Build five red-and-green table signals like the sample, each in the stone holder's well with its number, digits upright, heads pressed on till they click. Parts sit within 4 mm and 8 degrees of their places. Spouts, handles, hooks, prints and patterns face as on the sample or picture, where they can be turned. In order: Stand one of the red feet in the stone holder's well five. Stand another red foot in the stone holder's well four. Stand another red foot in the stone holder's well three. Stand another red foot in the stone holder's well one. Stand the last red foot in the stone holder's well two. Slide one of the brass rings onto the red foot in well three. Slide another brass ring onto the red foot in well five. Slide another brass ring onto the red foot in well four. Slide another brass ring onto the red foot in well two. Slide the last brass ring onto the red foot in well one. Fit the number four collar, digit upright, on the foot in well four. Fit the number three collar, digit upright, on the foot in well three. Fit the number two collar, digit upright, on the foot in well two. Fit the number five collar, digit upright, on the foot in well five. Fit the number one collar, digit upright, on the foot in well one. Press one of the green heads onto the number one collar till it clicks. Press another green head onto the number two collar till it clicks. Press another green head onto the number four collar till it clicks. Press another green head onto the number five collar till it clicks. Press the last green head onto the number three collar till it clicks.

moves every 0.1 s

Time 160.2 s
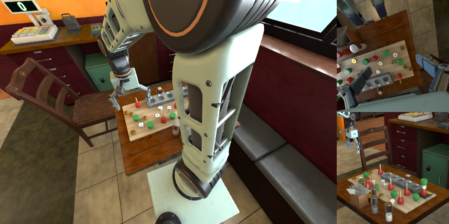C552 R459606347500600501406500466138e510500285

hold
B501498500
B503491500
B506483500
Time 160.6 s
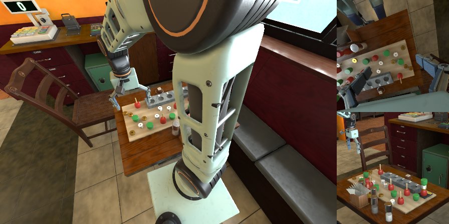C552 R459606347500600501406501466138e510500284

B509476500
B511472501
B511470501
B510472500
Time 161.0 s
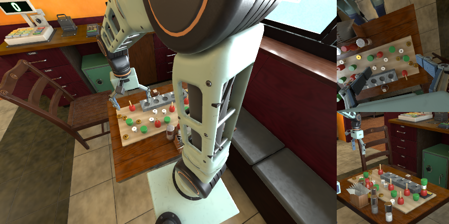C552 R459606347500600501406500466138e509500283

B509476500
B506483500
B503492500
hold
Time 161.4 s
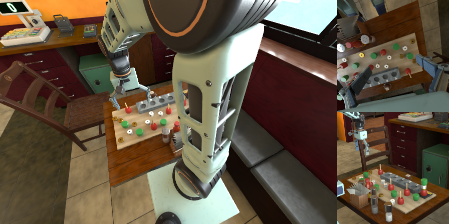C552 R459606347500600500406500466138e510500285

hold
hold
hold
hold
R506509502500499500460
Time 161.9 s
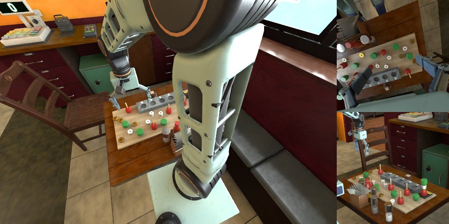C552 R459606347500600501406500466138e510500285

R513519506500499500460
R521531510500498500460
R526540512500497500460
R529544512500496500460
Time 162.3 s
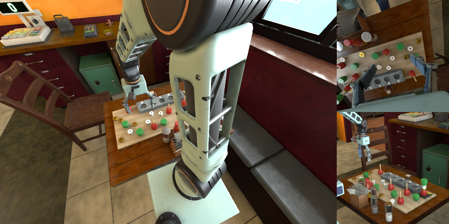C552 R467618350500600500407500463106e509502289

R526542511500496500460
R518532507500498500460
R510521504500499500460
R504510502501500500462
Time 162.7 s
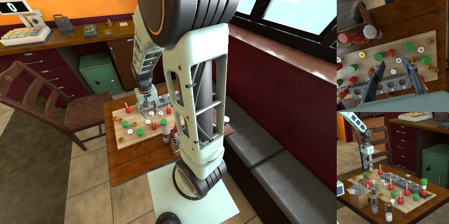C552 R475633354500600499409500460048e506504296

R502505501
hold
hold
hold
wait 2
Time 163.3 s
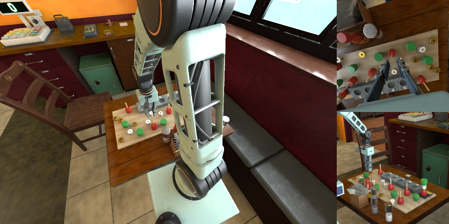C552 R476634354500600500408500460025e506504297

R501507501
R502516502
R502527502
R501533501
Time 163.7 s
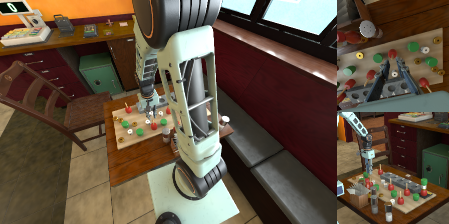C552 R476641355500600500408500460025e503507301

R501531500
R500525499
R500516499
R500509500
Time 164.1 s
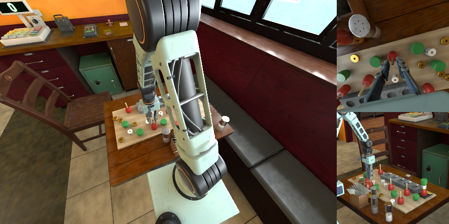C552 R477652354500600500408500460025e499511308

R500504500
hold
hold
R500500500
R500500500500500500475
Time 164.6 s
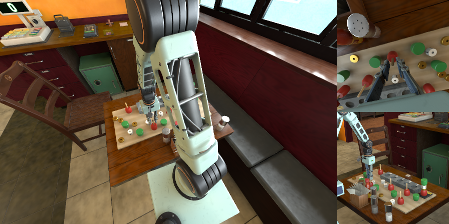C552 R477653354500600500408500460025e499511309

hold
hold
hold
hold
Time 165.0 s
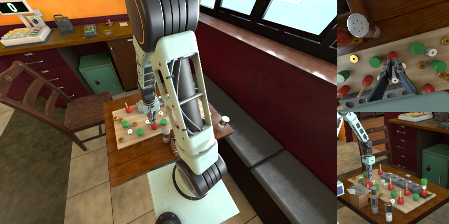C552 R477653354500600500408500460007e499511309

hold
R500499500
R500491500
R499480502
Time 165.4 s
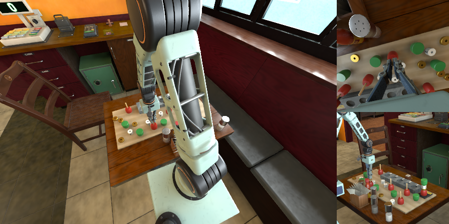C552 R477650354500600500408500460007e499511308

R495469509
R490464518
R483472530
R478485539
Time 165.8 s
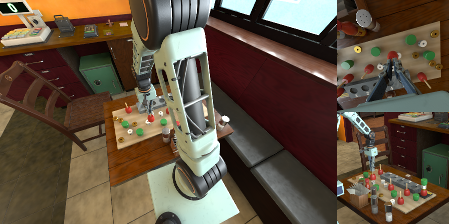C552 R471637364500600500408500460007e501508305

R475494545
R475499546
R475501545
R475502544501501501500
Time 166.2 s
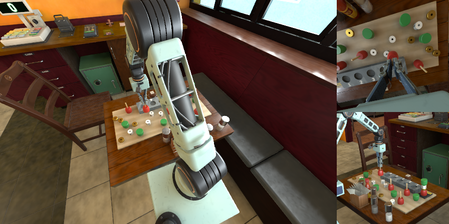C552 R460637384501600499408500460007e494518317

R476506543
R479510539
R485513527
R493513513
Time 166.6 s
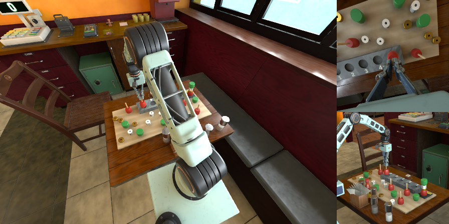C552 R453641398500600499408500461007e488530328

R498508505
R499503502
hold
hold
hold
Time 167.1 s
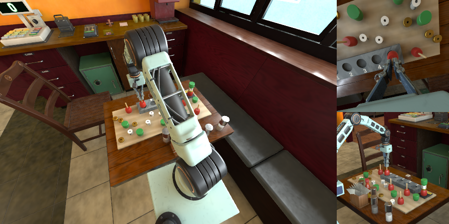C552 R452643399500600500408500461007e487532329

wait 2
R501500500
R502501501
R502503501
R501504501
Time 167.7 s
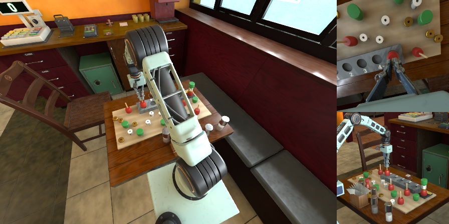C552 R453644399500600500408500461007e487532330

R500505500
R500506500
R500508499
R500508500
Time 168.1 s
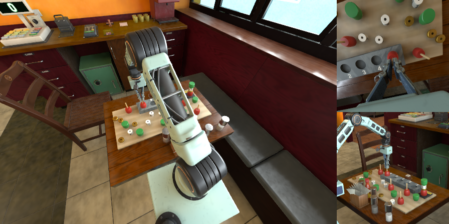C552 R453647399500600500408500461007e487533330

R500505500
R500502500
hold
hold
R500500500
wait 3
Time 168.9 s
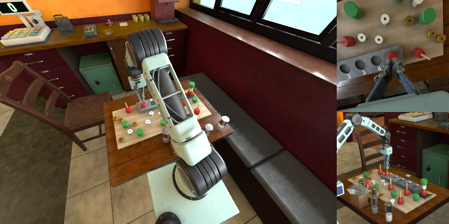C552 R453647399500600500408500461007e487534331

R500500500500500500519
hold
hold
hold
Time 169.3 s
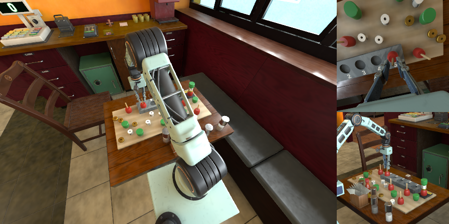C552 R453647399500600500408500461026e487534331

hold
hold
R500496500
R500486500
R496474499
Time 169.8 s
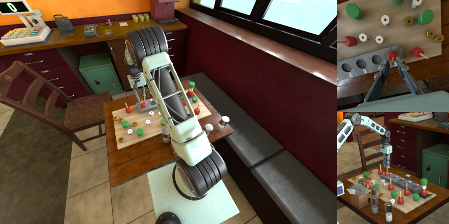C552 R453643399500600500408500461026e487532330

R489463497
R477466495
R462486492
R451509489
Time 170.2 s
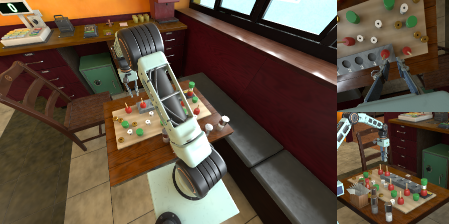C552 R440633397500600501408500461026e484530326

R449521488
R456522489
R471519493
R485514497
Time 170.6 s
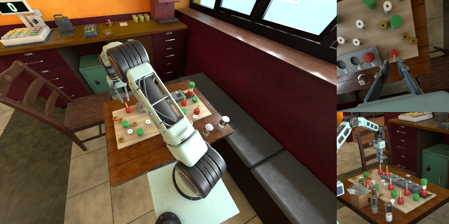C552 R425642393501600500408501461026e474540327

R493507499
R497503499
hold
hold
hold
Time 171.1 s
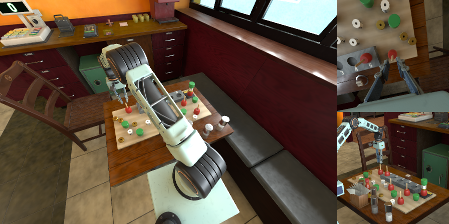C552 R423643392500600500408500461026e473542327

hold
hold
R500511501
R500521501
R501525501499500500500
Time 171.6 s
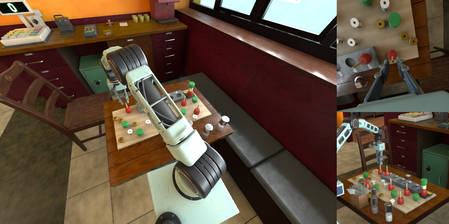C552 R423647393500600500408500461026e472544328

R501521501
R500512500
hold
hold
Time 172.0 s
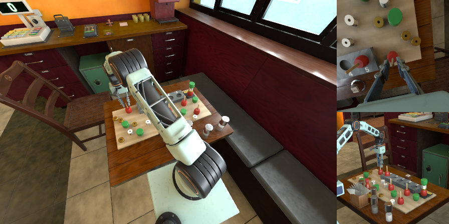C552 R423653393500600500408500461026e472547330

hold
R500500500500500500474
hold
hold
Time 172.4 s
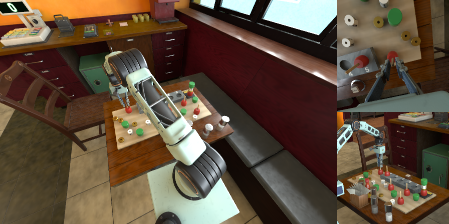C552 R423653393500600500408500461014e472546330

hold
hold
hold
R500498500
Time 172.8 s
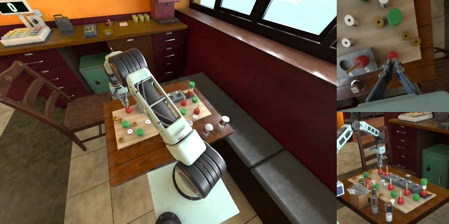C552 R423653393500600500408500461007e472546330

R500489500
R500477501
R500463501
R500451500
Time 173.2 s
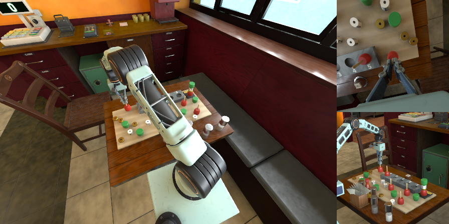C552 R423644393500600500408500461007e473542328

R501446500
R504448501
R520460506
R537471512
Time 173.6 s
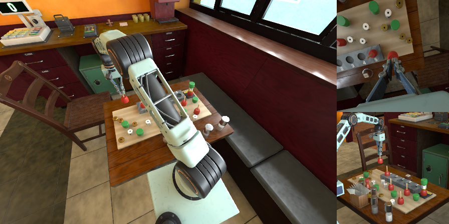C552 R427622394500600500408500461007e478534325

R547483514
R550488515
R550491515
R551493516
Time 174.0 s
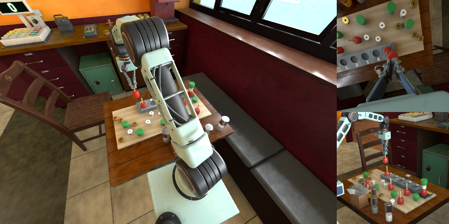C552 R448616400499600500408499461007e489527325

R551499516
R549507515
R538523511
R524538507
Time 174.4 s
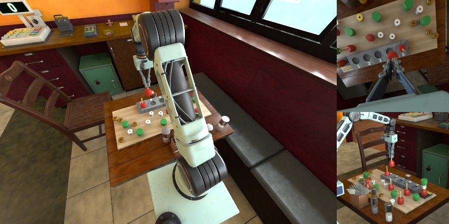C552 R468620406499600499408499461007e497525328

R511548503
R503549501
R500538500501501499500
R500523500
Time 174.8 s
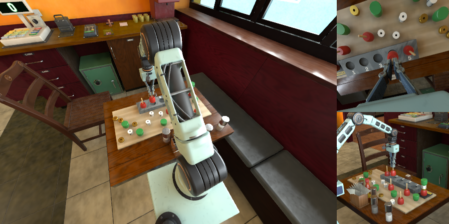C552 R471640407500600499408500461007e496531333

R500511499
R500505499
hold
hold
hold
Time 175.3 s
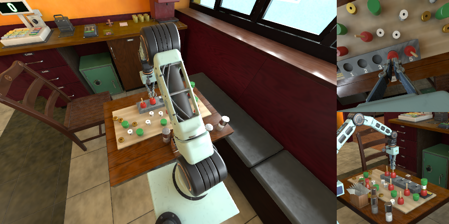C552 R471643407501600500408500462007e496532334

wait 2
R500502500
R500504500
R500507500
R500508500
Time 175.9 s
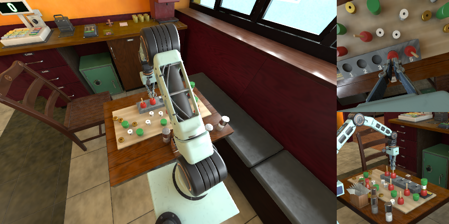C552 R471644407501600500408500462007e496532334

R500508500
R500507500
R500504500
hold
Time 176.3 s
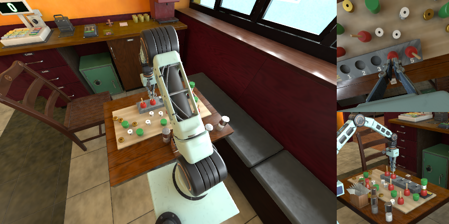C552 R471647407501600500408500462007e495534335

R500500500
hold
R500500500500500500519
hold
hold
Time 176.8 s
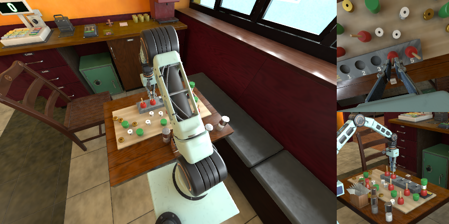C552 R471647407501600500408500462014e495534335

hold
R500499500
R500491500
R501480500
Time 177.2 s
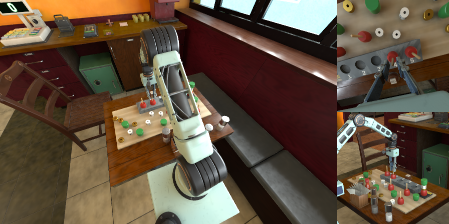C552 R471646407501600500408500462026e495533335

R504466498
R510460495
R525472487
R538492480
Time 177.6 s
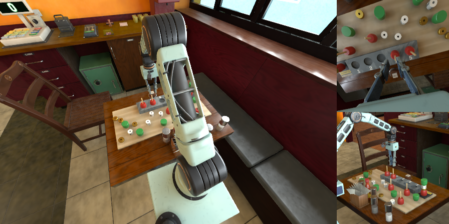C552 R477632404500600500408501461026e500525328

R543507478
R543513478
R542517478
R538518481
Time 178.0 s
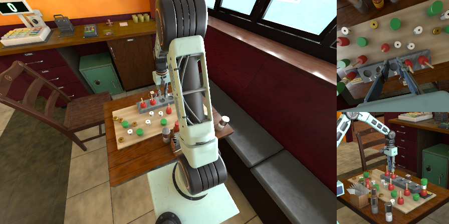C552 R495637395500600500408500461026e508518323

R527516486
R515512492500500500500
R506508496
R502503499
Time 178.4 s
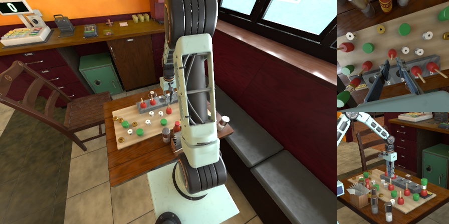C552 R503643390500600500408500461026e511517323

hold
R500500500
hold
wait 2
R500511500
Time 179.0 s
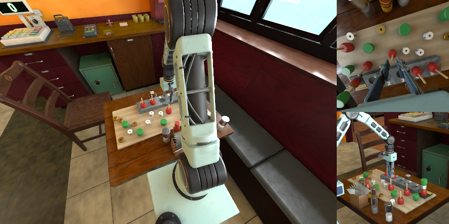C552 R503643390500600500408500461026e511517323

R501521500
R501525500
R500521499
R500513499
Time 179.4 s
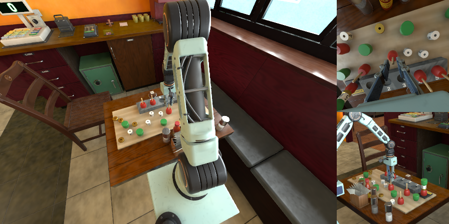C552 R503652390500600500408500461026e510521328

hold
hold
hold
R500500500500500500474
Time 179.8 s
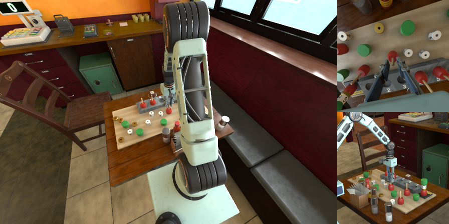C552 R503653390500600500408500461026e510521328

hold
hold
hold
hold
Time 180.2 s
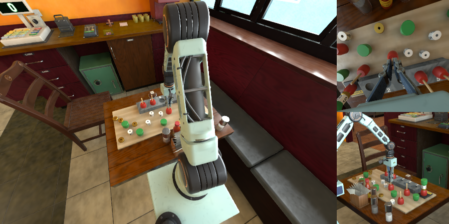C552 R503653390500600500408500461007e510521328

hold
R500494500
R500484500
R496474506
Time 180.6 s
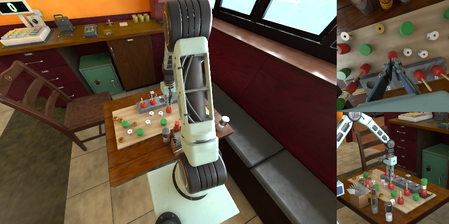C552 R503649390500600500408500461007e511520327

R489467518
R482468531
R478476539
R476489542
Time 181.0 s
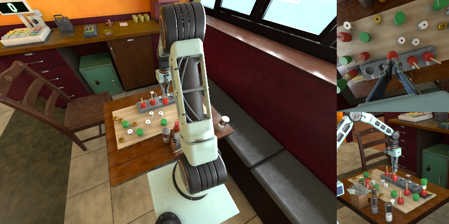C552 R495636404500600500408500462007e508522328

R476502541
R482512530
R491516515
R498514504
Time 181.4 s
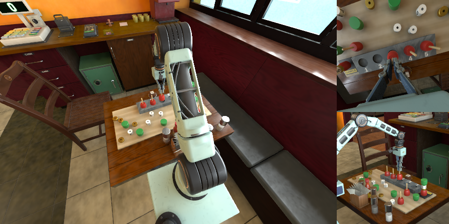C552 R489641414500600500408500461007e505532337

R500508500
R500503500
hold
R501500500
hold
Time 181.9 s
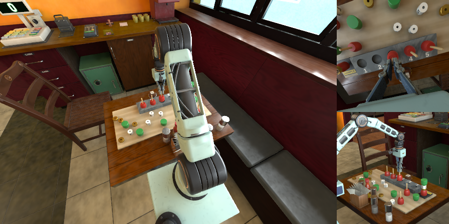C552 R489643415500600500408500461007e504533338

hold
hold
R500501500
R501502500
R501503501
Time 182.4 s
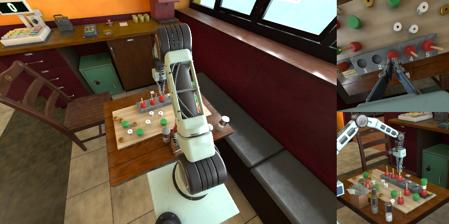C552 R489643415500600500408500461007e504533338

R501503500e496502501
R500505500
R499506500
R500508500
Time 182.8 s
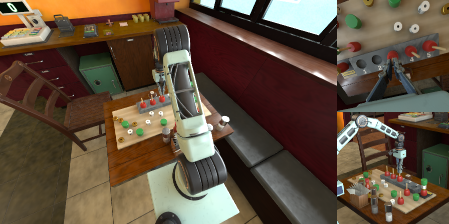C552 R490645415500600500408500462007e503534339

R500508500
hold
R500501500
hold
hold
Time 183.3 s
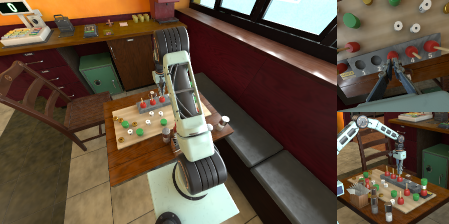C552 R490647415500600500408500461007e503535339

R500500500500500500518
hold
hold
hold
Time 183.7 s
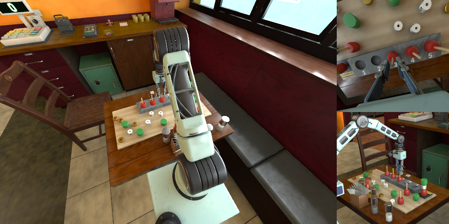C552 R490648415500600500408500462024e503535339

hold
hold
R500495500
R500485500
R501470500
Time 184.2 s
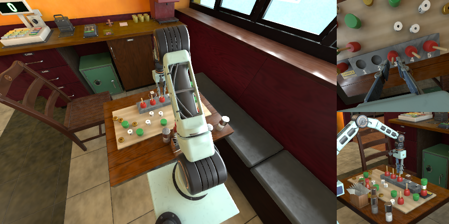C552 R490645415500600500408500462025e504534338

R503457499
R514460495
R533479488
R547496483
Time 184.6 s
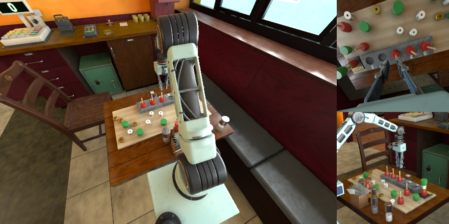C552 R497630412500600501408501462025e508525332

R551504481
R551507481
R550509482
R549509482
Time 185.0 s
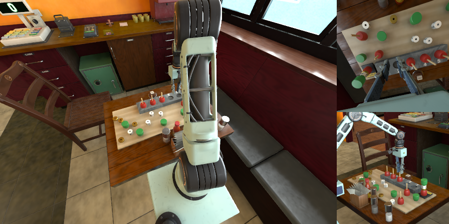C552 R519633404500600501408500462025e517519327

R550509481
R550509482
R549509482
R549510482
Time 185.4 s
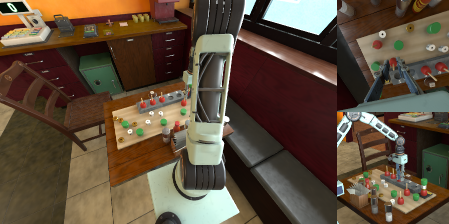C552 R541637396500600500408500461025e527517325

R548511482
R540512486
R526511491
R512508495
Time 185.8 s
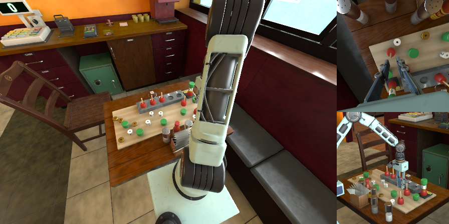C552 R557642390500600500408500461025e534517324

R505505497
hold
hold
R500500501
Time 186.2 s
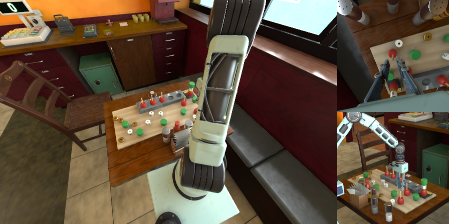C552 R559643389500600500408500461025e535518325

hold
hold
hold
R500511499
R500521499
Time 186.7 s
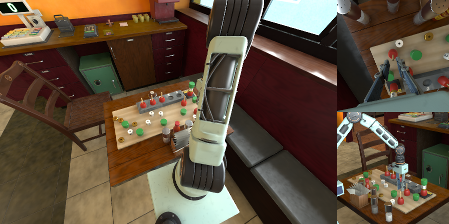C552 R559646389500600500408500461025e535519326

R500525499
R500521500
R500512500
hold
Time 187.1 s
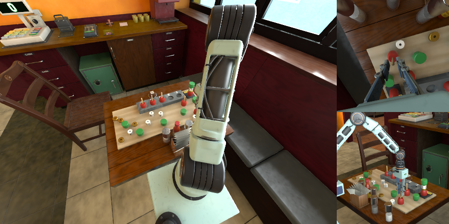C552 R559654389500600500408500461025e536522330

hold
hold
hold
R500500500500500500475
hold
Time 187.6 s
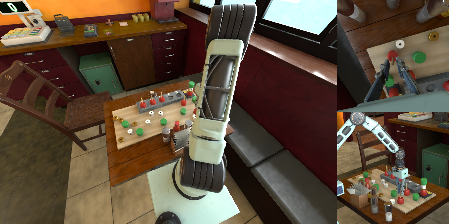C552 R559653389500600500408500461019e536522330

hold
hold
hold
hold
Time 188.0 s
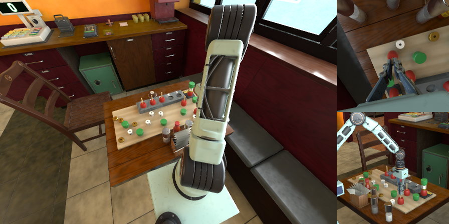C552 R559653389500600500408500461007e536522330

R500494500
R500483500
R500469500
R500455500
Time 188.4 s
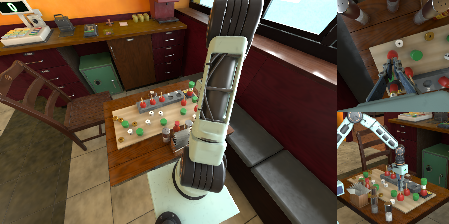C552 R559644389500600500408500462007e535519326

R498448503
R493449509
R484460520
R474475532
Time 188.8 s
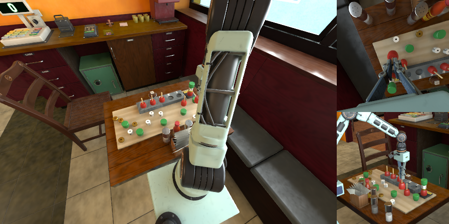C552 R554624395500600500408500462007e532513320

R467488541
R465496544
R465499544
R466501542
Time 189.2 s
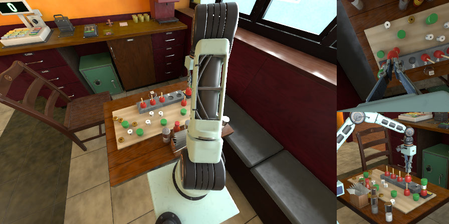C552 R539622413501600499408500462007e527522330

R467507541
R468515540
R474528533
R484541520
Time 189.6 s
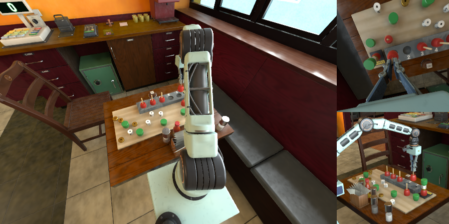C552 R527631429501600499408500461007e522537343

R494541509501500501500
R499531502
R501517500
R500508499
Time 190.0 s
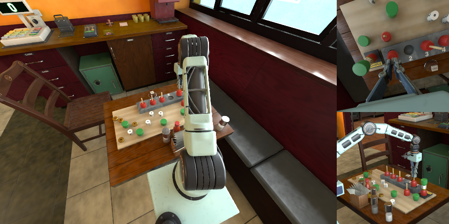C552 R526642430500600500408500461007e522543348

R500503500
hold
hold
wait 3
R500502500
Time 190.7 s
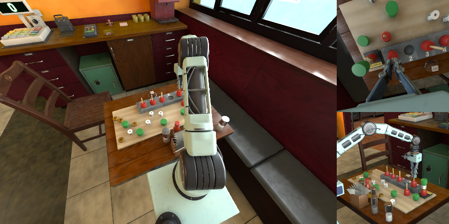C552 R526643430500600500408500461007e522544348

R500504500
R500506500
R500507500
R500508499
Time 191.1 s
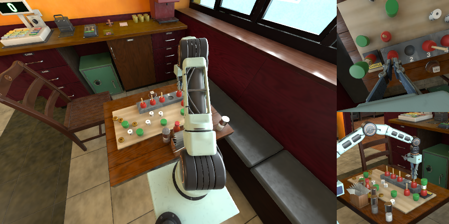C552 R526646430500600500408500461007e522545348

R500508500
R500505500
hold
hold
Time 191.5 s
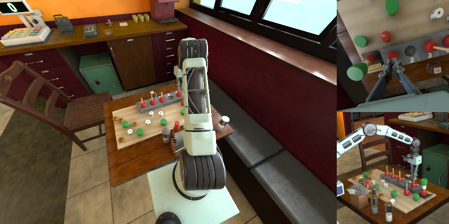C552 R526647430500600500408500461007e522545349

R500500500500500500518
hold
hold
hold
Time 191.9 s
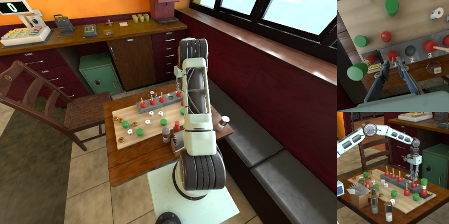C552 R526647430500600500408500461025e522545349

R501499499
R502494497
R504488493
R509485481
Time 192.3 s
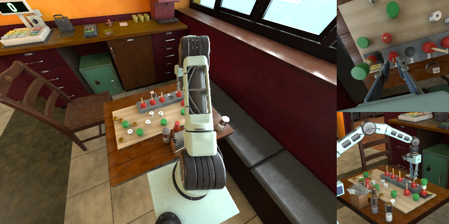C552 R527644428500600500408500461025e522543347

R515487469
R518491464
R517497466
R511503476
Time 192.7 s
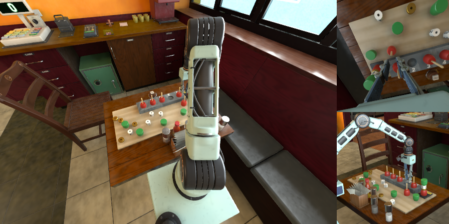C552 R534641413500600500408500461025e525529338

R506505487
R502504495
R501502498
hold
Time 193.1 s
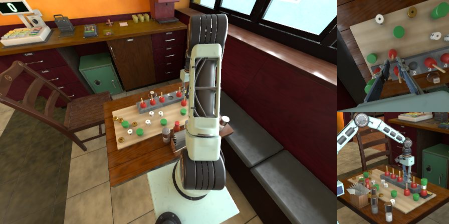C552 R535643411500600500408500461025e526528336

hold
hold
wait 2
R500511500
R500522500
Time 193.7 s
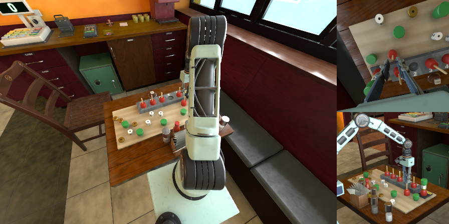C552 R535646411500600500408500461025e526529337

R500525500
R500521500
R500512500
R500504500
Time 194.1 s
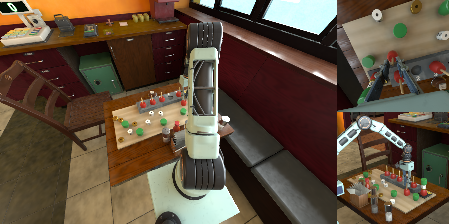C552 R535653411500600500408500461025e526533340

R500500500
hold
R500500500500500500475
hold
hold
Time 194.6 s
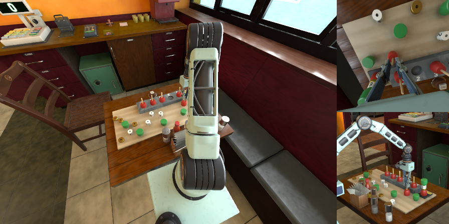C552 R535653411500600500408500461013e526532340

hold
hold
hold
R500498500
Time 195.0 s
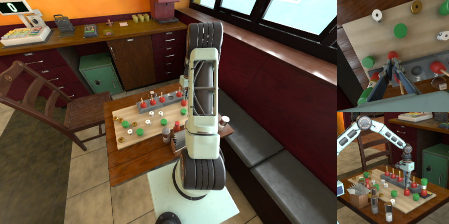C552 R535653411500600500408500461007e526532340

R500488500
R500475500e495489491
R499460501
R495451502
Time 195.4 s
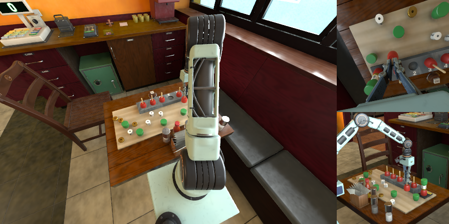C552 R535640411500600500408500461007e525528336

R482455507
R466467514
R454484519
R451500520
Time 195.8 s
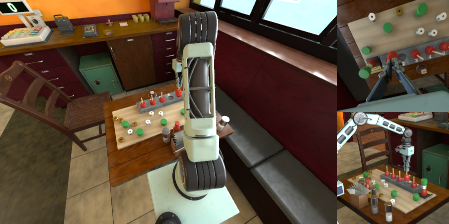C552 R519629417500600499408500461007e519527335

R457519517
R467533513
R482533508
R494523503501500500500
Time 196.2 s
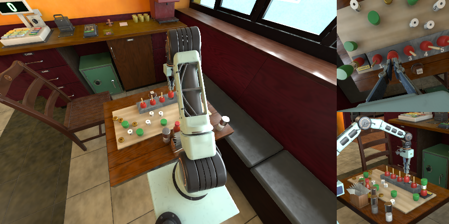C552 R508641422500600499408500461007e512536341

R500512500
R500505499
R500502500
hold
hold
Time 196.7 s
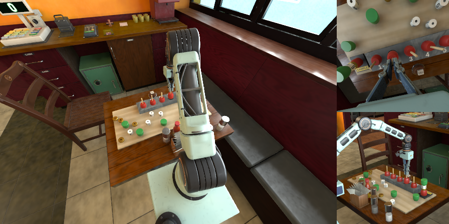C552 R508643422500600500408500461007e512537342

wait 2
R500502500
R500504500
R500506499
R500507500
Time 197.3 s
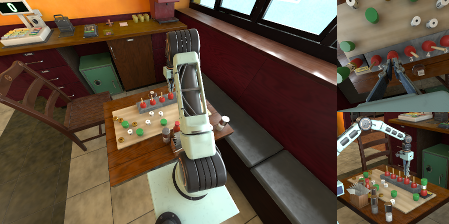C552 R508644422500600500408500461007e512537343

R500508500
R500508500
R500505500
R500502500
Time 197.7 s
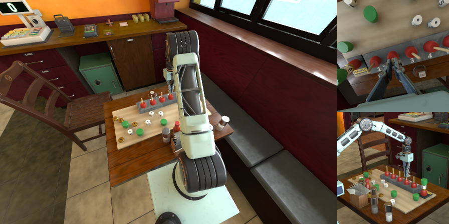C552 R508648422500600500408500461007e512539344

hold
hold
R500500500500500500540
R500500500500500500540
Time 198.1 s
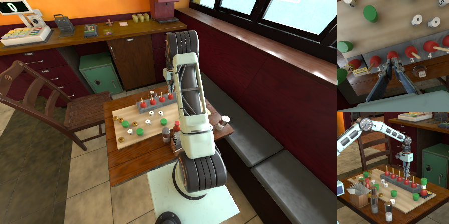C552 R508648422500600500408500461009e512539344

R500500500500500500540
R500500500500500500537
hold
hold
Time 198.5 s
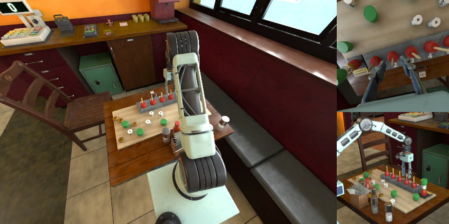C552 R508648422500600500408500461051e512539344

hold
hold
R500494500
R500484500
R497472496
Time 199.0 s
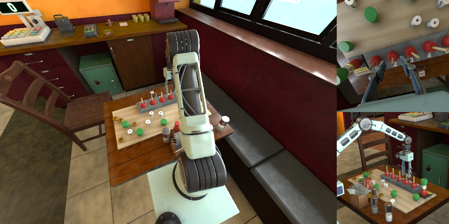C552 R508645422500600500408500461051e512537343

R491462489
R481470479
R471490468
R465506462
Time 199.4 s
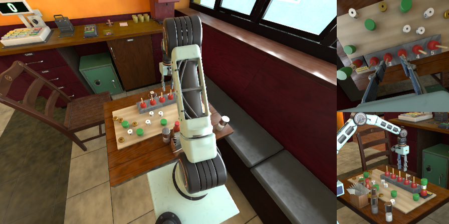C552 R502633416500600501408500461051e509527334

R464510460
R465510460
R465510460
R464510460
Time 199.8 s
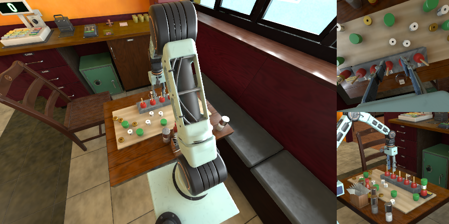C552 R484638396500600501408500461051e503520325

R465510461
R465510460
R464510460
R464510460
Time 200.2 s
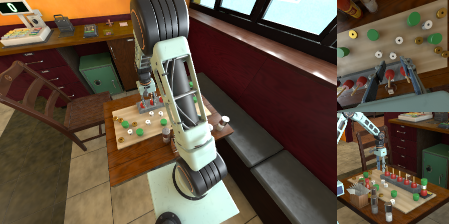C552 R468643379500600501408500461051e496517317

R464510460
R465510461
R465510461
R464510460
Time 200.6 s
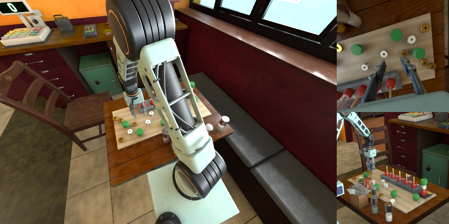C552 R453647362500600500408500461051e489516310

R464510460
R465510460
R465510461
R465511460
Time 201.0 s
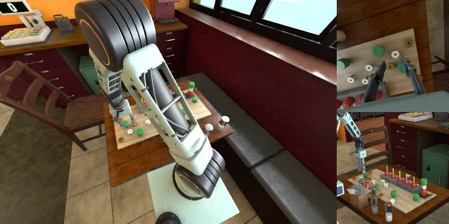C552 R437652344500600500408500461051e480517304

R465511462
R472512469
R482512480
R492510491
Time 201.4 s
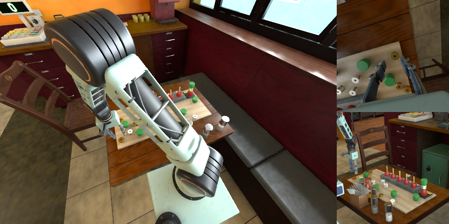C552 R425657331500600500408500461051e472521299

R497505497
R499502499
hold
hold
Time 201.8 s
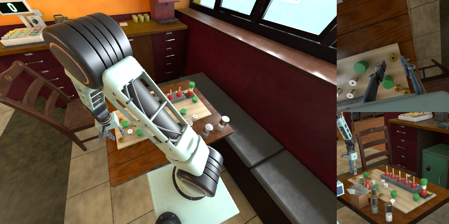C552 R424658330500600500408500461051e471521299

hold
hold
hold
R499506500
R499513500
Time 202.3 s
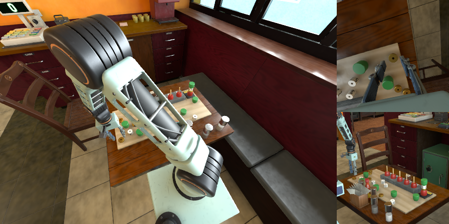C552 R424660330500600500408500461051e471522299

R500522501500500499500
R500527501
R500524501
R500516500
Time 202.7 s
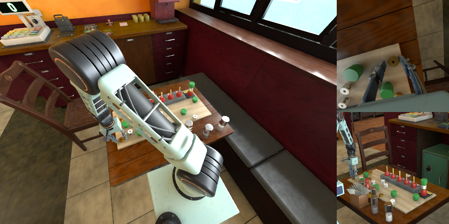C552 R424670331501600500408501461051e466528302

R500507500
hold
hold
R500500500500500500460
R500500500500500500460
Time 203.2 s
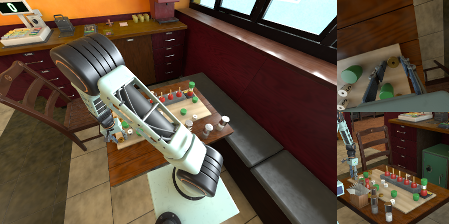C552 R424671331500600500408500461049e465529303

R500500500500500500460
R500500500500500500460
hold
hold
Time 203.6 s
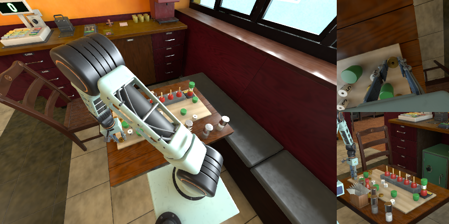C552 R424671331500600500408500461034e465529303

R500498500
R500488500
R501476502
R507465510
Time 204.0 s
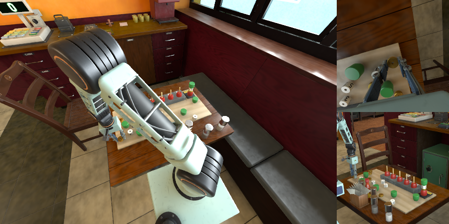C552 R424666331500600500408500461034e467526301

R515461520
R524467531
R530478539
R533485543500500500500
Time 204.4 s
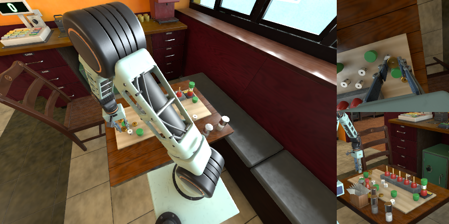C552 R432653341500600500408500461034e478518304

R534488544
R533490543
R533491544
R533491544
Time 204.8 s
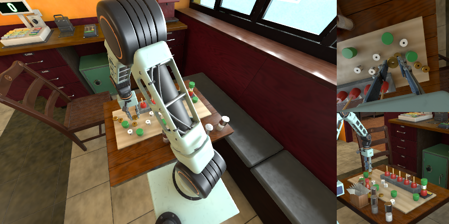C552 R448647362500600500408500461034e487518311

R534490544500500500500
R534490544
R534490544
R534490544
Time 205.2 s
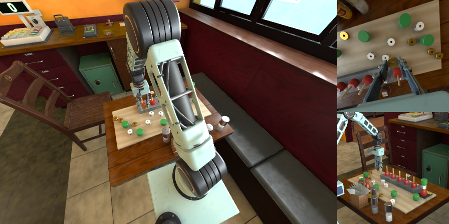C552 R461644379500600499408500461034e494520319

R534490544
R533490544
R533490544
R533492543
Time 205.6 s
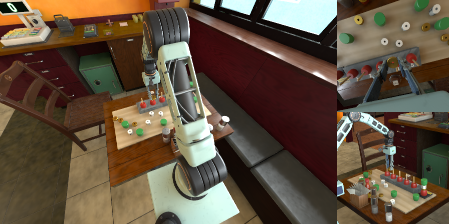C552 R478639400500600499408500461034e500524328

R532494541
R524499530
R515503519
R506504509
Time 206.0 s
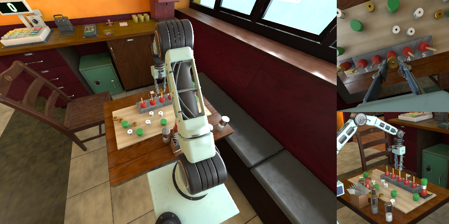C552 R489638414500600499408500461034e505531336

R502501504
hold
R500500500
hold
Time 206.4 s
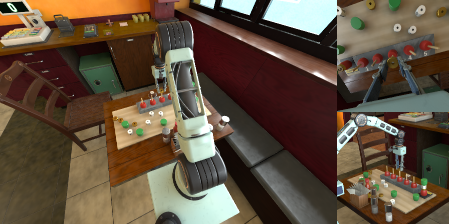C552 R489638415500600500408500461034e505532337

hold
hold
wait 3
R501501499
R501502499
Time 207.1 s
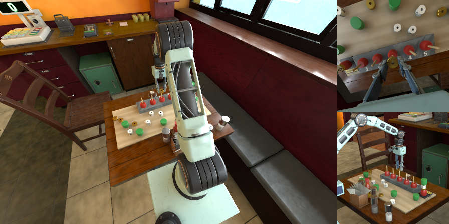C552 R490639415500600500408500461034e505532337

R501504500
R500505500
R500508500
R500515500
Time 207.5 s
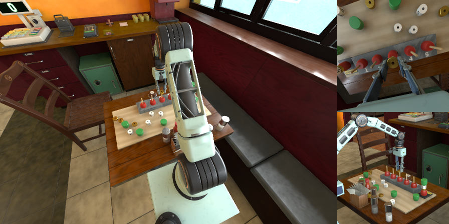C552 R490642415500600500408500461034e505532338

R500524500
R500528500
R500526500
R500517500
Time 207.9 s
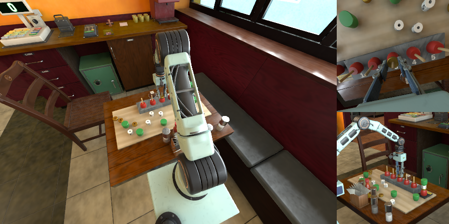C552 R490653415500600500408500461034e504537341

R500509500
hold
hold
R500500500500500500517
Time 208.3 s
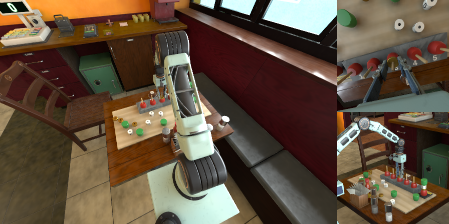C552 R490654415500600500408500461034e504538342

hold
hold
hold
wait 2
R500499500
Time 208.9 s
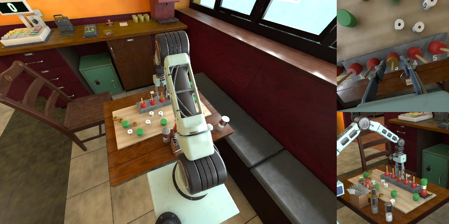C552 R490654415500600500408500461051e504538342

R500489500
R500477500e499489491
R499461499e499483487
R495453497500499500500
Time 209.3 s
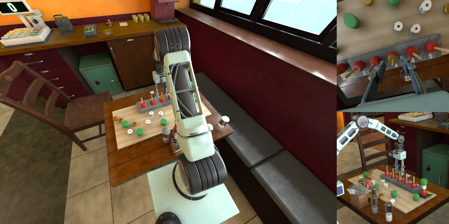C552 R490645414500600500408500461051e504534338

R482459489500498500500
R467474480499498500500
R456489474499497500500
R453501473500497500500
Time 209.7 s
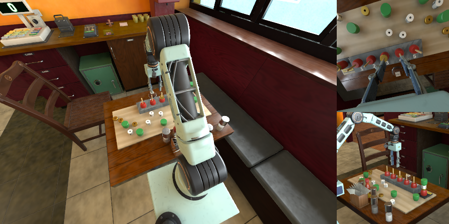C552 R477632407500600500409500458051e500526330

R452507472500497500500
R453508472
R453509472500498500500
R454508473500497500500
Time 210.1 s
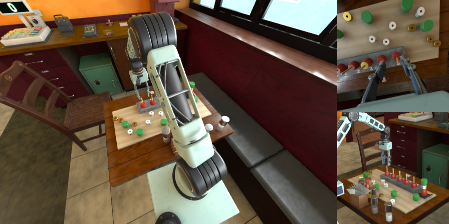C552 R456635395500600501411500455051e491525325

R454508472499497500500
R453509472500497500500
R453509472500497500500
R453508472500497501500
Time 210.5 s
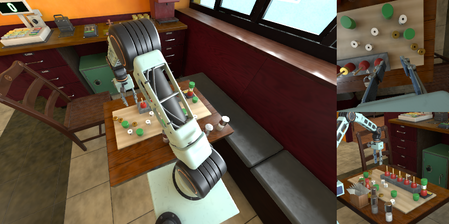C552 R436639383501600500413501451051e482528321

R453512473500497501500
R457517475500497500500
R463528478500497500500
R472536483500497501500
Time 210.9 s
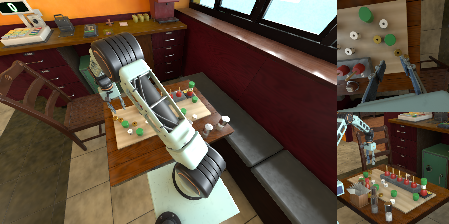C552 R419645373501600500415501448051e471534318

R485532491
R495522497
R500512500
R501506500
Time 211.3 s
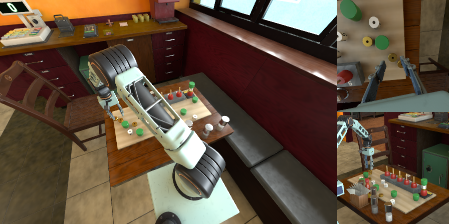C552 R413658370500600500416500446051e467540320

hold
hold
hold
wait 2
R500506501
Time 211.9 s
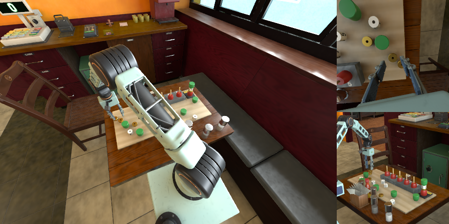C552 R413658370500600500416500446051e467540320

R500513501
R500522501
R500527500
R499523500
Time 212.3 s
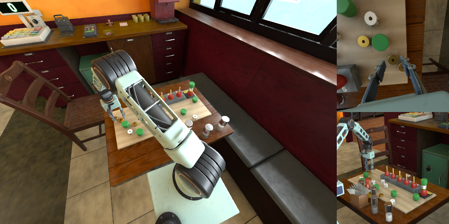C552 R413667370500600500416500446051e465545322

R500515500
R500507500
hold
hold
hold
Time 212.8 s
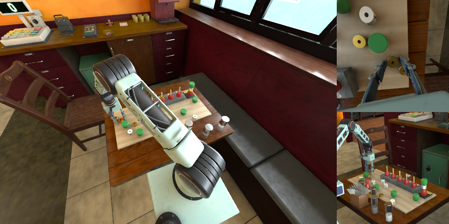C552 R413671370500600500416500446051e464547323

R500500500500500500460
R500500500500500500460
R500500500500500500460
R500500500500500500460
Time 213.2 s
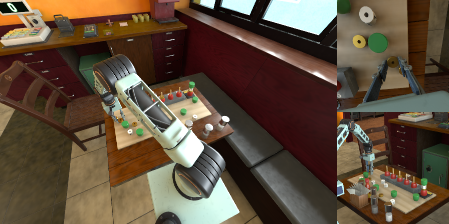C552 R413671370500600500416500446037e464547323

hold
hold
R500494500
R500484500
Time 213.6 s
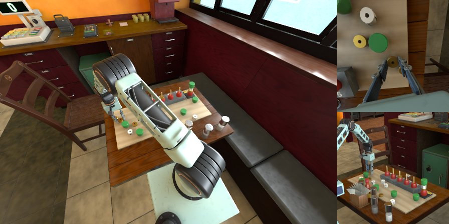C552 R413669370500600500416500446036e464547322

R504471503500501500500
R511459508500502500500
R520456516500504500500
R529462522499504499500
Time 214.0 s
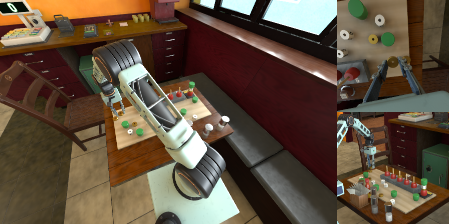C552 R419652375499600501414500449036e470537321

R535470526499504499500
R537475528500505500500
R539477529500505500500
R539478530500505500500
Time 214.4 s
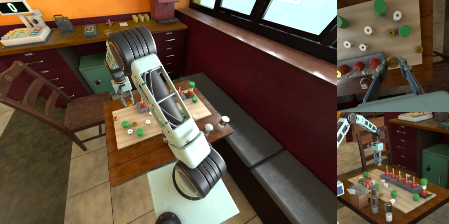C552 R436641387500600500410500455036e480531323

R540480530500505500500
R541483530500504500500
R533492524500503499500
R520502516500502499500
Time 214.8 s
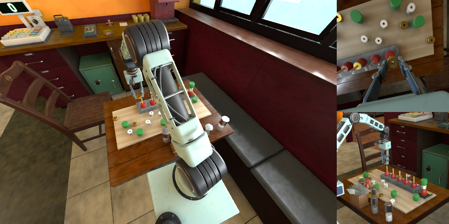C552 R451636398500600500408500461036e488529327

R509507508
R504505503
R502502501
hold
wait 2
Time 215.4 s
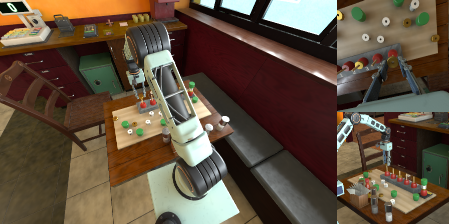C552 R453638400500600500408500461036e489531329

hold
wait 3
R500502500
R500505500
R501507500
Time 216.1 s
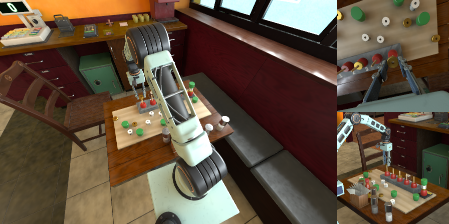C552 R453639399500600500408500461036e489531329

R500509500
R500516500
R500524499
R500527499
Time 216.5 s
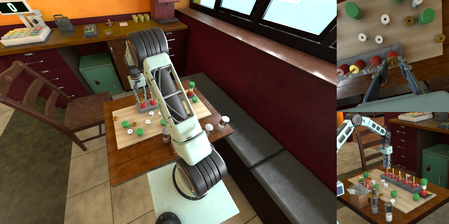C552 R453648399500600500408500461036e488534331

R500526500
R500518500
R500509500
hold
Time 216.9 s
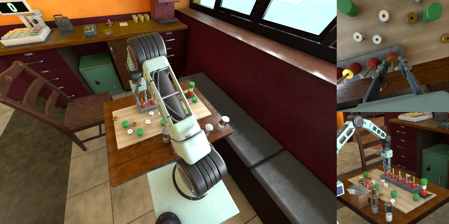C552 R453654399500600500408500461036e486537333

hold
R500501500500501500514
hold
R500500500500500500500
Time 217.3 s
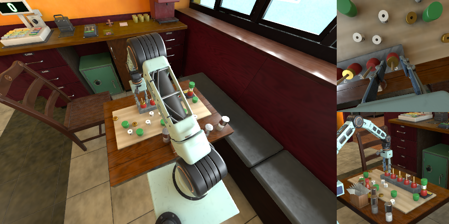C552 R453655399500600500408500462051e486537333

hold
R500498500
R500489500
R500476500
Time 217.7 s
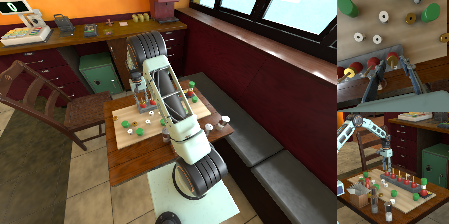C552 R453653399500600500408500461050e487536333

R499461500
R495453498
R480465489
R463484481
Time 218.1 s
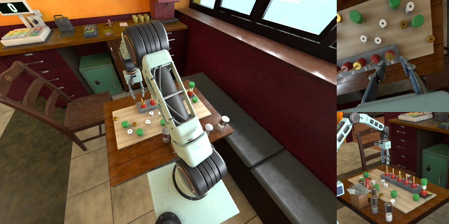C552 R447635396500600500408500461050e487530327

R453503477
R453515477
R453520476
R454520477
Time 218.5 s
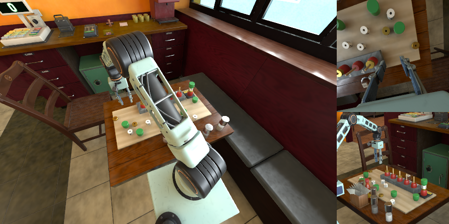C552 R426641386500600500408500461050e477534324

R454520477
R454522477
R457525478
R461527480
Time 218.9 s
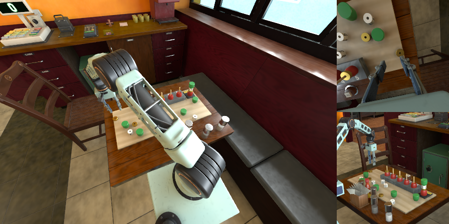C552 R407651377501600500408501461050e466544322

R474524487
R487519494
R495511499
R498505499
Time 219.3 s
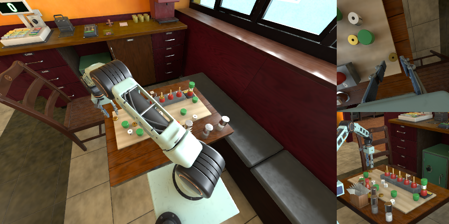C552 R401658374500600500408500461050e461551321

hold
hold
hold
hold
hold
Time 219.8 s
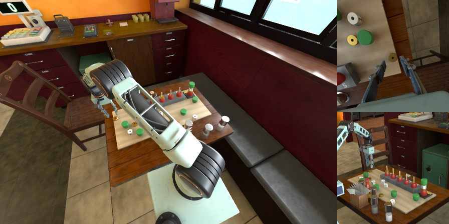C552 R401658374500600500408500461050e461551321

R500506501
R500513501
R500522501
R500527501
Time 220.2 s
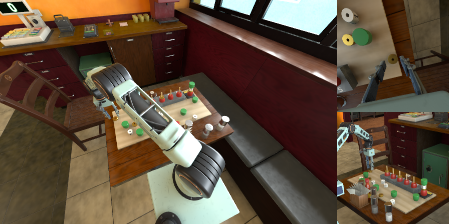C552 R401665374500600500408500461050e460554322

R500523500
R500514500
R500506500
R500502500
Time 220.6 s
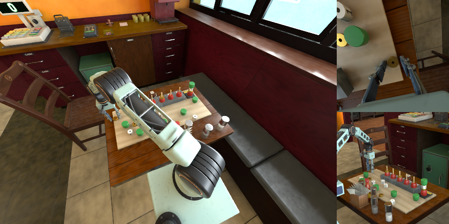C552 R401671374500600500408500461050e458558323

hold
hold
R500500500500500500460
R500500500500500500460
R500500500500500500460
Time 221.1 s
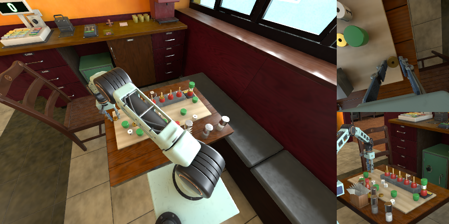C552 R401671374500600500408500461043e458558323

R500500500500500500463
hold
hold
R500494500
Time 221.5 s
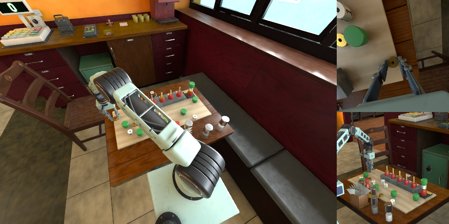C552 R401671374500600500408500461036e458558323

R500483500
R500468500
R500454500
R505449503
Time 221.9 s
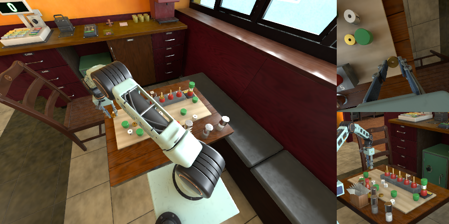C552 R401658374500600500408500461036e461551321

R516454508
R529464514
R540476519e521476502
R546484523
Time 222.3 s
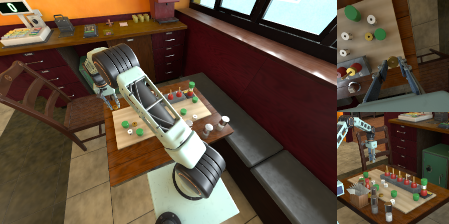C552 R413642380500600500408500461036e469539321

R547487523
R548488523
R549488523
R548489523
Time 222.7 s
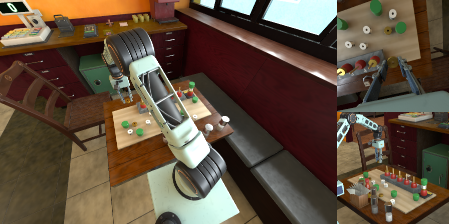C552 R434637390500600500408500461036e480531324

R548489523
R548489524
R548489523
R548494523
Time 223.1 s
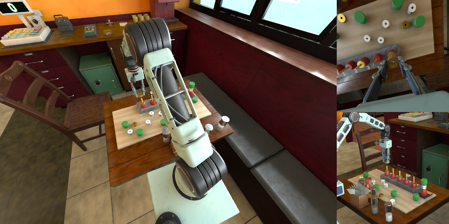C552 R455632400500600500408500461036e490528327

R547503523
R537512518
R520516510
R506514503
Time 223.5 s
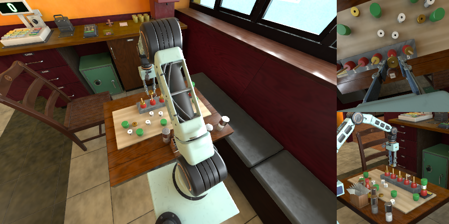C552 R471636407500600499408500461036e497529332

R501508501
hold
hold
hold
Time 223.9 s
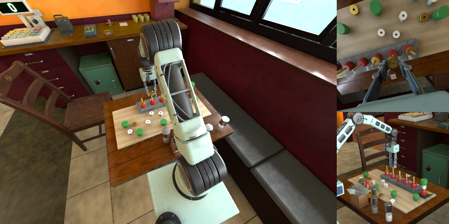C552 R471638407500600500408500461036e496530333

hold
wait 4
R500502499
R500505499
R500507499
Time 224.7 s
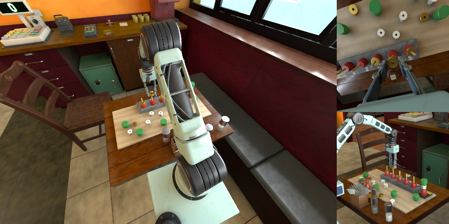C552 R471640407500600500408500461036e496530333

R500509500
R500516500
R500524500
R500528500
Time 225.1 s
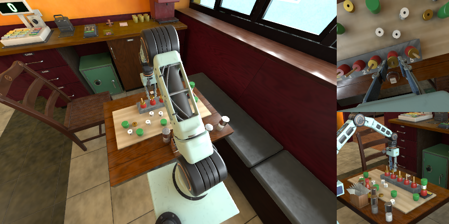C552 R471648407500600500408500461036e495533335

R500525500
R500518500
R500509500
hold
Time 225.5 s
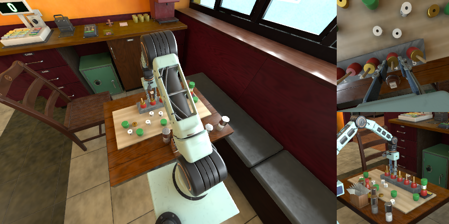C552 R471655407500600500408500461036e494537337

hold
R500500500500500500515
hold
hold
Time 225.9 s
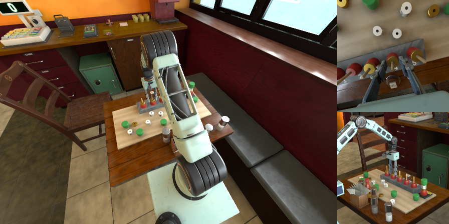C552 R471655407500600500408500461048e494537337

hold
R500498500
R500488500
R500476500
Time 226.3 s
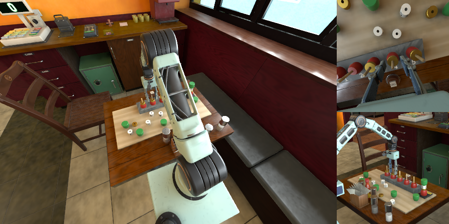C552 R471651407500600500408500461051e495536337

R500461500500499500500
R498452497500497500500
R490461485500492500500
R480480470500486500500
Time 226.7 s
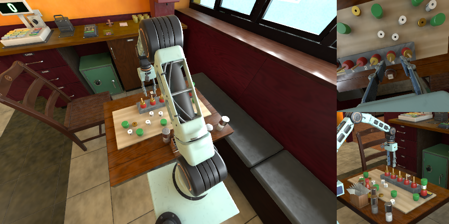C552 R468635403500600500411500454051e497527330

R473501461500483500500
R472515458500484500500
R472522456499484500500
R471522456499484500500
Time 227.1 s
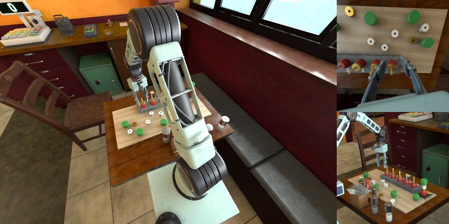C552 R456641384500600500426500433051e494522322

R471521456500484500500
R472521457500484500500
R473524458499484500500
R476526463499485500500
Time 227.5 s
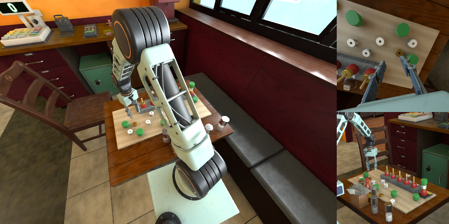C552 R444651366500600500444500417051e488522318

R485524476500490500500
R493519489500495500500
R499512498
R500506500
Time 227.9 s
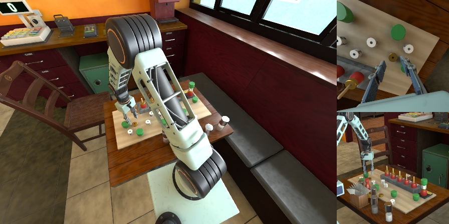C552 R441658361500600500450500413051e483525318

R500501500
hold
hold
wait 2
R500506500
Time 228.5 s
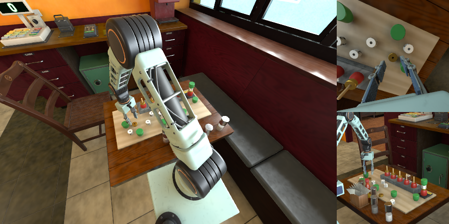C552 R441658361500600500450500413051e483525319

R499513500
R499523500
R499527500
R499523500
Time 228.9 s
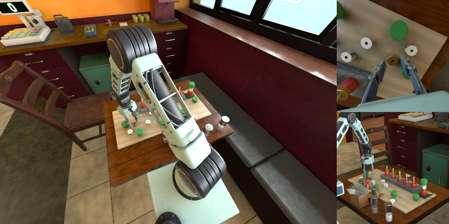C552 R440668361500600500450500413051e480530322

R499515501
R500507500
hold
hold
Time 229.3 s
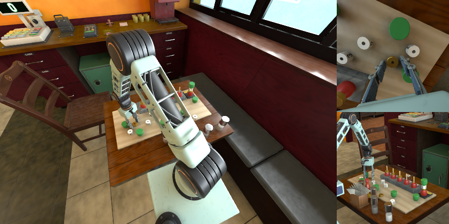C552 R440671361500600500450500413051e479532323

hold
R500500500500500500460
R500500500500500500460
R500500500500500500460
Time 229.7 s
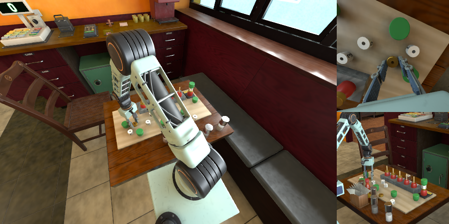C552 R440671361500600500450500413040e479532323

R500500500500500500460
hold
hold
R500498500
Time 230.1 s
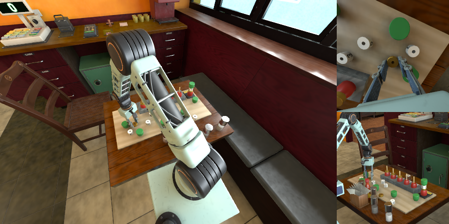C552 R440671361500600500450500413037e479532323

R500490500
R501479501
R503465503500502500500
R508455507500504500500
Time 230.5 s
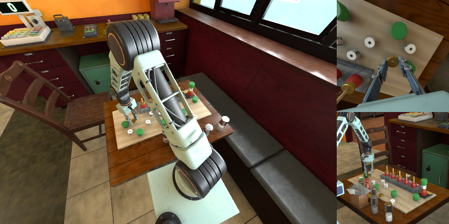C552 R441660362500600500448500414037e482527320

R518458516500507500500
R528468526499509500500
R534478532499510500500
R536484534500510500500
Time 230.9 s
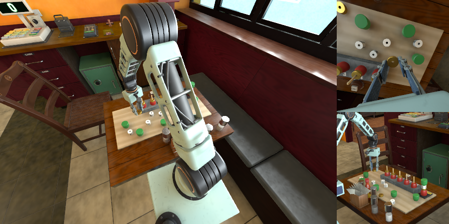C552 R454647373500600500437500422037e492520319

R537485535500510500500
R537487534500510500500
R538488535500510499500
R538488535500510499500
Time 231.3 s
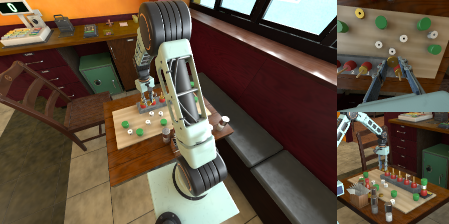C552 R470641389500600499426500432037e499520323

R538487536501510500500
R537487535501510500500
R537487534500510500500
R538488535500510500500
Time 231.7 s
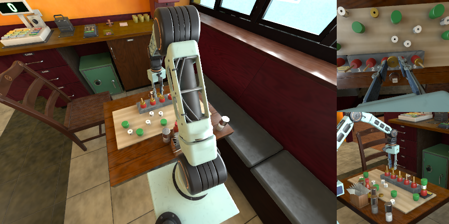C552 R487635404500600499417499444037e506523329

R538489535501510500500
R537491535501510499500
R536499534501510499500
R533508531500509500500
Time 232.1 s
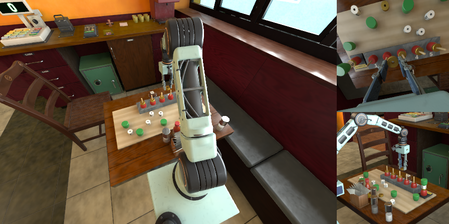C552 R503633418500600500409500458037e511529336

R522513520500506500500
R509514509501503500500
R501510502
hold
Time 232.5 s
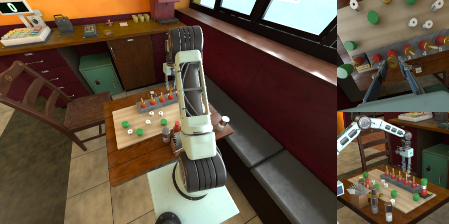C552 R507638422500600500408500462037e513535341

R501501500
hold
R500500500
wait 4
R500500500
R501502500
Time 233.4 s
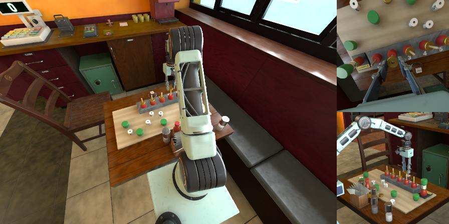C552 R507638422500600500408500461037e513535341

R501503500
R500504500
R500505500
R500508500
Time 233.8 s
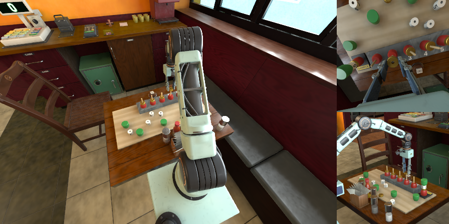C552 R507640422500600500408500461037e513536342

R500515500
R500523500
R500527500
R500526500
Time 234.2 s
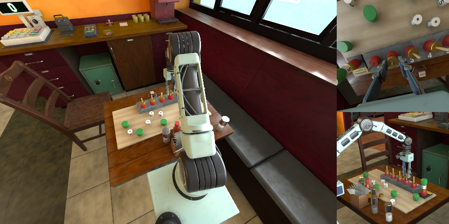C552 R507649423500600500408500461037e513540344

R500518499
R500509500
hold
hold
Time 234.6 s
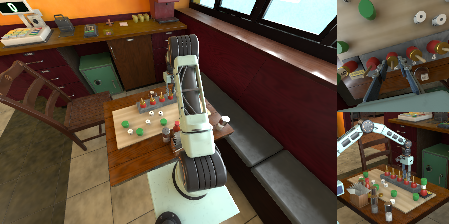C552 R507654423500600500408500461037e513542346

R500501500500500500514
hold
hold
hold
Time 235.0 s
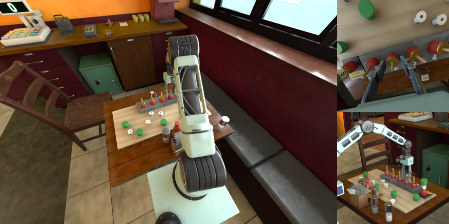C552 R507655422500600500408500461051e513542346

R500498499
R501490496500497500500
R502482490500493500500e500484489
R506482474500488500500
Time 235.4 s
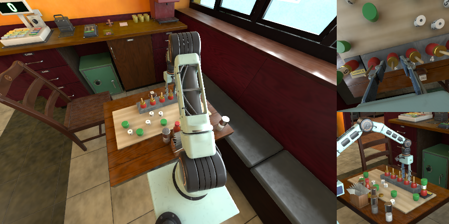C552 R508650420500600500410500457051e513538343

R508488459500483500500
R511496452500482500500
R510504451499481500500
R511508451499481500500
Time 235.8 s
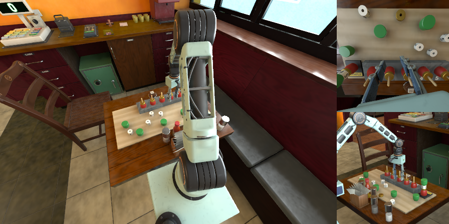C552 R512648401500600501424500435051e517524332

R510509451499482500500
R511508451499482500500
R510509451499481500500
R511510452499482500500
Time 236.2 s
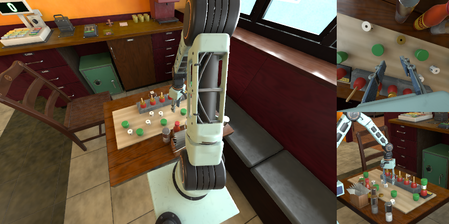C552 R516652380500600501446500416051e522515323

R510512455499483500500
R507512467499488499500
R504511480499495499500
R502507490499498500500
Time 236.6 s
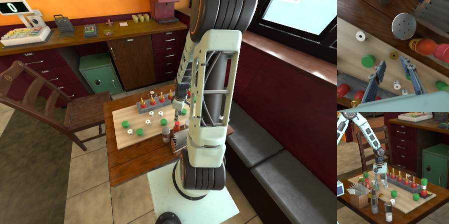C552 R519657365500600500462501408051e524513319

R501503495
R501501499
R500501500500501500500
R500500501
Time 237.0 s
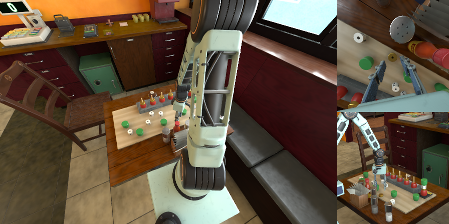C552 R520658364500600500462500407051e525513319

hold
hold
hold
R500506500
R500513500
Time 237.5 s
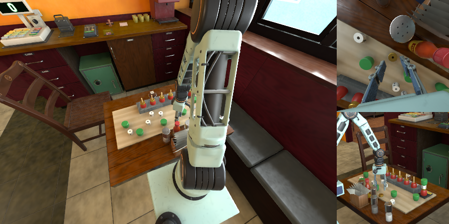C552 R520659364500600500462500407051e525513320

R499522500
R499527501
R500523500
R500515500
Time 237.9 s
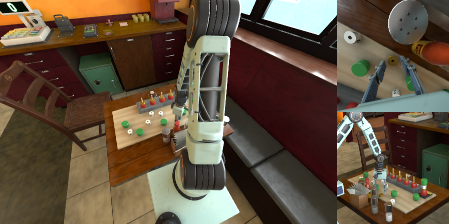C552 R520669364500600500462500408051e524519327

R500507500
hold
hold
hold
R500499499500500500460
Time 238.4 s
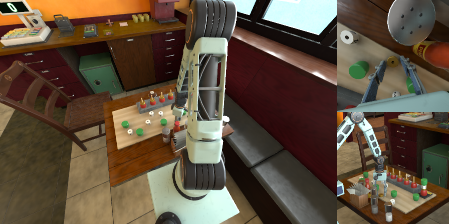C552 R520671364500600500462500407051e524521329

R500500500500500500460
R500500500500500500460
R500500500500500500460
R500500500500500500490
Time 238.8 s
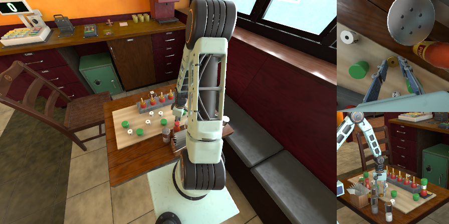C552 R520671364500600500462500407037e524521329

R500500500500500500490
R500494500500500500490
R500483500
R500471506500503500500
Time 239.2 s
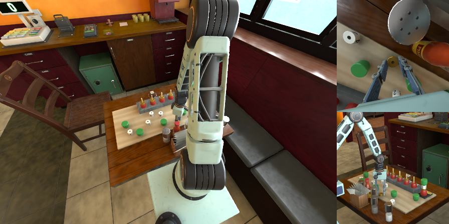C552 R520668364500600500462500408037e524518326

R501461516500509500500
R502461529499514500500
R503468541499516500500
R504476549500517500500
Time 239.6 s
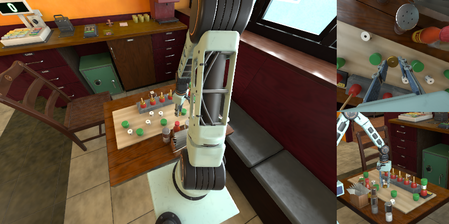C552 R520653373500600500449500414037e524514321

R504482552501518500500
R504485552501517500500
R505486553501517500500
R505486553501517500500
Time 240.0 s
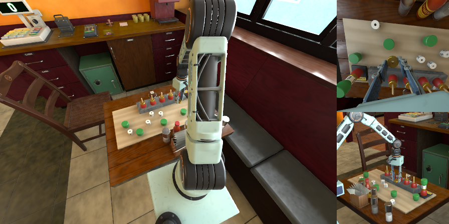C552 R522645395500600499428499431037e523521329

R504485553501517500500
R504486553501517500500
R504487553501517500500
R504492545501514500500
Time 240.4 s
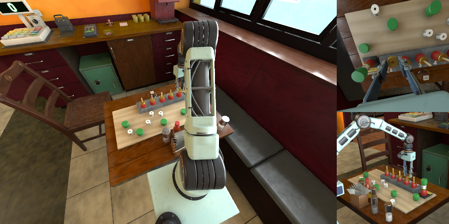C552 R524639418500600499412499452037e522533341

R502498531501508500500
R502501518
R501501508
R501500503
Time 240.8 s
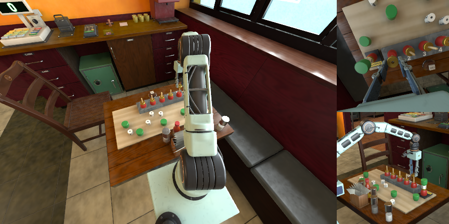C552 R525638430500600499408499461037e522541346

hold
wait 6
R500500500
R501501500
R501503500
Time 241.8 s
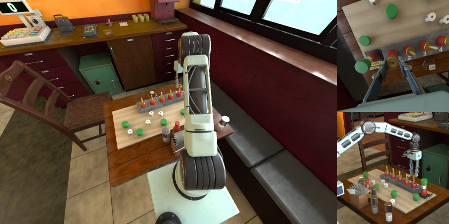C552 R525638430500600500408500461037e522542347

R500504500
R500505500
R500507500
R500515500
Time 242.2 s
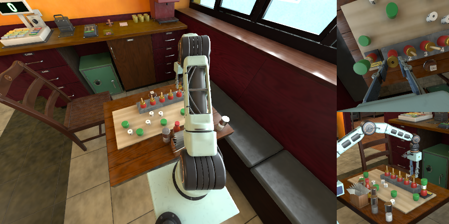C552 R526641430500600500408500461037e522543347

R500523500
R500528500
R500527500
R500519500
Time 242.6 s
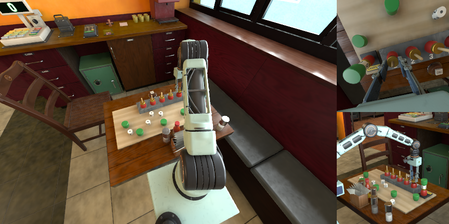C552 R526652430500600500408499461037e522547350

R500509500
R500502500
hold
hold
R500501500500501500511
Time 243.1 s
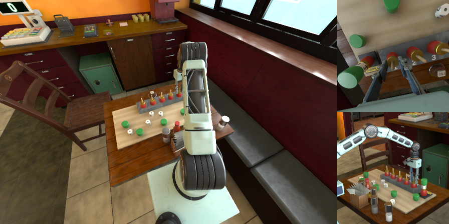C552 R526654430500600500408500461037e522548350

hold
R500501500500500500500
hold
R501496497
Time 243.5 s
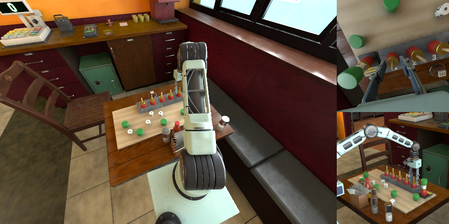C552 R526654430500600500408500461048e522548350

R503488493
R509486482
R517493467
R522500457
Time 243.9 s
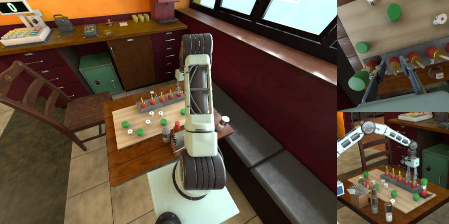C552 R530651422500600500408500461048e524539345

R524503453
R524504453
R523505454
R523505454e506479480
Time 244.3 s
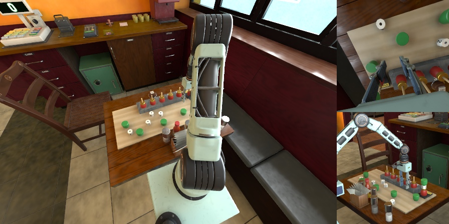C552 R540652402500600501408500461048e529526335

R523504453e506481480
R522505453e510483480
R523506455
R519507463
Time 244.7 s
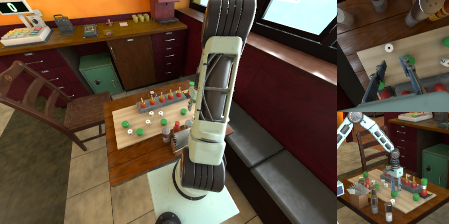C552 R549655382500600501408500461048e533519326

R511509477
R504509490
R502506496
hold
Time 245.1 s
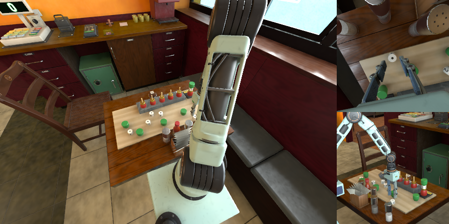C552 R552658375499600500408500461048e535518325

hold
hold
hold
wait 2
R500506500
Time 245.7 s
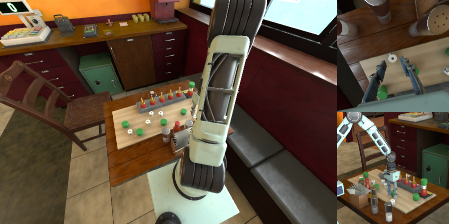C552 R553658375500600500408500461048e535518325

R500513500
R500522500
R500527500
R500523500
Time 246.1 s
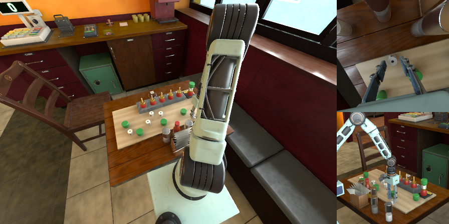C552 R553666375500600500408500461048e537523330

R500514501
R500506500
R500502500
hold
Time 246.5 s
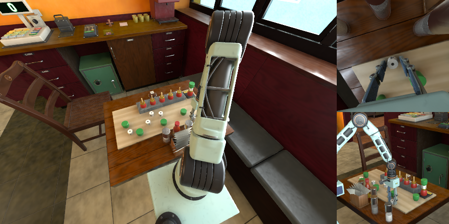C552 R553670375500600500408500461048e538525333

hold
R500500500500500499475
hold
R500500500500500500500
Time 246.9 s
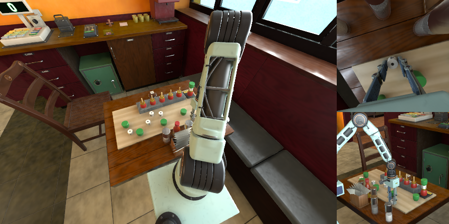C552 R553670375500600500408500461033e537525333

hold
hold
hold
R500498500
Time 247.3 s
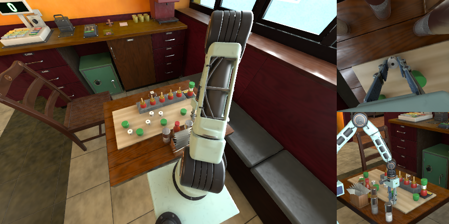C552 R553670375500600500408500461032e537525333

R500489500
R498479501
R491467504500499500500
R481461507
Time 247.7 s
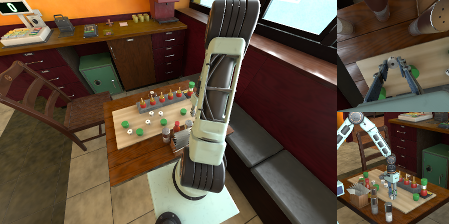C552 R550659376500600500408500461032e535520327

R468466512500498500500
R458475517500498500500
R453483519499498500500
R452488518499498500500
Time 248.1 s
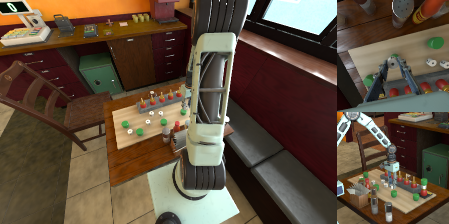C552 R532649383501600500409500458032e525516323

R451489519500498501500
R452489519500497501500
R452489519
R452489519501498500500
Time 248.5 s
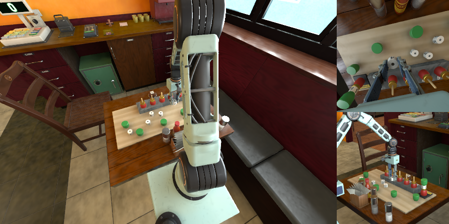C552 R513645391500600499411500455032e516518325

R451489518501498500500
R451489518500497500500
R452489519
R452489519500498501500
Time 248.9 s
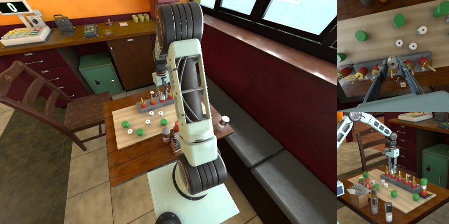C552 R490639400501600499412500452032e507522328

R451490519501498501500
R454493518501498501500
R466499513
R480503508500499500500
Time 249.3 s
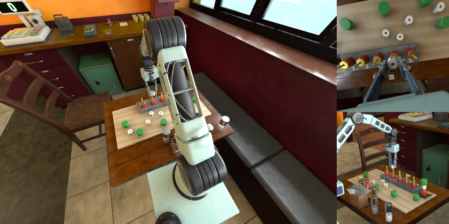C552 R473637406501600500413500450032e499528332

R491503504
R496501502
hold
hold
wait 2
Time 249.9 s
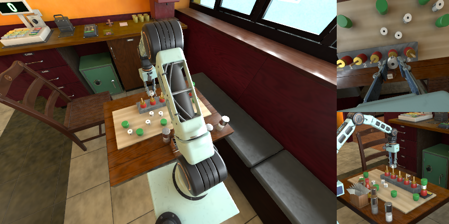C552 R471638407500600500414500450032e498530333

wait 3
R500502499
R500504499
R500507500
R500509500
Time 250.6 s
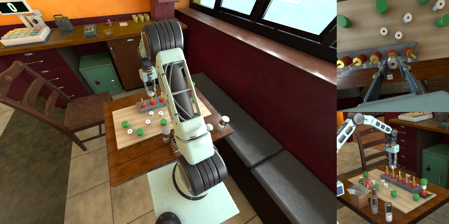C552 R471639407500600500414500450032e497531333

R500514500
R500518500
R500520500
R500519500
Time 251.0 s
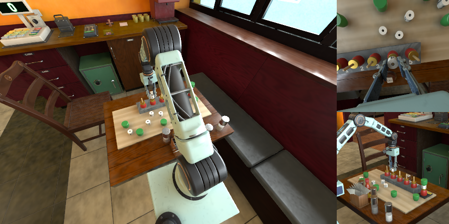C552 R471646407501600500414500450032e496534335

R500514500
R500508500
R500503500
hold
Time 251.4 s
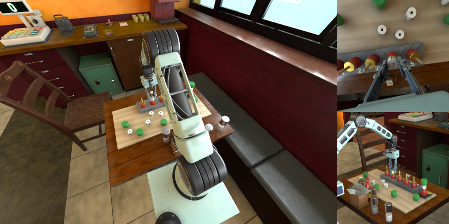C552 R471651407500600500414500450032e496535337

hold
R500500500500500500515
hold
hold
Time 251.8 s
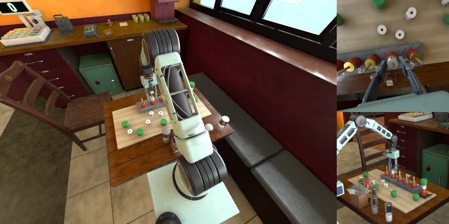C552 R471651407501600500414500450047e496535337

R500500500
R500496500
R500487500
R500476497
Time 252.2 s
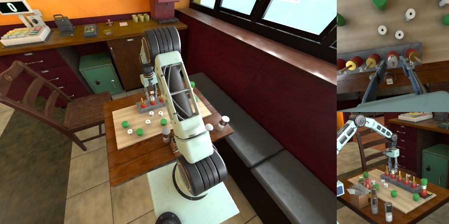C552 R471647407500600500414500450047e496534336

R500465492
R499471481
R498491466
R498510458
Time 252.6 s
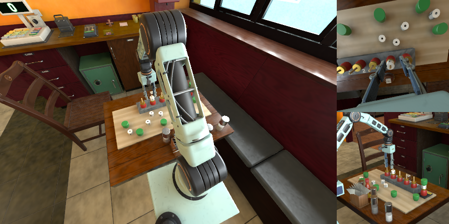C552 R470639396500600500414500450047e498525328

R498521458
R499529467
R499537480
R500536490
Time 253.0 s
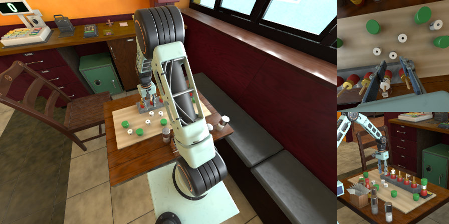C552 R470652384500600500414500450047e496522324

R500526497
R500514500
R500506501
hold
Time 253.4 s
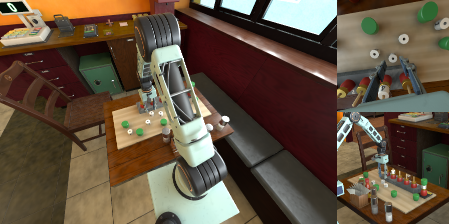C552 R470658384500600500414500450047e495526327

hold
hold
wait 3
R500506500
R500513500
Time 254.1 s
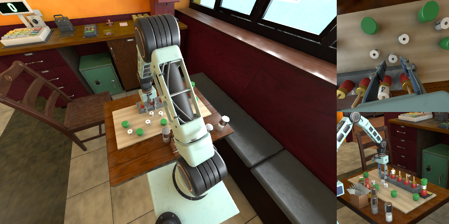C552 R470660384500600500414500450047e494526328

R500522500
R500526500
R500523500
R500514500
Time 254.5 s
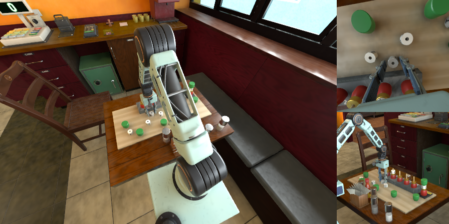C552 R470669384500600500414500450047e492532332

R500506500
hold
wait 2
R500500499500500500475
hold
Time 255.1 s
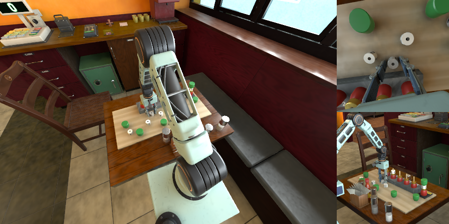C552 R470670384500600500414500450047e492533333

hold
hold
hold
hold
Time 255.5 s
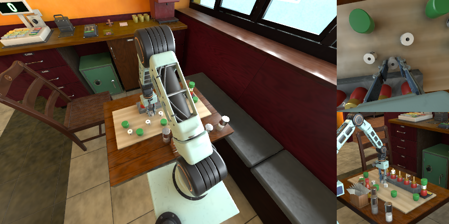C552 R470670384500600500414500450032e492533333

R500494501
R500483501
R500469500500501500500
R500456500500502500500
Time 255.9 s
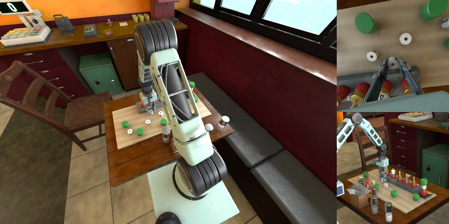C552 R470663384500600500413500450032e494529330

R503452505500506500500
R508456512500512500500
R512463520499517500500
R515468525499518500500
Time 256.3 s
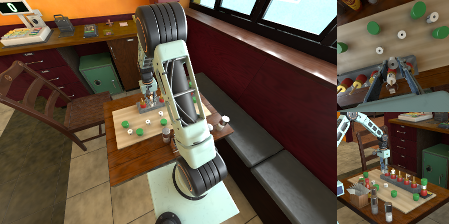C552 R473644389500600500406500465032e498521323

R518472529500518500500
R519475531500519500500
R520478532500519500500
R521481533500518500500
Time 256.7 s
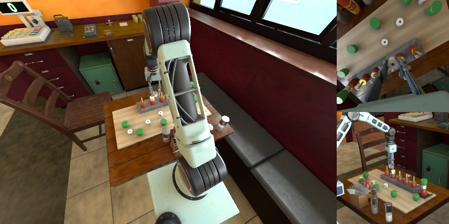C552 R481632402500600500400500492032e500522326

R521490533501518500500
R520506531501519500500
R514517523500515500500
R507520511500509500500
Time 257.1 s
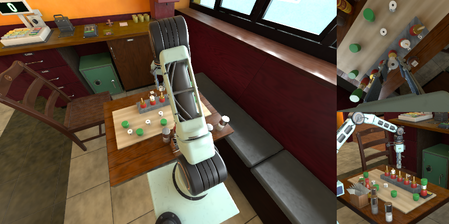C552 R489633414499600499402500519032e501530334

R501515502
R499508500501501499500
R499503500
hold
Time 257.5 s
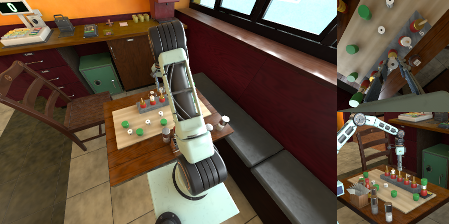C552 R490637415500600500402500522032e501532336

hold
R500500500
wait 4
R500501499
R500503499
R500504499
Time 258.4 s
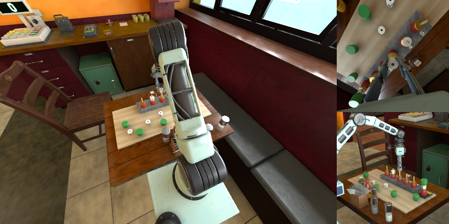C552 R490638415500600500402500522032e501532336

R500504499
R500505500
R500508500
R500513500
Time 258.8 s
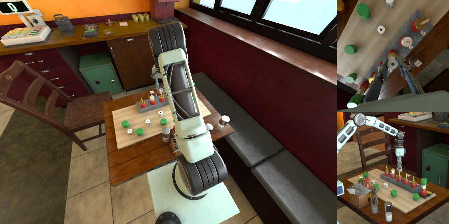C552 R490641415500600500402500522032e500533336

R500517500
R500520500
R501520500
R500514500
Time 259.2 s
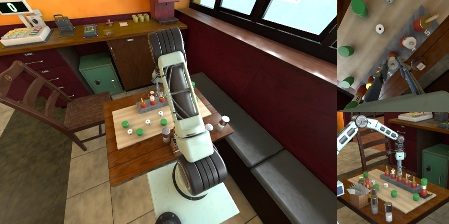C552 R490649415500600500402500522032e500536339

R500507500
R500503500
hold
hold
R500501500500500500515
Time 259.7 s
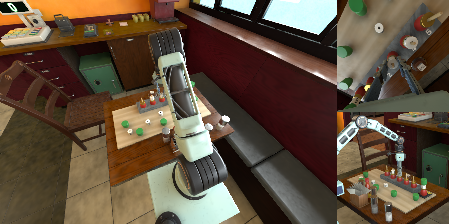C552 R490651415500600500402500522032e500537339

hold
hold
hold
hold
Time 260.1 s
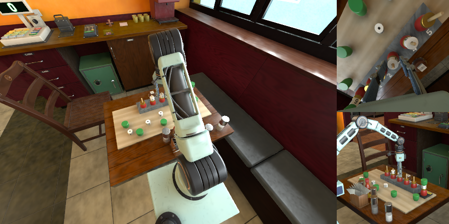C552 R490651415500600500402500522047e500537339

hold
R500494500
R500483500
R500476492
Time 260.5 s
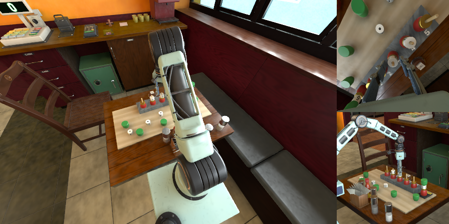C552 R490646414500600500402500522047e500535338

R499478476500499500500
R498491462500498500500
R498510455500498500500
R498526454500498500500
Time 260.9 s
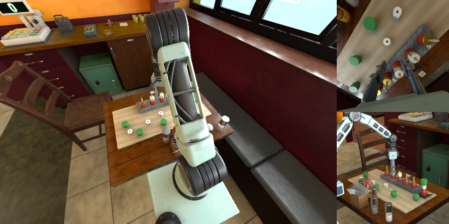C552 R489646398500600501402500519047e500524329

R498532456499498500500
R498529464499498500500
R498522477
R499514488
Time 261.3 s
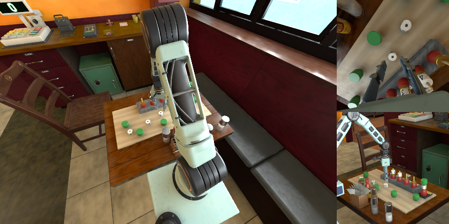C552 R488656385500600501401499517047e499522326

R500507495
hold
hold
hold
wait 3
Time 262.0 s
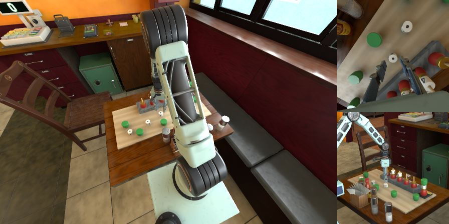C552 R488658384500600500401500517047e499523326

R500506500
R500513500
R500522500
R500526500
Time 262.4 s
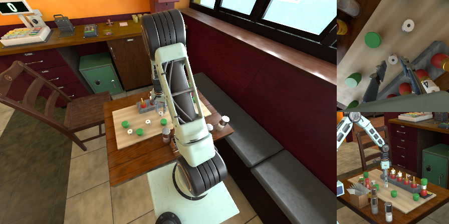C552 R488662384500600500401500517047e498526329

R500522500
R499515500
hold
R500502500
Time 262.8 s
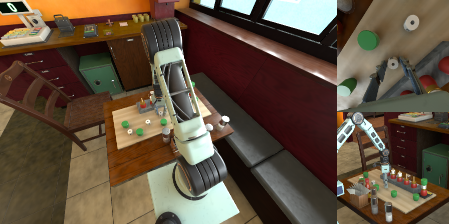C552 R488670384500600500401500517047e497530332

hold
hold
R500500500500500500475
hold
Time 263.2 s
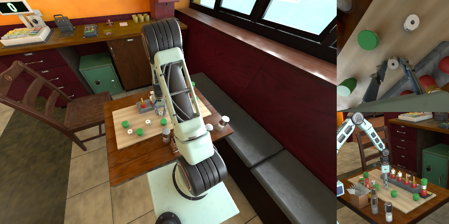C552 R488670384500600500401499517041e497530332

hold
hold
hold
hold
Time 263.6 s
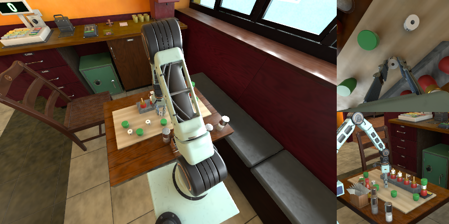C552 R488670384500600500401499517032e497530332

R500498500
R500489500
R500476500
R500461500500499500500
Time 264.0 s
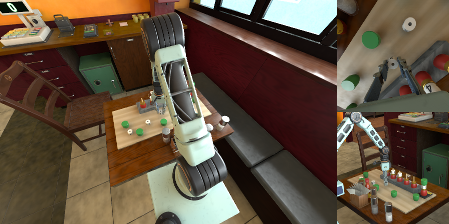C552 R488663384499600500401499517032e498527330

R502451503500497500500
R507450514500491499500e509482483
R513456527499486499500e511492495
R518466537499484500500e514502508
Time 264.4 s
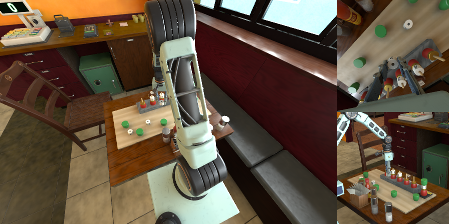C552 R492643392500600500400500502032e502519323

R522473543500483500500
R523478546500482500500
R523481547500483500500
R524490547500484500500
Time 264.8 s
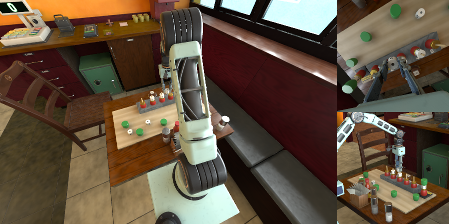C552 R502633411500600499403500476032e509525331

R523498544501484500500
R515508530501489501500
R506514514501495500500
R501512504
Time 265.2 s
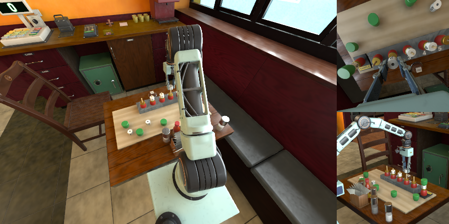C552 R507637422500600499407500463032e513534341

R500505502
hold
hold
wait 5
R500503499
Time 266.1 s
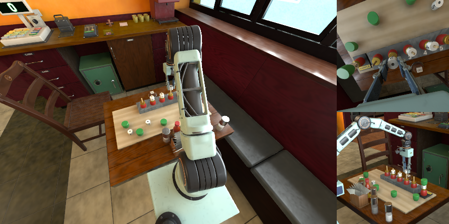C552 R508638422500600500407500464032e513535341

R500505499
R500507500
R500509500
R500514500
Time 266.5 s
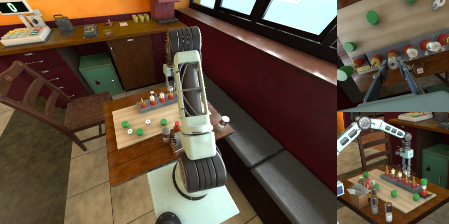C552 R508641422500600500407500464032e512536342

R500518500
R500520500
R500519500
R500514500
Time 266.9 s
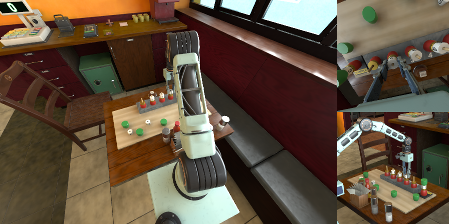C552 R508649422500600500407500463032e512539344

R500508500
R500503500
hold
hold
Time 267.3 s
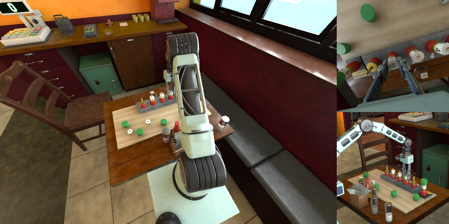C552 R508651422500600500407500463032e512540345

R500501500500500500515
hold
hold
hold
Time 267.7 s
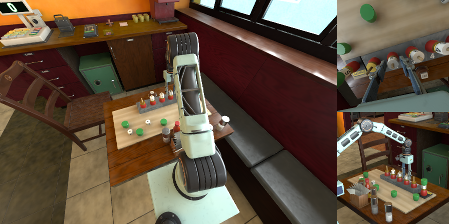C552 R508651422500600500407500463047e512540345

R500493500
R500482500
R499469498
R497457495
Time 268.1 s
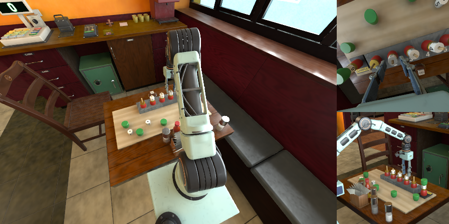C552 R507641421500600500407500464047e512537342

R489463485500499500500
R477482469
R469501457
R467509454
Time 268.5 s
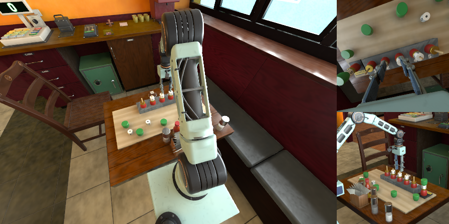C552 R497635408500600501407500463047e509525332

R468512455
R469513456
R468513456499499500500
R468513456
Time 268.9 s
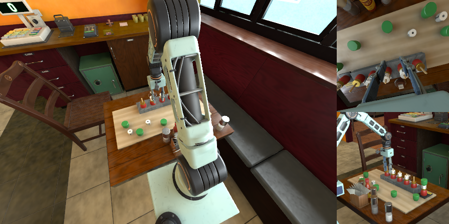C552 R483641388500600501408500462047e504518322

R468514455
R469514456
R471519459
R473526462
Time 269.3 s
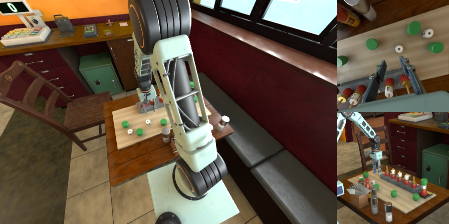C552 R470649370500600501408500462047e497515315

R480528471
R489524484
R496516495
R499509499
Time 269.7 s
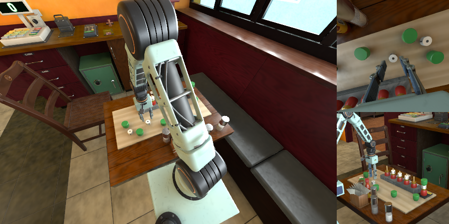C552 R465658364500600500408500462047e492518316

R500503500500499501500
hold
R500500500500500500500
hold
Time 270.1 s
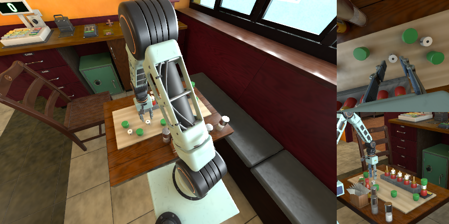C552 R465658364500600500408500461047e492519317

hold
hold
R500506500
R500513500
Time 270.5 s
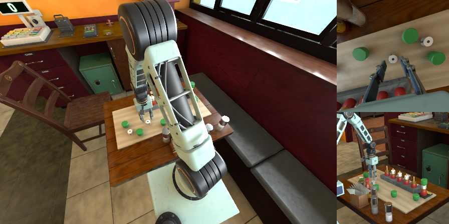C552 R465660364500600500408500461047e491519318

R499521500
R499527500
R500523500
R500515500
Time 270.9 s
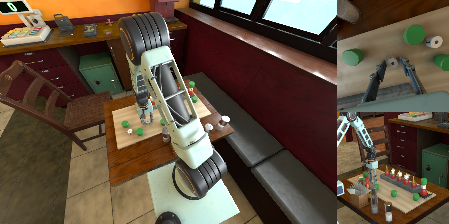C552 R465670364500600500408500461047e488525322

R500506501
hold
hold
hold
R500500500500500500475
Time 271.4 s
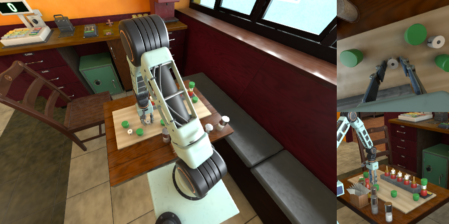C552 R465671364500600500408500461047e488526324

hold
hold
hold
hold
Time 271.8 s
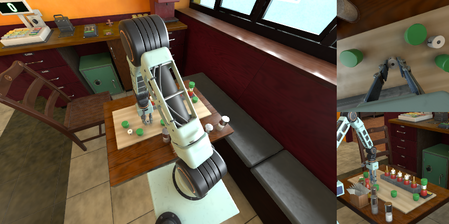C552 R465671364500600500408500461030e488526324

hold
R500494500500500500491
R500484500
R498471504500502500500
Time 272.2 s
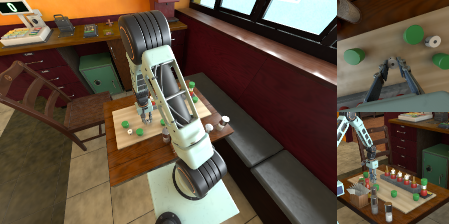C552 R465666364500600500408500462030e489524322

R496459512500505500500
R492455522499507500500
R489460531499509500500
R487467539500510499500
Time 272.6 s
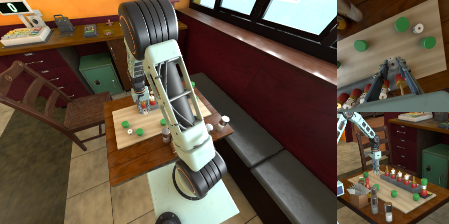C552 R461648375500600500404500473030e492519317

R485470543500510499500
R484473545500509500500
R484477547500509501500
R487487539501508501500
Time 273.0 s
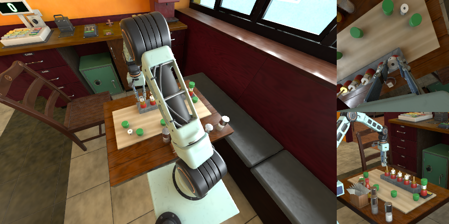C552 R455636394500600499401500487030e489525323

R491500525501505500500
R495506512
R498504505
R500502502
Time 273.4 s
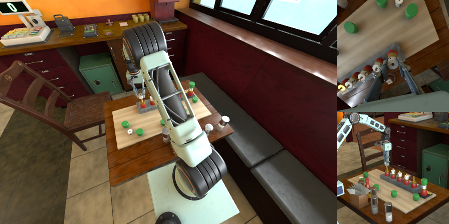C552 R453638399500600500401500489030e487531328

hold
hold
hold
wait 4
R500501500500504500500
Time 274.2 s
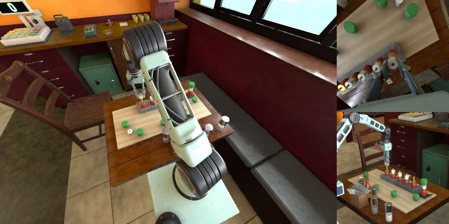C552 R453638399500600500400500490030e487531328

R500503499500507500500
R500506499
R500509500
R500514500
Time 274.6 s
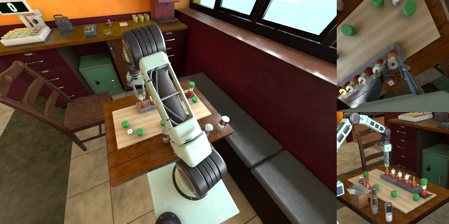C552 R453641399500600500400500495030e486531328

R500519500
R500521500
R500519500
R500514500
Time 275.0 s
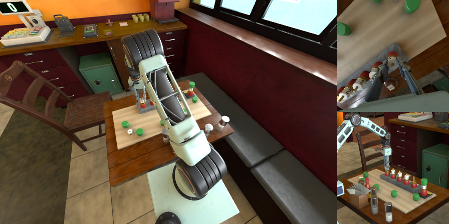C552 R453650399500600500400500495030e485535330

R500508500
hold
hold
R500500500500501500517
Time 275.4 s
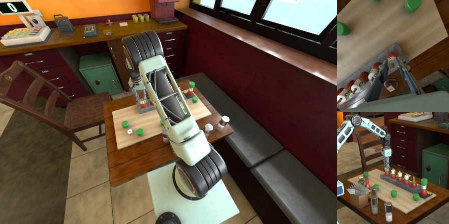C552 R453651399500600500400500496030e484536331

hold
R500500500500500500500
hold
R500498500
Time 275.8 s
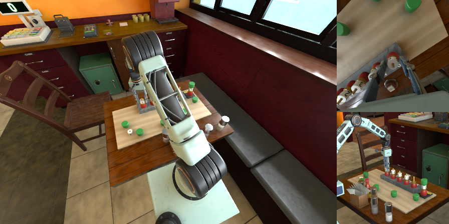C552 R453651399500600500400500496047e484536331

R500488500
R499478498500499500500
R496472485500495500500
R491475469500490500500
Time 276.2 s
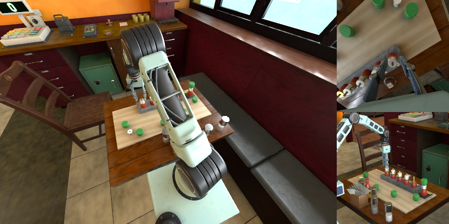C552 R451641395500600500400500491047e486531327

R488489457500487500500
R486506451500486500500
R485516448499486499500
R486518449499487499500
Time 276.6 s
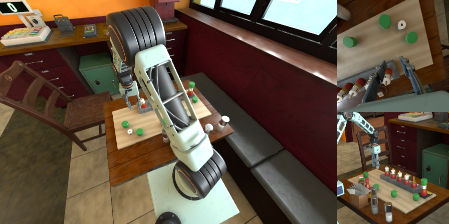C552 R445644373500600500405500470047e486522317

R485519449499486500500
R486519450500486500500
R486520450500486500500
R487520454499488500500
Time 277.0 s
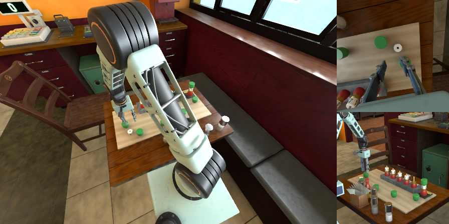C552 R439653352500600501413500451047e482519310

R491518467499491500500
R495514481
R498508491
R499504496
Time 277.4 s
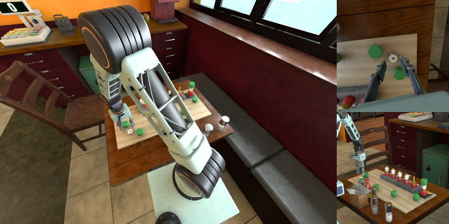C552 R437658344500600500416500446047e479520307

hold
hold
R500500501500499500500
hold
R500500500500500500500
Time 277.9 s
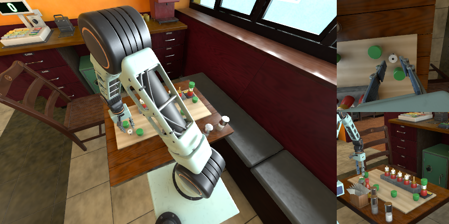C552 R437658344500600500416500446047e479520308

hold
hold
R500506500
R500513500
R499522500
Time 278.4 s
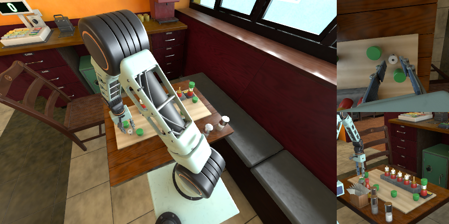C552 R437662344500600500416500446047e478522309

R499526501
R499523501
R500515500
hold
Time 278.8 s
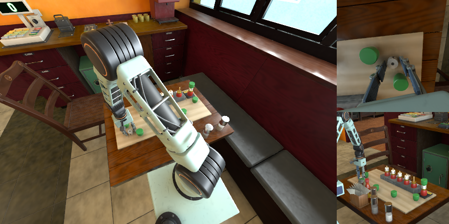C552 R436670344500600500416500446047e473527312

hold
R500500500
hold
R500501500500500500475
hold
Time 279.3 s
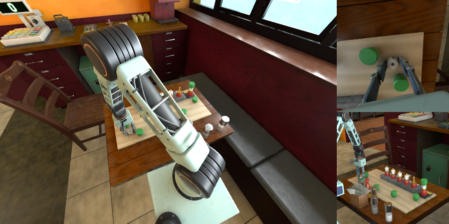C552 R436671344500600500416500446039e473528312

R500500500
hold
hold
hold
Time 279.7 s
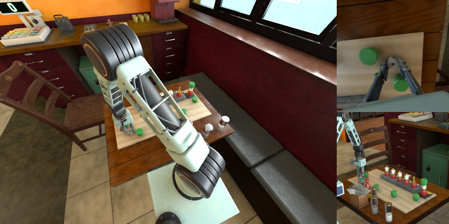C552 R436671344500600500416500446030e473528312

R500498500500500500491
R500488500
R501476501
R505463504
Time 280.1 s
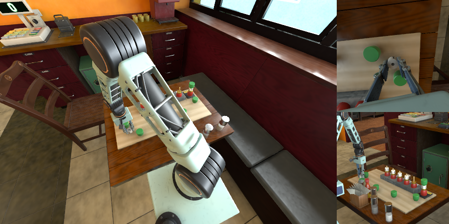C552 R437663345500600500416500446030e476524311

R511455510500499500500
R521460521500498500500
R531472531499498500500e524487502
R536483537499498499500e521494508
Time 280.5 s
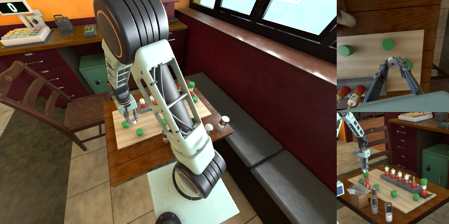C552 R447648355499600500417499444030e487516308

R539487539500497499500e521497512
R540489539500497500500e520498513
R540490539500498500500e519499513
R539491539500498499500
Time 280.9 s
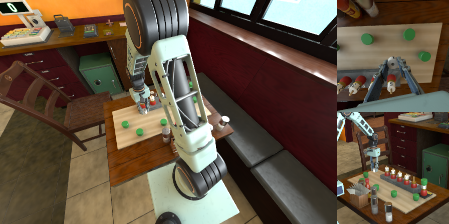C552 R465643371500600499420499441030e496515314

R539490539501497499500
R539490538501497500500
R539490538
R539491539500498500500
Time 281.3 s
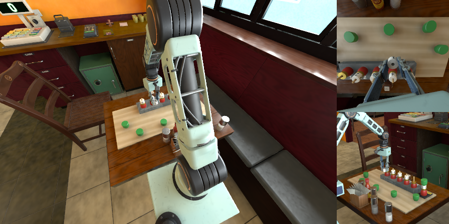C552 R482639388500600500422500438030e504517320

R539491539500497500500
R540490538501498500500
R540490538501498500500
R539490539501497500500
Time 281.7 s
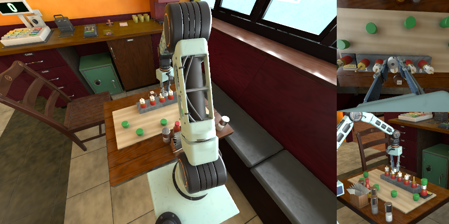C552 R499634405499600500424499435030e511521328

R539490540
R539491539500498499500
R540493538500497499500
R539501538501497500500
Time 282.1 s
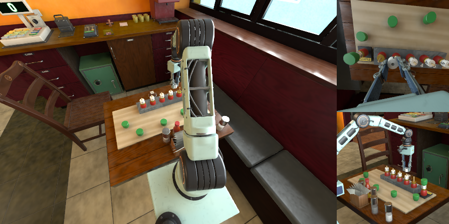C552 R517631421500600499427499432030e519530338

R535509534
R523516523501499500500
R510517511
R502511503
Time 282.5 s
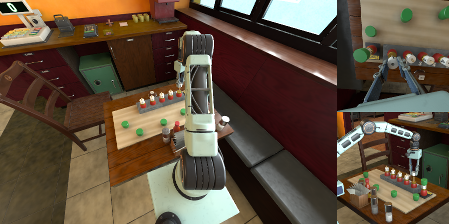C552 R525637430500600499428499431030e524541346

R500505500
hold
hold
hold
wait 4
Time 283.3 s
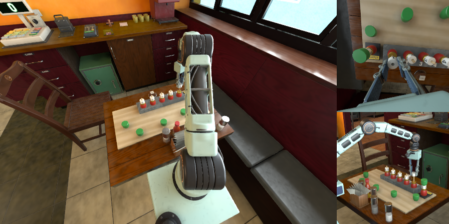C552 R525638430500600500428500431030e524541346

R501501500500496500500
R502501500500494500500
R501503500500496500500
R500504500
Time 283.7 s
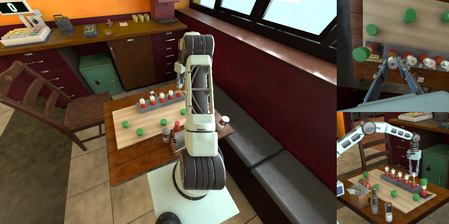C552 R526639430500600500432500426030e524541347

R500505500
R500507500
R500513500
R500518500
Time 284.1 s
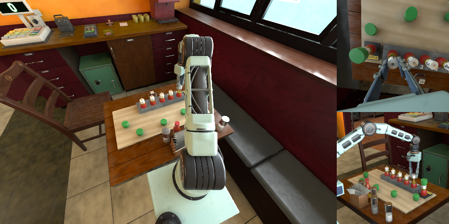C552 R526643430500600500432500427030e524543347

R500520500
R500519499
R500514500
R500508500
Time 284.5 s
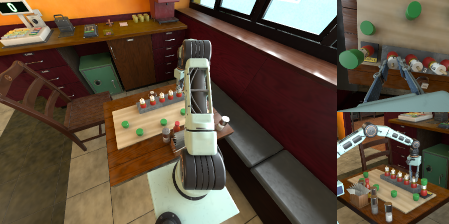C552 R526650430500600500432500427030e524546349

hold
hold
hold
R500500500500500500531
hold
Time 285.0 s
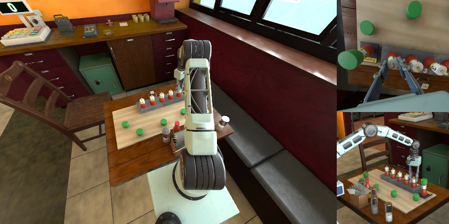C552 R526651430500600500432500427031e524546349

hold
hold
hold
hold
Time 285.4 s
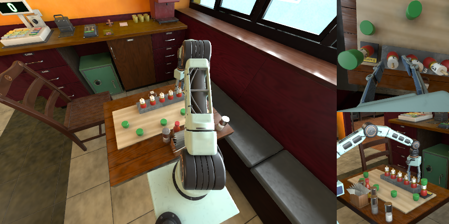C552 R526651430500600500432500427061e524546349

R500494500
R500483500
R507470498500502500500
R517460495500506500500
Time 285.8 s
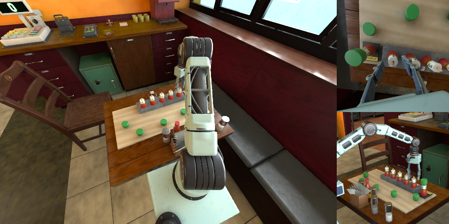C552 R527644429500600500431500427061e525543347

R530462490500509500500
R541473486500510500500
R549485484499511500500
R552493483499512500500
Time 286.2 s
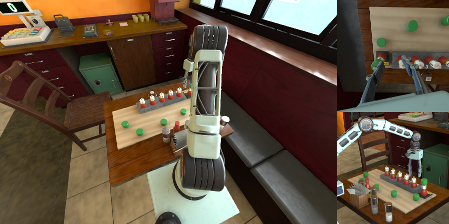C552 R543631424500600500421500438061e531534341

R546508484500512500500
R535528488500511500500
R521544493499511500500
R509553497499511500500
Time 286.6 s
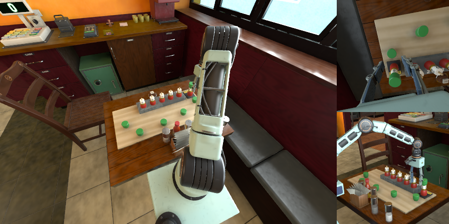C552 R559641419499600500412499453061e538536341

R502547499500509499500
R500532500501505499500
R499517500501502500500
R500508500500501500500
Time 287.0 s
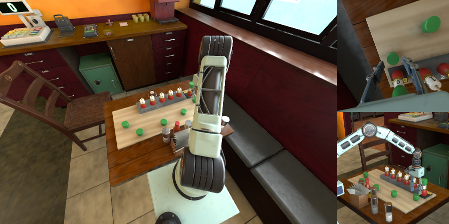C552 R559656418500600500408500461061e539542346

R500503500
hold
hold
hold
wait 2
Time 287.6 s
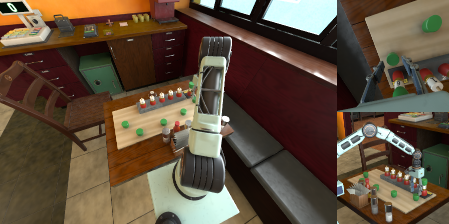C552 R559657418500600500408500461061e538543346

R500511500
R500521500
R500524500
R500520500
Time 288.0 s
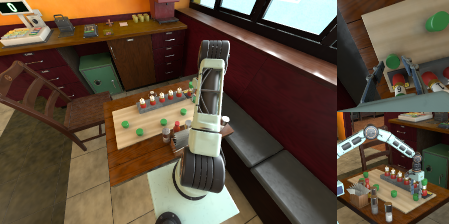C552 R559664418500600500408500461061e539546348

R500512500
hold
hold
hold
R500500500500500500460
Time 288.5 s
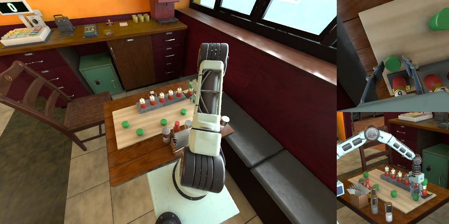C552 R559667418500600500408500461061e539548349

R500500500500500500460
R500500500500500500460
R500500500500500500460
R500500500500500500490
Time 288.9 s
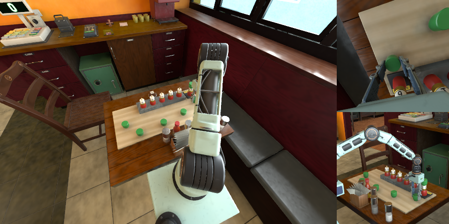C552 R559667418500600500408500461046e539548349

R500500500500500500490
R500499500500500500490
R500491500
R500480500
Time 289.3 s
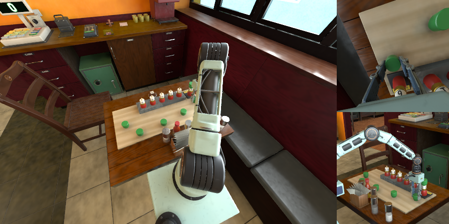C552 R559666418500600500408500461045e539547348

R500465500
R499455500
R497450501
R492453503
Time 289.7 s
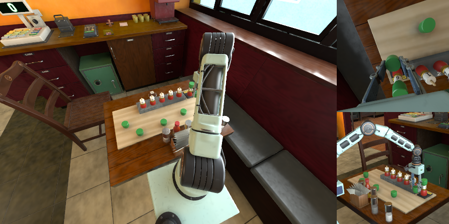C552 R559648418500600500408500461045e538538343

R479461507
R465471511
R456482515
R454490516
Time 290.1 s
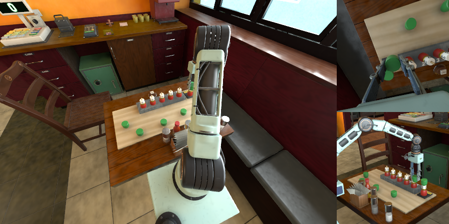C552 R546634423500600500408500461045e531535342

R454495516
R456498515
R469503510
R481505506
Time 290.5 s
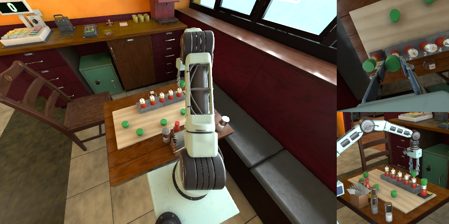C552 R528633429500600500408500461045e523539345

R492504503
R497501501
R499500500
R500500500
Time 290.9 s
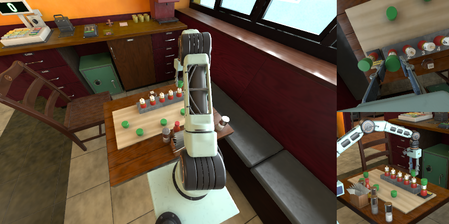C552 R526634430500600500408500462045e522540345

hold
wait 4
R500502500
R500505500
R500508500
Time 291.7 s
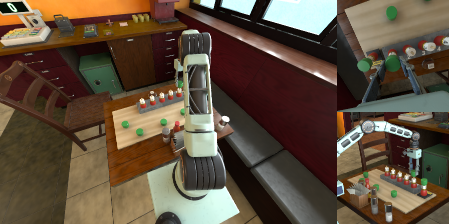C552 R526636430500600500408500461045e522540346

R500509500
R500512500
R500515500
R500521500
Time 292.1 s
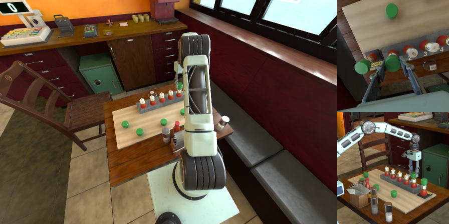C552 R526640430500600500408500461045e522542347

R500524500
R500522499
R499520499
R500508499
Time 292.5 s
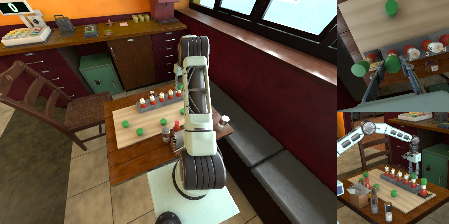C552 R526643431500600501408500462045e522543348

R500498499
R500496499
hold
hold
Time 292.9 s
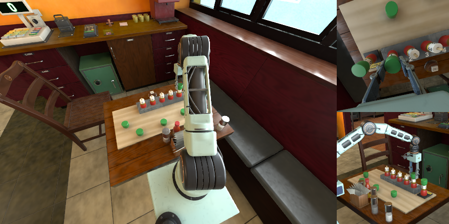C552 R526643430500600500408500461044e522543347

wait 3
R500499500
R500498500
hold
hold
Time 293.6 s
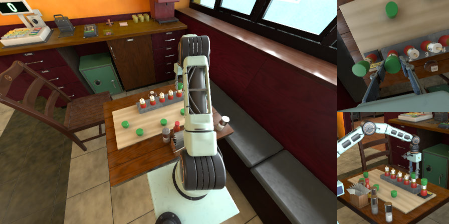C552 R526642430500600500408500461044e522543347

hold
R500501500
R500503500
R500504500
R500504500
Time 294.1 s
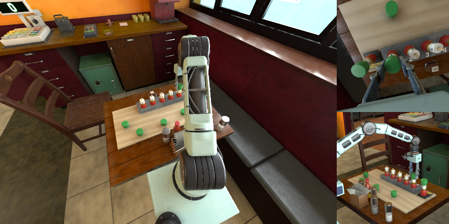C552 R526643430500600500408500461044e522543347

R500504500
R500500500
hold
hold
hold
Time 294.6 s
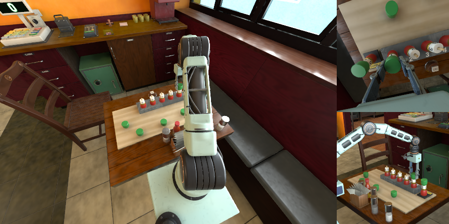C552 R526643430500600500408500461044e522543347

hold
hold
R500500500500500500516
hold
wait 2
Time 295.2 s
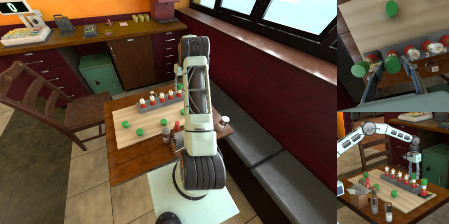C552 R526643430500600500408500461057e522543347

hold
hold
R500494500
R500484500
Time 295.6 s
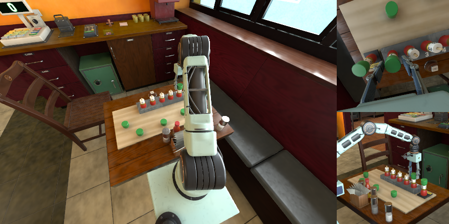C552 R526642430500600500408500461061e522543347

R501472495
R502462487
R504470474
R506494460
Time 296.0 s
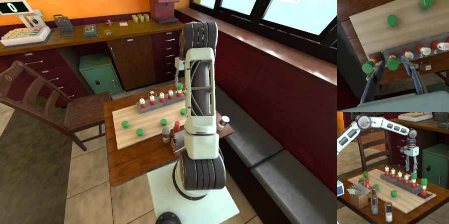C552 R527629422500600501408500461061e522532340

R507514452
R508522451
R507525452
R507528453
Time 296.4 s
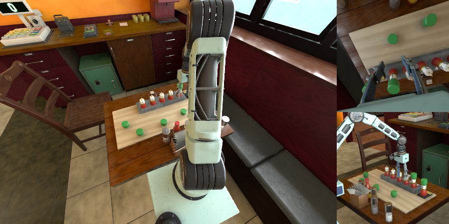C552 R530639400500600501408500461061e524520329

R506532457
R506536462
R504534473
R502527485499500499500
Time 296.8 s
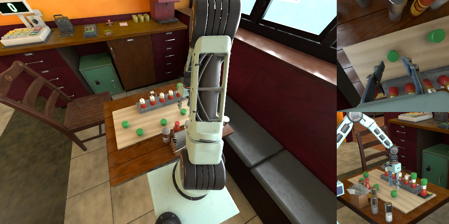C552 R532653387500600501408500461061e525519327

R501516495
R500508498
R501503499
hold
hold
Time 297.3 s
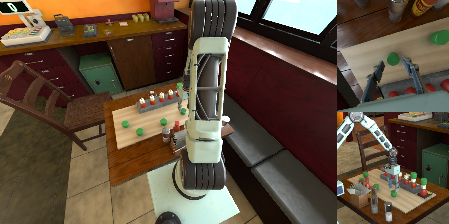C552 R532657385500600500408500461061e525521329

hold
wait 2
R500511500
R499521500
R499524500
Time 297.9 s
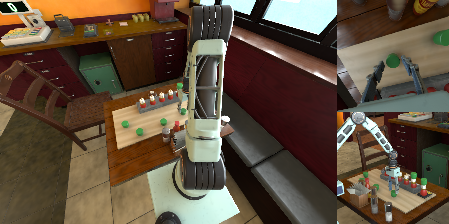C552 R532663385500600500408500461061e525523332

R500520501
R500512500
R500504500
hold
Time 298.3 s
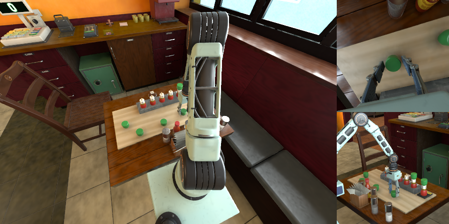C552 R532667386500600500408500461061e525526335

hold
R500500500500500500460
R500500500500500500460
R500500500500500500460
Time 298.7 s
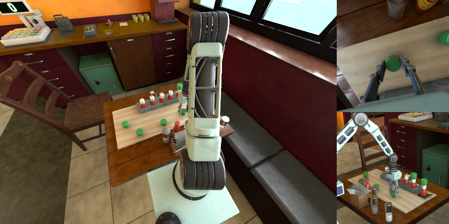C552 R532667386500600500408500461046e525526335

R500500500500500500460
R500500500500500500490
R500500500500500500490
R500498500500500500490
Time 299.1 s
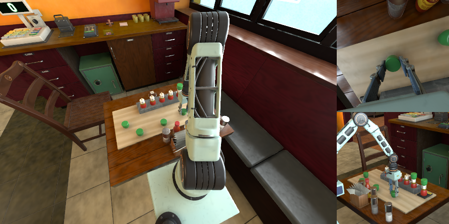C552 R532667385500600500408500461045e525526335

R500490500
R500479500
R498465503
R495456508
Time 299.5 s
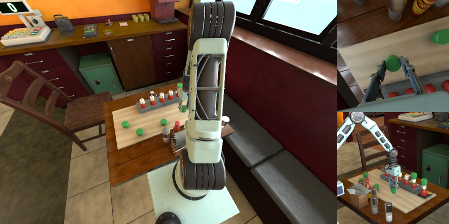C552 R531656386500600500408501461045e525521330

R488457517
R482464527
R476471535
R474476538
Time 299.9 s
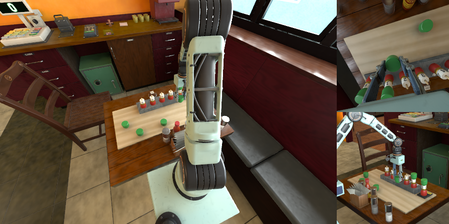C552 R525642397501600500408501461045e521519327

R473478539
R473481540
R474486540
R474490539
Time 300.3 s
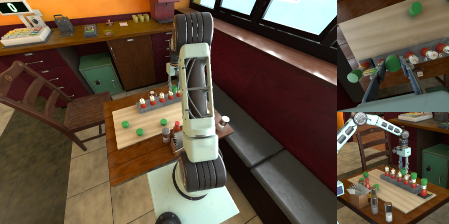C552 R513633414501600499408500461045e516527335

R482499527
R490506515501500501500
R496507506
R499503502
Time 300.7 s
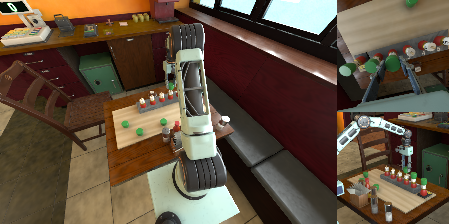C552 R508635422500600500408500461045e514533340

hold
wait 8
R500501501
hold
hold
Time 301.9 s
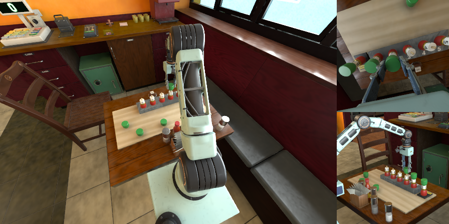C552 R508635422500600500408500461045e514534340

hold
R500501500
R499503501
R499504501
R500504500
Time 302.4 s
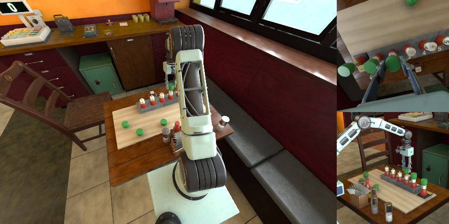C552 R507636422500600500408500461045e514534341

R500505500
R500507500
R500511500
R500515500
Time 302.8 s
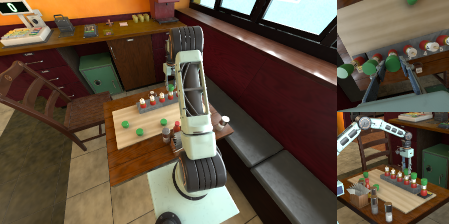C552 R508639423500600500408500461045e514535342

R500520500
R500523499
R500521499
hold
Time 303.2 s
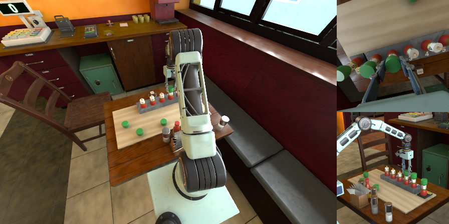C552 R507642424500600501408500461045e514537344

R500512499
R500506499
R500505499
hold
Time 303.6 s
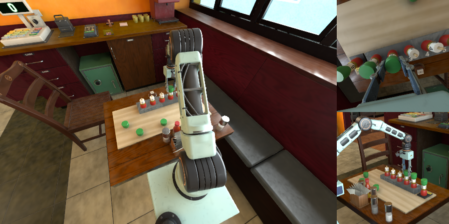C552 R507643423500600501408500461045e514537343

hold
R500500501500500500500
hold
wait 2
R500501500500500500516
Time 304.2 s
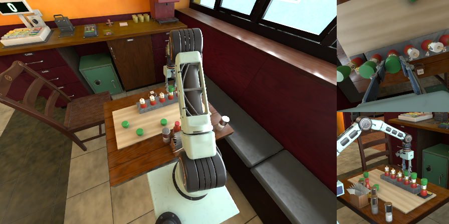C552 R508643423500600501408500461045e514537343

hold
hold
hold
hold
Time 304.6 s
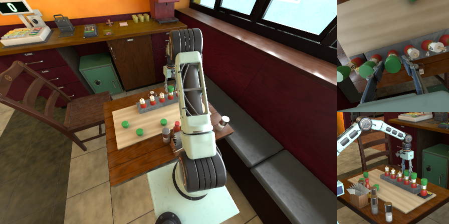C552 R508643423500600501408500461061e514537343

R500495499
R500487499
R499474496
R498462491
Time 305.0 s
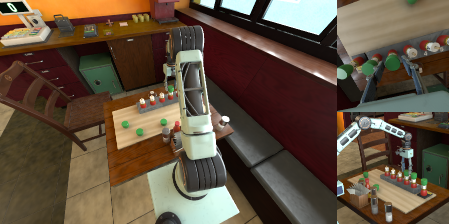C552 R508639422500600501408500461061e514534341

R495468478499501499500
R492488462
R490505454500502500500
R491512452500502500500
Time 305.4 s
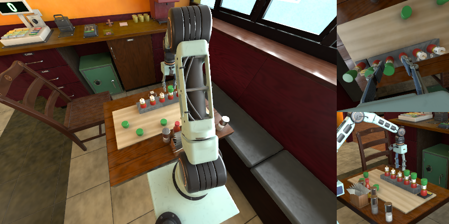C552 R504630408500600501407500463061e513522329

R491516453499502500500
R490518454499502500500
R490518453
R490518454499501500500
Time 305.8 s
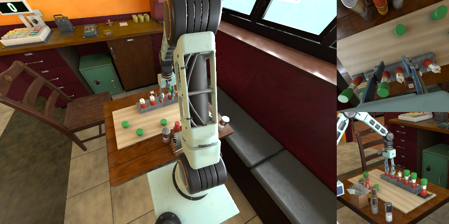C552 R500638387500600501406500465061e511514319

R491519455499502500500
R491521456499502500500
R492526460499502500500
R493531466
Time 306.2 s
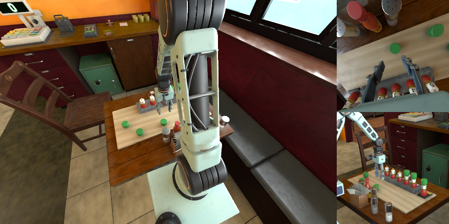C552 R496647368500600501405500468061e509511313

R495529477499501500500
R497521489
R499512497
R500506499
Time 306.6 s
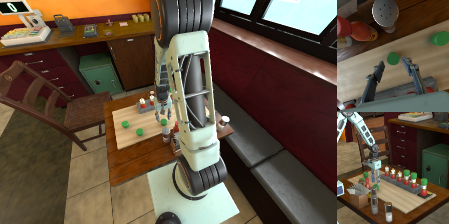C552 R494657362500600500405500469061e507513316

hold
hold
hold
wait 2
R500510500
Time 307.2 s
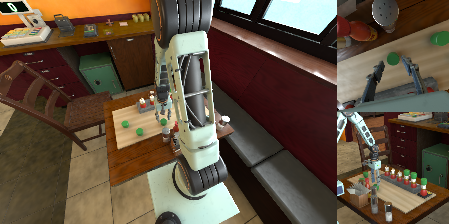C552 R494658362500600500405500469061e507514317

R500521500
R499524500
R499520499
R500511499501500500500
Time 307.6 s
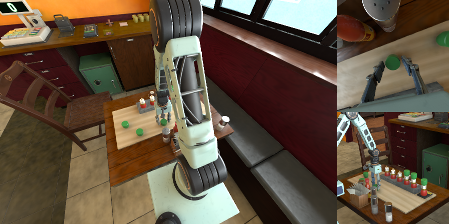C552 R494667362500600499405500469061e504519323

R501504500
hold
hold
R500500500500500500460
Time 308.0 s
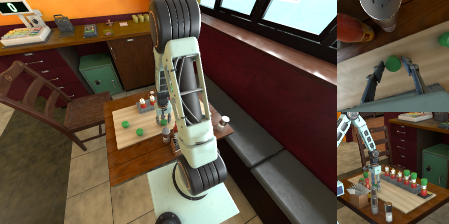C552 R494668362500600500405500469061e504519324

R500500500500500500460
R500500500500500500460
R500500500500500500460
R500500500500500500490
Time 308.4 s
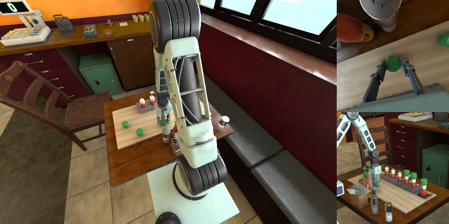C552 R494668362500600500405500469046e504519324

R500500500500500500490
R500498500500500500490
R500489500
R499477501
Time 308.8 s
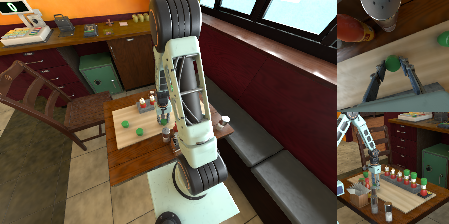C552 R494666362500600500405500469045e505518322

R495465508
R491457518500499500500
R485460529499498500500
R481467537499497500500
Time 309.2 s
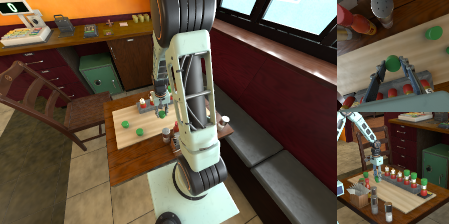C552 R490649369500600500405500468045e506512315

R478474542500497500500
R477477544
R477478545501498500500
R477480545500497500500
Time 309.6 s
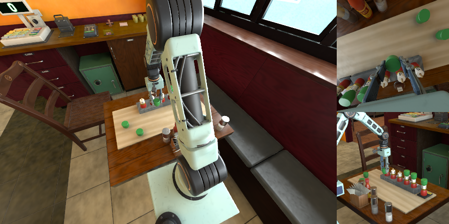C552 R481638388500600500407500464045e503517320

R476483545500497501500
R477487543501498501500
R485498530
R491506517
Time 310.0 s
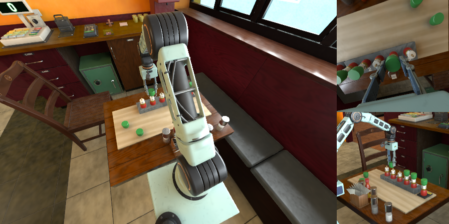C552 R472633405500600499408500462045e499526330

R496506508
R499503503
R500501501
hold
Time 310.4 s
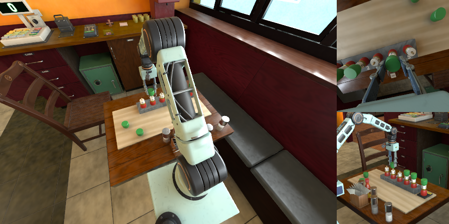C552 R471635407500600500408500462045e498528332

hold
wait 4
R500502500
R500504500
R500506499
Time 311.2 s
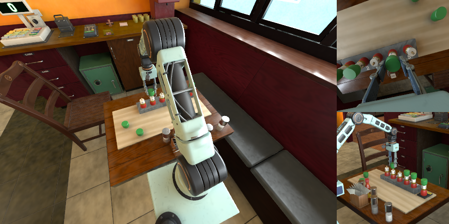C552 R471636407500600500408500462045e498529332

R500508499
R500512500
R500516500
R500518500
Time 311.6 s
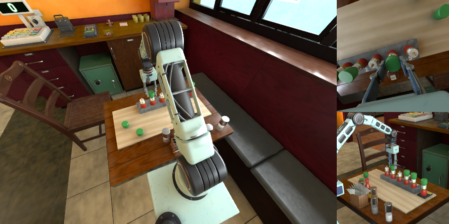C552 R471640407500600501408500462045e498530333

R500519499
R500517500
R500517499
R500513499
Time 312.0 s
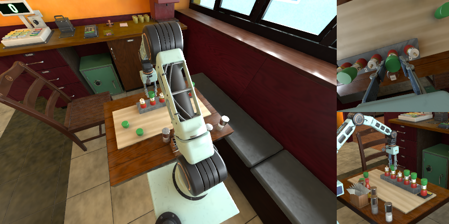C552 R471642408499600502408500462045e497531335

R500507499
R500506499
hold
hold
R500501501500500500500
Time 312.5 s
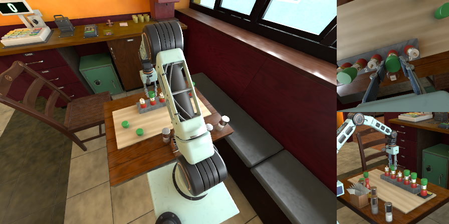C552 R471641407500600501408500462045e497531334

hold
hold
hold
R500500500
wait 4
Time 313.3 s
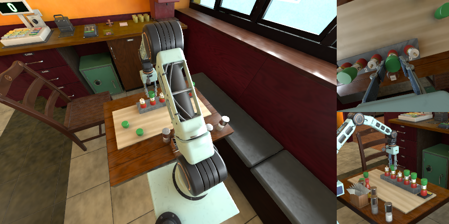C552 R471641407500600501408500462045e498531333

R500500500500500500516
hold
hold
hold
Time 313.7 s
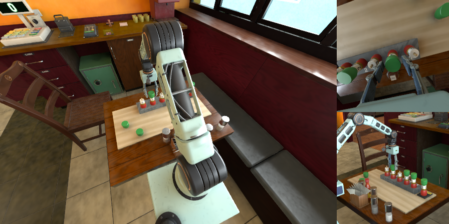C552 R471641407500600501408500462061e498531333

hold
hold
R500496500499500500500
R500488499
R499475498
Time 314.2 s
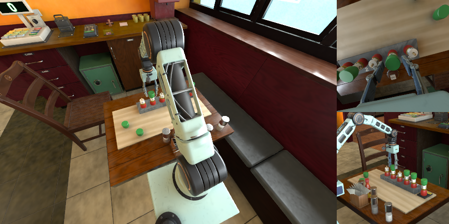C552 R471639407500600500408500462061e498530333

R497460496
R489465488
R476486473
R466507463499499499500
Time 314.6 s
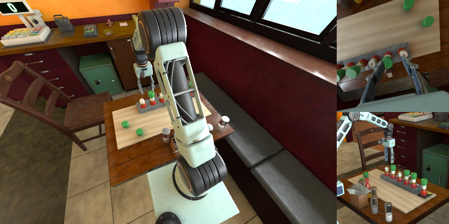C552 R464628399499600500408500462061e497523326

R464515460
R466517462
R467518462
R466519462
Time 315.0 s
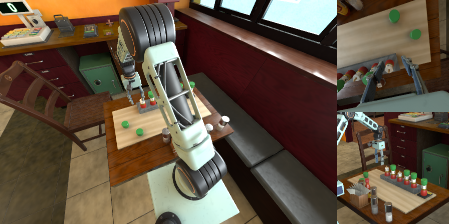C552 R449635382500600500408500461061e491521319

R466519462
R467519462
R466521462
R468525465
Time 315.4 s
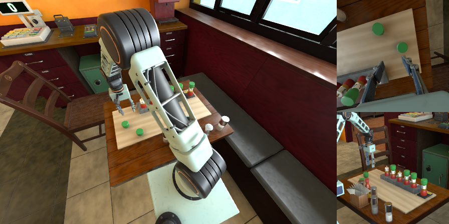C552 R434644366500600500408500461061e483522314

R472531469
R480531477
R490525488
R497516495
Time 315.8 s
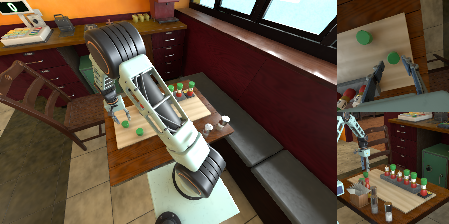C552 R426656358500600500408500461061e475527313

R499508499
R499503500
hold
R500500500
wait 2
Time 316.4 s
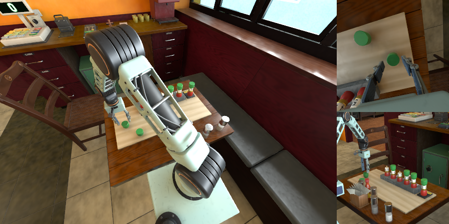C552 R426657357500600500408500461061e474528314

hold
R500510500
R500521500
R500525500
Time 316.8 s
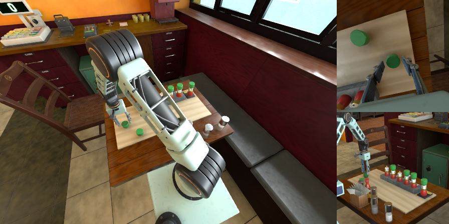C552 R426663357500600500408500461061e472530315

R500521500
R500511500
hold
R500500500
hold
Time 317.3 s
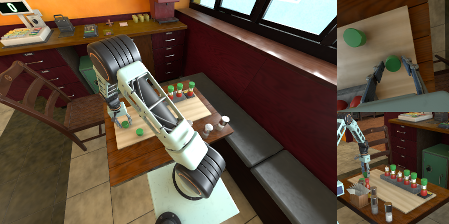C552 R426667357500600500408500461061e470534317

R500500500500500500460
R500500500500500500460
R500500500500500500460
R500500500500500500460
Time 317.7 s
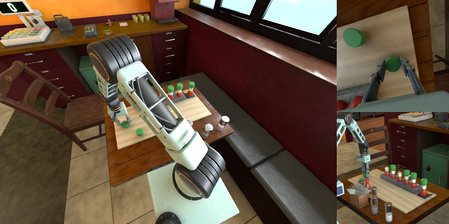C552 R426667357500600500408500461046e471534317

R500500500500500500490
R500500500500500500490
R500498500500500500490
R500490500
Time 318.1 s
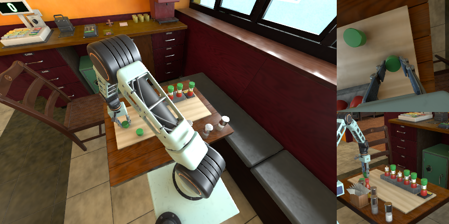C552 R426667357500600500408500461045e471533317

R501478501
R504465508
R510458516
R516460526
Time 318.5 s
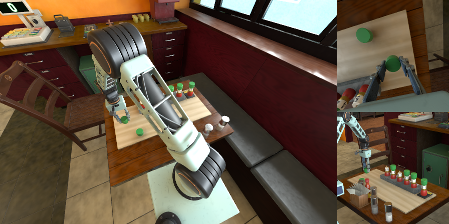C552 R428654361500600500408500461045e476527315

R522466534
R524473539
R525476541
R526477542
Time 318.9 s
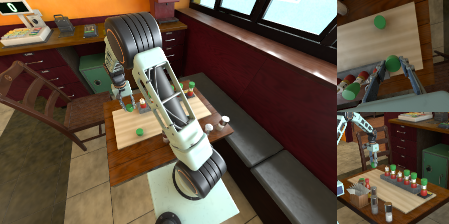C552 R438641377500600500408500461045e484524319

R527479542
R527482543
R526487541
R519497529
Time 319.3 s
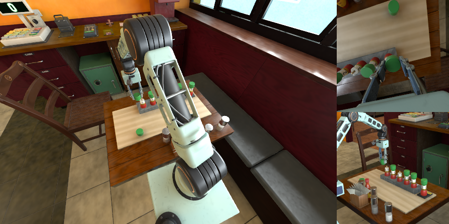C552 R450633395500600499408500461045e490527326

R510506515
R503507506
R501503503
hold
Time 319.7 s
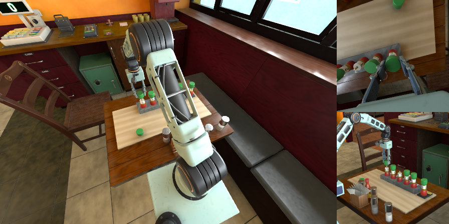C552 R453634399500600500408500461045e491529329

hold
hold
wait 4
R500502500
R500504500
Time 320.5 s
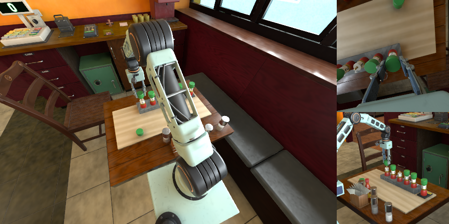C552 R453635399500600500408500461045e491529329

R501507500
R501509500
R500512500
R500515500
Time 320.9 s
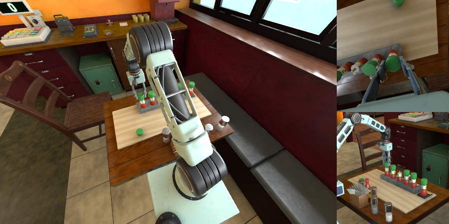C552 R453639399500600500408500461045e490530330

R500518499
R500519499
R500517499
hold
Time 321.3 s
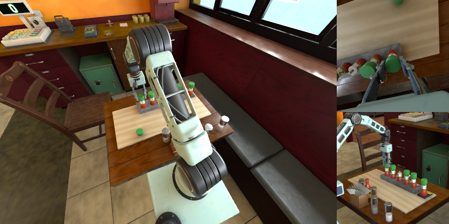C552 R452642400499600501408500461045e489532331

R501510499
R501503499
R501502499
hold
hold
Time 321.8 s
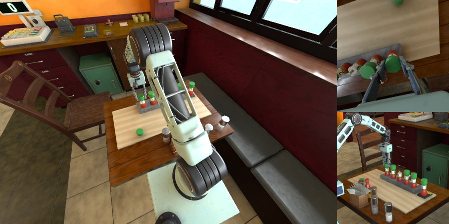C552 R453642399500600500408500461045e490531330

R500502499500500499516
hold
R500501500
hold
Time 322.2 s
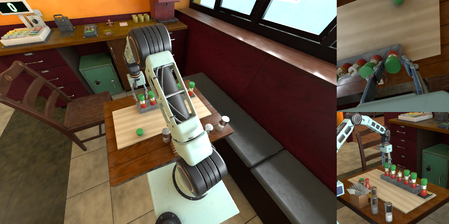C552 R453642399501600500408501461061e489532330

R500494500
R500485500
R500472496
R500462490
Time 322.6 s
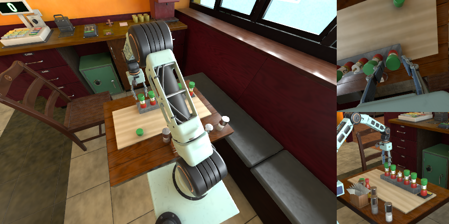C552 R453638399501600500408501461061e491529328

R500470476
R500494461
R501513453
R501522452499501500500
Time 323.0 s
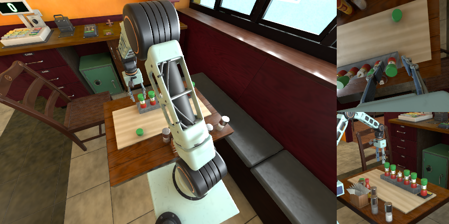C552 R453631384500600501408501461061e493519318

R501525453
R501526453
R502526453
R501526454
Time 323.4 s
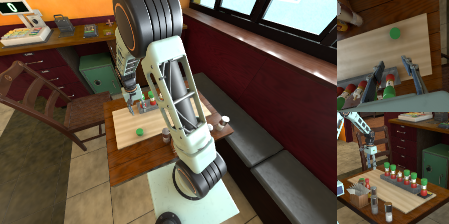C552 R454642363500600500408500462061e493514310

R501527454
R501527456
R501524464
R501518478
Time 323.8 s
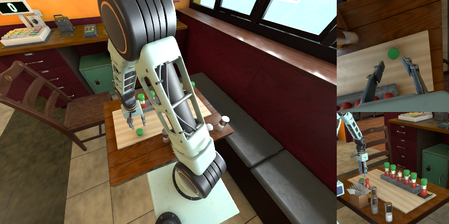C552 R454653346500600500408500462061e489514306

R500512489
R500506496
R500503498
hold
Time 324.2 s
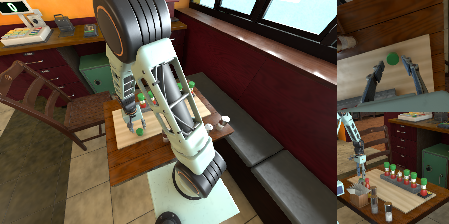C552 R454657342500600500408500462061e488515307

R500500500
hold
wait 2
R500510500
R500521501
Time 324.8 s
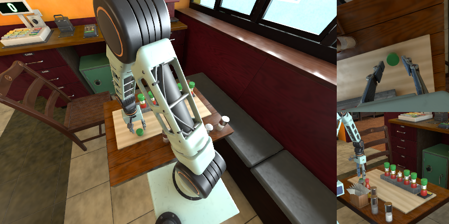C552 R454659342500600500408500462061e487516308

R500524501
R500520501
R500512500
hold
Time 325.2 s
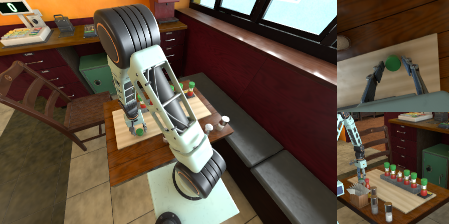C552 R454667342500600500408500462061e483521312

hold
hold
R500500500500500500460
R500500500500500500460
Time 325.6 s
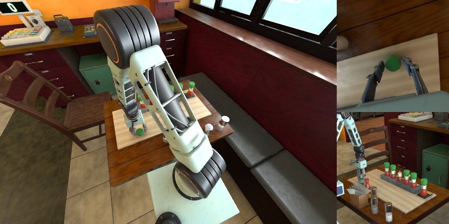C552 R454667342500600500408500462061e483520312

R500500500500500500460
R500500500500500500460
R500500500500500500490
R500500500500500500490
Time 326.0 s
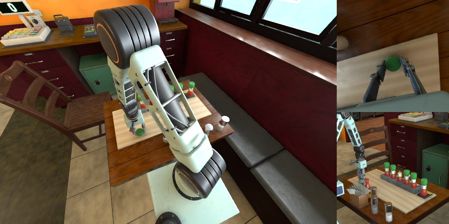C552 R454667342500600500408500462045e483520312

R500498500500500500490
R500490500
R500479500
R500464500
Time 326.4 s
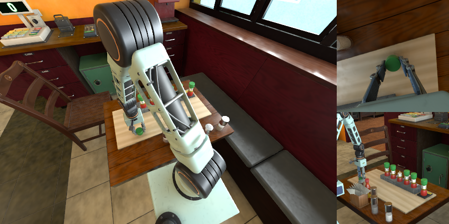C552 R454663342500600500408500462045e485518310

R501454502
R506454512
R511459525
R517468535
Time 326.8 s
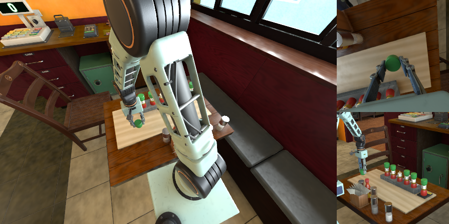C552 R456646346500600500408500462045e495509302

R520476542
R521483545
R522486547
R523486547
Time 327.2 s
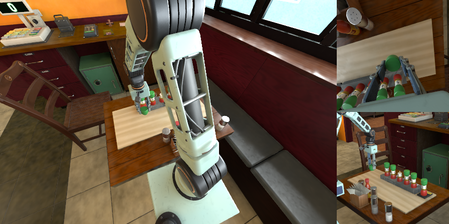C552 R466635366500600499408500462045e500510308

R522487545
R522486546
R522486546
R522486546
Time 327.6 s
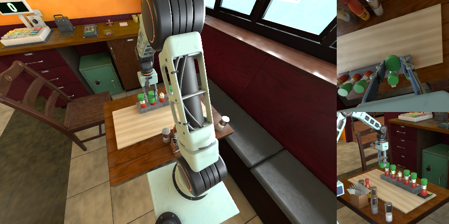C552 R475629386500600499408500462045e503514316

R522487547
R522490546
R522495545
R519510539
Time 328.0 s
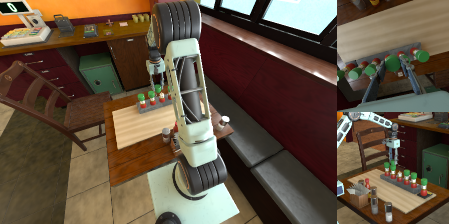C552 R485624406500600499408500462045e506522328

R515523531
R508525518
R503520507
R499511500
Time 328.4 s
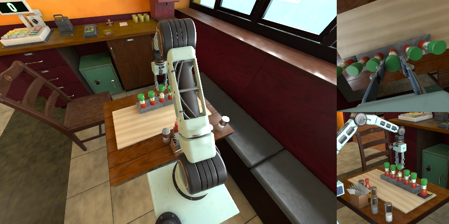C552 R490633415500600499408500462045e506530336

R499505499501499500500
hold
hold
hold
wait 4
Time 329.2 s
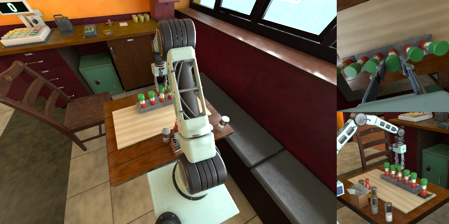C552 R490635415500600500408500461045e506530336

R500502499
R500504499
R500506500
R500509500
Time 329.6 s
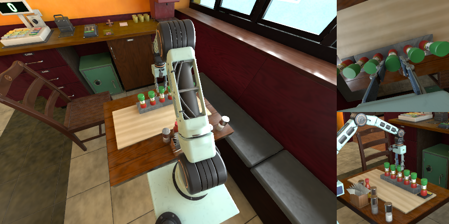C552 R490637415500600500408500461045e506531336

R500512500
R500515500
R500518500
R500520500
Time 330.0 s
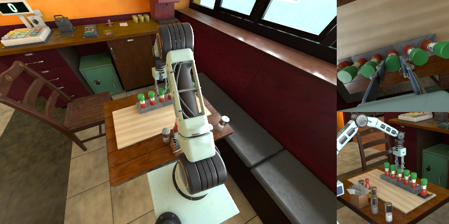C552 R489641415500600501408500461046e505533338

R500518500
hold
R500508499
R501500499
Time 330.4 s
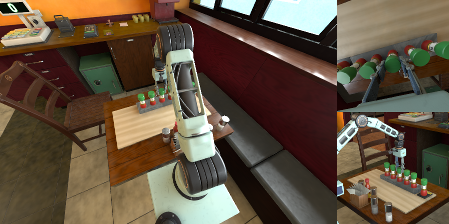C552 R489643415500600501408500461045e505533338

R500498499
hold
R500498500
hold
hold
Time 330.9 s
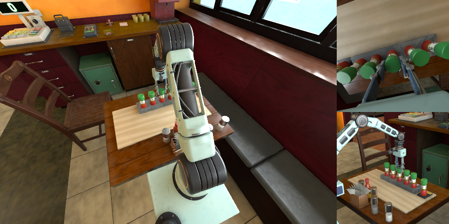C552 R490642415500600500408500461045e506533338

hold
R500500500
R500502500
R500504500
R500500500
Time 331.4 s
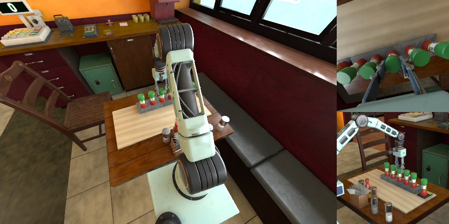C552 R490643415500600500408500461045e505533338

hold
hold
hold
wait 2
R500500500500500500516
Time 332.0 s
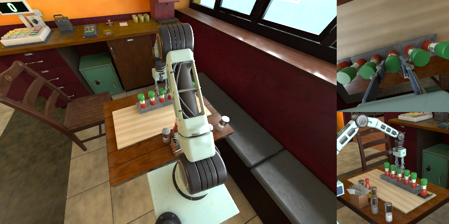C552 R490643415500600500408500461045e506533338

hold
hold
hold
hold
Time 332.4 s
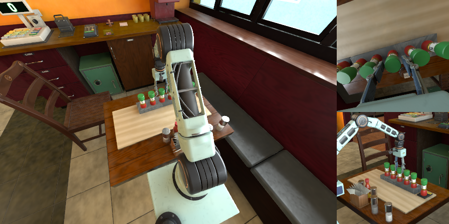C552 R490643415500600500408500461061e506533338

R500493500
R500484500
R501469498
R502458496
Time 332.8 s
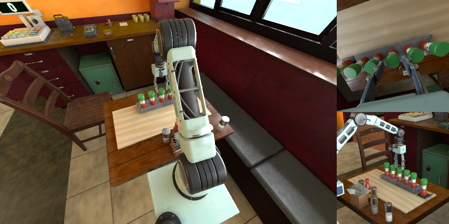C552 R490633414500600501408500461061e506530336

R505454489
R508457481
R508469480
R507479484
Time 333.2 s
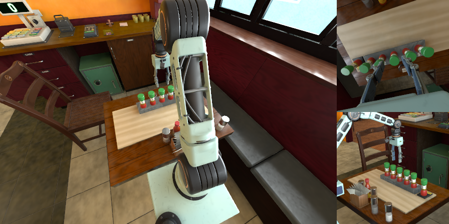C552 R493617407500600501408500461061e509520326

R504491492
R501497498
hold
hold
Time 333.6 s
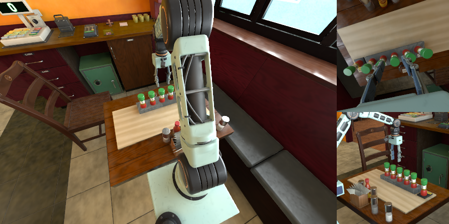C552 R494615406500600500408500461061e510518324

R500500500
hold
hold
hold
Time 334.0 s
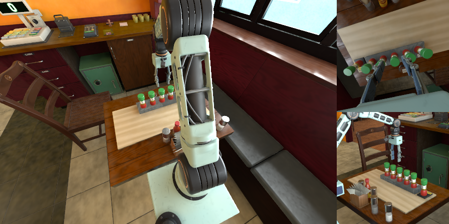C552 R494615406500600500408500461061e510518324

hold
hold
hold
hold
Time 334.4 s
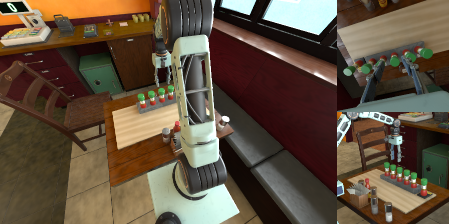C552 R494615406500600500408500461061e510518324

done
